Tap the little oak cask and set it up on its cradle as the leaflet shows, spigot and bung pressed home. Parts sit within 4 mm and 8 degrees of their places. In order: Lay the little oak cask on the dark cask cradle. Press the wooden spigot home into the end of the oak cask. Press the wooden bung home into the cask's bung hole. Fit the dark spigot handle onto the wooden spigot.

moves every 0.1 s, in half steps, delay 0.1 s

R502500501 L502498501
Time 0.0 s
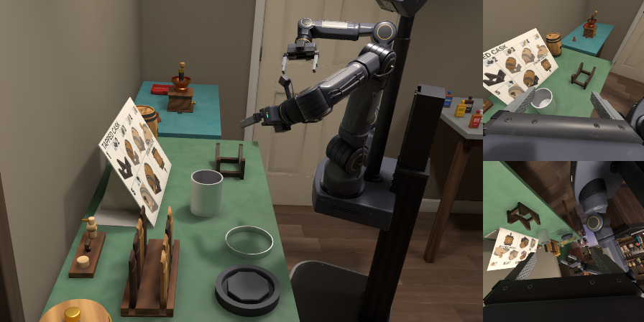C526 R565617695485557419593480469110e650581728 L522628573448554565582513555110e606578589

R502494501 L503494500
R502482501e500484500 L503484500e500484500
R503468500e500466500 L501468498e498466499
R503454500e500456500 L500454500e500456500
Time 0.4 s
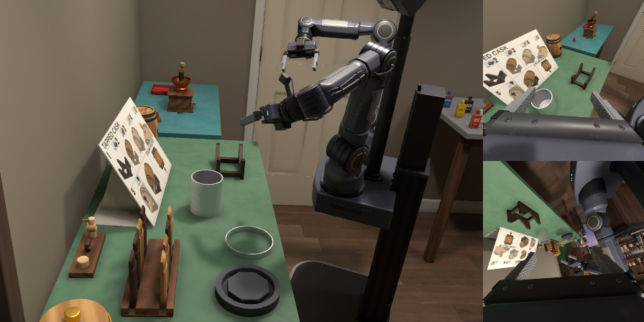C526 R565614695486557419593480469110e650577728 L522624573448554565582513555110e606574589

R503446500e500458500 L502446501e502458501
R502450501e500458500 L502450501e502458501
R503458500e500458500 L503456500e500458500
R501460498e500458500 L503458500e500458500
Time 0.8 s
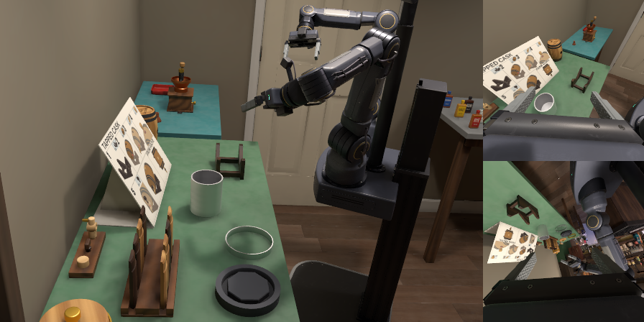C526 R565603695485557419593480469110e650568728 L522613573448555565582513555110e606565589

R501458498e500458500 L503456500e500458500
R502458501e500458500 L502458501e500458500
R502462501e500458500 L502464501e498460499
R503474500e500462500 L503474500e497462497
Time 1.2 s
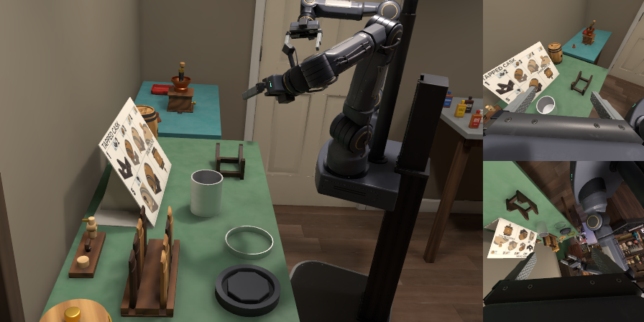C526 R565594695485557419593480469110e650559728 L522605573448555565582513555110e606556589

hold
hold
hold
hold
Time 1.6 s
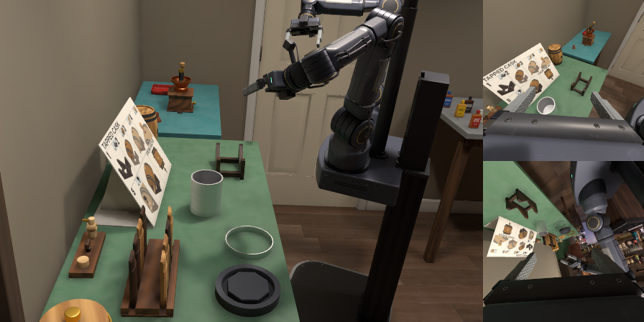C526 R565593695486557419593480469110e650556728 L522603573448554565582513555110e606553589

hold
B500499501
B502495505
R502498501 L502498501 B504488514
B507480524
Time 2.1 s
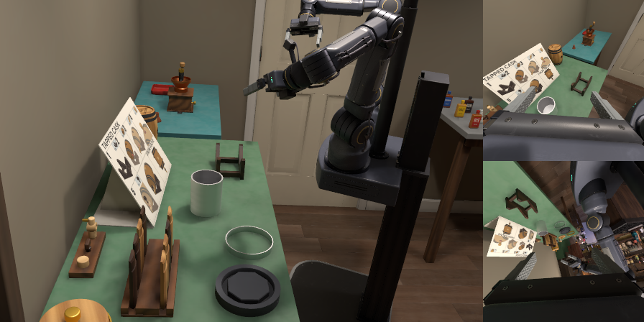C526 R564593695486557419593480470110e649556731 L523603572447554565582513556110e607553591

B510472533
B514465541
B517458549
B518454555
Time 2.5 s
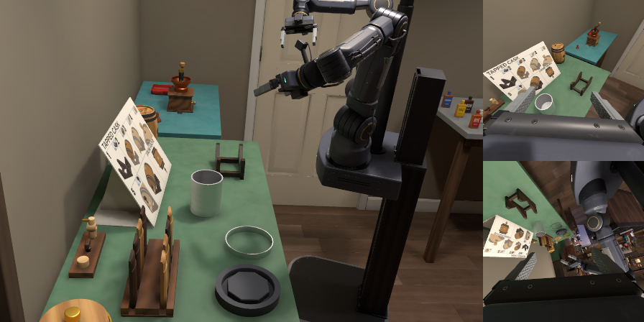C526 R560593702495557418596480481110e639556748 L532603575440554559575513565110e614553604

B521448563
B523444567
B525439572
B526437575
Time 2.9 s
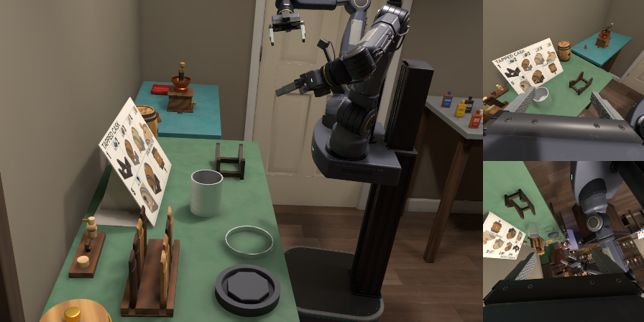C526 R550593711511557419598480500110e617556773 L547603581430554546561513578110e622553627

B526437576
B527435578
B527436578
B527437576
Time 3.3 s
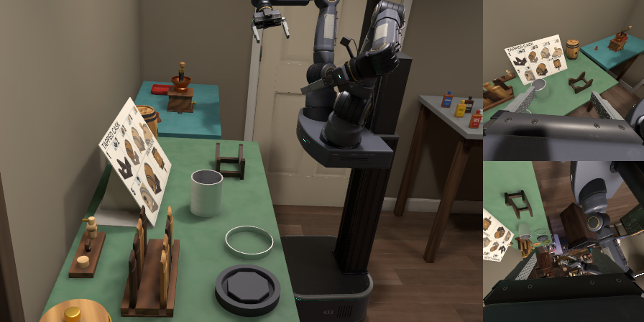C526 R535593720530557424595480523110e586556796 L563603594421554528541513590110e625553655

B525440572
B524441570
B522445566
B520452558
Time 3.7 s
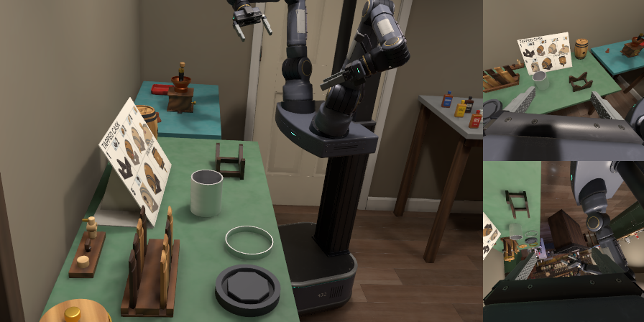C526 R520593726546557432588480543110e554556810 L574603608417554510521513597110e622553680

B518456553
B514463544
B511469537
B508477527
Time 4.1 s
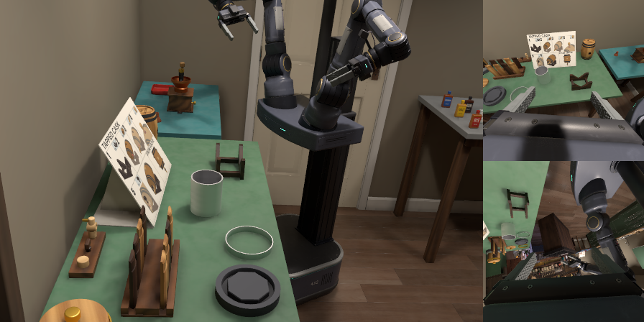C526 R508593727556557440581480556110e532556815 L580603619416555498506513599110e617553696

B506485518
B503493509
hold
hold
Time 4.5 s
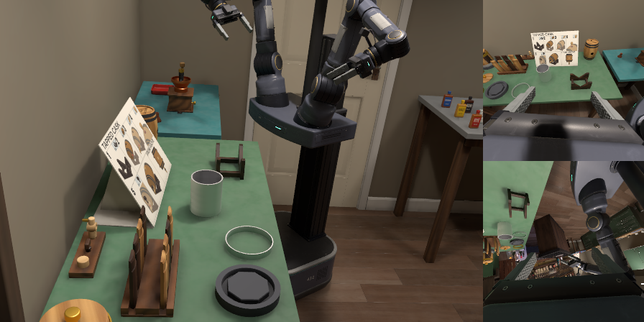C526 R505593727559557442578480559110e526556815 L582603622416555494501513599110e616553700

hold
hold
R481510497500500500491 L479506509500500500491
R462522489500500503500 L456514515
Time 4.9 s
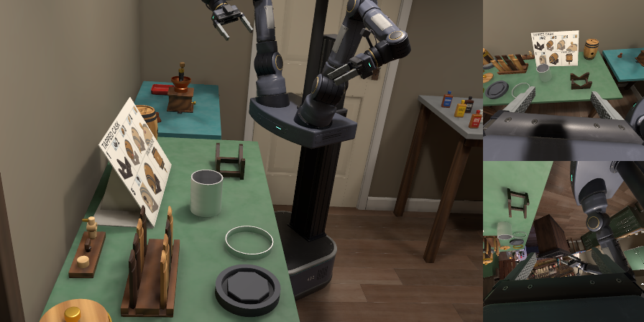C526 R505593726558557442578480559110e526556814 L582603622416554494501513599110e616553701

R435538481499502507500 L424522522496504499500
R413552476498504514500 L400530531493508499500
R397562470499504520500 L385536537491510498500
R394564468498506524500 L381536538488512498500
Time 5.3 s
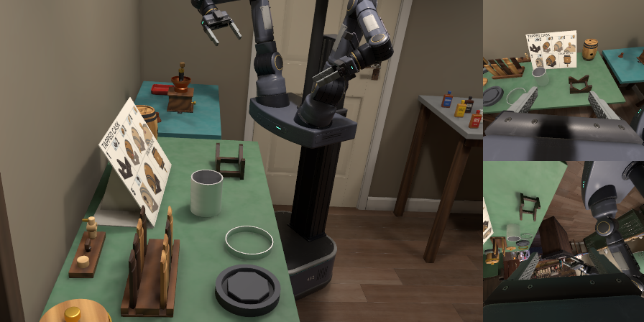C526 R489603721553561441580486558101e517556803 L564609627416555496505516599101e618553704

R392564466499506526500 L380536537487514497500
R392564469499506526500 L382538537487514497500
R391566468499506526500 L380538537488512498500
R391564468498506524500 L378538539488512498500
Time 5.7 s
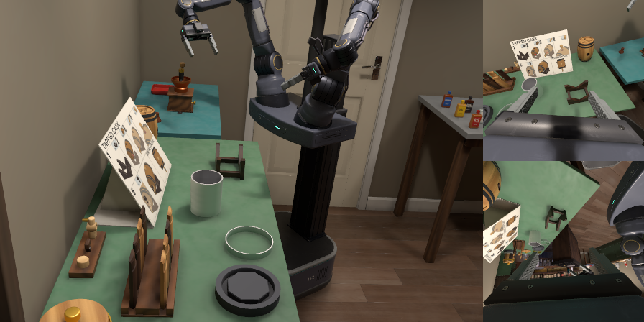C526 R465617714539569439583502555101e505560790 L537618635418557499516525596101e619554698

R394562468498506524500 L381536538488514498500
R391562468498506527500 L381538538486514498500
R391560468498506527500 L381536535486512498500
R391562468498506524500 L380536537488514498500
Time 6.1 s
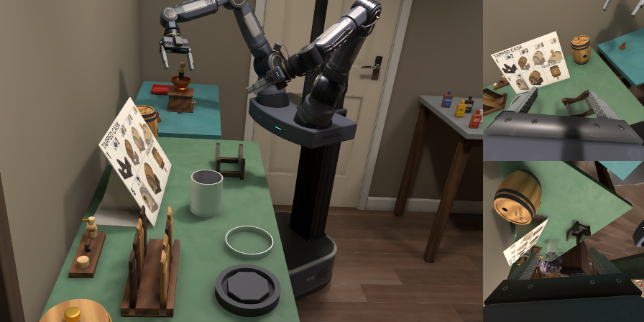C526 R441631707523574437583518552101e492569779 L511627643419558502526533591101e614557680

R392562466498506524500 L380536537488514498500
R392560466498508524500 L380538537487512500500
R398556469498506521500 L381536535487512500500
R404552471499504520500 L377538537488514498500
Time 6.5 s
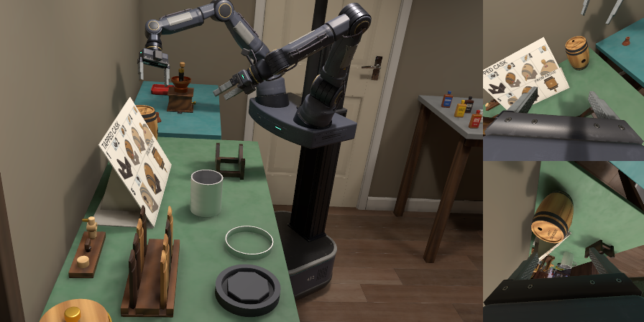C526 R417645699508576436581533549101e480583770 L484635651420560505535540584101e595563664

R429538479498504512500 L380538537488514498500
R453524487498504506500 L380538537487512497500
R480510493 L380538537487512497500
R496500499 L384538535488512498500
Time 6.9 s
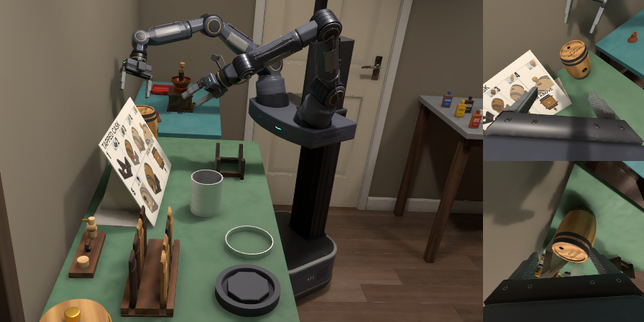C526 R403653695501576435579539547101e473594765 L457644659422562507545547576101e569570664

L386538532488512498500
L393536530490508499500
L414528524494504500500
L446518514
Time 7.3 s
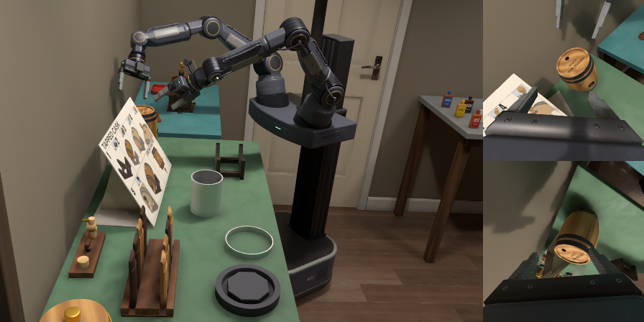C526 R403653695500576435579539546101e473594765 L433652666424564509551551569101e547580670

L475508505
L493500502
hold
hold
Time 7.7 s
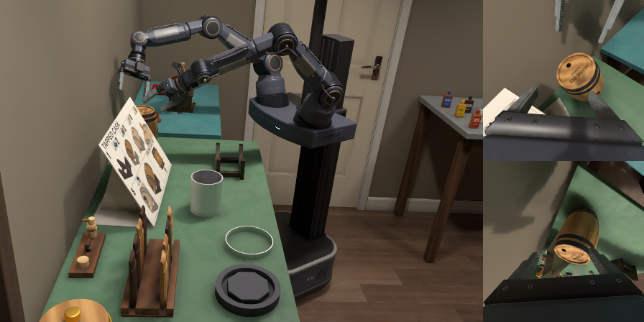C526 R403653695500576435579539546101e473594765 L428653667423564509551551569101e544583671

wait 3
R506498500
R506496500 L504498498
hold
hold
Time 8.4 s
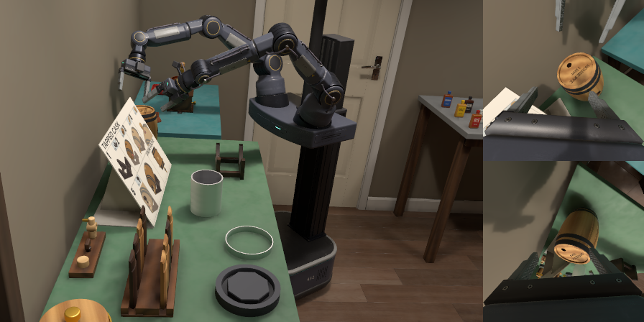C526 R403653695500576435579539546101e474594765 L428653667423564509551551569101e544583671

hold
R503518500 L503516500499502502500
R503540500499500502500 L503538500496502502500
R504564498500500503500 L502562501496502502500
R506576500499500504500 L500576500495502503500
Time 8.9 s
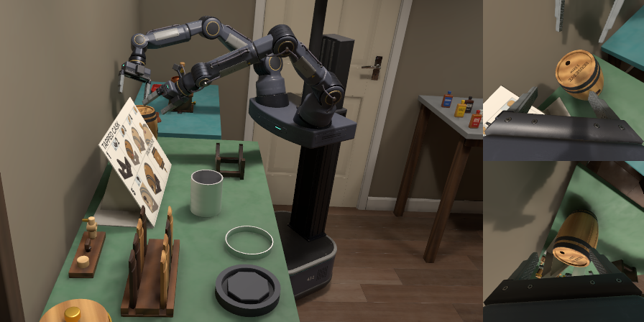C526 R403659695500576435579540546101e472596765 L428659667423563508551553568101e542587669

R506580500497502503500 L500580500495504503500
R504576501 L500578500493504502500
R506562500500500503500 L500560500
R507550498500500503500e492526488 L500548503499500502500
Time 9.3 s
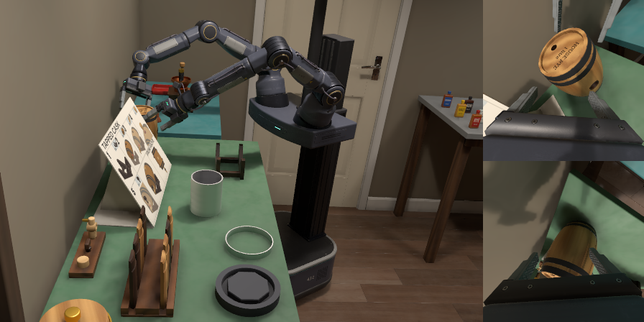C526 R404676695498575434579542545101e469601765 L427676667422562507552557564101e538597663

R512536492 L495536509
R517530483 L491532516
R521516478 L485516521
R522504477 L482504524
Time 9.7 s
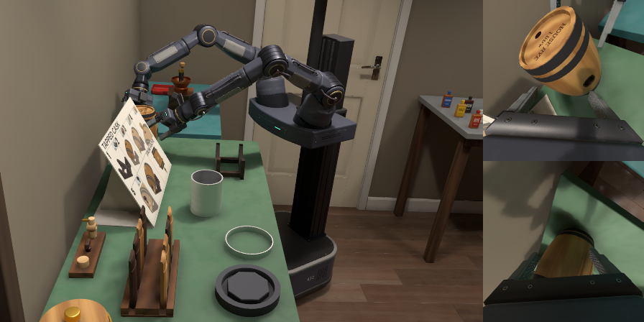C526 R406684692497575434578542545101e469603763 L425684669422562507551557564101e535602664

R524498478 L484498525
R530498473 L481496529
R533498470 L481496531
R533498470497490497496 L483496530
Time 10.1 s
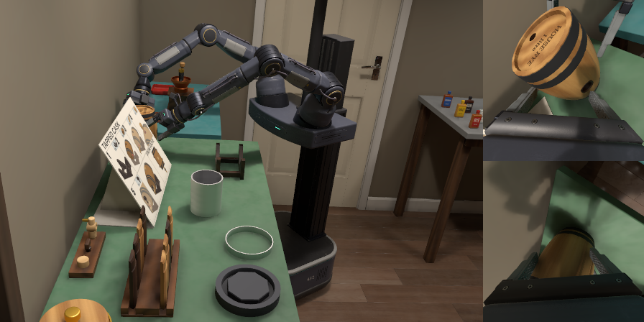C526 R406685691493576435580543542104e471601762 L424685670422563505550557565103e533601668

L483496530500506503500
hold
hold
hold
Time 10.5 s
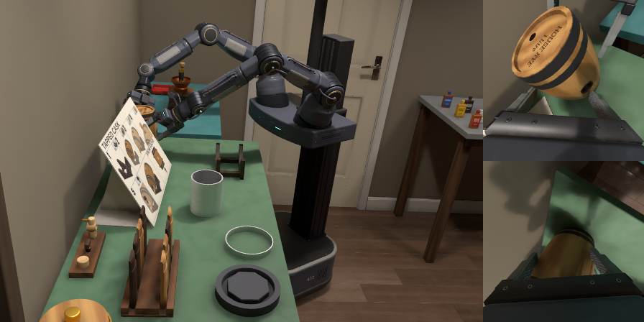C526 R406685691493576436580543542104e471601762 L424685670423563505550557565103e533601668

hold
R536484470 L487482528
R544468469 L497468529
R573462470 L524458531
R596462474497488497500 L548460530
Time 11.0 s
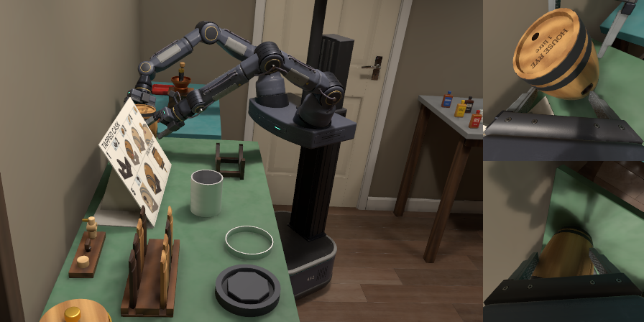C526 R408681691492576436581543541101e474595763 L425682670423563504550557566102e536596668

R579474475 L532470530
R546488473497486497490 L501484530500512503497
R528500474497484497490
R528498474497484497500 L485492530
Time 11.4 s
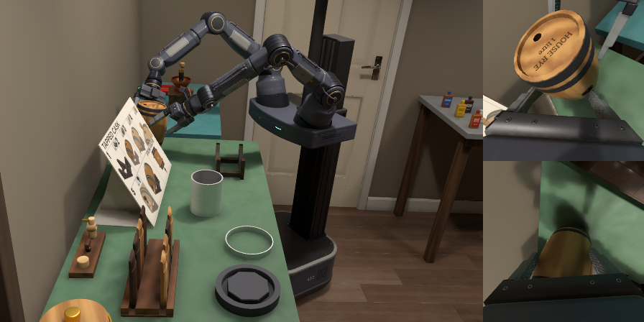C526 R416677691492576436581542540100e477590764 L433678670422563504549558565103e540592666

R533496473497486497504
hold
R532496472 L487488531503508503495
hold
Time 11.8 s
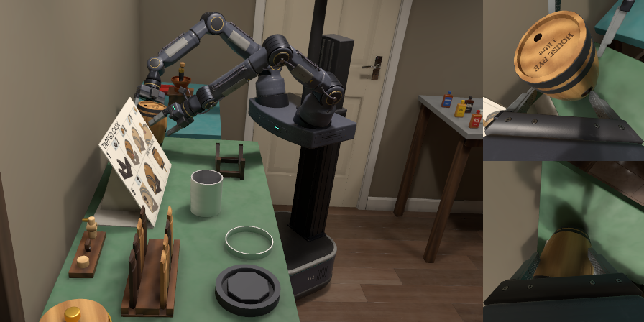C526 R416677691492577436581542541097e477589764 L433678670422563504550558565104e540592666

hold
L487490528502512501500
hold
R503498500500500500500 L503498500500500500500
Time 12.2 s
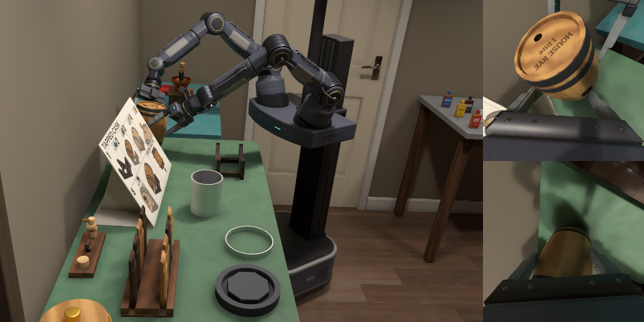C526 R416678691492576436582542540102e477589764 L433678671422563504549557566103e540592666

hold
hold
hold
hold
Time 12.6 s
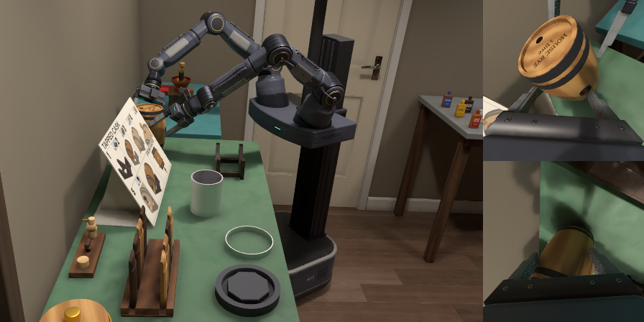C526 R416678691491577436582542538101e477589764 L433679670423563503549557566100e540592666

R507502498 L500498503
R507510498 L499504504
R507514498 L497510503
R507512498499496502504 L499508502500500503507
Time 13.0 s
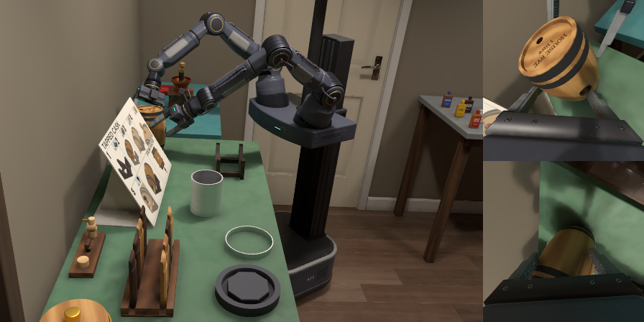C526 R416680691491577436582542539101e476591764 L433681670423563503549557566100e539593665

R504514501 L502510501502500501500
R500516503501498498500 L503510500503502500500
R495514503502494494500 L504510498508502496500
R492508504504492493500 L507504495512500495500
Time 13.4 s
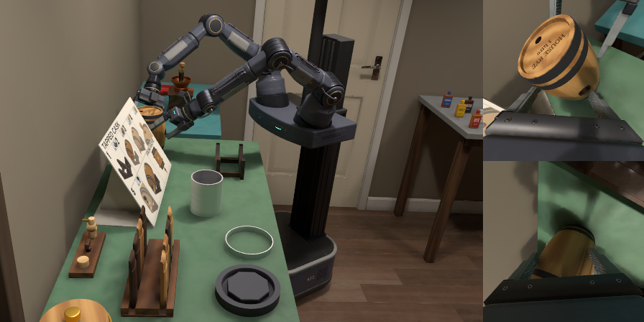C526 R415682691492576436582542540105e474594764 L433683670423564505550555567107e539596663

R492504504502490491500 L505502497515498492500
R496504502503488490500 L504502498515498492500
R496504502505486488500 L503502500515500492500
R498504499505486488500 L504502498515500492500
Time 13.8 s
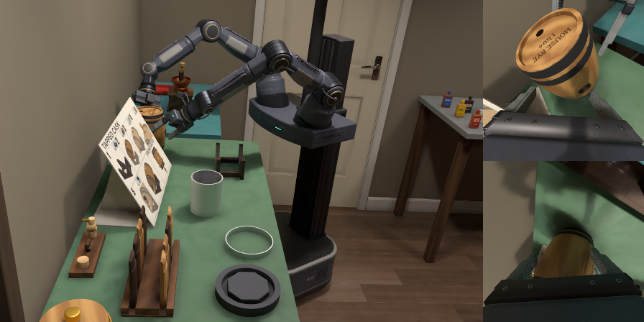C526 R413684691503578438581535548105e471601761 L434684670427567511552544573107e540597662

R497504497503488490500 L504504498516498490500
R498504499503488490500 L502504501515498492500
R497506497503488490500 L500502500515500492500
R497506497505490491500 L501502498514500493500
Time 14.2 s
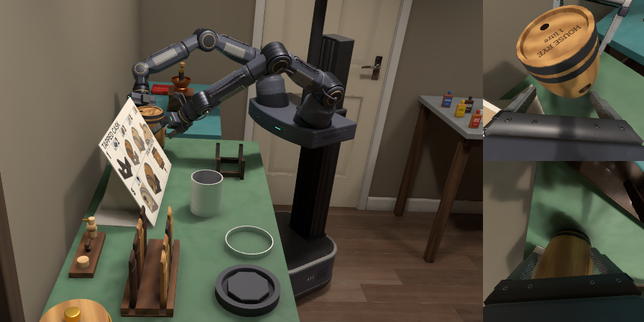C526 R412685691516579441578526556105e468611758 L434685669431570519554532578107e539599662

L501500498508500496500
hold
R503496503498500499500 L503498503
hold
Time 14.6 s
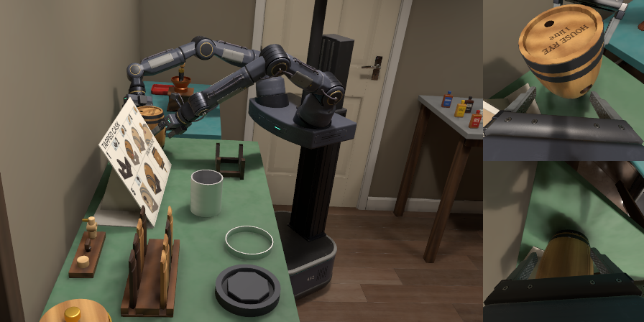C526 R412686691520580443577523559105e467615757 L434686669433571523555526579107e538600661

hold
hold
hold
R504498501
hold
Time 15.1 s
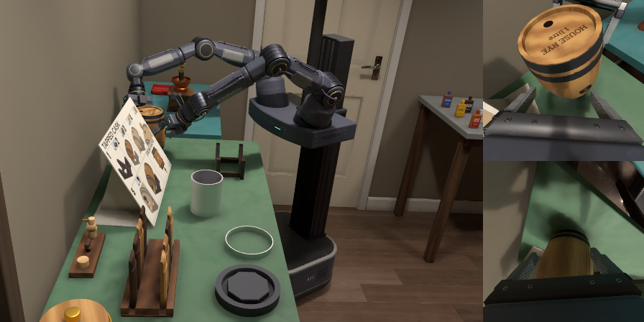C526 R412686691521580443577523559105e467616758 L434686669433571523555526579107e538600661

L502498501
hold
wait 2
R511500493502502501500 L495504509500498497500
R519502487 L487506518
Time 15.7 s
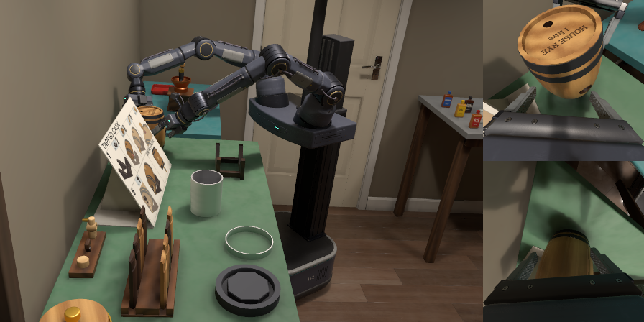C526 R412686690520580443578523559105e468615757 L433686670434571522555526580107e537600662

R523500483 L483504523
R523498483500502500500 L484500518
R525498479 L482498521500500500500
R531498476 L477498527
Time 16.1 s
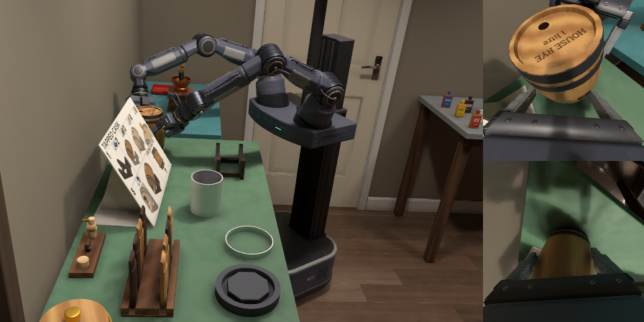C526 R414687688516581444580523556107e469611756 L431687672435573521554525580109e535600666

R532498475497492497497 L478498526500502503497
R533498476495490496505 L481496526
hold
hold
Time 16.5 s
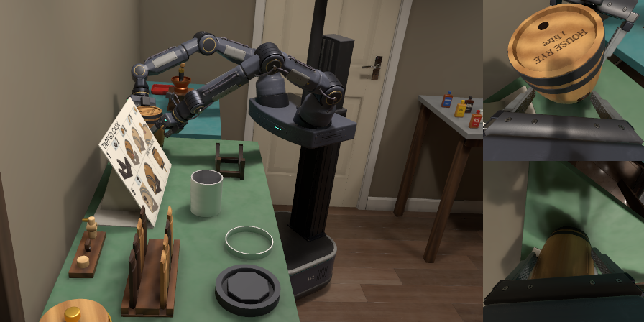C526 R414687688515582444581523555108e470610756 L430687672435574520553526581109e534600668

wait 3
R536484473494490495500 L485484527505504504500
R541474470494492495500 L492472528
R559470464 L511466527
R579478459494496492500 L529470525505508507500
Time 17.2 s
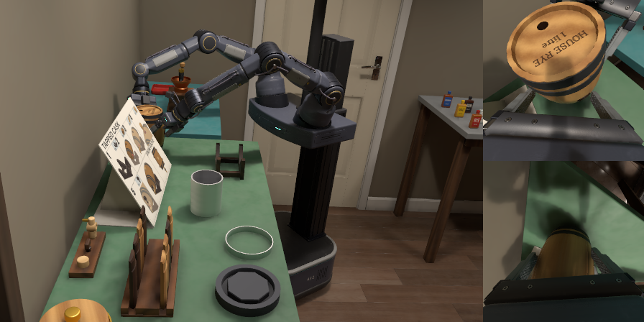C526 R415684688514582444580524555108e472604756 L432685671436574519553525581110e536596667

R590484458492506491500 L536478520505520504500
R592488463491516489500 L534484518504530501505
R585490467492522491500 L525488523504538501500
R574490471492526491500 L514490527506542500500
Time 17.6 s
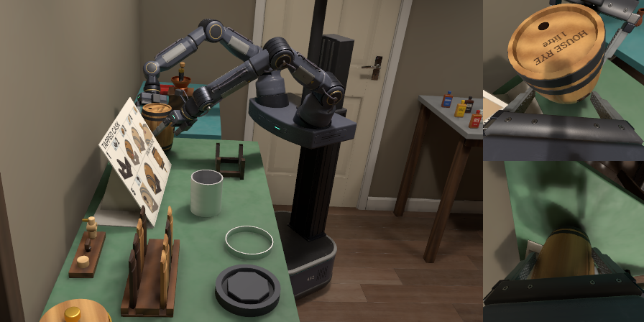C526 R428682686509581442587522544110e478591758 L442682668439575526563525574110e543594660

R573490473491528492500 L511494530506544500500
R572488474490528494500 L513496534506544500500
R572488474490528494500 L514496536506544500500
R567488473490528494500 L515496539506544500500
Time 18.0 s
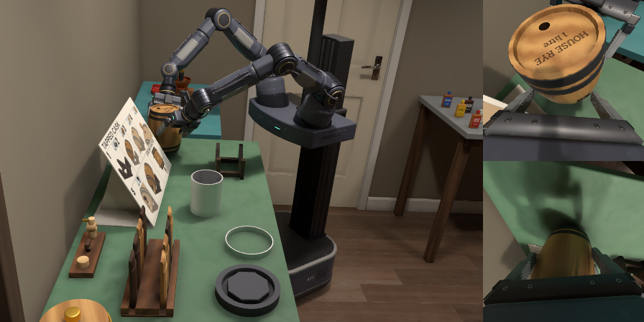C526 R438682687494580440596521519110e485581761 L446682666450577540581523554110e544599656

R566488475491528495500 L518496541507544501500
R563486478490528497500 L519496545507544501500
R562486479490528497500 L521498547507544501500
R557488482491528498500 L521500549507544501500
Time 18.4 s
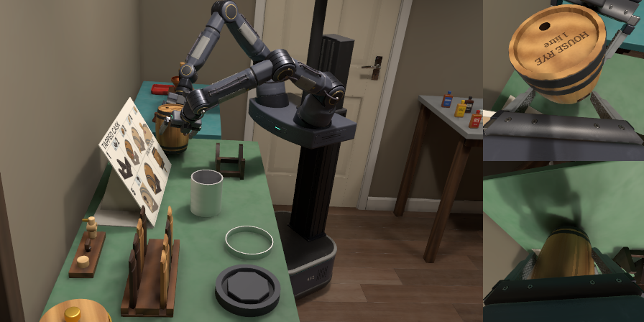C526 R448682689479579442598520492110e490575765 L451681666464578551593523530110e542604654

R555488484491530498500 L523502551507544501500
R553486487492530501500 L524500555507544501500
R549484489492528501500 L526500556507544501500
R547484490492530501500 L529500556508544499500
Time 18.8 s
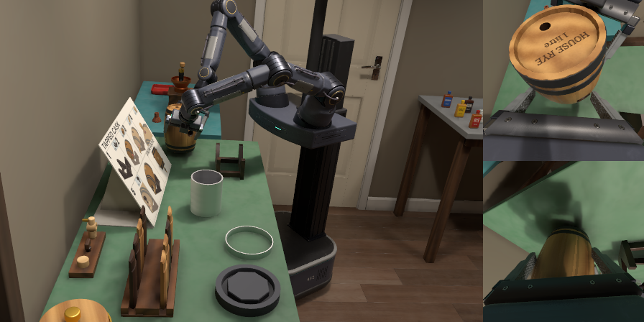C526 R459682692464579450592520465110e487575770 L455681669480578559597523503110e538609655

R545484491493530502500 L530502557511542499500
R544486495495530503500 L533504560511542499500
R540488500495530503500 L534504562511542499500
R538490501495532503500 L537506565511544499500
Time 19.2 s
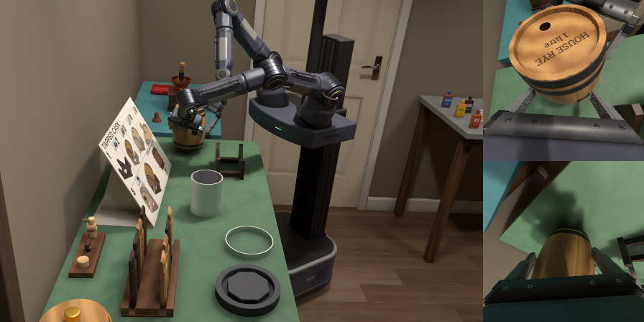C526 R470682695452579462579520442109e490574765 L460681675496577564595523478110e535613658

R539492504497532503500 L538508566513542498500
R536494507500530503500 L543510567514540496500
R531500510500524503500 L544514566514534496500
R523506509497516503500 L543518560511526496500
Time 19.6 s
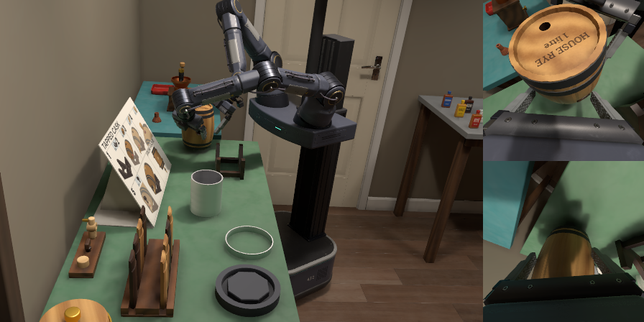C526 R480683701444580479562523425109e495574758 L466683684513574566586524455110e531616661

R508510499495508503500 L534522547508518496500
R495512490 L524520533e497518497
R487506484 L518514525
hold
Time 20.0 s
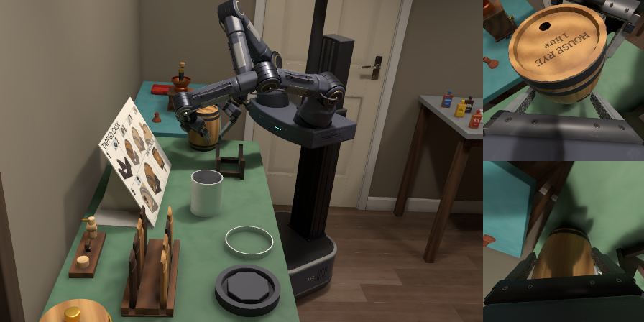C526 R484686704444581483556523421109e495576754 L469687688518573566583525449110e531617661

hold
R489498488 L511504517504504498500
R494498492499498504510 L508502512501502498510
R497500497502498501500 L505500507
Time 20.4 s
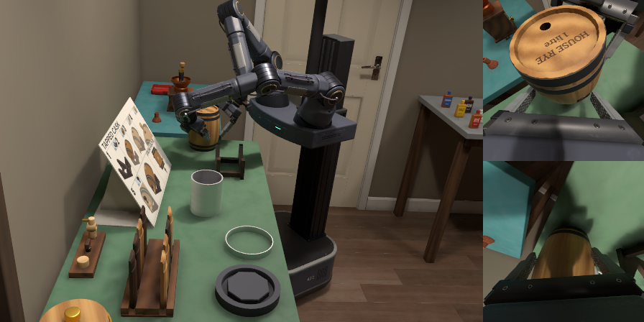C526 R484686704443581482556522421109e495576754 L469687688519573566583524449109e531617661

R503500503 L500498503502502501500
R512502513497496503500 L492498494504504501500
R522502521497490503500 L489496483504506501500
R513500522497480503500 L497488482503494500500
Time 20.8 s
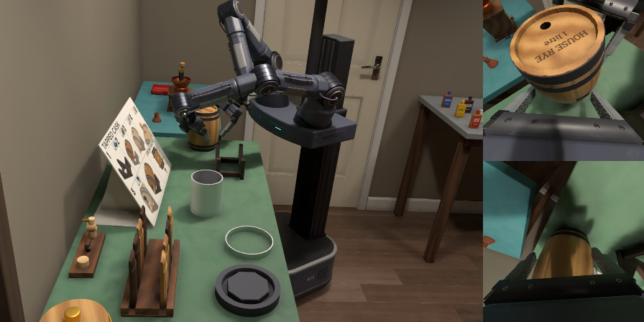C526 R486687706443580481558523422110e495575755 L467687686520572566582525448110e529622663

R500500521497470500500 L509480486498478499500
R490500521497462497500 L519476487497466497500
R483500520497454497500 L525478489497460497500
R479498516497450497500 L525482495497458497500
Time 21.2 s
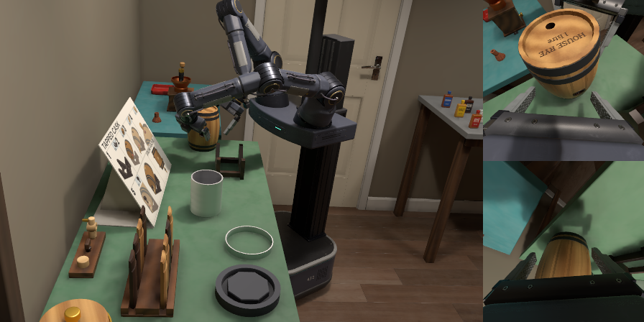C526 R486687710449580469573521435110e493574762 L469684683511573568589523461110e535614657

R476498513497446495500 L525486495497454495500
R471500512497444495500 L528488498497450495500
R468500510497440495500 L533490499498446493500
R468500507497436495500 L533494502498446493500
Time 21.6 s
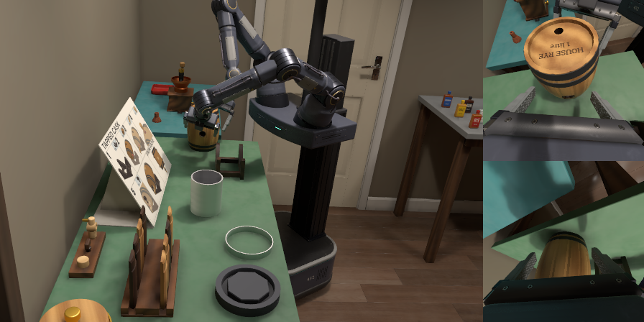C526 R479687713471580448595517473110e486573785 L475680682487574565598519498110e552595651

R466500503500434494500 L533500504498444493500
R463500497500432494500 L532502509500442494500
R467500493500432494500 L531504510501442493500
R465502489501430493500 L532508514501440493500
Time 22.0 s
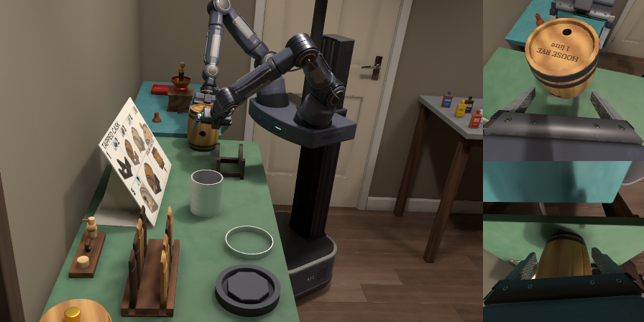C526 R471688713503581441597513523110e479581796 L482681683464576554591514540110e563583652

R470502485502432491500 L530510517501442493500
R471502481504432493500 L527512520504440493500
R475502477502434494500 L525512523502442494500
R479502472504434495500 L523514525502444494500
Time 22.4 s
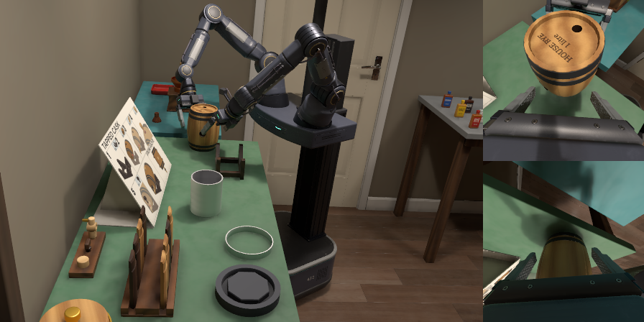C526 R464688709535581453573508568110e470593790 L487683687448578536564508576110e568577655

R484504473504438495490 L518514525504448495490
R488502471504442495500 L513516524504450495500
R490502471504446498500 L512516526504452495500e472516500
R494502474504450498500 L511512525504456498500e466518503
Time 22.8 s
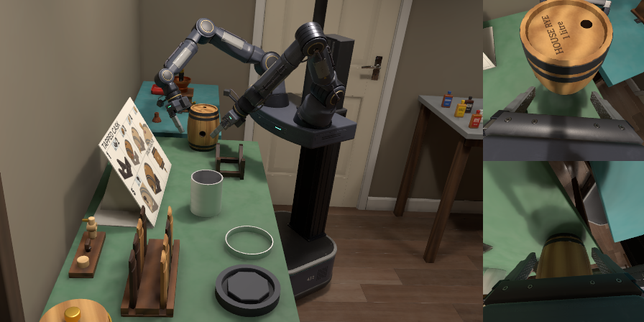C526 R460689703555580476535504594100e465606773 L491687693441579515530504595109e564579655

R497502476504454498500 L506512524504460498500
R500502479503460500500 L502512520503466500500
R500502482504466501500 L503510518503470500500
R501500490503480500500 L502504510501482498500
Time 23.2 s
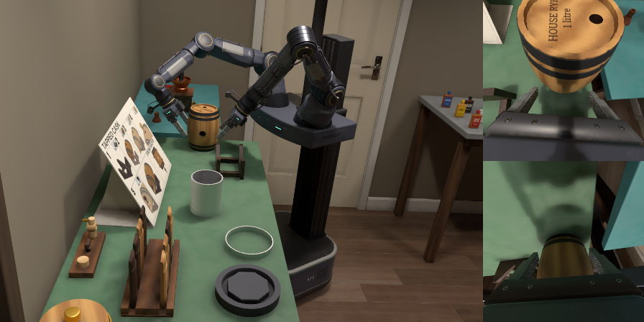C526 R459690698560580498502501600100e467616757 L492690697440580501502500600100e556583657

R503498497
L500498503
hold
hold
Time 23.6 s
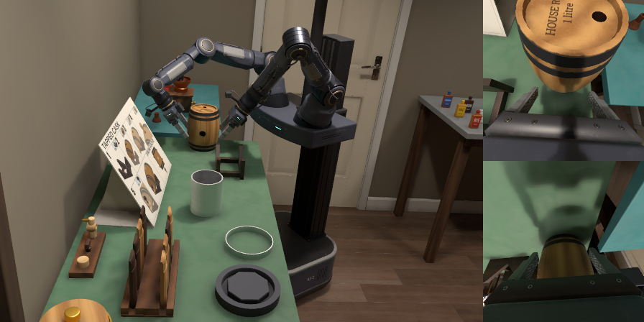C526 R459690697560580502496500600100e468617755 L492690698441580498496500600100e555583658

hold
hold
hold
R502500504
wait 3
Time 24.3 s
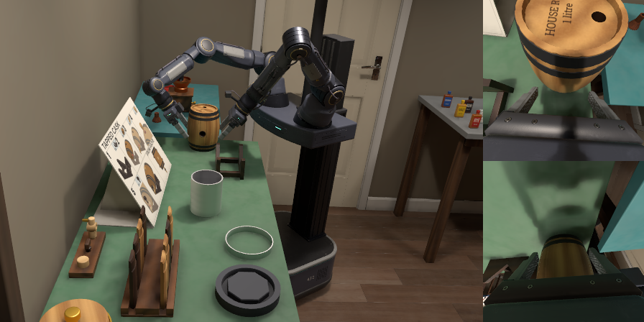C526 R459690697560580502497500600100e468617756 L492690698441580498497500600100e556583658

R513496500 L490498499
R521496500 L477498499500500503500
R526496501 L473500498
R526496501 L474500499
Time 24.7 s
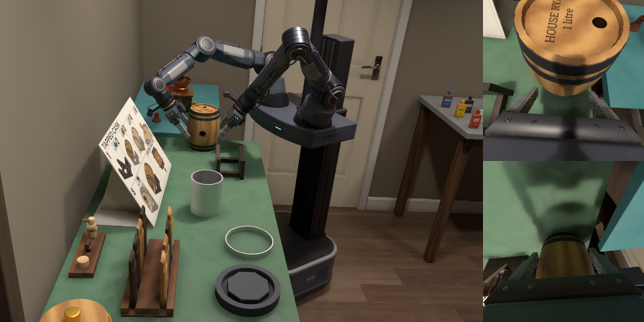C526 R462690697560580502497500600100e468615757 L489690698440580498497500600100e554584658

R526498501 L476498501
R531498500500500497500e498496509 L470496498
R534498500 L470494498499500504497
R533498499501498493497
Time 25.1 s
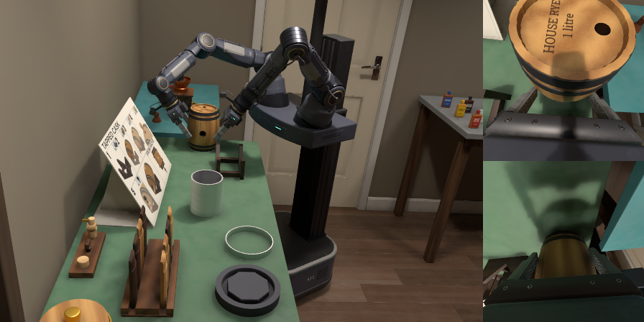C526 R462690697557582501499500600102e467612759 L487691698442581499497500600103e553583660

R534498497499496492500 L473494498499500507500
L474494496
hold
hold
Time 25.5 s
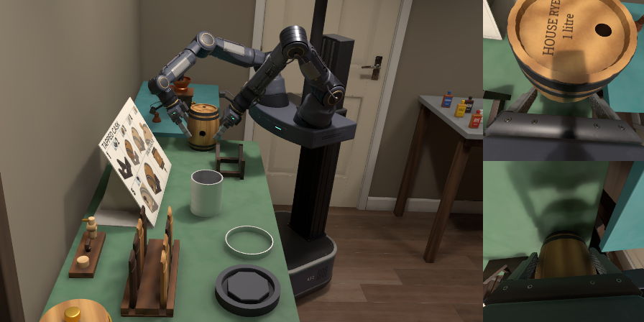C526 R462690698556583501499500600102e468612759 L487691698442582499497500600102e553583660

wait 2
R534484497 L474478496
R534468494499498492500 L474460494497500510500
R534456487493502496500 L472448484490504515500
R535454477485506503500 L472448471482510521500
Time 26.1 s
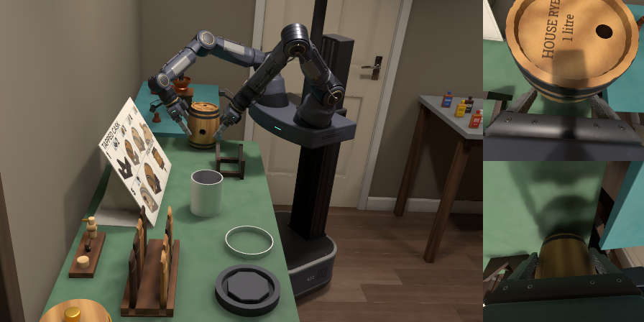C526 R462687697556583500499500600102e468610760 L487688698442582499497500600102e555580662

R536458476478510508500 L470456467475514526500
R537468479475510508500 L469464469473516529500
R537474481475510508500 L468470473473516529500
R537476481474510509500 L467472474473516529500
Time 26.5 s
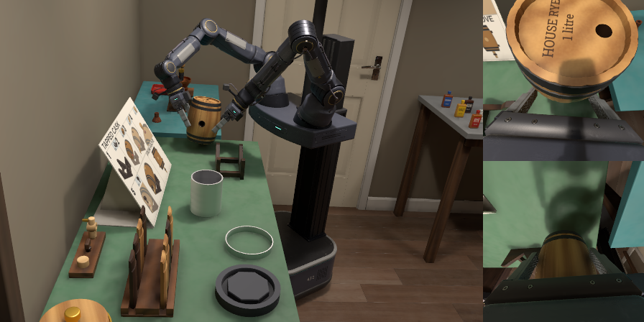C526 R462677693544588480508518598102e470596771 L486681691432573492506517598102e561578659

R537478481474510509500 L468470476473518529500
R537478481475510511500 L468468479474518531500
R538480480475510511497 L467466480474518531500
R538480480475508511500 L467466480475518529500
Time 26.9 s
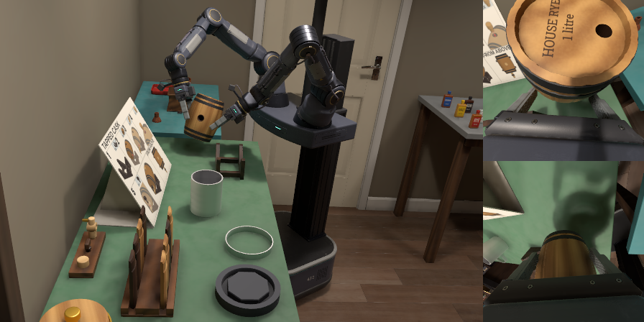C526 R462672690527587459515538591102e474586781 L485678684421560488514537592102e562582653

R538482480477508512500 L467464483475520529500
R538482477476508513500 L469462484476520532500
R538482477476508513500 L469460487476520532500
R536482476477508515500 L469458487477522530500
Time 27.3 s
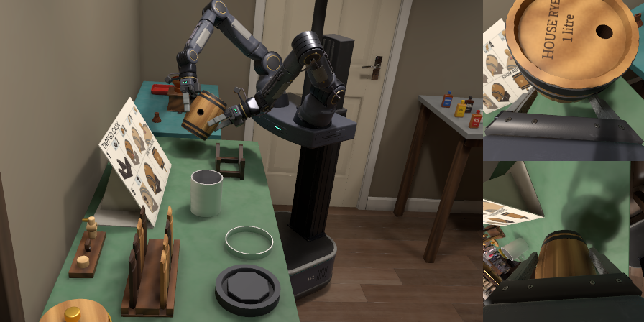C526 R462666688509581442518556581102e479579788 L483675678411545488517555582102e565586648

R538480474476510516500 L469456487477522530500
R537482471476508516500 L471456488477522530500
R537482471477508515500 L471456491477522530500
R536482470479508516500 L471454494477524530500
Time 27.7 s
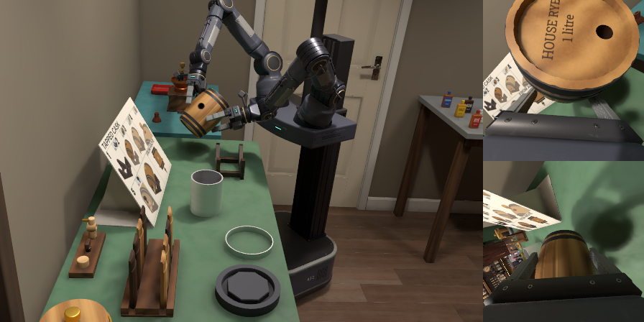C526 R463660685489569428517572567102e486573788 L481670671404529493516571568103e570590642

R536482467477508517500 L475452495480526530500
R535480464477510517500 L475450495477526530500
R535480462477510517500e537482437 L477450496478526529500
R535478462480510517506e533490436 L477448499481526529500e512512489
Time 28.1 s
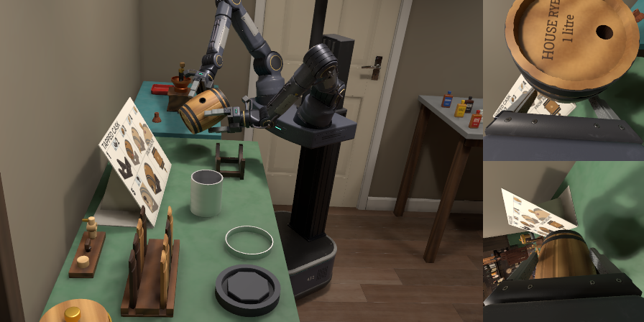C526 R465655682470553420513585551102e495566780 L479664664401513502512584553103e576593638

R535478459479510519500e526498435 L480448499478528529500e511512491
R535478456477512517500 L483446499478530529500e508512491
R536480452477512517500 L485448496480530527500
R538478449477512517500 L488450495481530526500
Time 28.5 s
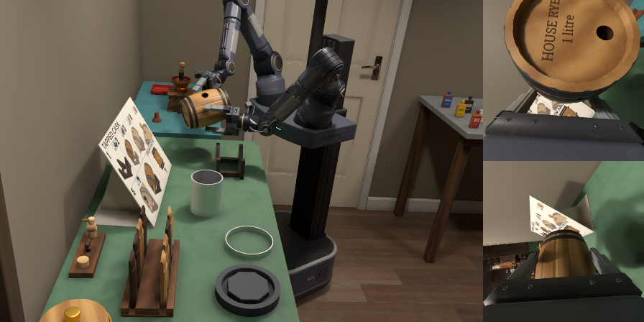C526 R468649677452533419505593535102e501566768 L477657656401499516505593537103e581594636

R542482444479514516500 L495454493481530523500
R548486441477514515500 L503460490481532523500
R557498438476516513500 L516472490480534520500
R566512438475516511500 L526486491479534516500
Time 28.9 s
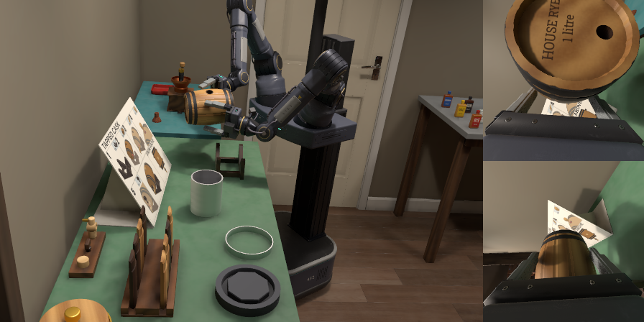C526 R474646670436513425497598520102e506572749 L479651647406490533497598522103e583596635

R574528440475516505500 L538506493478532510500
R582544444474514499500 L548524496479530503500
R582556446480508493500 L552538500481524497500
R571556453484500491500 L550544506487518494500
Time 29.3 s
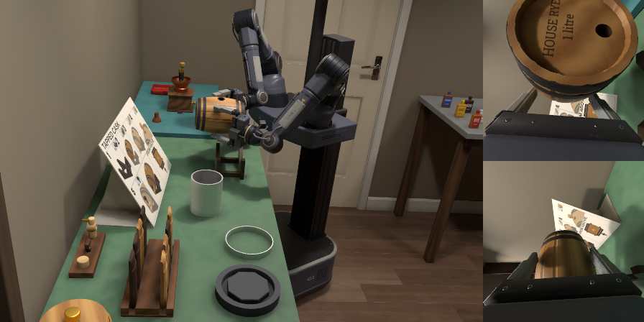C526 R488655662423499436496600504102e514587728 L490656638413494549496600506103e585599633

R554546461490496494500 L540540515494514495500
R536530467495494496500 L526530522
R518510476 L510512529
hold
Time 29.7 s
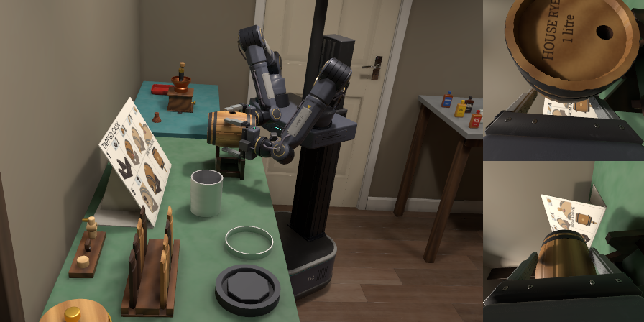C526 R497665658422499437500600499102e518595720 L498665634414500552500600501103e587602631

hold
L496494533
hold
R504492480
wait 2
R503508481e506510492 L494508535502508501500
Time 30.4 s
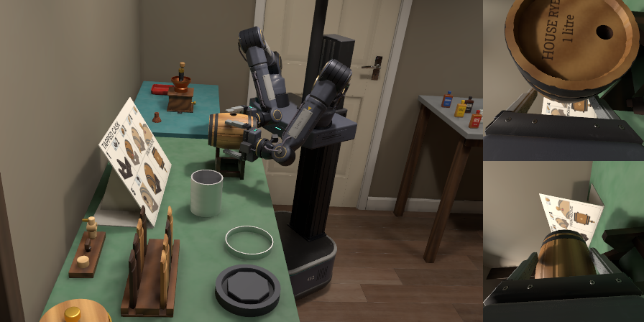C526 R498665658422499437500600499102e518596720 L498665634414500552500600501103e587602631

R501524483496492499500 L495524537
R501532483 L495534537502508501500
R501532483497492497500 L494534535502506501500
R503524481497492497500 L494528535
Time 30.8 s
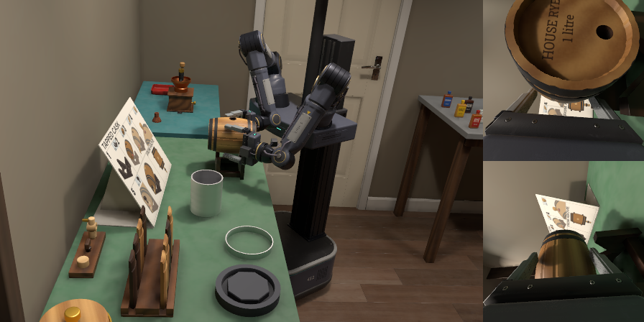C526 R497671659423499436500600498102e519601717 L498672635414500551500600500103e585607629

R503516481 L496518533502508501500
R503512481 L496514533
R503508481 L496510533
R503500481 L496504533
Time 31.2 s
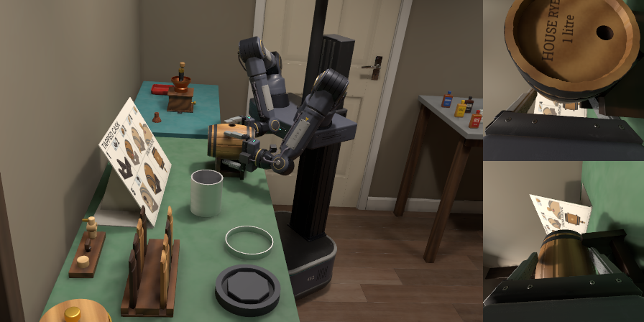C526 R497677659423499436501600498102e518605716 L498677635413501550501600500103e585610628

hold
hold
R502498486498496499500 L498502524502506501500
R502498491498498499510 L500500516502504501510e503508497
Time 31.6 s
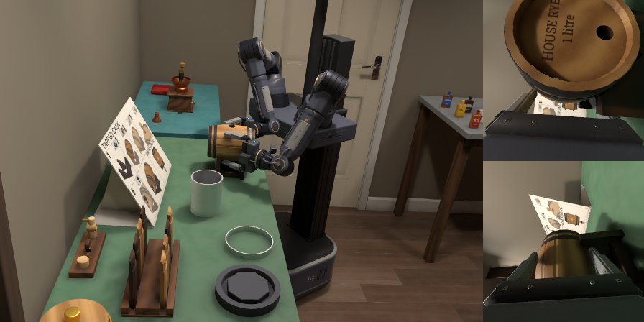C526 R497677659423499436500600498102e518605716 L498677635413501550501600500103e585610628

R502498494499498502500 L501500508502502501500
R502498501499498502500 L503498500500500500500
R501498511500498500500 L503498490
R502496525 L505494478
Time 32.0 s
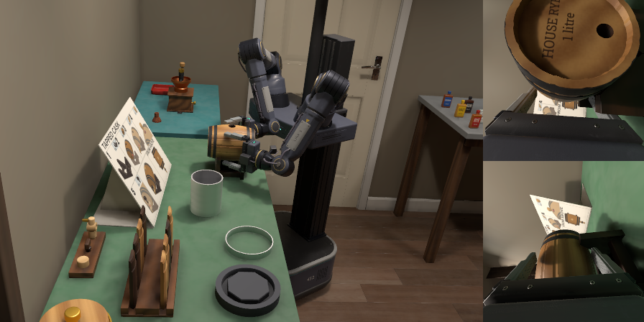C526 R497677659423498436500600498110e518605716 L498677633413501549501600500110e585611628

R508490543 L514486462
R510482556 L520480454
R496478551501504496500 L520482467497496497500
R474478543505508488500 L514486480494488495500
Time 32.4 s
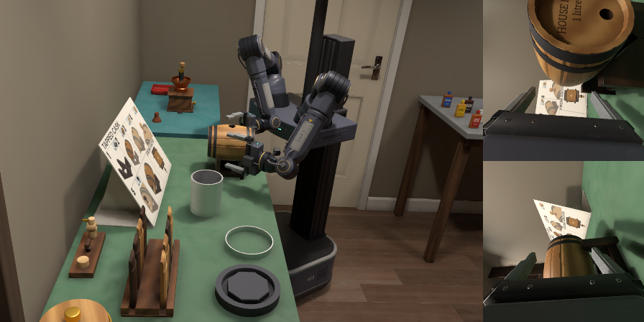C526 R498674669423500436502600498110e517601718 L502674624413502549502600499110e587610628

R448480534506514474500 L511486483489476488500
R430482533508520460500 L512486479484466481500
R422480531507522451500 L519482474478460479500
R417478530503522447500 L526478469473456477500
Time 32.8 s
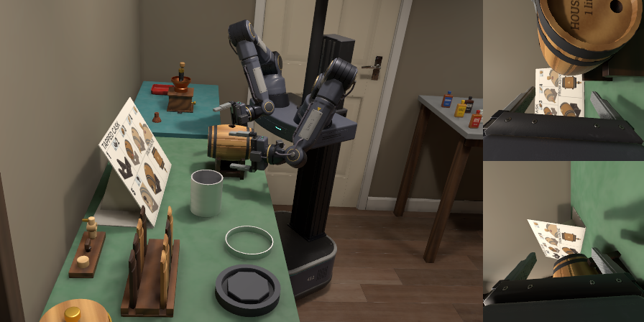C526 R484670676419525448529596502110e503587734 L505671619405517526515598490110e593596633

R417476527496520446500 L529474469468456476500
R416472525490520447460 L532472472464460475500
R417468524483520449460 L535468477459466474500
R418462522476522454460 L537464484455470473500
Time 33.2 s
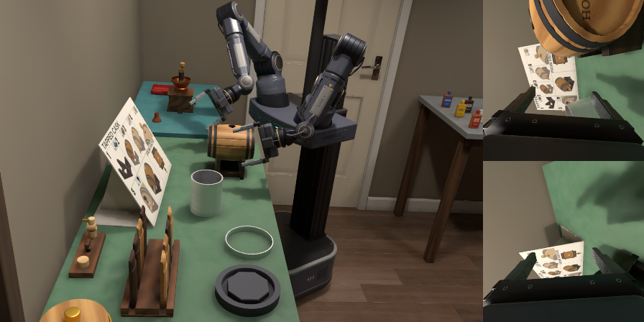C526 R465664681427553457563577489110e492576758 L511665613408537490538588472110e599578646

R421454522471526457500 L541460495453478468500
R426450519469530463460 L539460507456486463500
R432448516468532470465 L535464517460492461500
R436448514471532475500 L532468524465498460500
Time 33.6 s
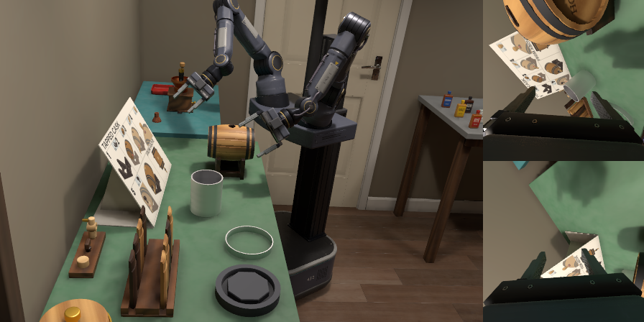C526 R449654685435563458576550458057e489572774 L520657613422552465563562453110e603564663

R448456511482522484500 L528472526477502468500
R462468507490512494500 L521476525487502478500
R482484503 L511488515
R496494502 L503494505
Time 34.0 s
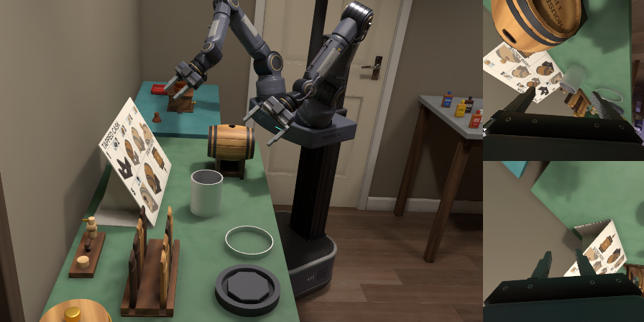C526 R440647686435564460574540445046e489572778 L524653618431560459571545446110e607559673

hold
hold
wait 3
L500498503
hold
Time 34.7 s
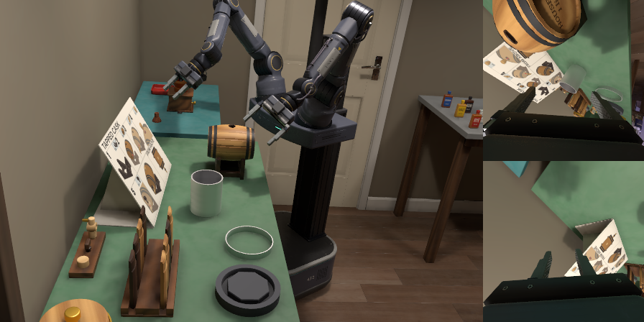C526 R440647686435564460573541446046e489571778 L524653618431560459571545446110e607559673

L500498503
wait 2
B500504499
B499514497
B497529494
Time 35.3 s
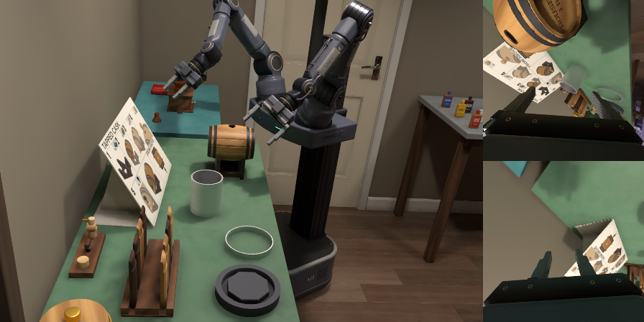C526 R440647686435564460573540445046e490572776 L524652617431560459571545446110e608559671

B495543491
R508496494 L508500494 B495552489
B495557488
B495555488
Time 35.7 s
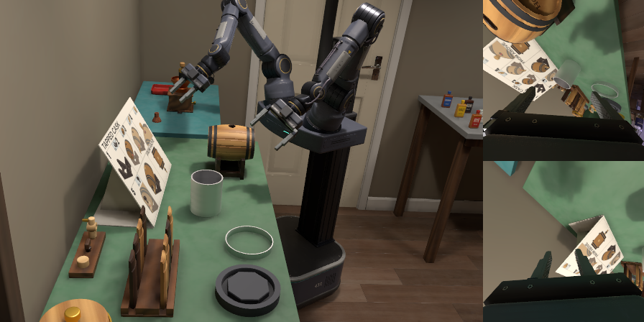C526 R451647675434564461572540443046e505571763 L533652604430560461570545444110e619559654

B495550489
B496541491
B497528494
B499514497
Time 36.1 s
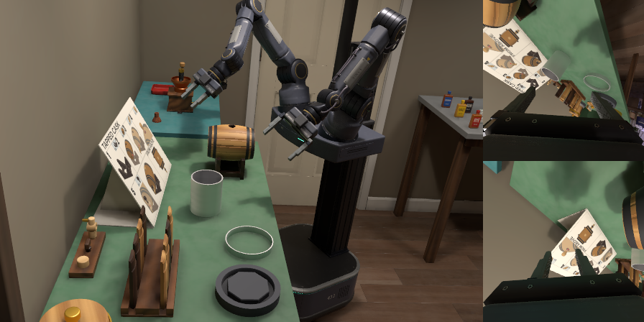C526 R462647662432564464570541441046e517572751 L541653589429560463568545442110e628559639

L499498507498500499500 B501505499
B503505498
B505511496
B507519495
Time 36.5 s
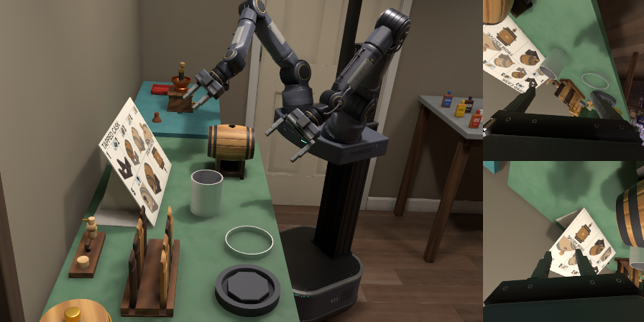C526 R462647662432564464570540440046e517572748 L541652588429560463568544441110e628559635

L504500495 B509525494
B511529492
B514533490
B516538489
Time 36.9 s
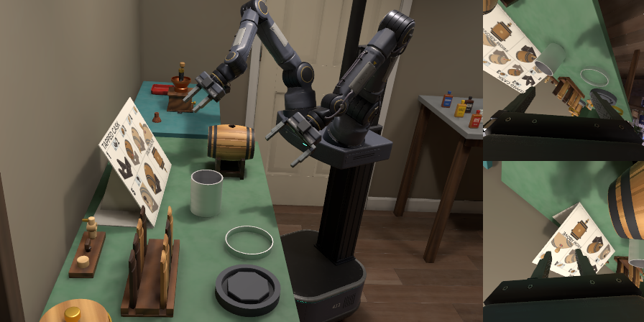C526 R463647652431564466568540439046e520572737 L540653577428560465566544440110e628559622

B517543488
B519548486
B521552485
B522554485
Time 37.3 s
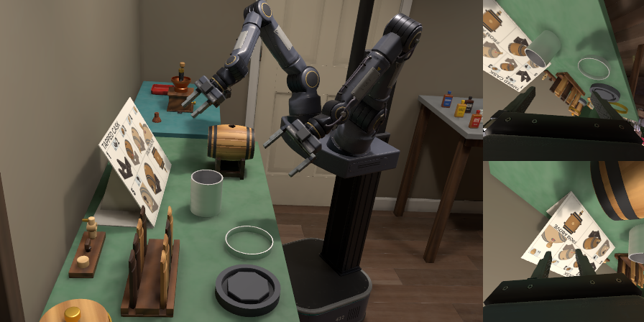C526 R463647637430564468566540437046e524572719 L538653559427560468564544437110e627559600

B523558484
B524561483
B526564482
L502498501 B527566481
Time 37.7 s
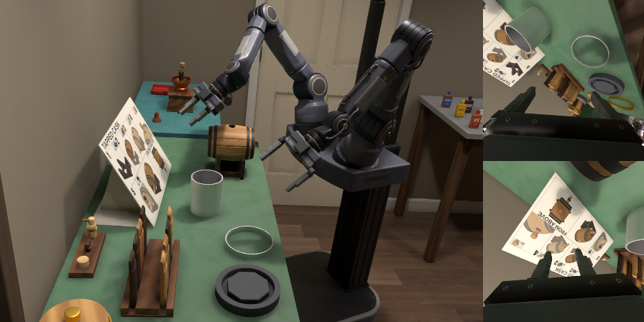C526 R463647617429564472563540433046e528572696 L534652535425560471561544434110e624559571

B528567481
B528567481
B528569480
B528569480
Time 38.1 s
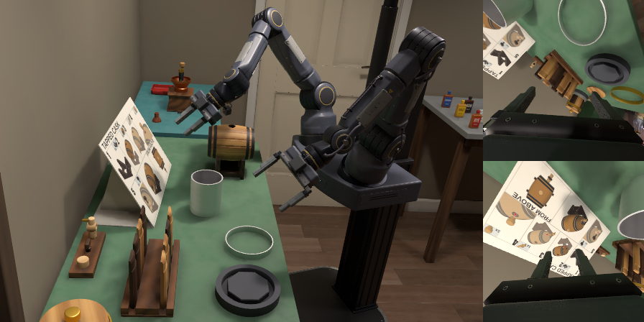C526 R461647595427564476559540430046e531572669 L527652509424560476557544431110e620559538

B527566481
B527566481
B527566482
B526564482
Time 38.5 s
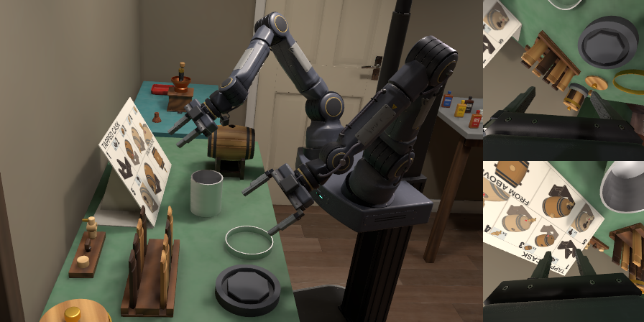C526 R458647572426564480554540427046e532572642 L519653482422560480553544427110e613559507

B525562483
B524558483
B522554484
B521552485
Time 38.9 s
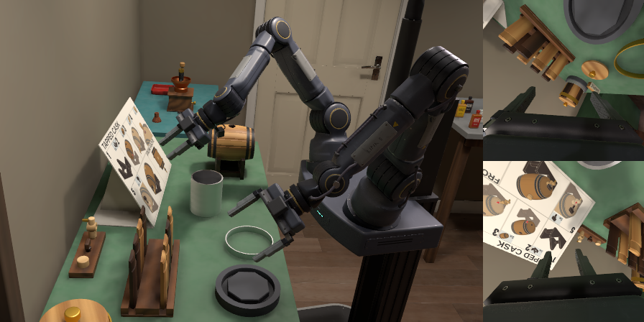C526 R454647551425564484551541424046e532571619 L510653459422560485549544425110e606559480

B519549486
B517543488
B516540489
B514535490
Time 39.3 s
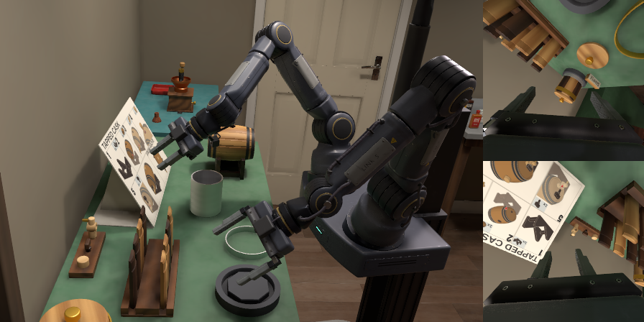C526 R451647536424564487547541422046e531571601 L503653441421560488546544423110e600559459

B512530492
B510525493
B508519495
B505513496
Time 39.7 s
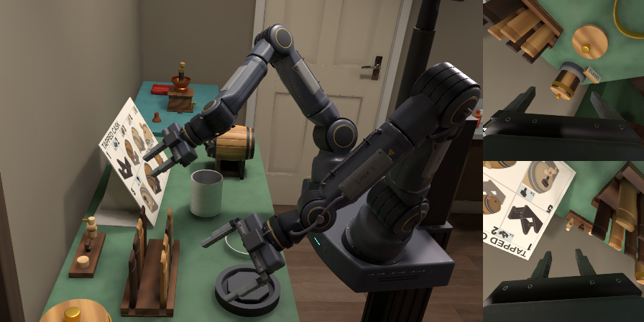C526 R448647527424564489545541421046e530571591 L498653431421560490544544422110e596559447

B503508498
hold
hold
hold
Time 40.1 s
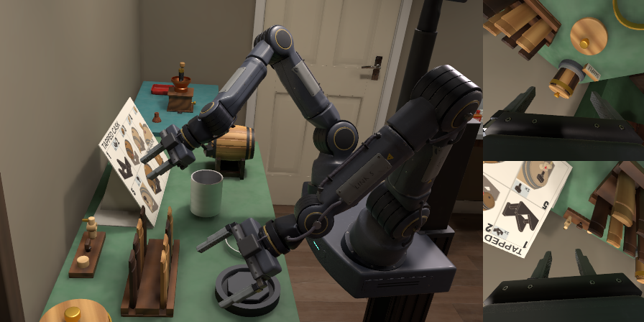C526 R448647525424564490545541420046e530571589 L497653428421560490543544422110e595559445

hold
hold
R488512498498502499500
R471526497495506496500
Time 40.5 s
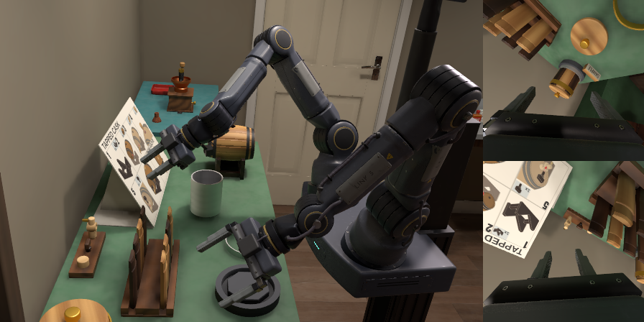C526 R447647525424564490545540420046e528572588 L497653428421560490543544422110e595559445

R451548496488520490500
R437564494479532482500
R428578489474538475500
R428582489472540474500
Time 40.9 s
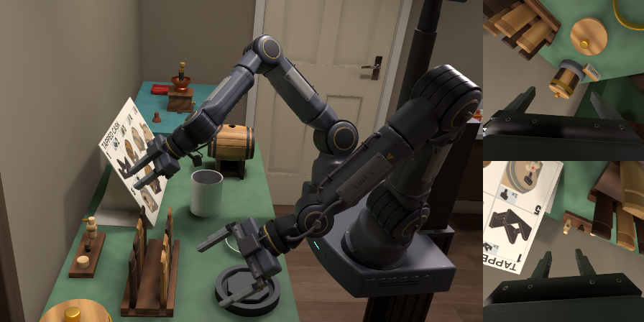C526 R435659523430571495534526410046e516585582 L497653428421560490544544422110e595559445

R435580490472538474500
R441574492474532475500
R457556495480522483500
R473540498489512491500
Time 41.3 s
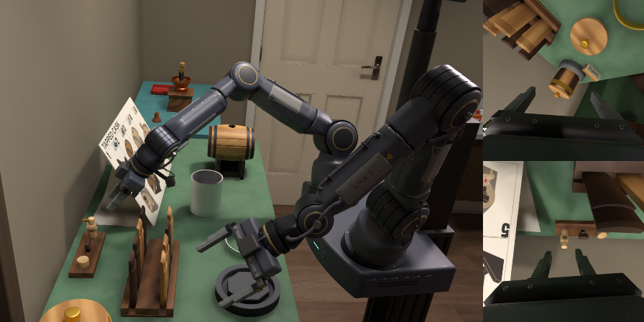C526 R421676521444583496511503401046e506603575 L496653428421560490544544422110e595559445

R487518500
R497504500
R502496501499500502500
hold
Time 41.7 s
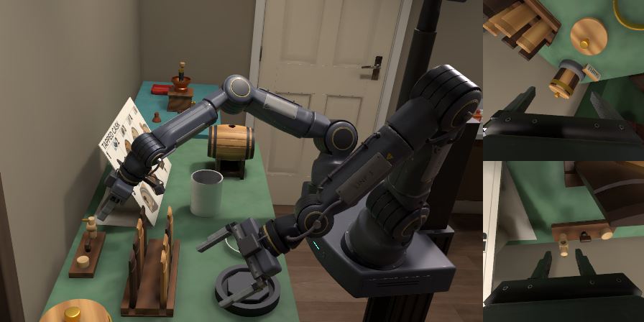C526 R419680520446584496508500400046e504606574 L497653428421560490543544422110e595559445

hold
hold
R493512499
R484526500
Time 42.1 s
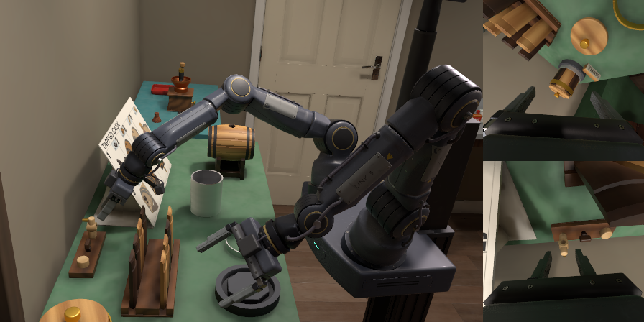C526 R418681520446584495508500400046e504607574 L497653428421560490543544422110e595559445

R474542499
R469546500499500502500
R474540499
R482528500
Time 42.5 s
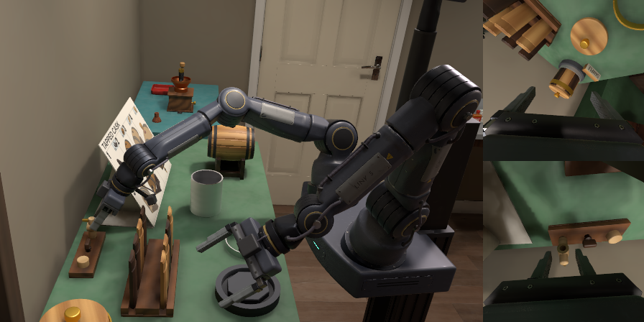C526 R412691520446584495508499400046e501617570 L496653428421560490544544422110e595559445

R487520500
R490516499
R494510500
hold
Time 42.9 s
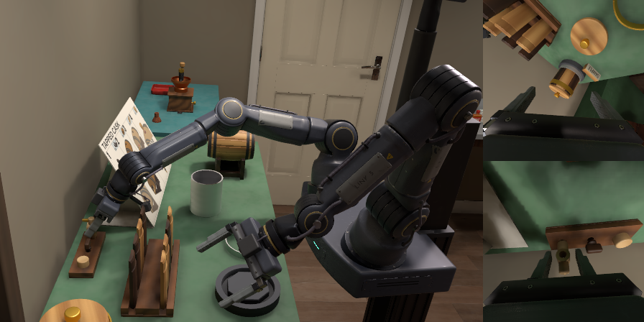C526 R409694520446584495508499400046e501622568 L497653428421560490544544422110e595559445

hold
R503498503500500500460
R503498503500500500460
R502500501500500500460
R502500501499500502460
hold
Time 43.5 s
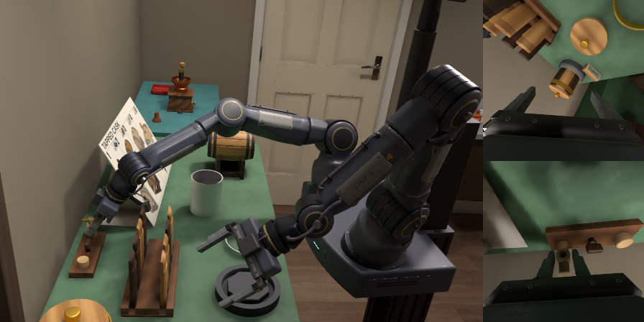C526 R409694520445584495508499400024e501622568 L497653428421560490543544422110e595559445

R502498501500500500500
hold
hold
hold
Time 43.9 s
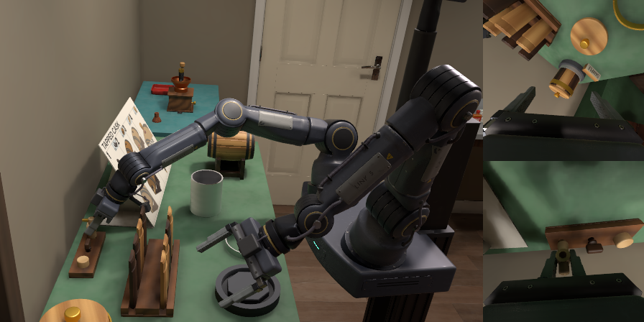C526 R409694519445584495508499400024e501622568 L497653428421560490543544422110e595559445

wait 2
R503482503
R506462502
R514440502504496501500
R527426505512488505500
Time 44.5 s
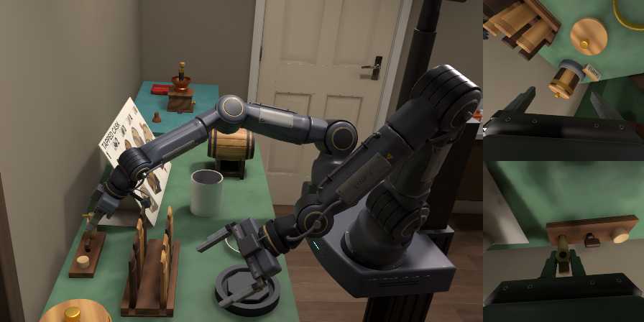C526 R410688519445583495509500400024e502617569 L496653428421560490543544422110e595559445

R546414510528474510500
R564408517544462516500
R576408522550456519500
R578412529549452520500
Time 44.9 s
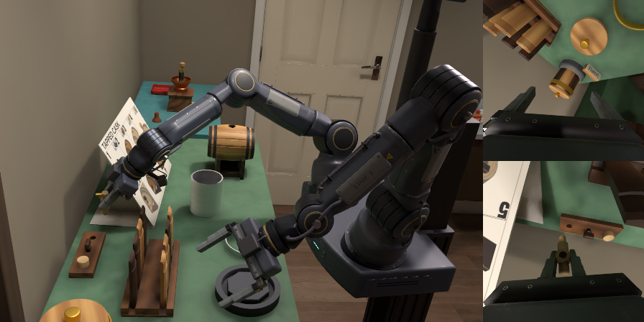C526 R423668523436577503532530410024e509595576 L497653428421560490543544422110e595559445

R579420540549450520500
R580428554549450520500
R576440572549450520500
R567454585547450519500
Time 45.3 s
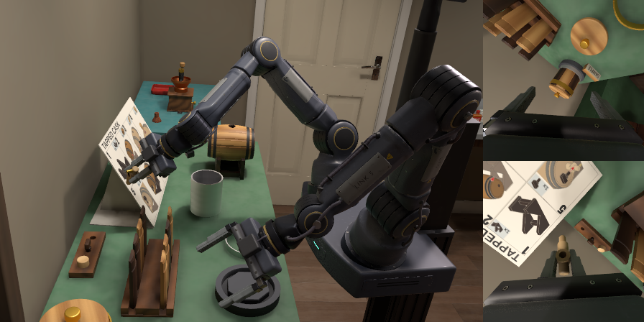C526 R439653534423564502553564445024e525575587 L497653428421560490543544422110e595559445

R560464593545448517500
R556468597544448516500
R556472597542450515500
R553474592538456511500
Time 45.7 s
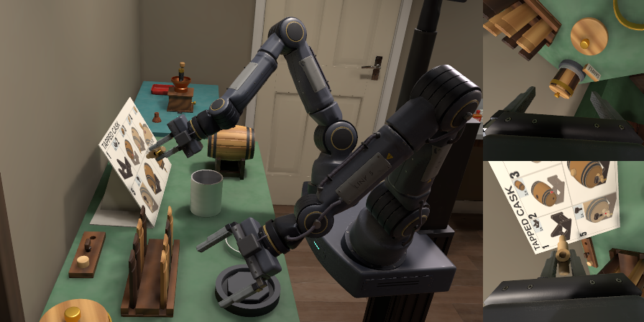C526 R452645554417555491555583491024e545564602 L497653429421560490543544422110e595559445

R543482573526470506500
R530488551512486502500
R515494526
R506496508
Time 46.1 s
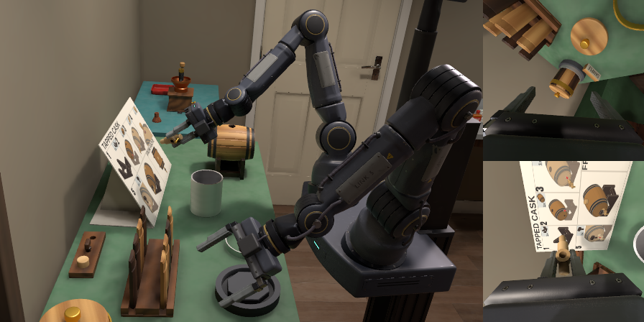C526 R458643566417554485553584509024e557561607 L497652429421560490543544422110e595559445

R502498501
hold
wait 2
B500500498
B499499490
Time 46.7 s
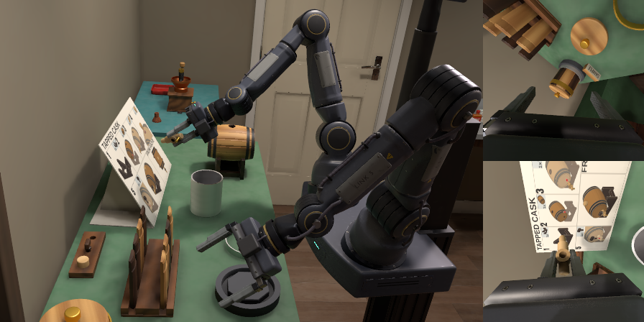C526 R458643566417554485553584509024e558561608 L496653429421560490543544422110e595559445

B499498479
B498497468
B497497458
B496496450
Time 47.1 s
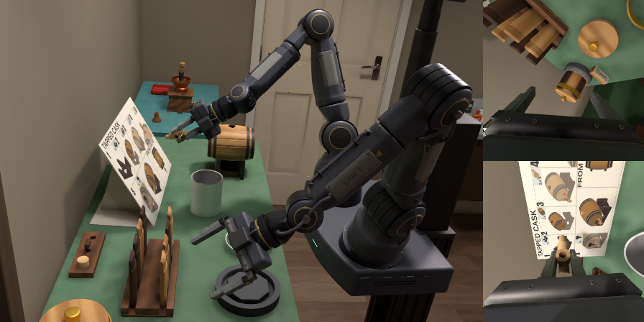C526 R462643578416554492554584505024e565561613 L490653438420560496538544419110e588559448

B496495441
B495495434
B495494427
B495494425
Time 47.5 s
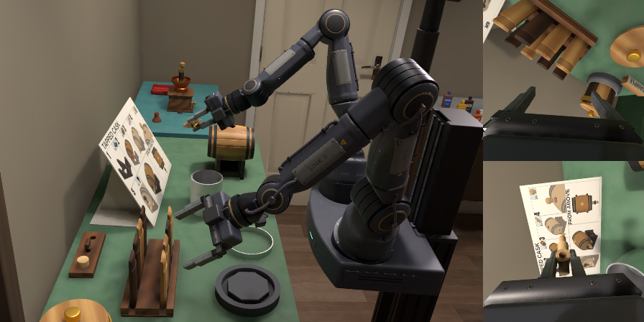C526 R474643607416554507554584495024e584561622 L476653464421560511522544413110e573559456

B495494423
B494494421
B494494421
B494494424
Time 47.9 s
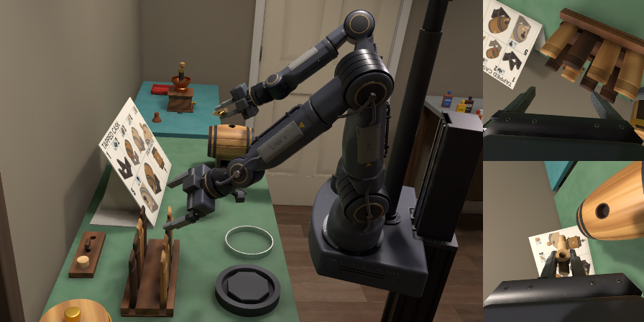C526 R497643639420554527551584482024e608561628 L465653500426560529501544410110e558559469

B495494428
B496495434
B496495439
B496496448
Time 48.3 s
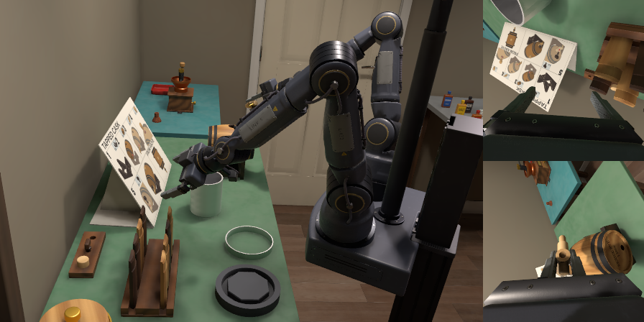C526 R525643663428554543546584472024e629561629 L464653533433560544482544412110e548559484

B497496458
R503498497501500498500 B498497468
B498498478
B499499489
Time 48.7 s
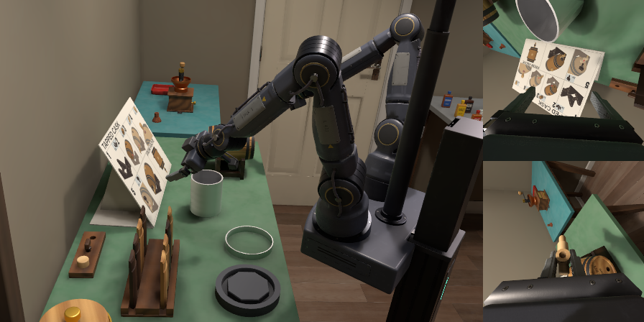C526 R542643673434554552543584467024e640560627 L466652552439560552471544415110e544559491

hold
hold
hold
hold
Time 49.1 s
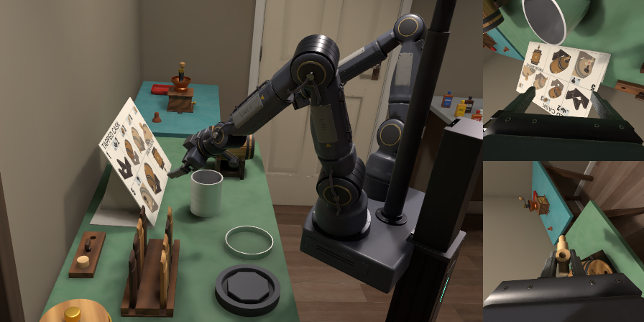C526 R544643674434554552543584467024e640560627 L466653554440560553470544415110e544559492

R503502497 L502498501500500500460
R499516492505496497500 L493496515500500500460
R497534485512490492500 L482496534498500499460
R494544479529480485500 L473498563496500492500
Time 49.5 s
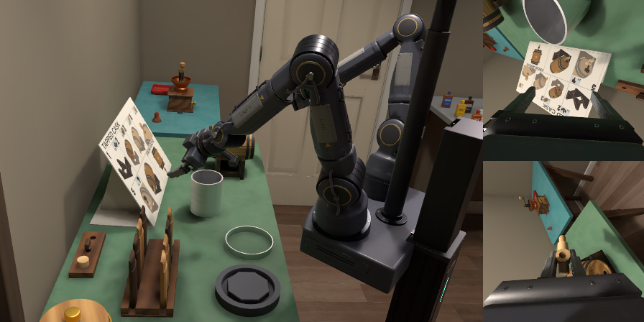C526 R543645673434554553545584470024e638562630 L465652556440560552470544415110e542560494

R494548476544468479500 L469500586494502485500
R494550474551460477500 L475510604494504476460
R493548471552456479500 L485518613496506471460
R492546469552452481500 L498526617499508467460
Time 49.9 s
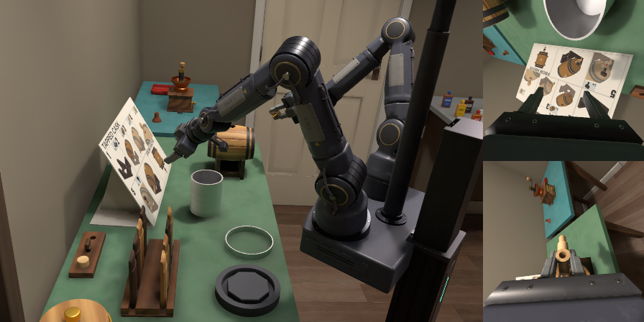C526 R542656668429548552560579510024e631568639 L459654576450570551475544414064e528566502

R493544468550450484500 L510530618501510464460
R495542469547450485500 L520534616507512461460
R494544466547446485500 L525536616511512459472e417586540
R496542468544444485500 L531536612515512458500
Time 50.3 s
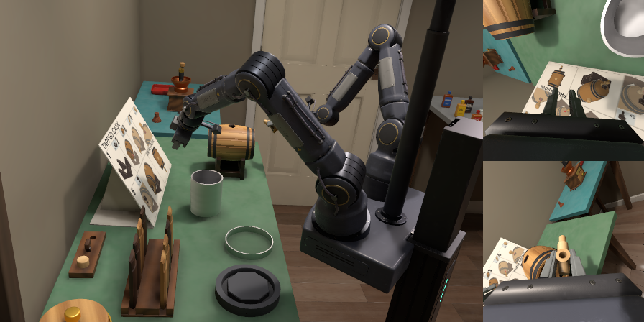C526 R540665662418540541558562554024e627574646 L460660599472579555481551416013e515576510

R496542468543446484500 L538536610519512456500
R496542468542444481500 L543538607522510453500
R496542468541444480500 L544540603522508453500
R499540470537446479500 L537538584516506469500
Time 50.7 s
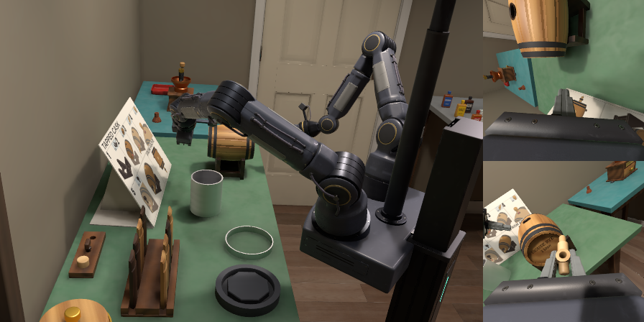C526 R538676654411542515528527592024e625581652 L469670627508574567497567426000e498603523

R498540472534450479500 L531538566509502486500
R494536476527462484500 L529540553504500495500
R489530483517476489500 L523540543
R491516489508488494500 L518534534
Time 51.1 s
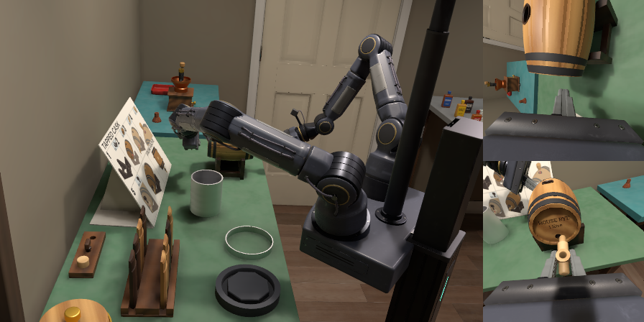C526 R537684649415553498499503600024e622584654 L475679641518568571504571430000e497613533

R497504495 L518526528
L512512513
hold
L500498497
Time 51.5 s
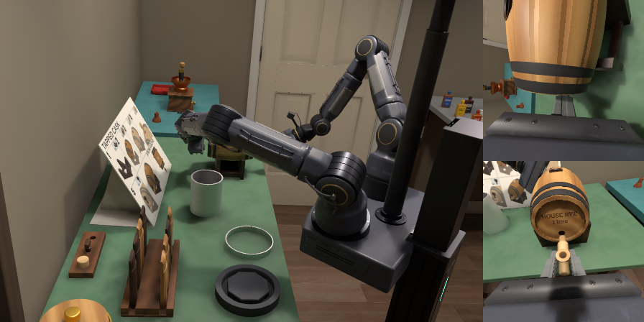C526 R536686649416555496496501600024e621584654 L478684646517568571503571430000e497616537

hold
hold
hold
R493498499 L504498498
R484498497500498500500 L507498498
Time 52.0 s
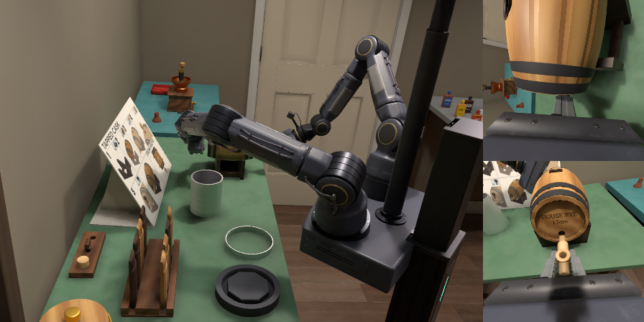C526 R536686649416555496496501600024e621584654 L478684646517568571503571430000e497616537

R483498496 L508498496
R484498497 L508498496
R486498498 L507498498
R486498498 L507498498
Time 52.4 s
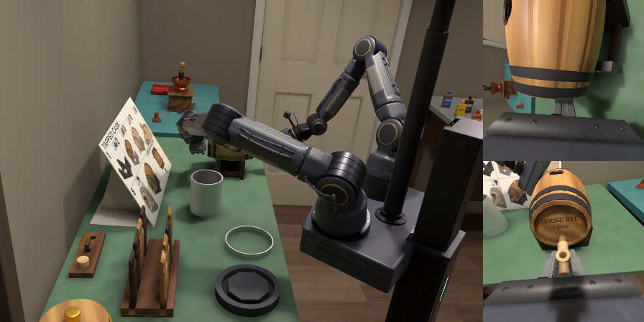C526 R532686648416555495495501600024e618585654 L479684646517568571503571430000e497615536

R487498497 L507498498
R488498498
R490498497 L506500500
R490498497 L510500501500502497500
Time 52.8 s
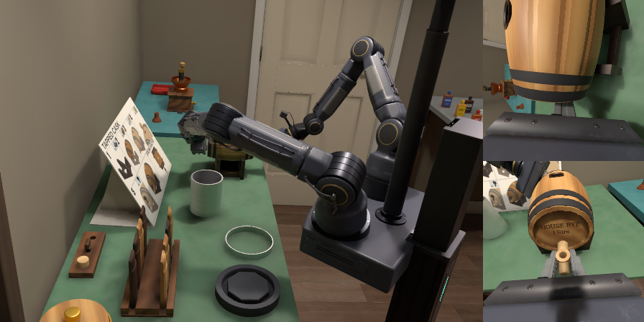C526 R529686648416555495495501600024e617585654 L480684646517568571503572430000e497614536

R490498497502500501500 L514500502500504497500
R487496497 L520500501500504497500
R484494494500498503500 L526500504498506496500
R481494494500498506500 L530500505500508494500
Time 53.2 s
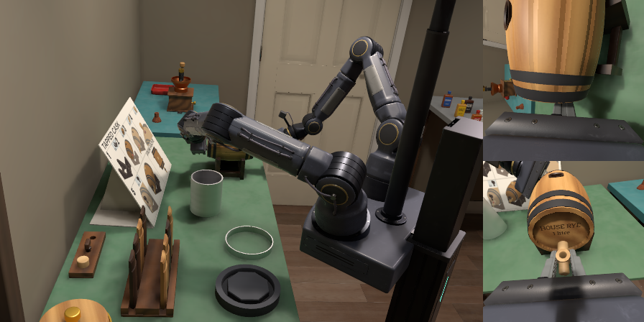C526 R529686648417555496495501600024e616585654 L480684646517568571504571430000e497615536

R478492495 L535502506
R477492493 L539504507501508493500
R474492494 L542502506
L545504506499510492500
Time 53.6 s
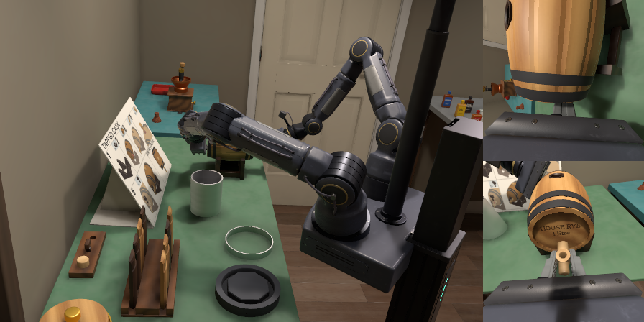C526 R528686648416555495495501600024e616586654 L480684646518568571503572430000e497615536

hold
R472492492500498506500
L545502506
hold
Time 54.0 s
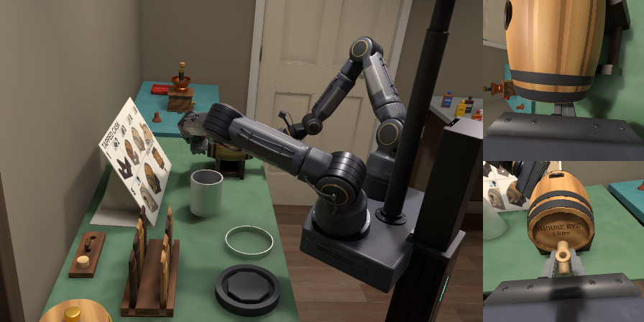C526 R528686648416555495495501600024e616586654 L480684646517568571503572430000e497615536

R474492494
R478492495 L537502505498508493500
R483494496502500504500 L530502505500508494500
R488496495 L521500502501506496500
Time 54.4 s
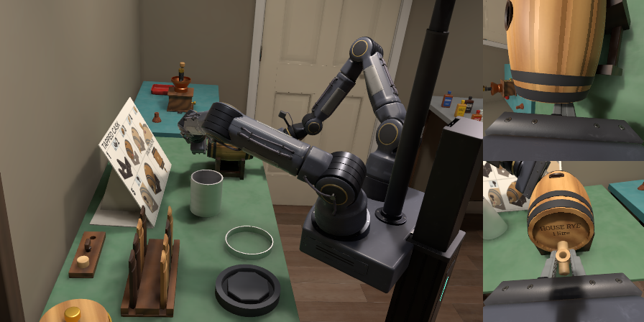C526 R528686648416555495495501600024e616586654 L480684646517568571503571430000e497614537

R494498498502500501500 L511500499500504497500
R500498497500500500500 L503500497500502497500
R504500498 L497500497501500498500
R506500500 L494498498
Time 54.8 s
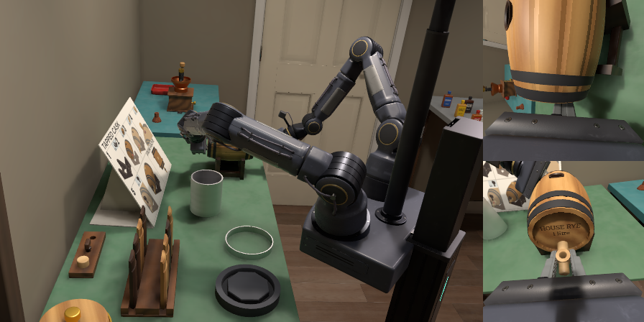C526 R528686648416555495495501600024e616586654 L480684646517568571504572430000e497615536

hold
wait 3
R504498498
R501498498500500500522 L500496497
L492486485499500502500
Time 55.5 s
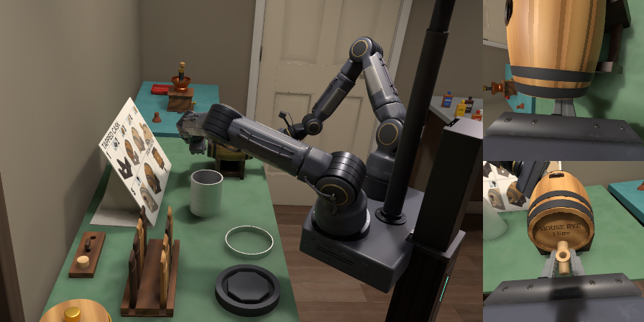C526 R528686648416554495495501600024e616586654 L479684646518568571504572431000e497615536

R504498498 L482474472499500502540e497488479
R517490499 L479468456497500500540e496482465
R531480500 L480464446497498500540e495476456
R547470506 L477462422498490496540e497464432
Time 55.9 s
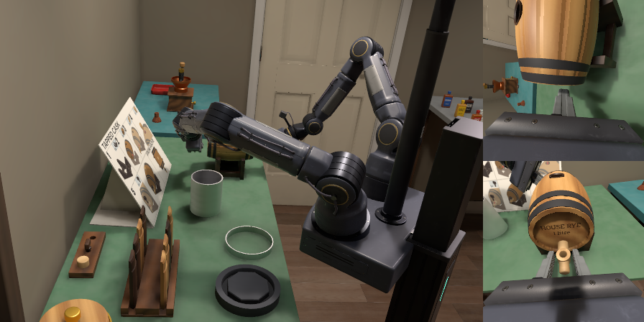C526 R531685648416555495495501600046e619584653 L475678639517569570503571429002e496610529

R559466514 L472464397499480489539
R572468532 L466466385498466480500
R583472554 L463466382498454475500
R587480571 L460468380498448472500
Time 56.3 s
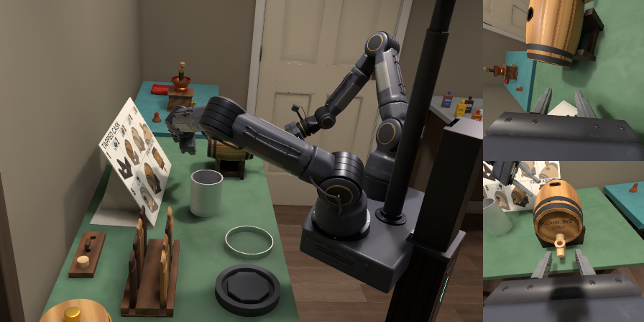C526 R544678654416555495495501600046e635578650 L468671617510569572525568431048e499599508

R582486577 L460468380498448472500
R579490583 L456470379496450471500
R576492583 L456470379498452472500
R572496579 L456472379498452472500
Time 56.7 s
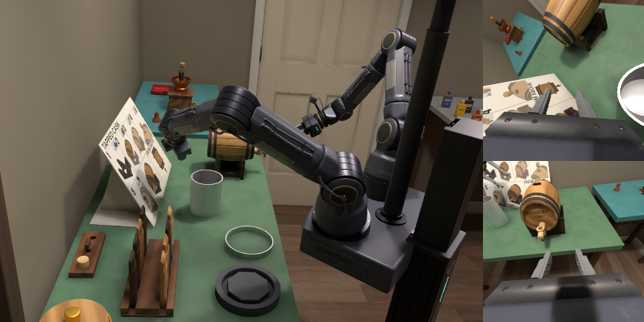C526 R562675671416554495495501600046e642576648 L459664591496569572563558448048e507587493

R566498574 L456474379498452472500e540468453
R547498556 L456478382498454475500
R533498538 L453482373498454475500
R516498519 L454484375501456474500
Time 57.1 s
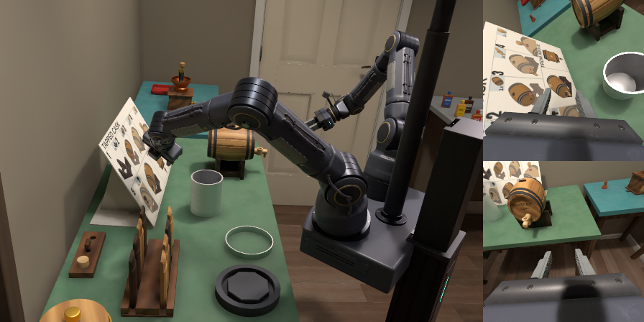C526 R574675686416555495495501600046e644578650 L449659565485572568587541475048e516580484

L454488375501458474500
L454496375499458476500
R501498498 L456502379500458479500
L454510375500458479500e497514479
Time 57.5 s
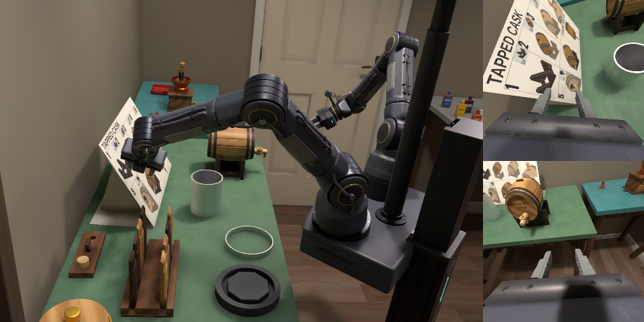C526 R575675687416555495495501600046e644578650 L440657541479575563597526501048e519579481

L456516376501462480500e488524477
L457528377501462480500e483530480
L460536380500462482500e477536481
L462546384500466484500
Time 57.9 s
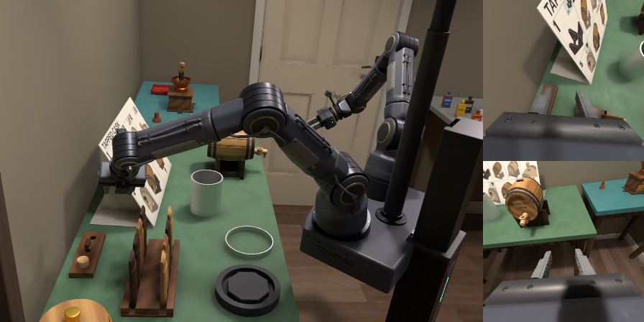C526 R575675687416555495495501600046e644578650 L429662510473579555594508534048e516585475

L464554391499470486500
L466566398501480490500
L470570412501488496500
L477562444
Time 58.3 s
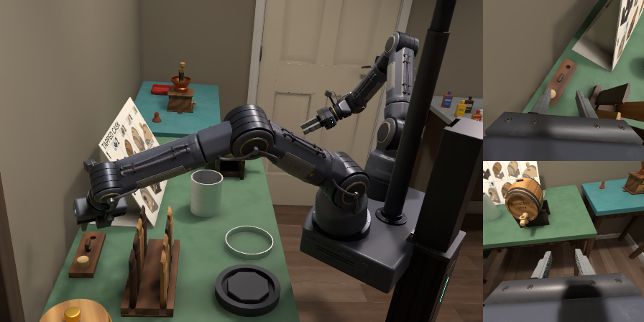C526 R575675687416555495495501600046e644578650 L421675487471581550586499551048e509600470

L485546474
L494522495
hold
L503498500
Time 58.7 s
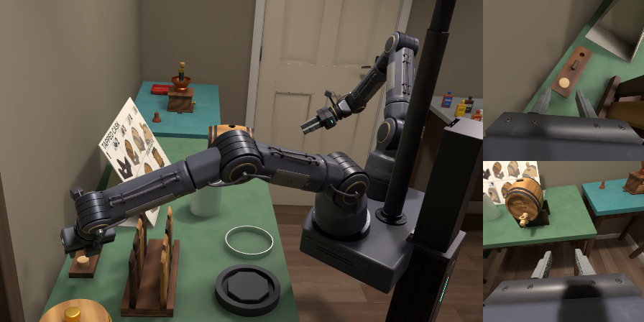C526 R575675687416555495495501600046e644578650 L418684482470581550585499552048e506607469

hold
hold
L498510509498500499500
L493526518
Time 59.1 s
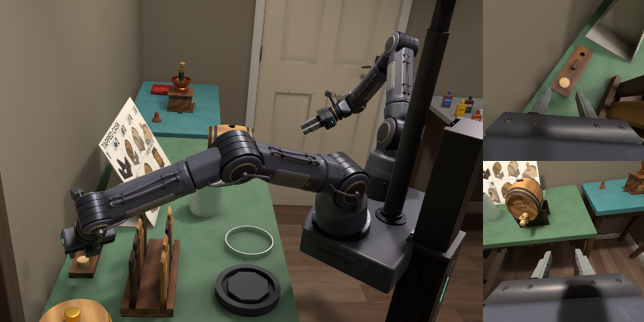C526 R575675687416555495495501600046e644578650 L418685482470582549585499552048e506607470

L489542525
L486548525497500500500
L488540524
L492528519
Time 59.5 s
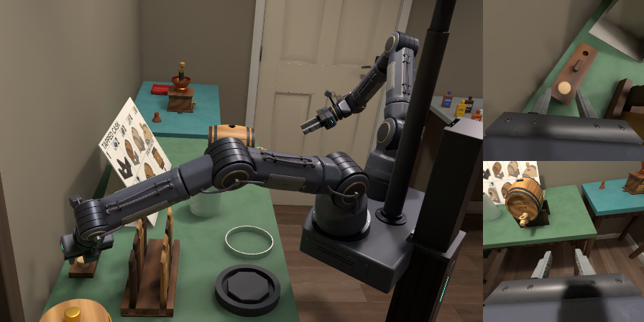C526 R575675687416555495495501600046e644578650 L414695488471583548585500552048e502613473

L494520513
L495518512
hold
hold
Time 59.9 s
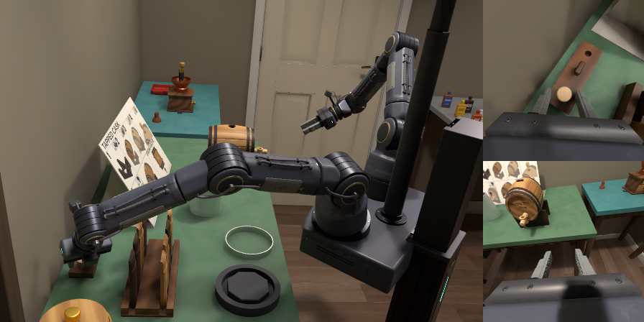C526 R575675687416555495495501600046e644578650 L413699490471583548585500552048e500617474

hold
L503498500502500501460
L500500500502500501460
L500500500500500500460
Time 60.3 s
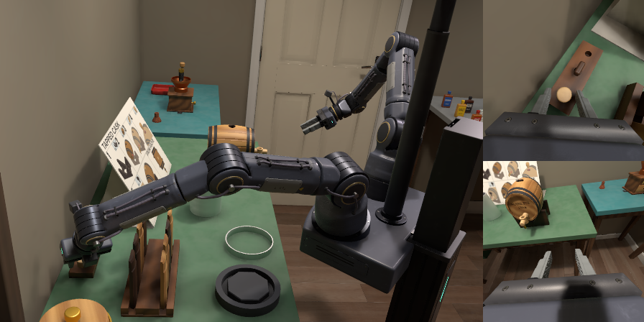C526 R575675687416555495495501600046e644578650 L413699490470582549585500552039e500617474

L503498500500500500460
hold
hold
hold
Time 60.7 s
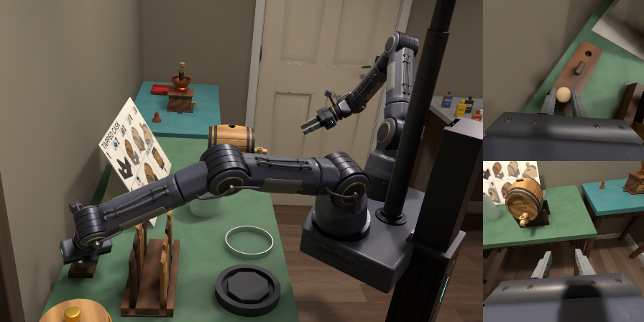C526 R575675687416555495495501600046e644578650 L413699490470582549585500552028e500617474

hold
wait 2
L503480500
L503462503
L510444513
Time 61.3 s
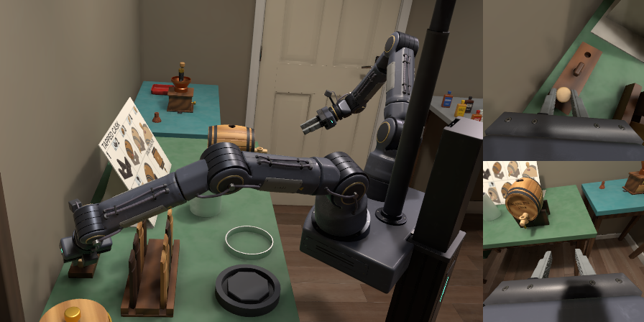C526 R575675687416555495495501600046e644578650 L413695490470582549585500552028e501614474

L518436531
L533424554
L545418574e540406518
L551420588500500500500e544408522
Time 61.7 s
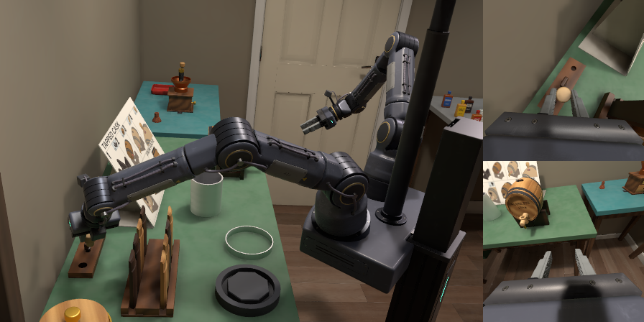C526 R575675687416555495495501600046e644578650 L419680501470582548585500552028e507597477

L556426595502498501500e549412526
L556434597508492506500e553422521
L554440601514486512500
R501498498 L557444606519482518500
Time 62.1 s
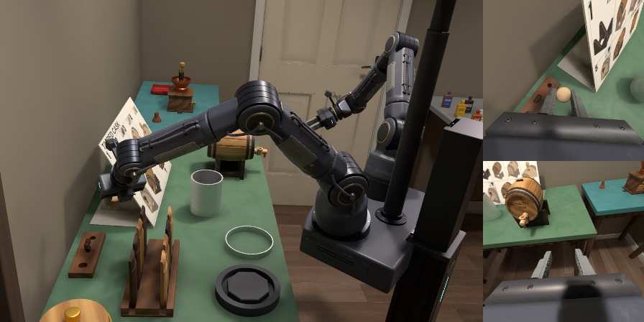C526 R575675687416555495495501600046e644578650 L430665523463578550582502558028e519579481

L559452607520480520500
L560460609519480518500
L560464609516482516500
L560472606512484513500
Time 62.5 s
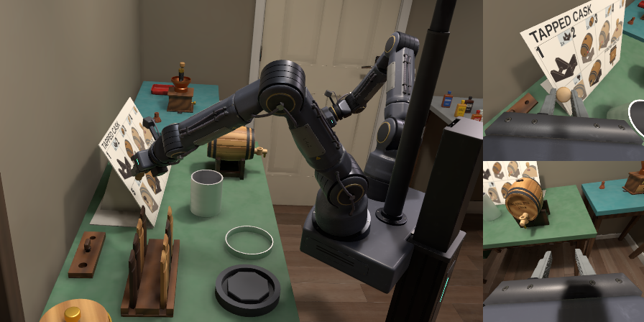C526 R575675687416555495495501600046e644578650 L443656547445565553572504569028e529570483

L561476607511486512500
L561482607508488509500
L563486611506490505500e485492555
L561490607503492503500e483492567
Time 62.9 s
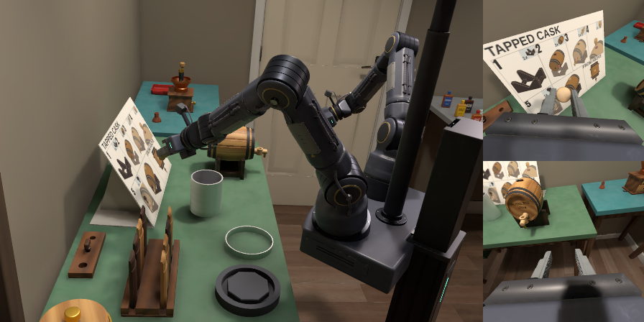C526 R575675687416555495495501600046e644578650 L456652571436558551565504576028e527569489

L566492608499494502500e477500570
L567498607497498497500
L566500608494500495500
L566500611492502491500
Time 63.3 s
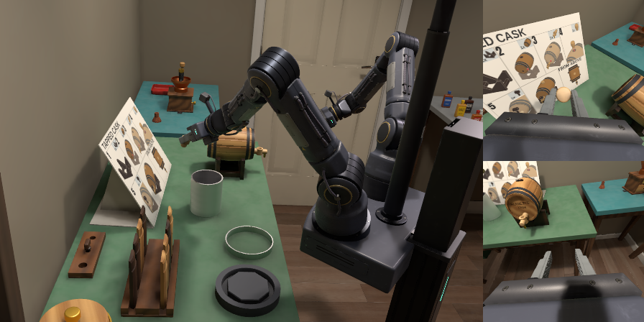C526 R575675687416555495495501600046e644578650 L471651595436560548563505578028e522570505

L567500609491504489500
L569500611489506485500
L570500609486508483500e482530587
L569498608484510479500e482538587
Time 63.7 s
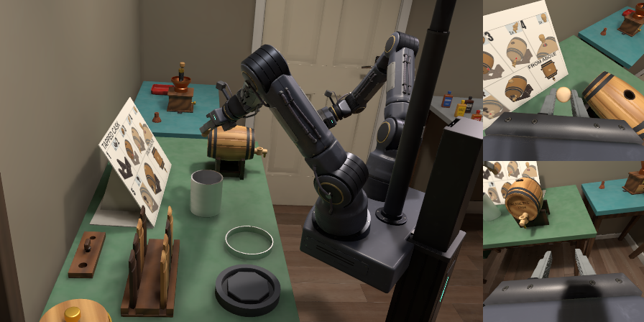C526 R576675687416555495495501600046e644578650 L485652619444570544566506575028e519574524

L569498608484510476500e488544592
L567496607486510480500e495546595
L562494597489510485500
L544498572
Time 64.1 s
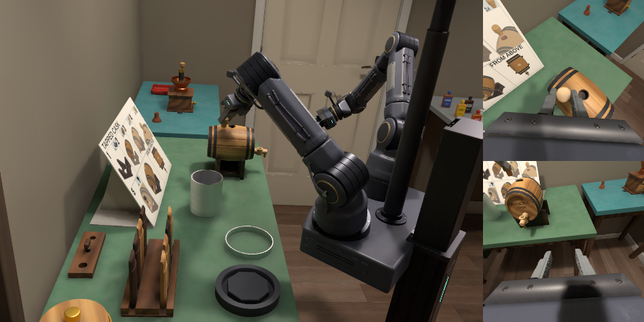C526 R576675688416555495495501600046e644578650 L499651643459583539572504569028e518583544

L527504546500502497500
L510504519
hold
hold
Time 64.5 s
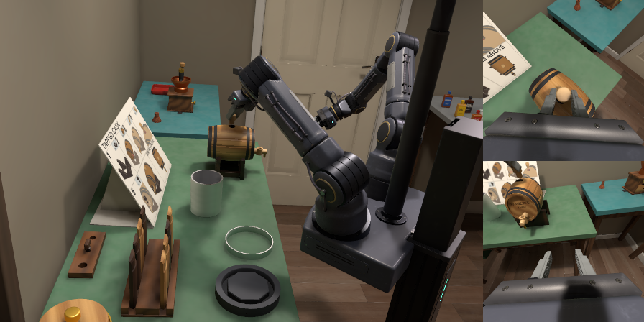C526 R576675687416554495495501600046e644578650 L503652649461583539573503568028e519586550

hold
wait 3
L500498494
hold
hold
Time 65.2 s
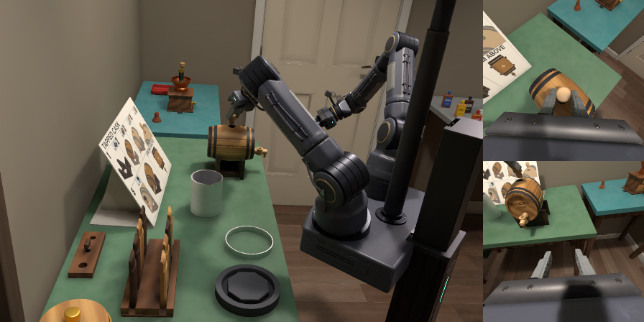C526 R576675687416554495495501600046e644578650 L503652649460583539573503568028e519586550

hold
L502504491500500497500
L505510488
L503512490
L502512494
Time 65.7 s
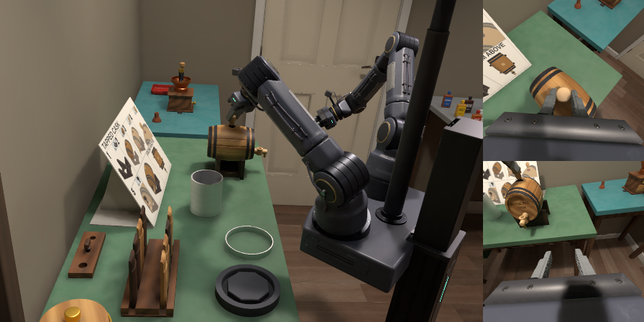C526 R576675687416554495495501600046e644578650 L503654648461584539573502568028e519586549

L501512496
L500512494498500499500
L500514494
L498518493497500497510
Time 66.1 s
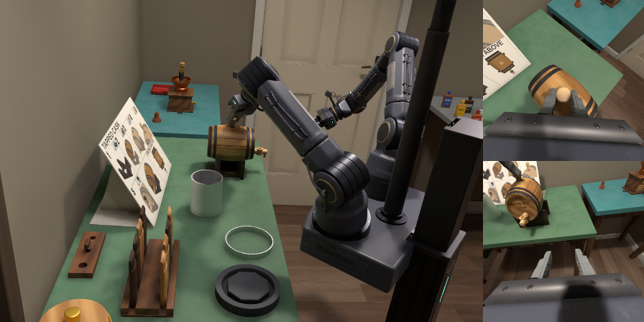C526 R576675687416554495495501600046e644578650 L503655648461584539573502568028e518586549

L498516493497500497509
hold
L498510493497498500500
hold
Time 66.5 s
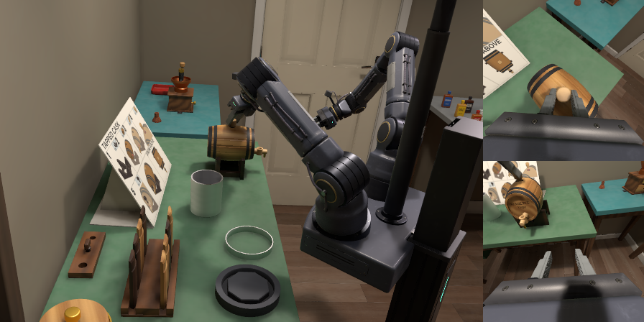C526 R576675687416554495495501600046e644578650 L503658647462584538573502568037e518587549

L503496497
L503492497
L501478498
L500464500503500500500
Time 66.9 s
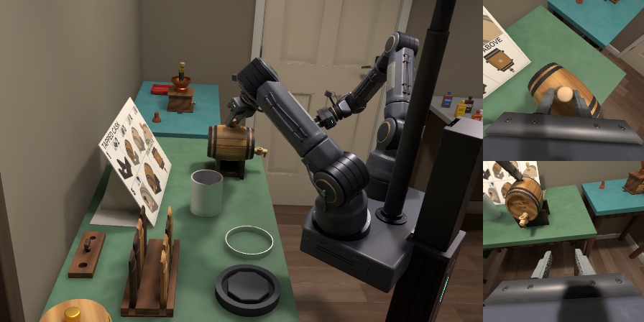C526 R576675687416554495495501600046e644578650 L503657647462584537573502569037e519587549

L497464503504500501500
L495472503506500502500
L497486503
L498494499
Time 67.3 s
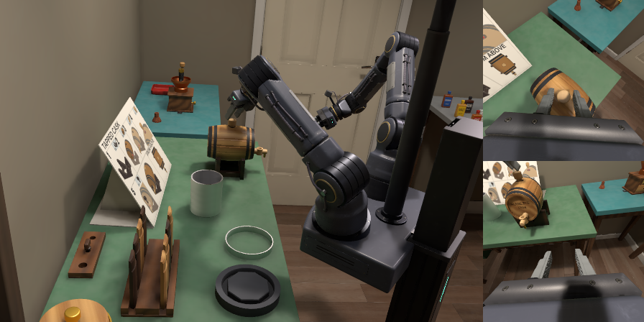C526 R576675687416554495495501600046e644578650 L502651648461583540573501569037e519585548

hold
L500498497500500500463
hold
hold
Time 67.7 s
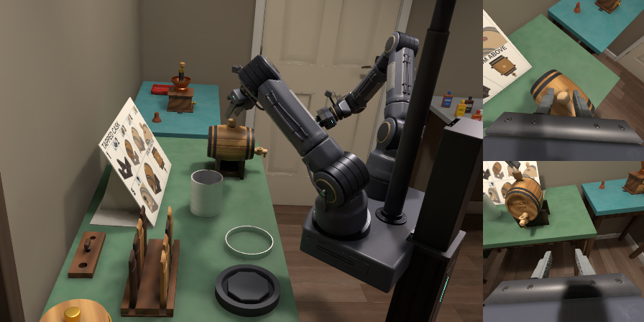C526 R576675687416554495495501600046e644578650 L502651649461583540573501569034e519585548

hold
hold
hold
hold
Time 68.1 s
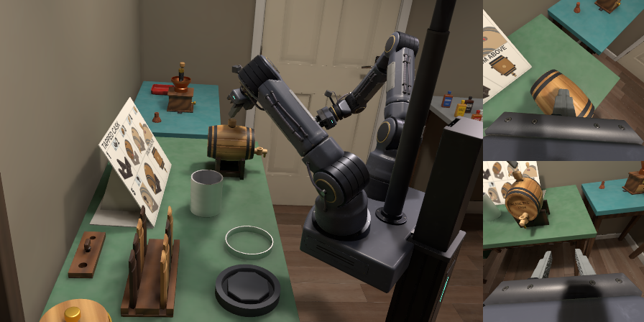C526 R576675687416554495495501600046e644578650 L502651649461583540573501569000e519585548

L500504497
L501510496
L501514496
L500516494498500499500
L500518494
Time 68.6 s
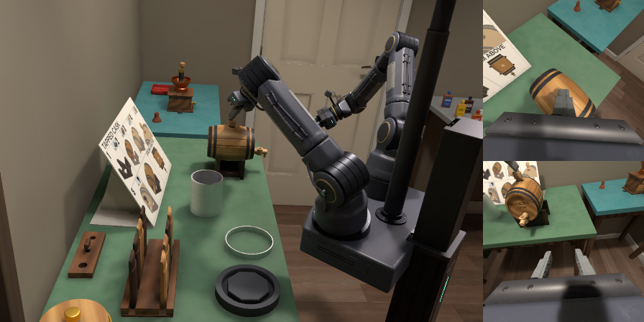C526 R576675687416554495495501600046e644578650 L502653649461583540573501569000e519586549

L498526493496498499500
L498532493
L498538493494500498500
L496542492
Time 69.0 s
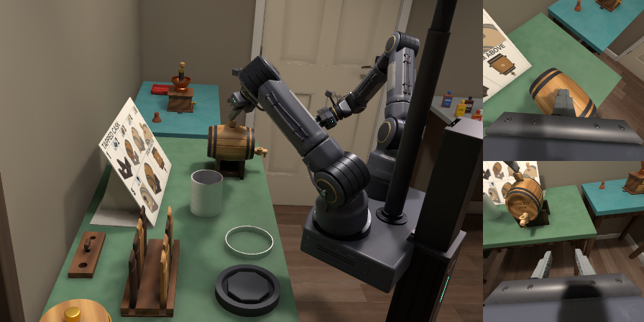C526 R576675687416554495495501600046e644578650 L502653648460583540572502569000e519586549

L496546492493500496500
L496542492
L496544492
hold
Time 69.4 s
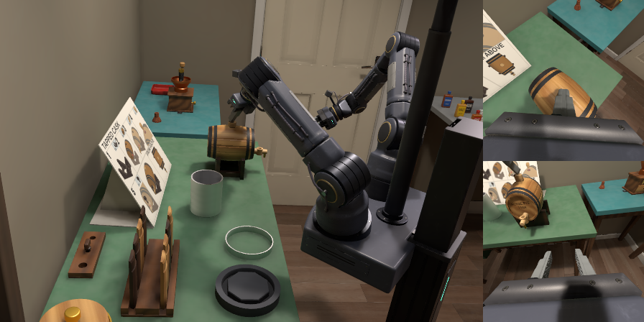C526 R576675687416554495495501600046e644578650 L503654648460583540573502568000e519586550

hold
L496526492
L498508493497498497540
L498486493498498499540
L496468489502500501540
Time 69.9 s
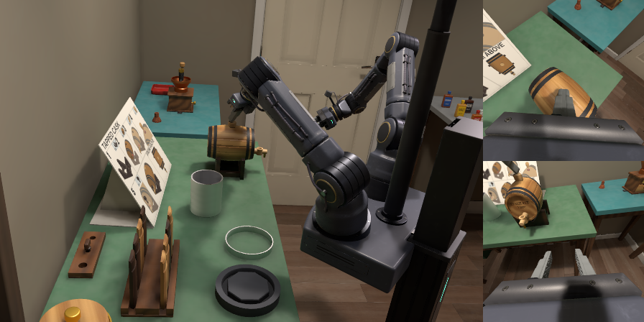C526 R575675688416555495495501600046e644578650 L502654648461583539572502569000e519586549

L486462470502500501540
L471474441500496500540
L453486413500488497530
L442488396500480497500
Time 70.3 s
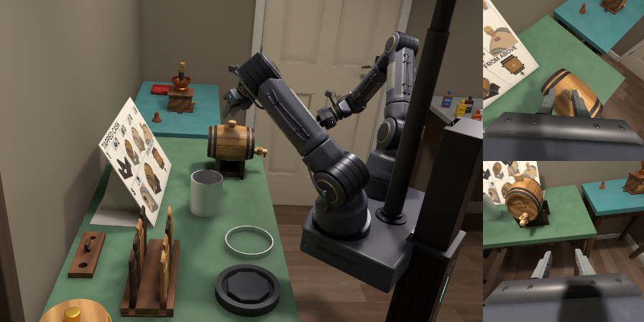C526 R576675687416554495495501600046e644578650 L496648637459583538570501572046e517580538

L437490386500472497500
L437490386498468496500
L438490387498468496500
L435490385498468496500
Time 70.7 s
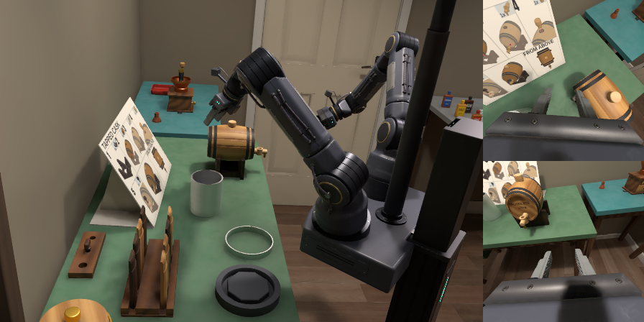C526 R576675687416554495495501600046e644578650 L482646613454584528552500585048e518574522

L435492385498470496500
L437492386498472496500
L435494385500472497500
L440496389500474497500
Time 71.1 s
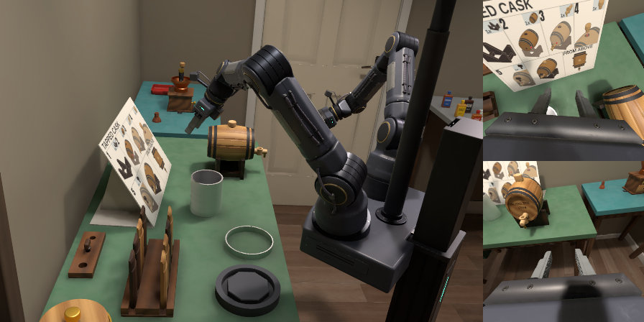C526 R575675687416554495495501600046e644578650 L468644588451586517532499595048e522570508

L440500389500476497500
L438504387498478499500e509500452
L437508386498480499500
L440512389500480497500
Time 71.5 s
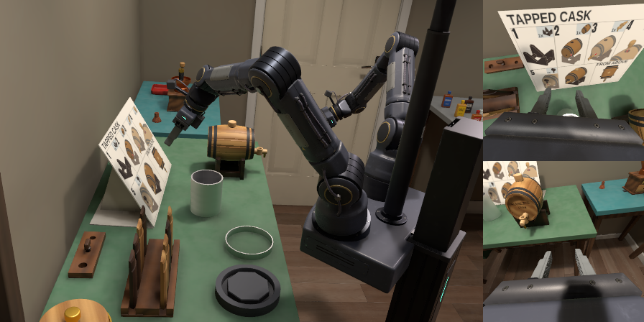C526 R575675687416554495495501600046e644578650 L454645564451587509516499599048e525569497

L440520389498482499500
L441526390500484500500
L441534393500484500500
L444540395500486500500
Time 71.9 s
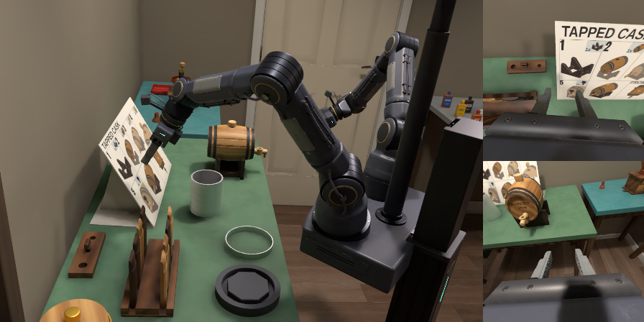C526 R575675687416554495495501600046e644578650 L441651541451587502503499600048e525570491

L445548398500488500500
L446556402499490502500
L450564408499492502500
L451572412499492502500
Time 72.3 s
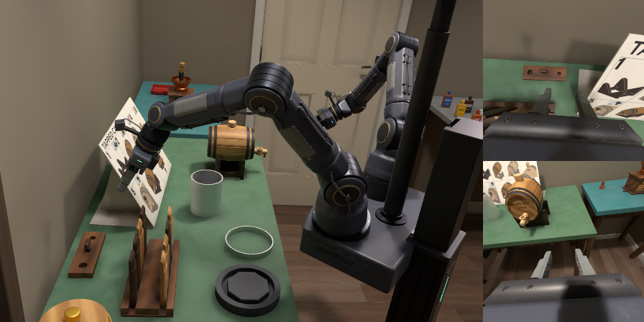C526 R575675687416555495495501600046e644578650 L429664520451587498496500600048e519577486

L455576420
L459576434
L469560456
L479544475
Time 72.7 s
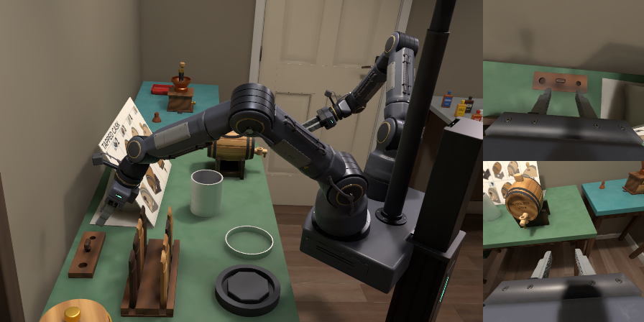C526 R575675687416555495495501600046e644578650 L420680505451587497493500600048e511587482

L491518489
hold
hold
L502498501
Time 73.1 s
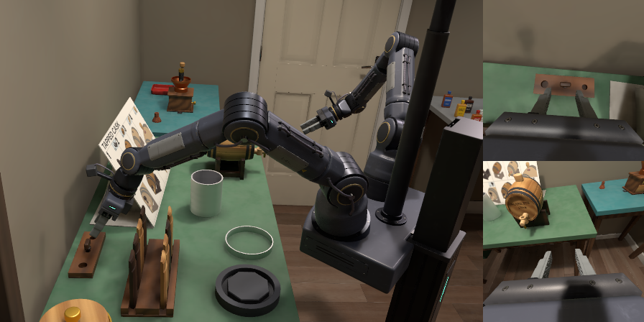C526 R575675687416555495495501600046e644578650 L419682504451587497493500600048e510589482

hold
hold
L503498500
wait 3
L503498500
L503498503
hold
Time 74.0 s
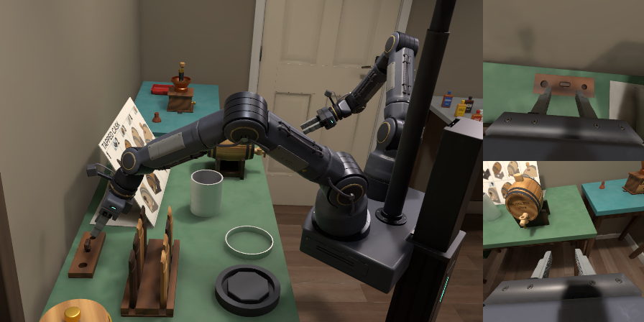C526 R575675687416555495495501600046e644578650 L419682504451587497493500600048e510589482

hold
hold
L496512499500498500500
L489528501
L480542502
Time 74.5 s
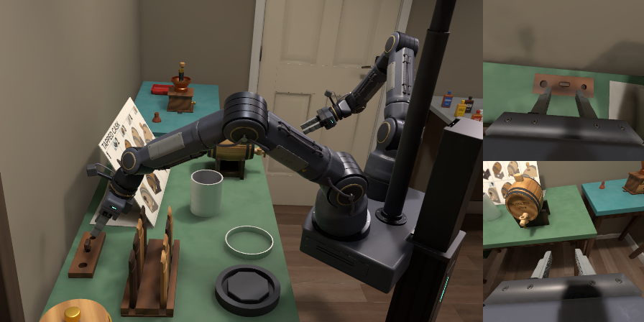C526 R575675687416555495495501600046e644578650 L418684505451587496493500600048e508592483

L474548499500500503500
L479542498
L486532498
L488520498
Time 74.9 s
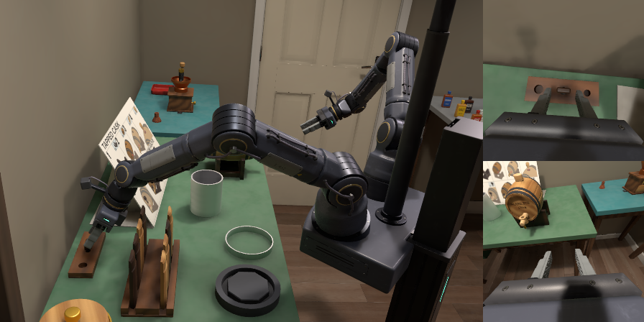C526 R575675687416555495495501600046e644578650 L413694505450587496493500600048e503599484

L490516499
L496510499
hold
hold
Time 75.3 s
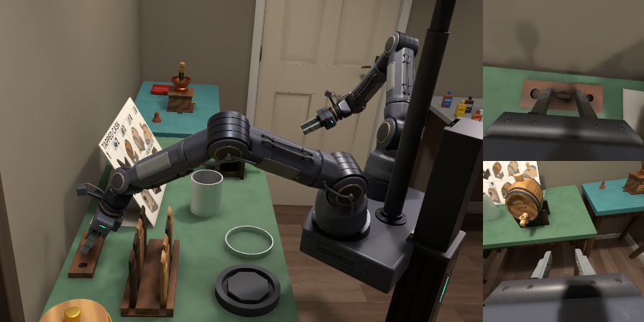C526 R575675687416555495495501600046e644578650 L411697505450586496493500600048e501602484

L503498500500498500460
L501498498500498500460
L501498498500500500460
hold
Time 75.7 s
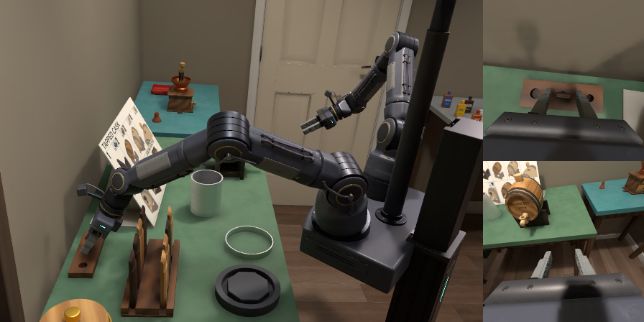C526 R575675687416555495495501600046e644578650 L411697504450587496492500600048e501602484

L503498500500500500460
L502498501500500500468
hold
hold
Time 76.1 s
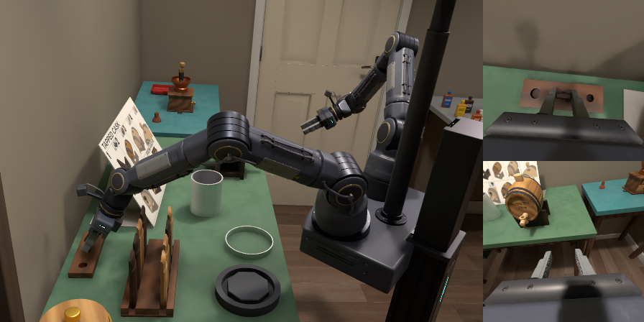C526 R575675687416555495495501600046e644578650 L411697505450587496492500600029e501602485

hold
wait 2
L501478498
L503458500
L510442506
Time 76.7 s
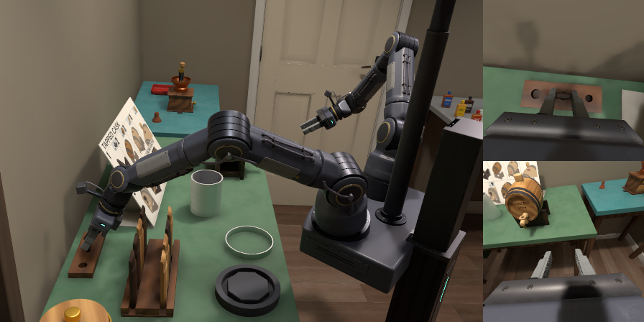C526 R575675687416555495495501600046e644578650 L411693505450587496492500600029e503600484

L520436517
L541426538
L563422559
L577424567
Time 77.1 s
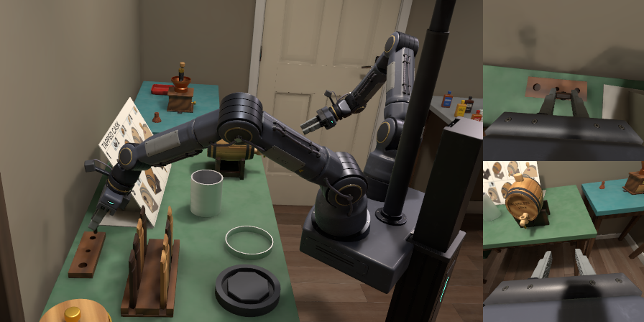C526 R575675687416555495495501600046e644578650 L419678513450586496492500600029e510587486

L584432571
L587436576500500497500
L590442579
L593446582
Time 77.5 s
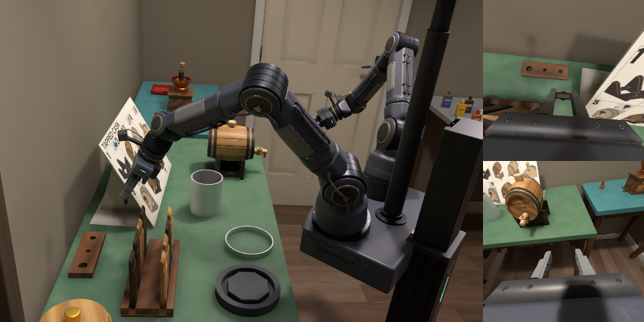C526 R575675687416555495495501600046e644578650 L438664529450587496492500600029e521573491

L593452579
L595458580
L595462580
L596466581
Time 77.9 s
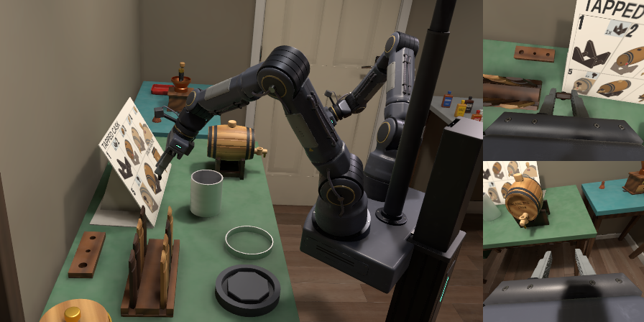C526 R575675687416555495495501600046e644578650 L458654547450587496492500600029e530565495

L596472584500502497500
L596476584
L597480587e492500535
L595484586500500500500e484504544
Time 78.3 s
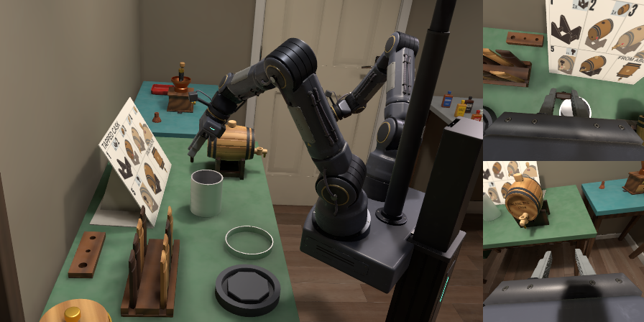C526 R575675687416555495495501600046e644578650 L479649566451587496493501600029e532564501

L595488589e482506558
L596494591e482510571
L593498592e484516581
L590502595e486520593
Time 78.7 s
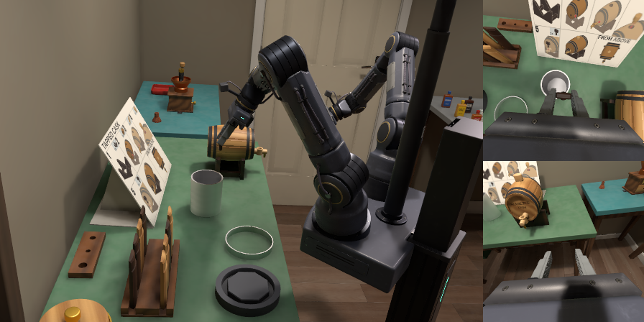C526 R575675687416555495495501600046e644578650 L499647586451587496493501600029e528566516

L586508596
L583514597500502503500
L581520600
L575526603
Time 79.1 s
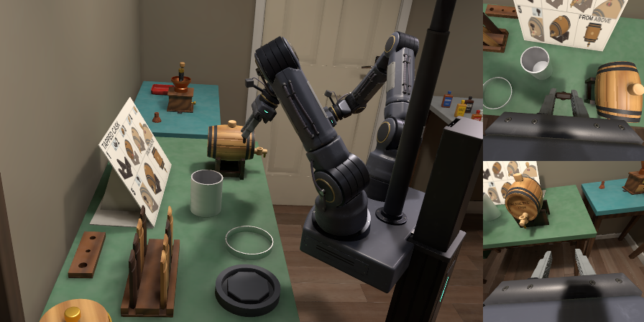C526 R576675687416555495495501600046e644578650 L518650608450586495493501600029e529571540

L565530602
L559538607
L547542605502500501500
L535550608
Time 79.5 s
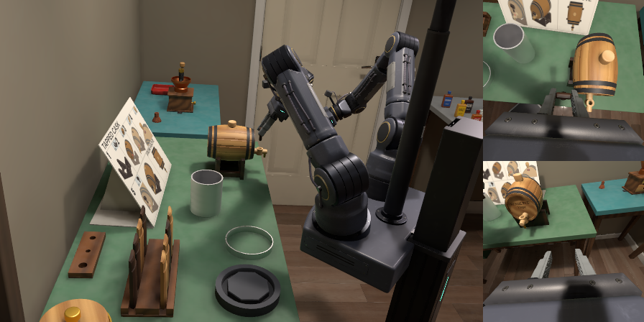C526 R576675687416555495495501600046e644578650 L531659631450586495493502600029e537583564

L517552598
L499548570502502501500
L488536539
L489518517
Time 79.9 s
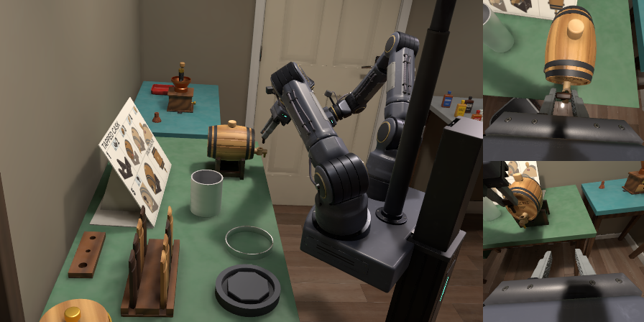C526 R576675688416555495495501600046e644578650 L533668647449586495493502600029e543595576

hold
hold
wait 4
L500498494
hold
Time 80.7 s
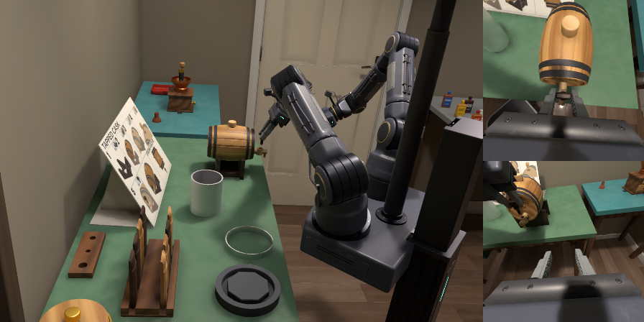C526 R576675687416554495495501600046e644578650 L532670649449586496494501600029e543597578

L498498496
hold
hold
L498506496
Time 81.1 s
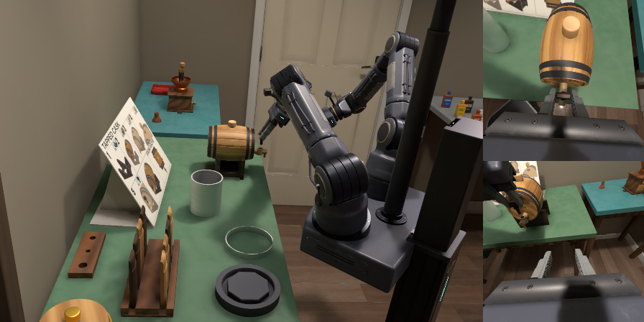C526 R576675687416554495495501600046e644578650 L531670648449586496494501600029e543597578

L495514496
L494518498
L495518496501502498500
L498516496
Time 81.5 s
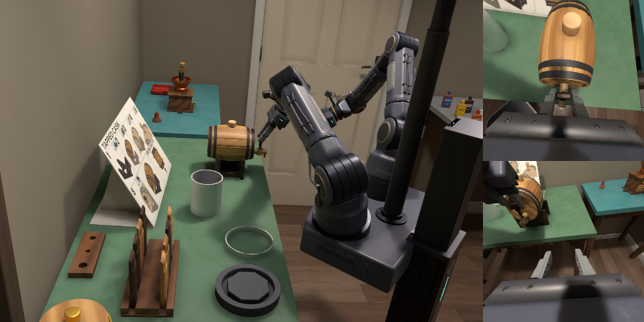C526 R576675687416554495495501600046e644578650 L530673648449586496494501600029e542598578

L500514497
L500516497
L500516497
L500514497
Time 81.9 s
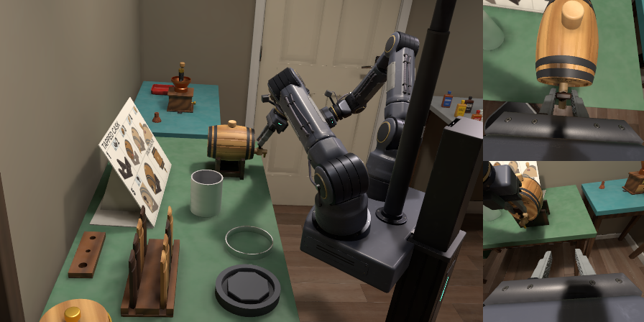C526 R576675687416554495495501600046e644578650 L530677648450586496494501600029e541600578

L500512497
L500508497
hold
hold
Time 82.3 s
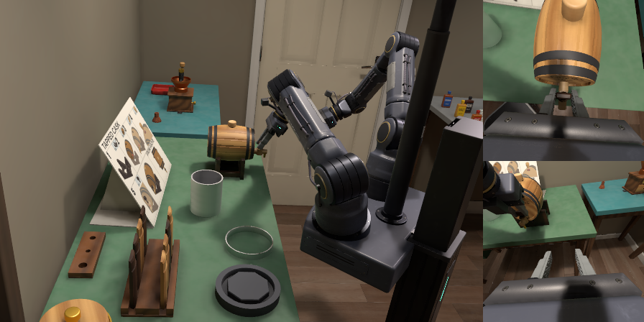C526 R576675687416554495495501600046e644578650 L530679648450586496494501600029e541601579

hold
hold
L500498497500500500519
hold
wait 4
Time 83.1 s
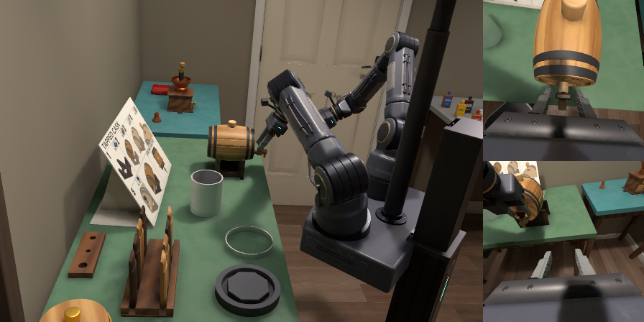C526 R576675687416554495495501600046e644578650 L530679648450586496494501600048e541601579

L505490497
L515474497
L525456495
L533442489
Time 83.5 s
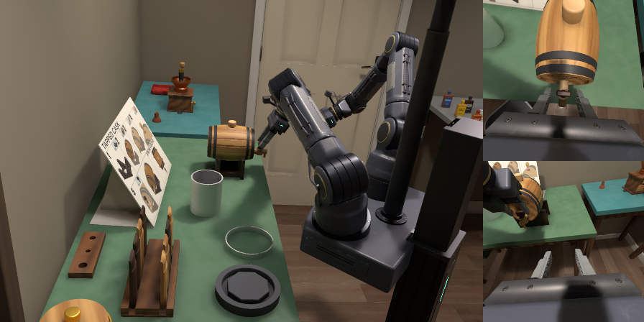C526 R575675687416554495495501600046e644578650 L532676648450586496494501600048e542600579

L539430478
L542422462
L537426456
L527446462
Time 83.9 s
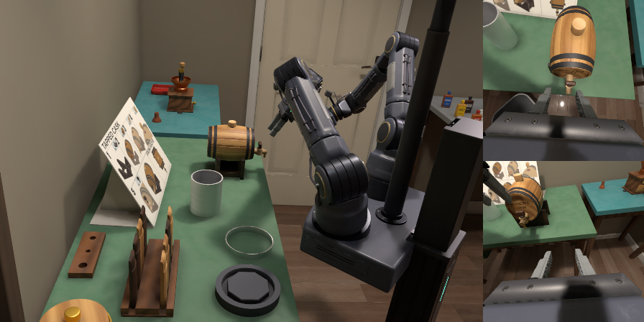C526 R576675687416554495495501600046e644578650 L541659642449586497495501600048e545588572

L517470477
L506488490
hold
hold
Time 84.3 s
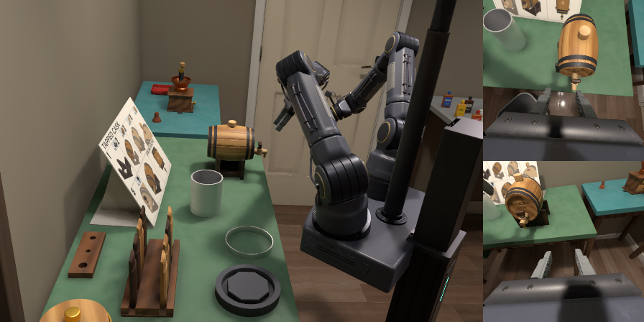C526 R576675687416554495495501600046e644578650 L543655639450586496494501600048e545585570

hold
hold
hold
hold
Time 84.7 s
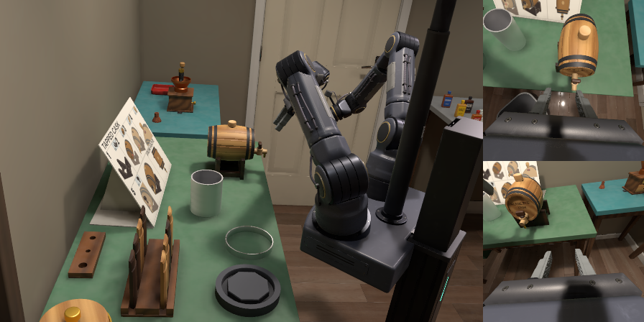C526 R576675687416554495495501600046e644578650 L543655639450586496494501600048e545585570

hold
hold
hold
hold
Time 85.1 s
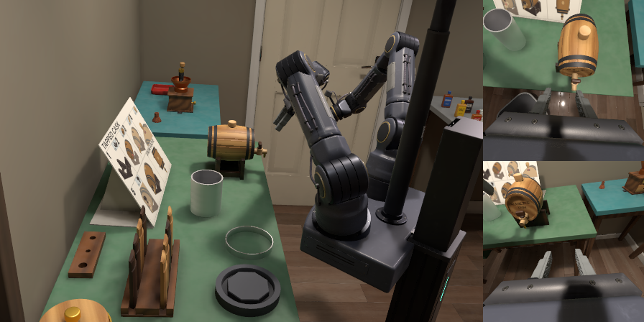C526 R576675687416554495495501600046e644578650 L543655639450586496494501600048e545585570

done
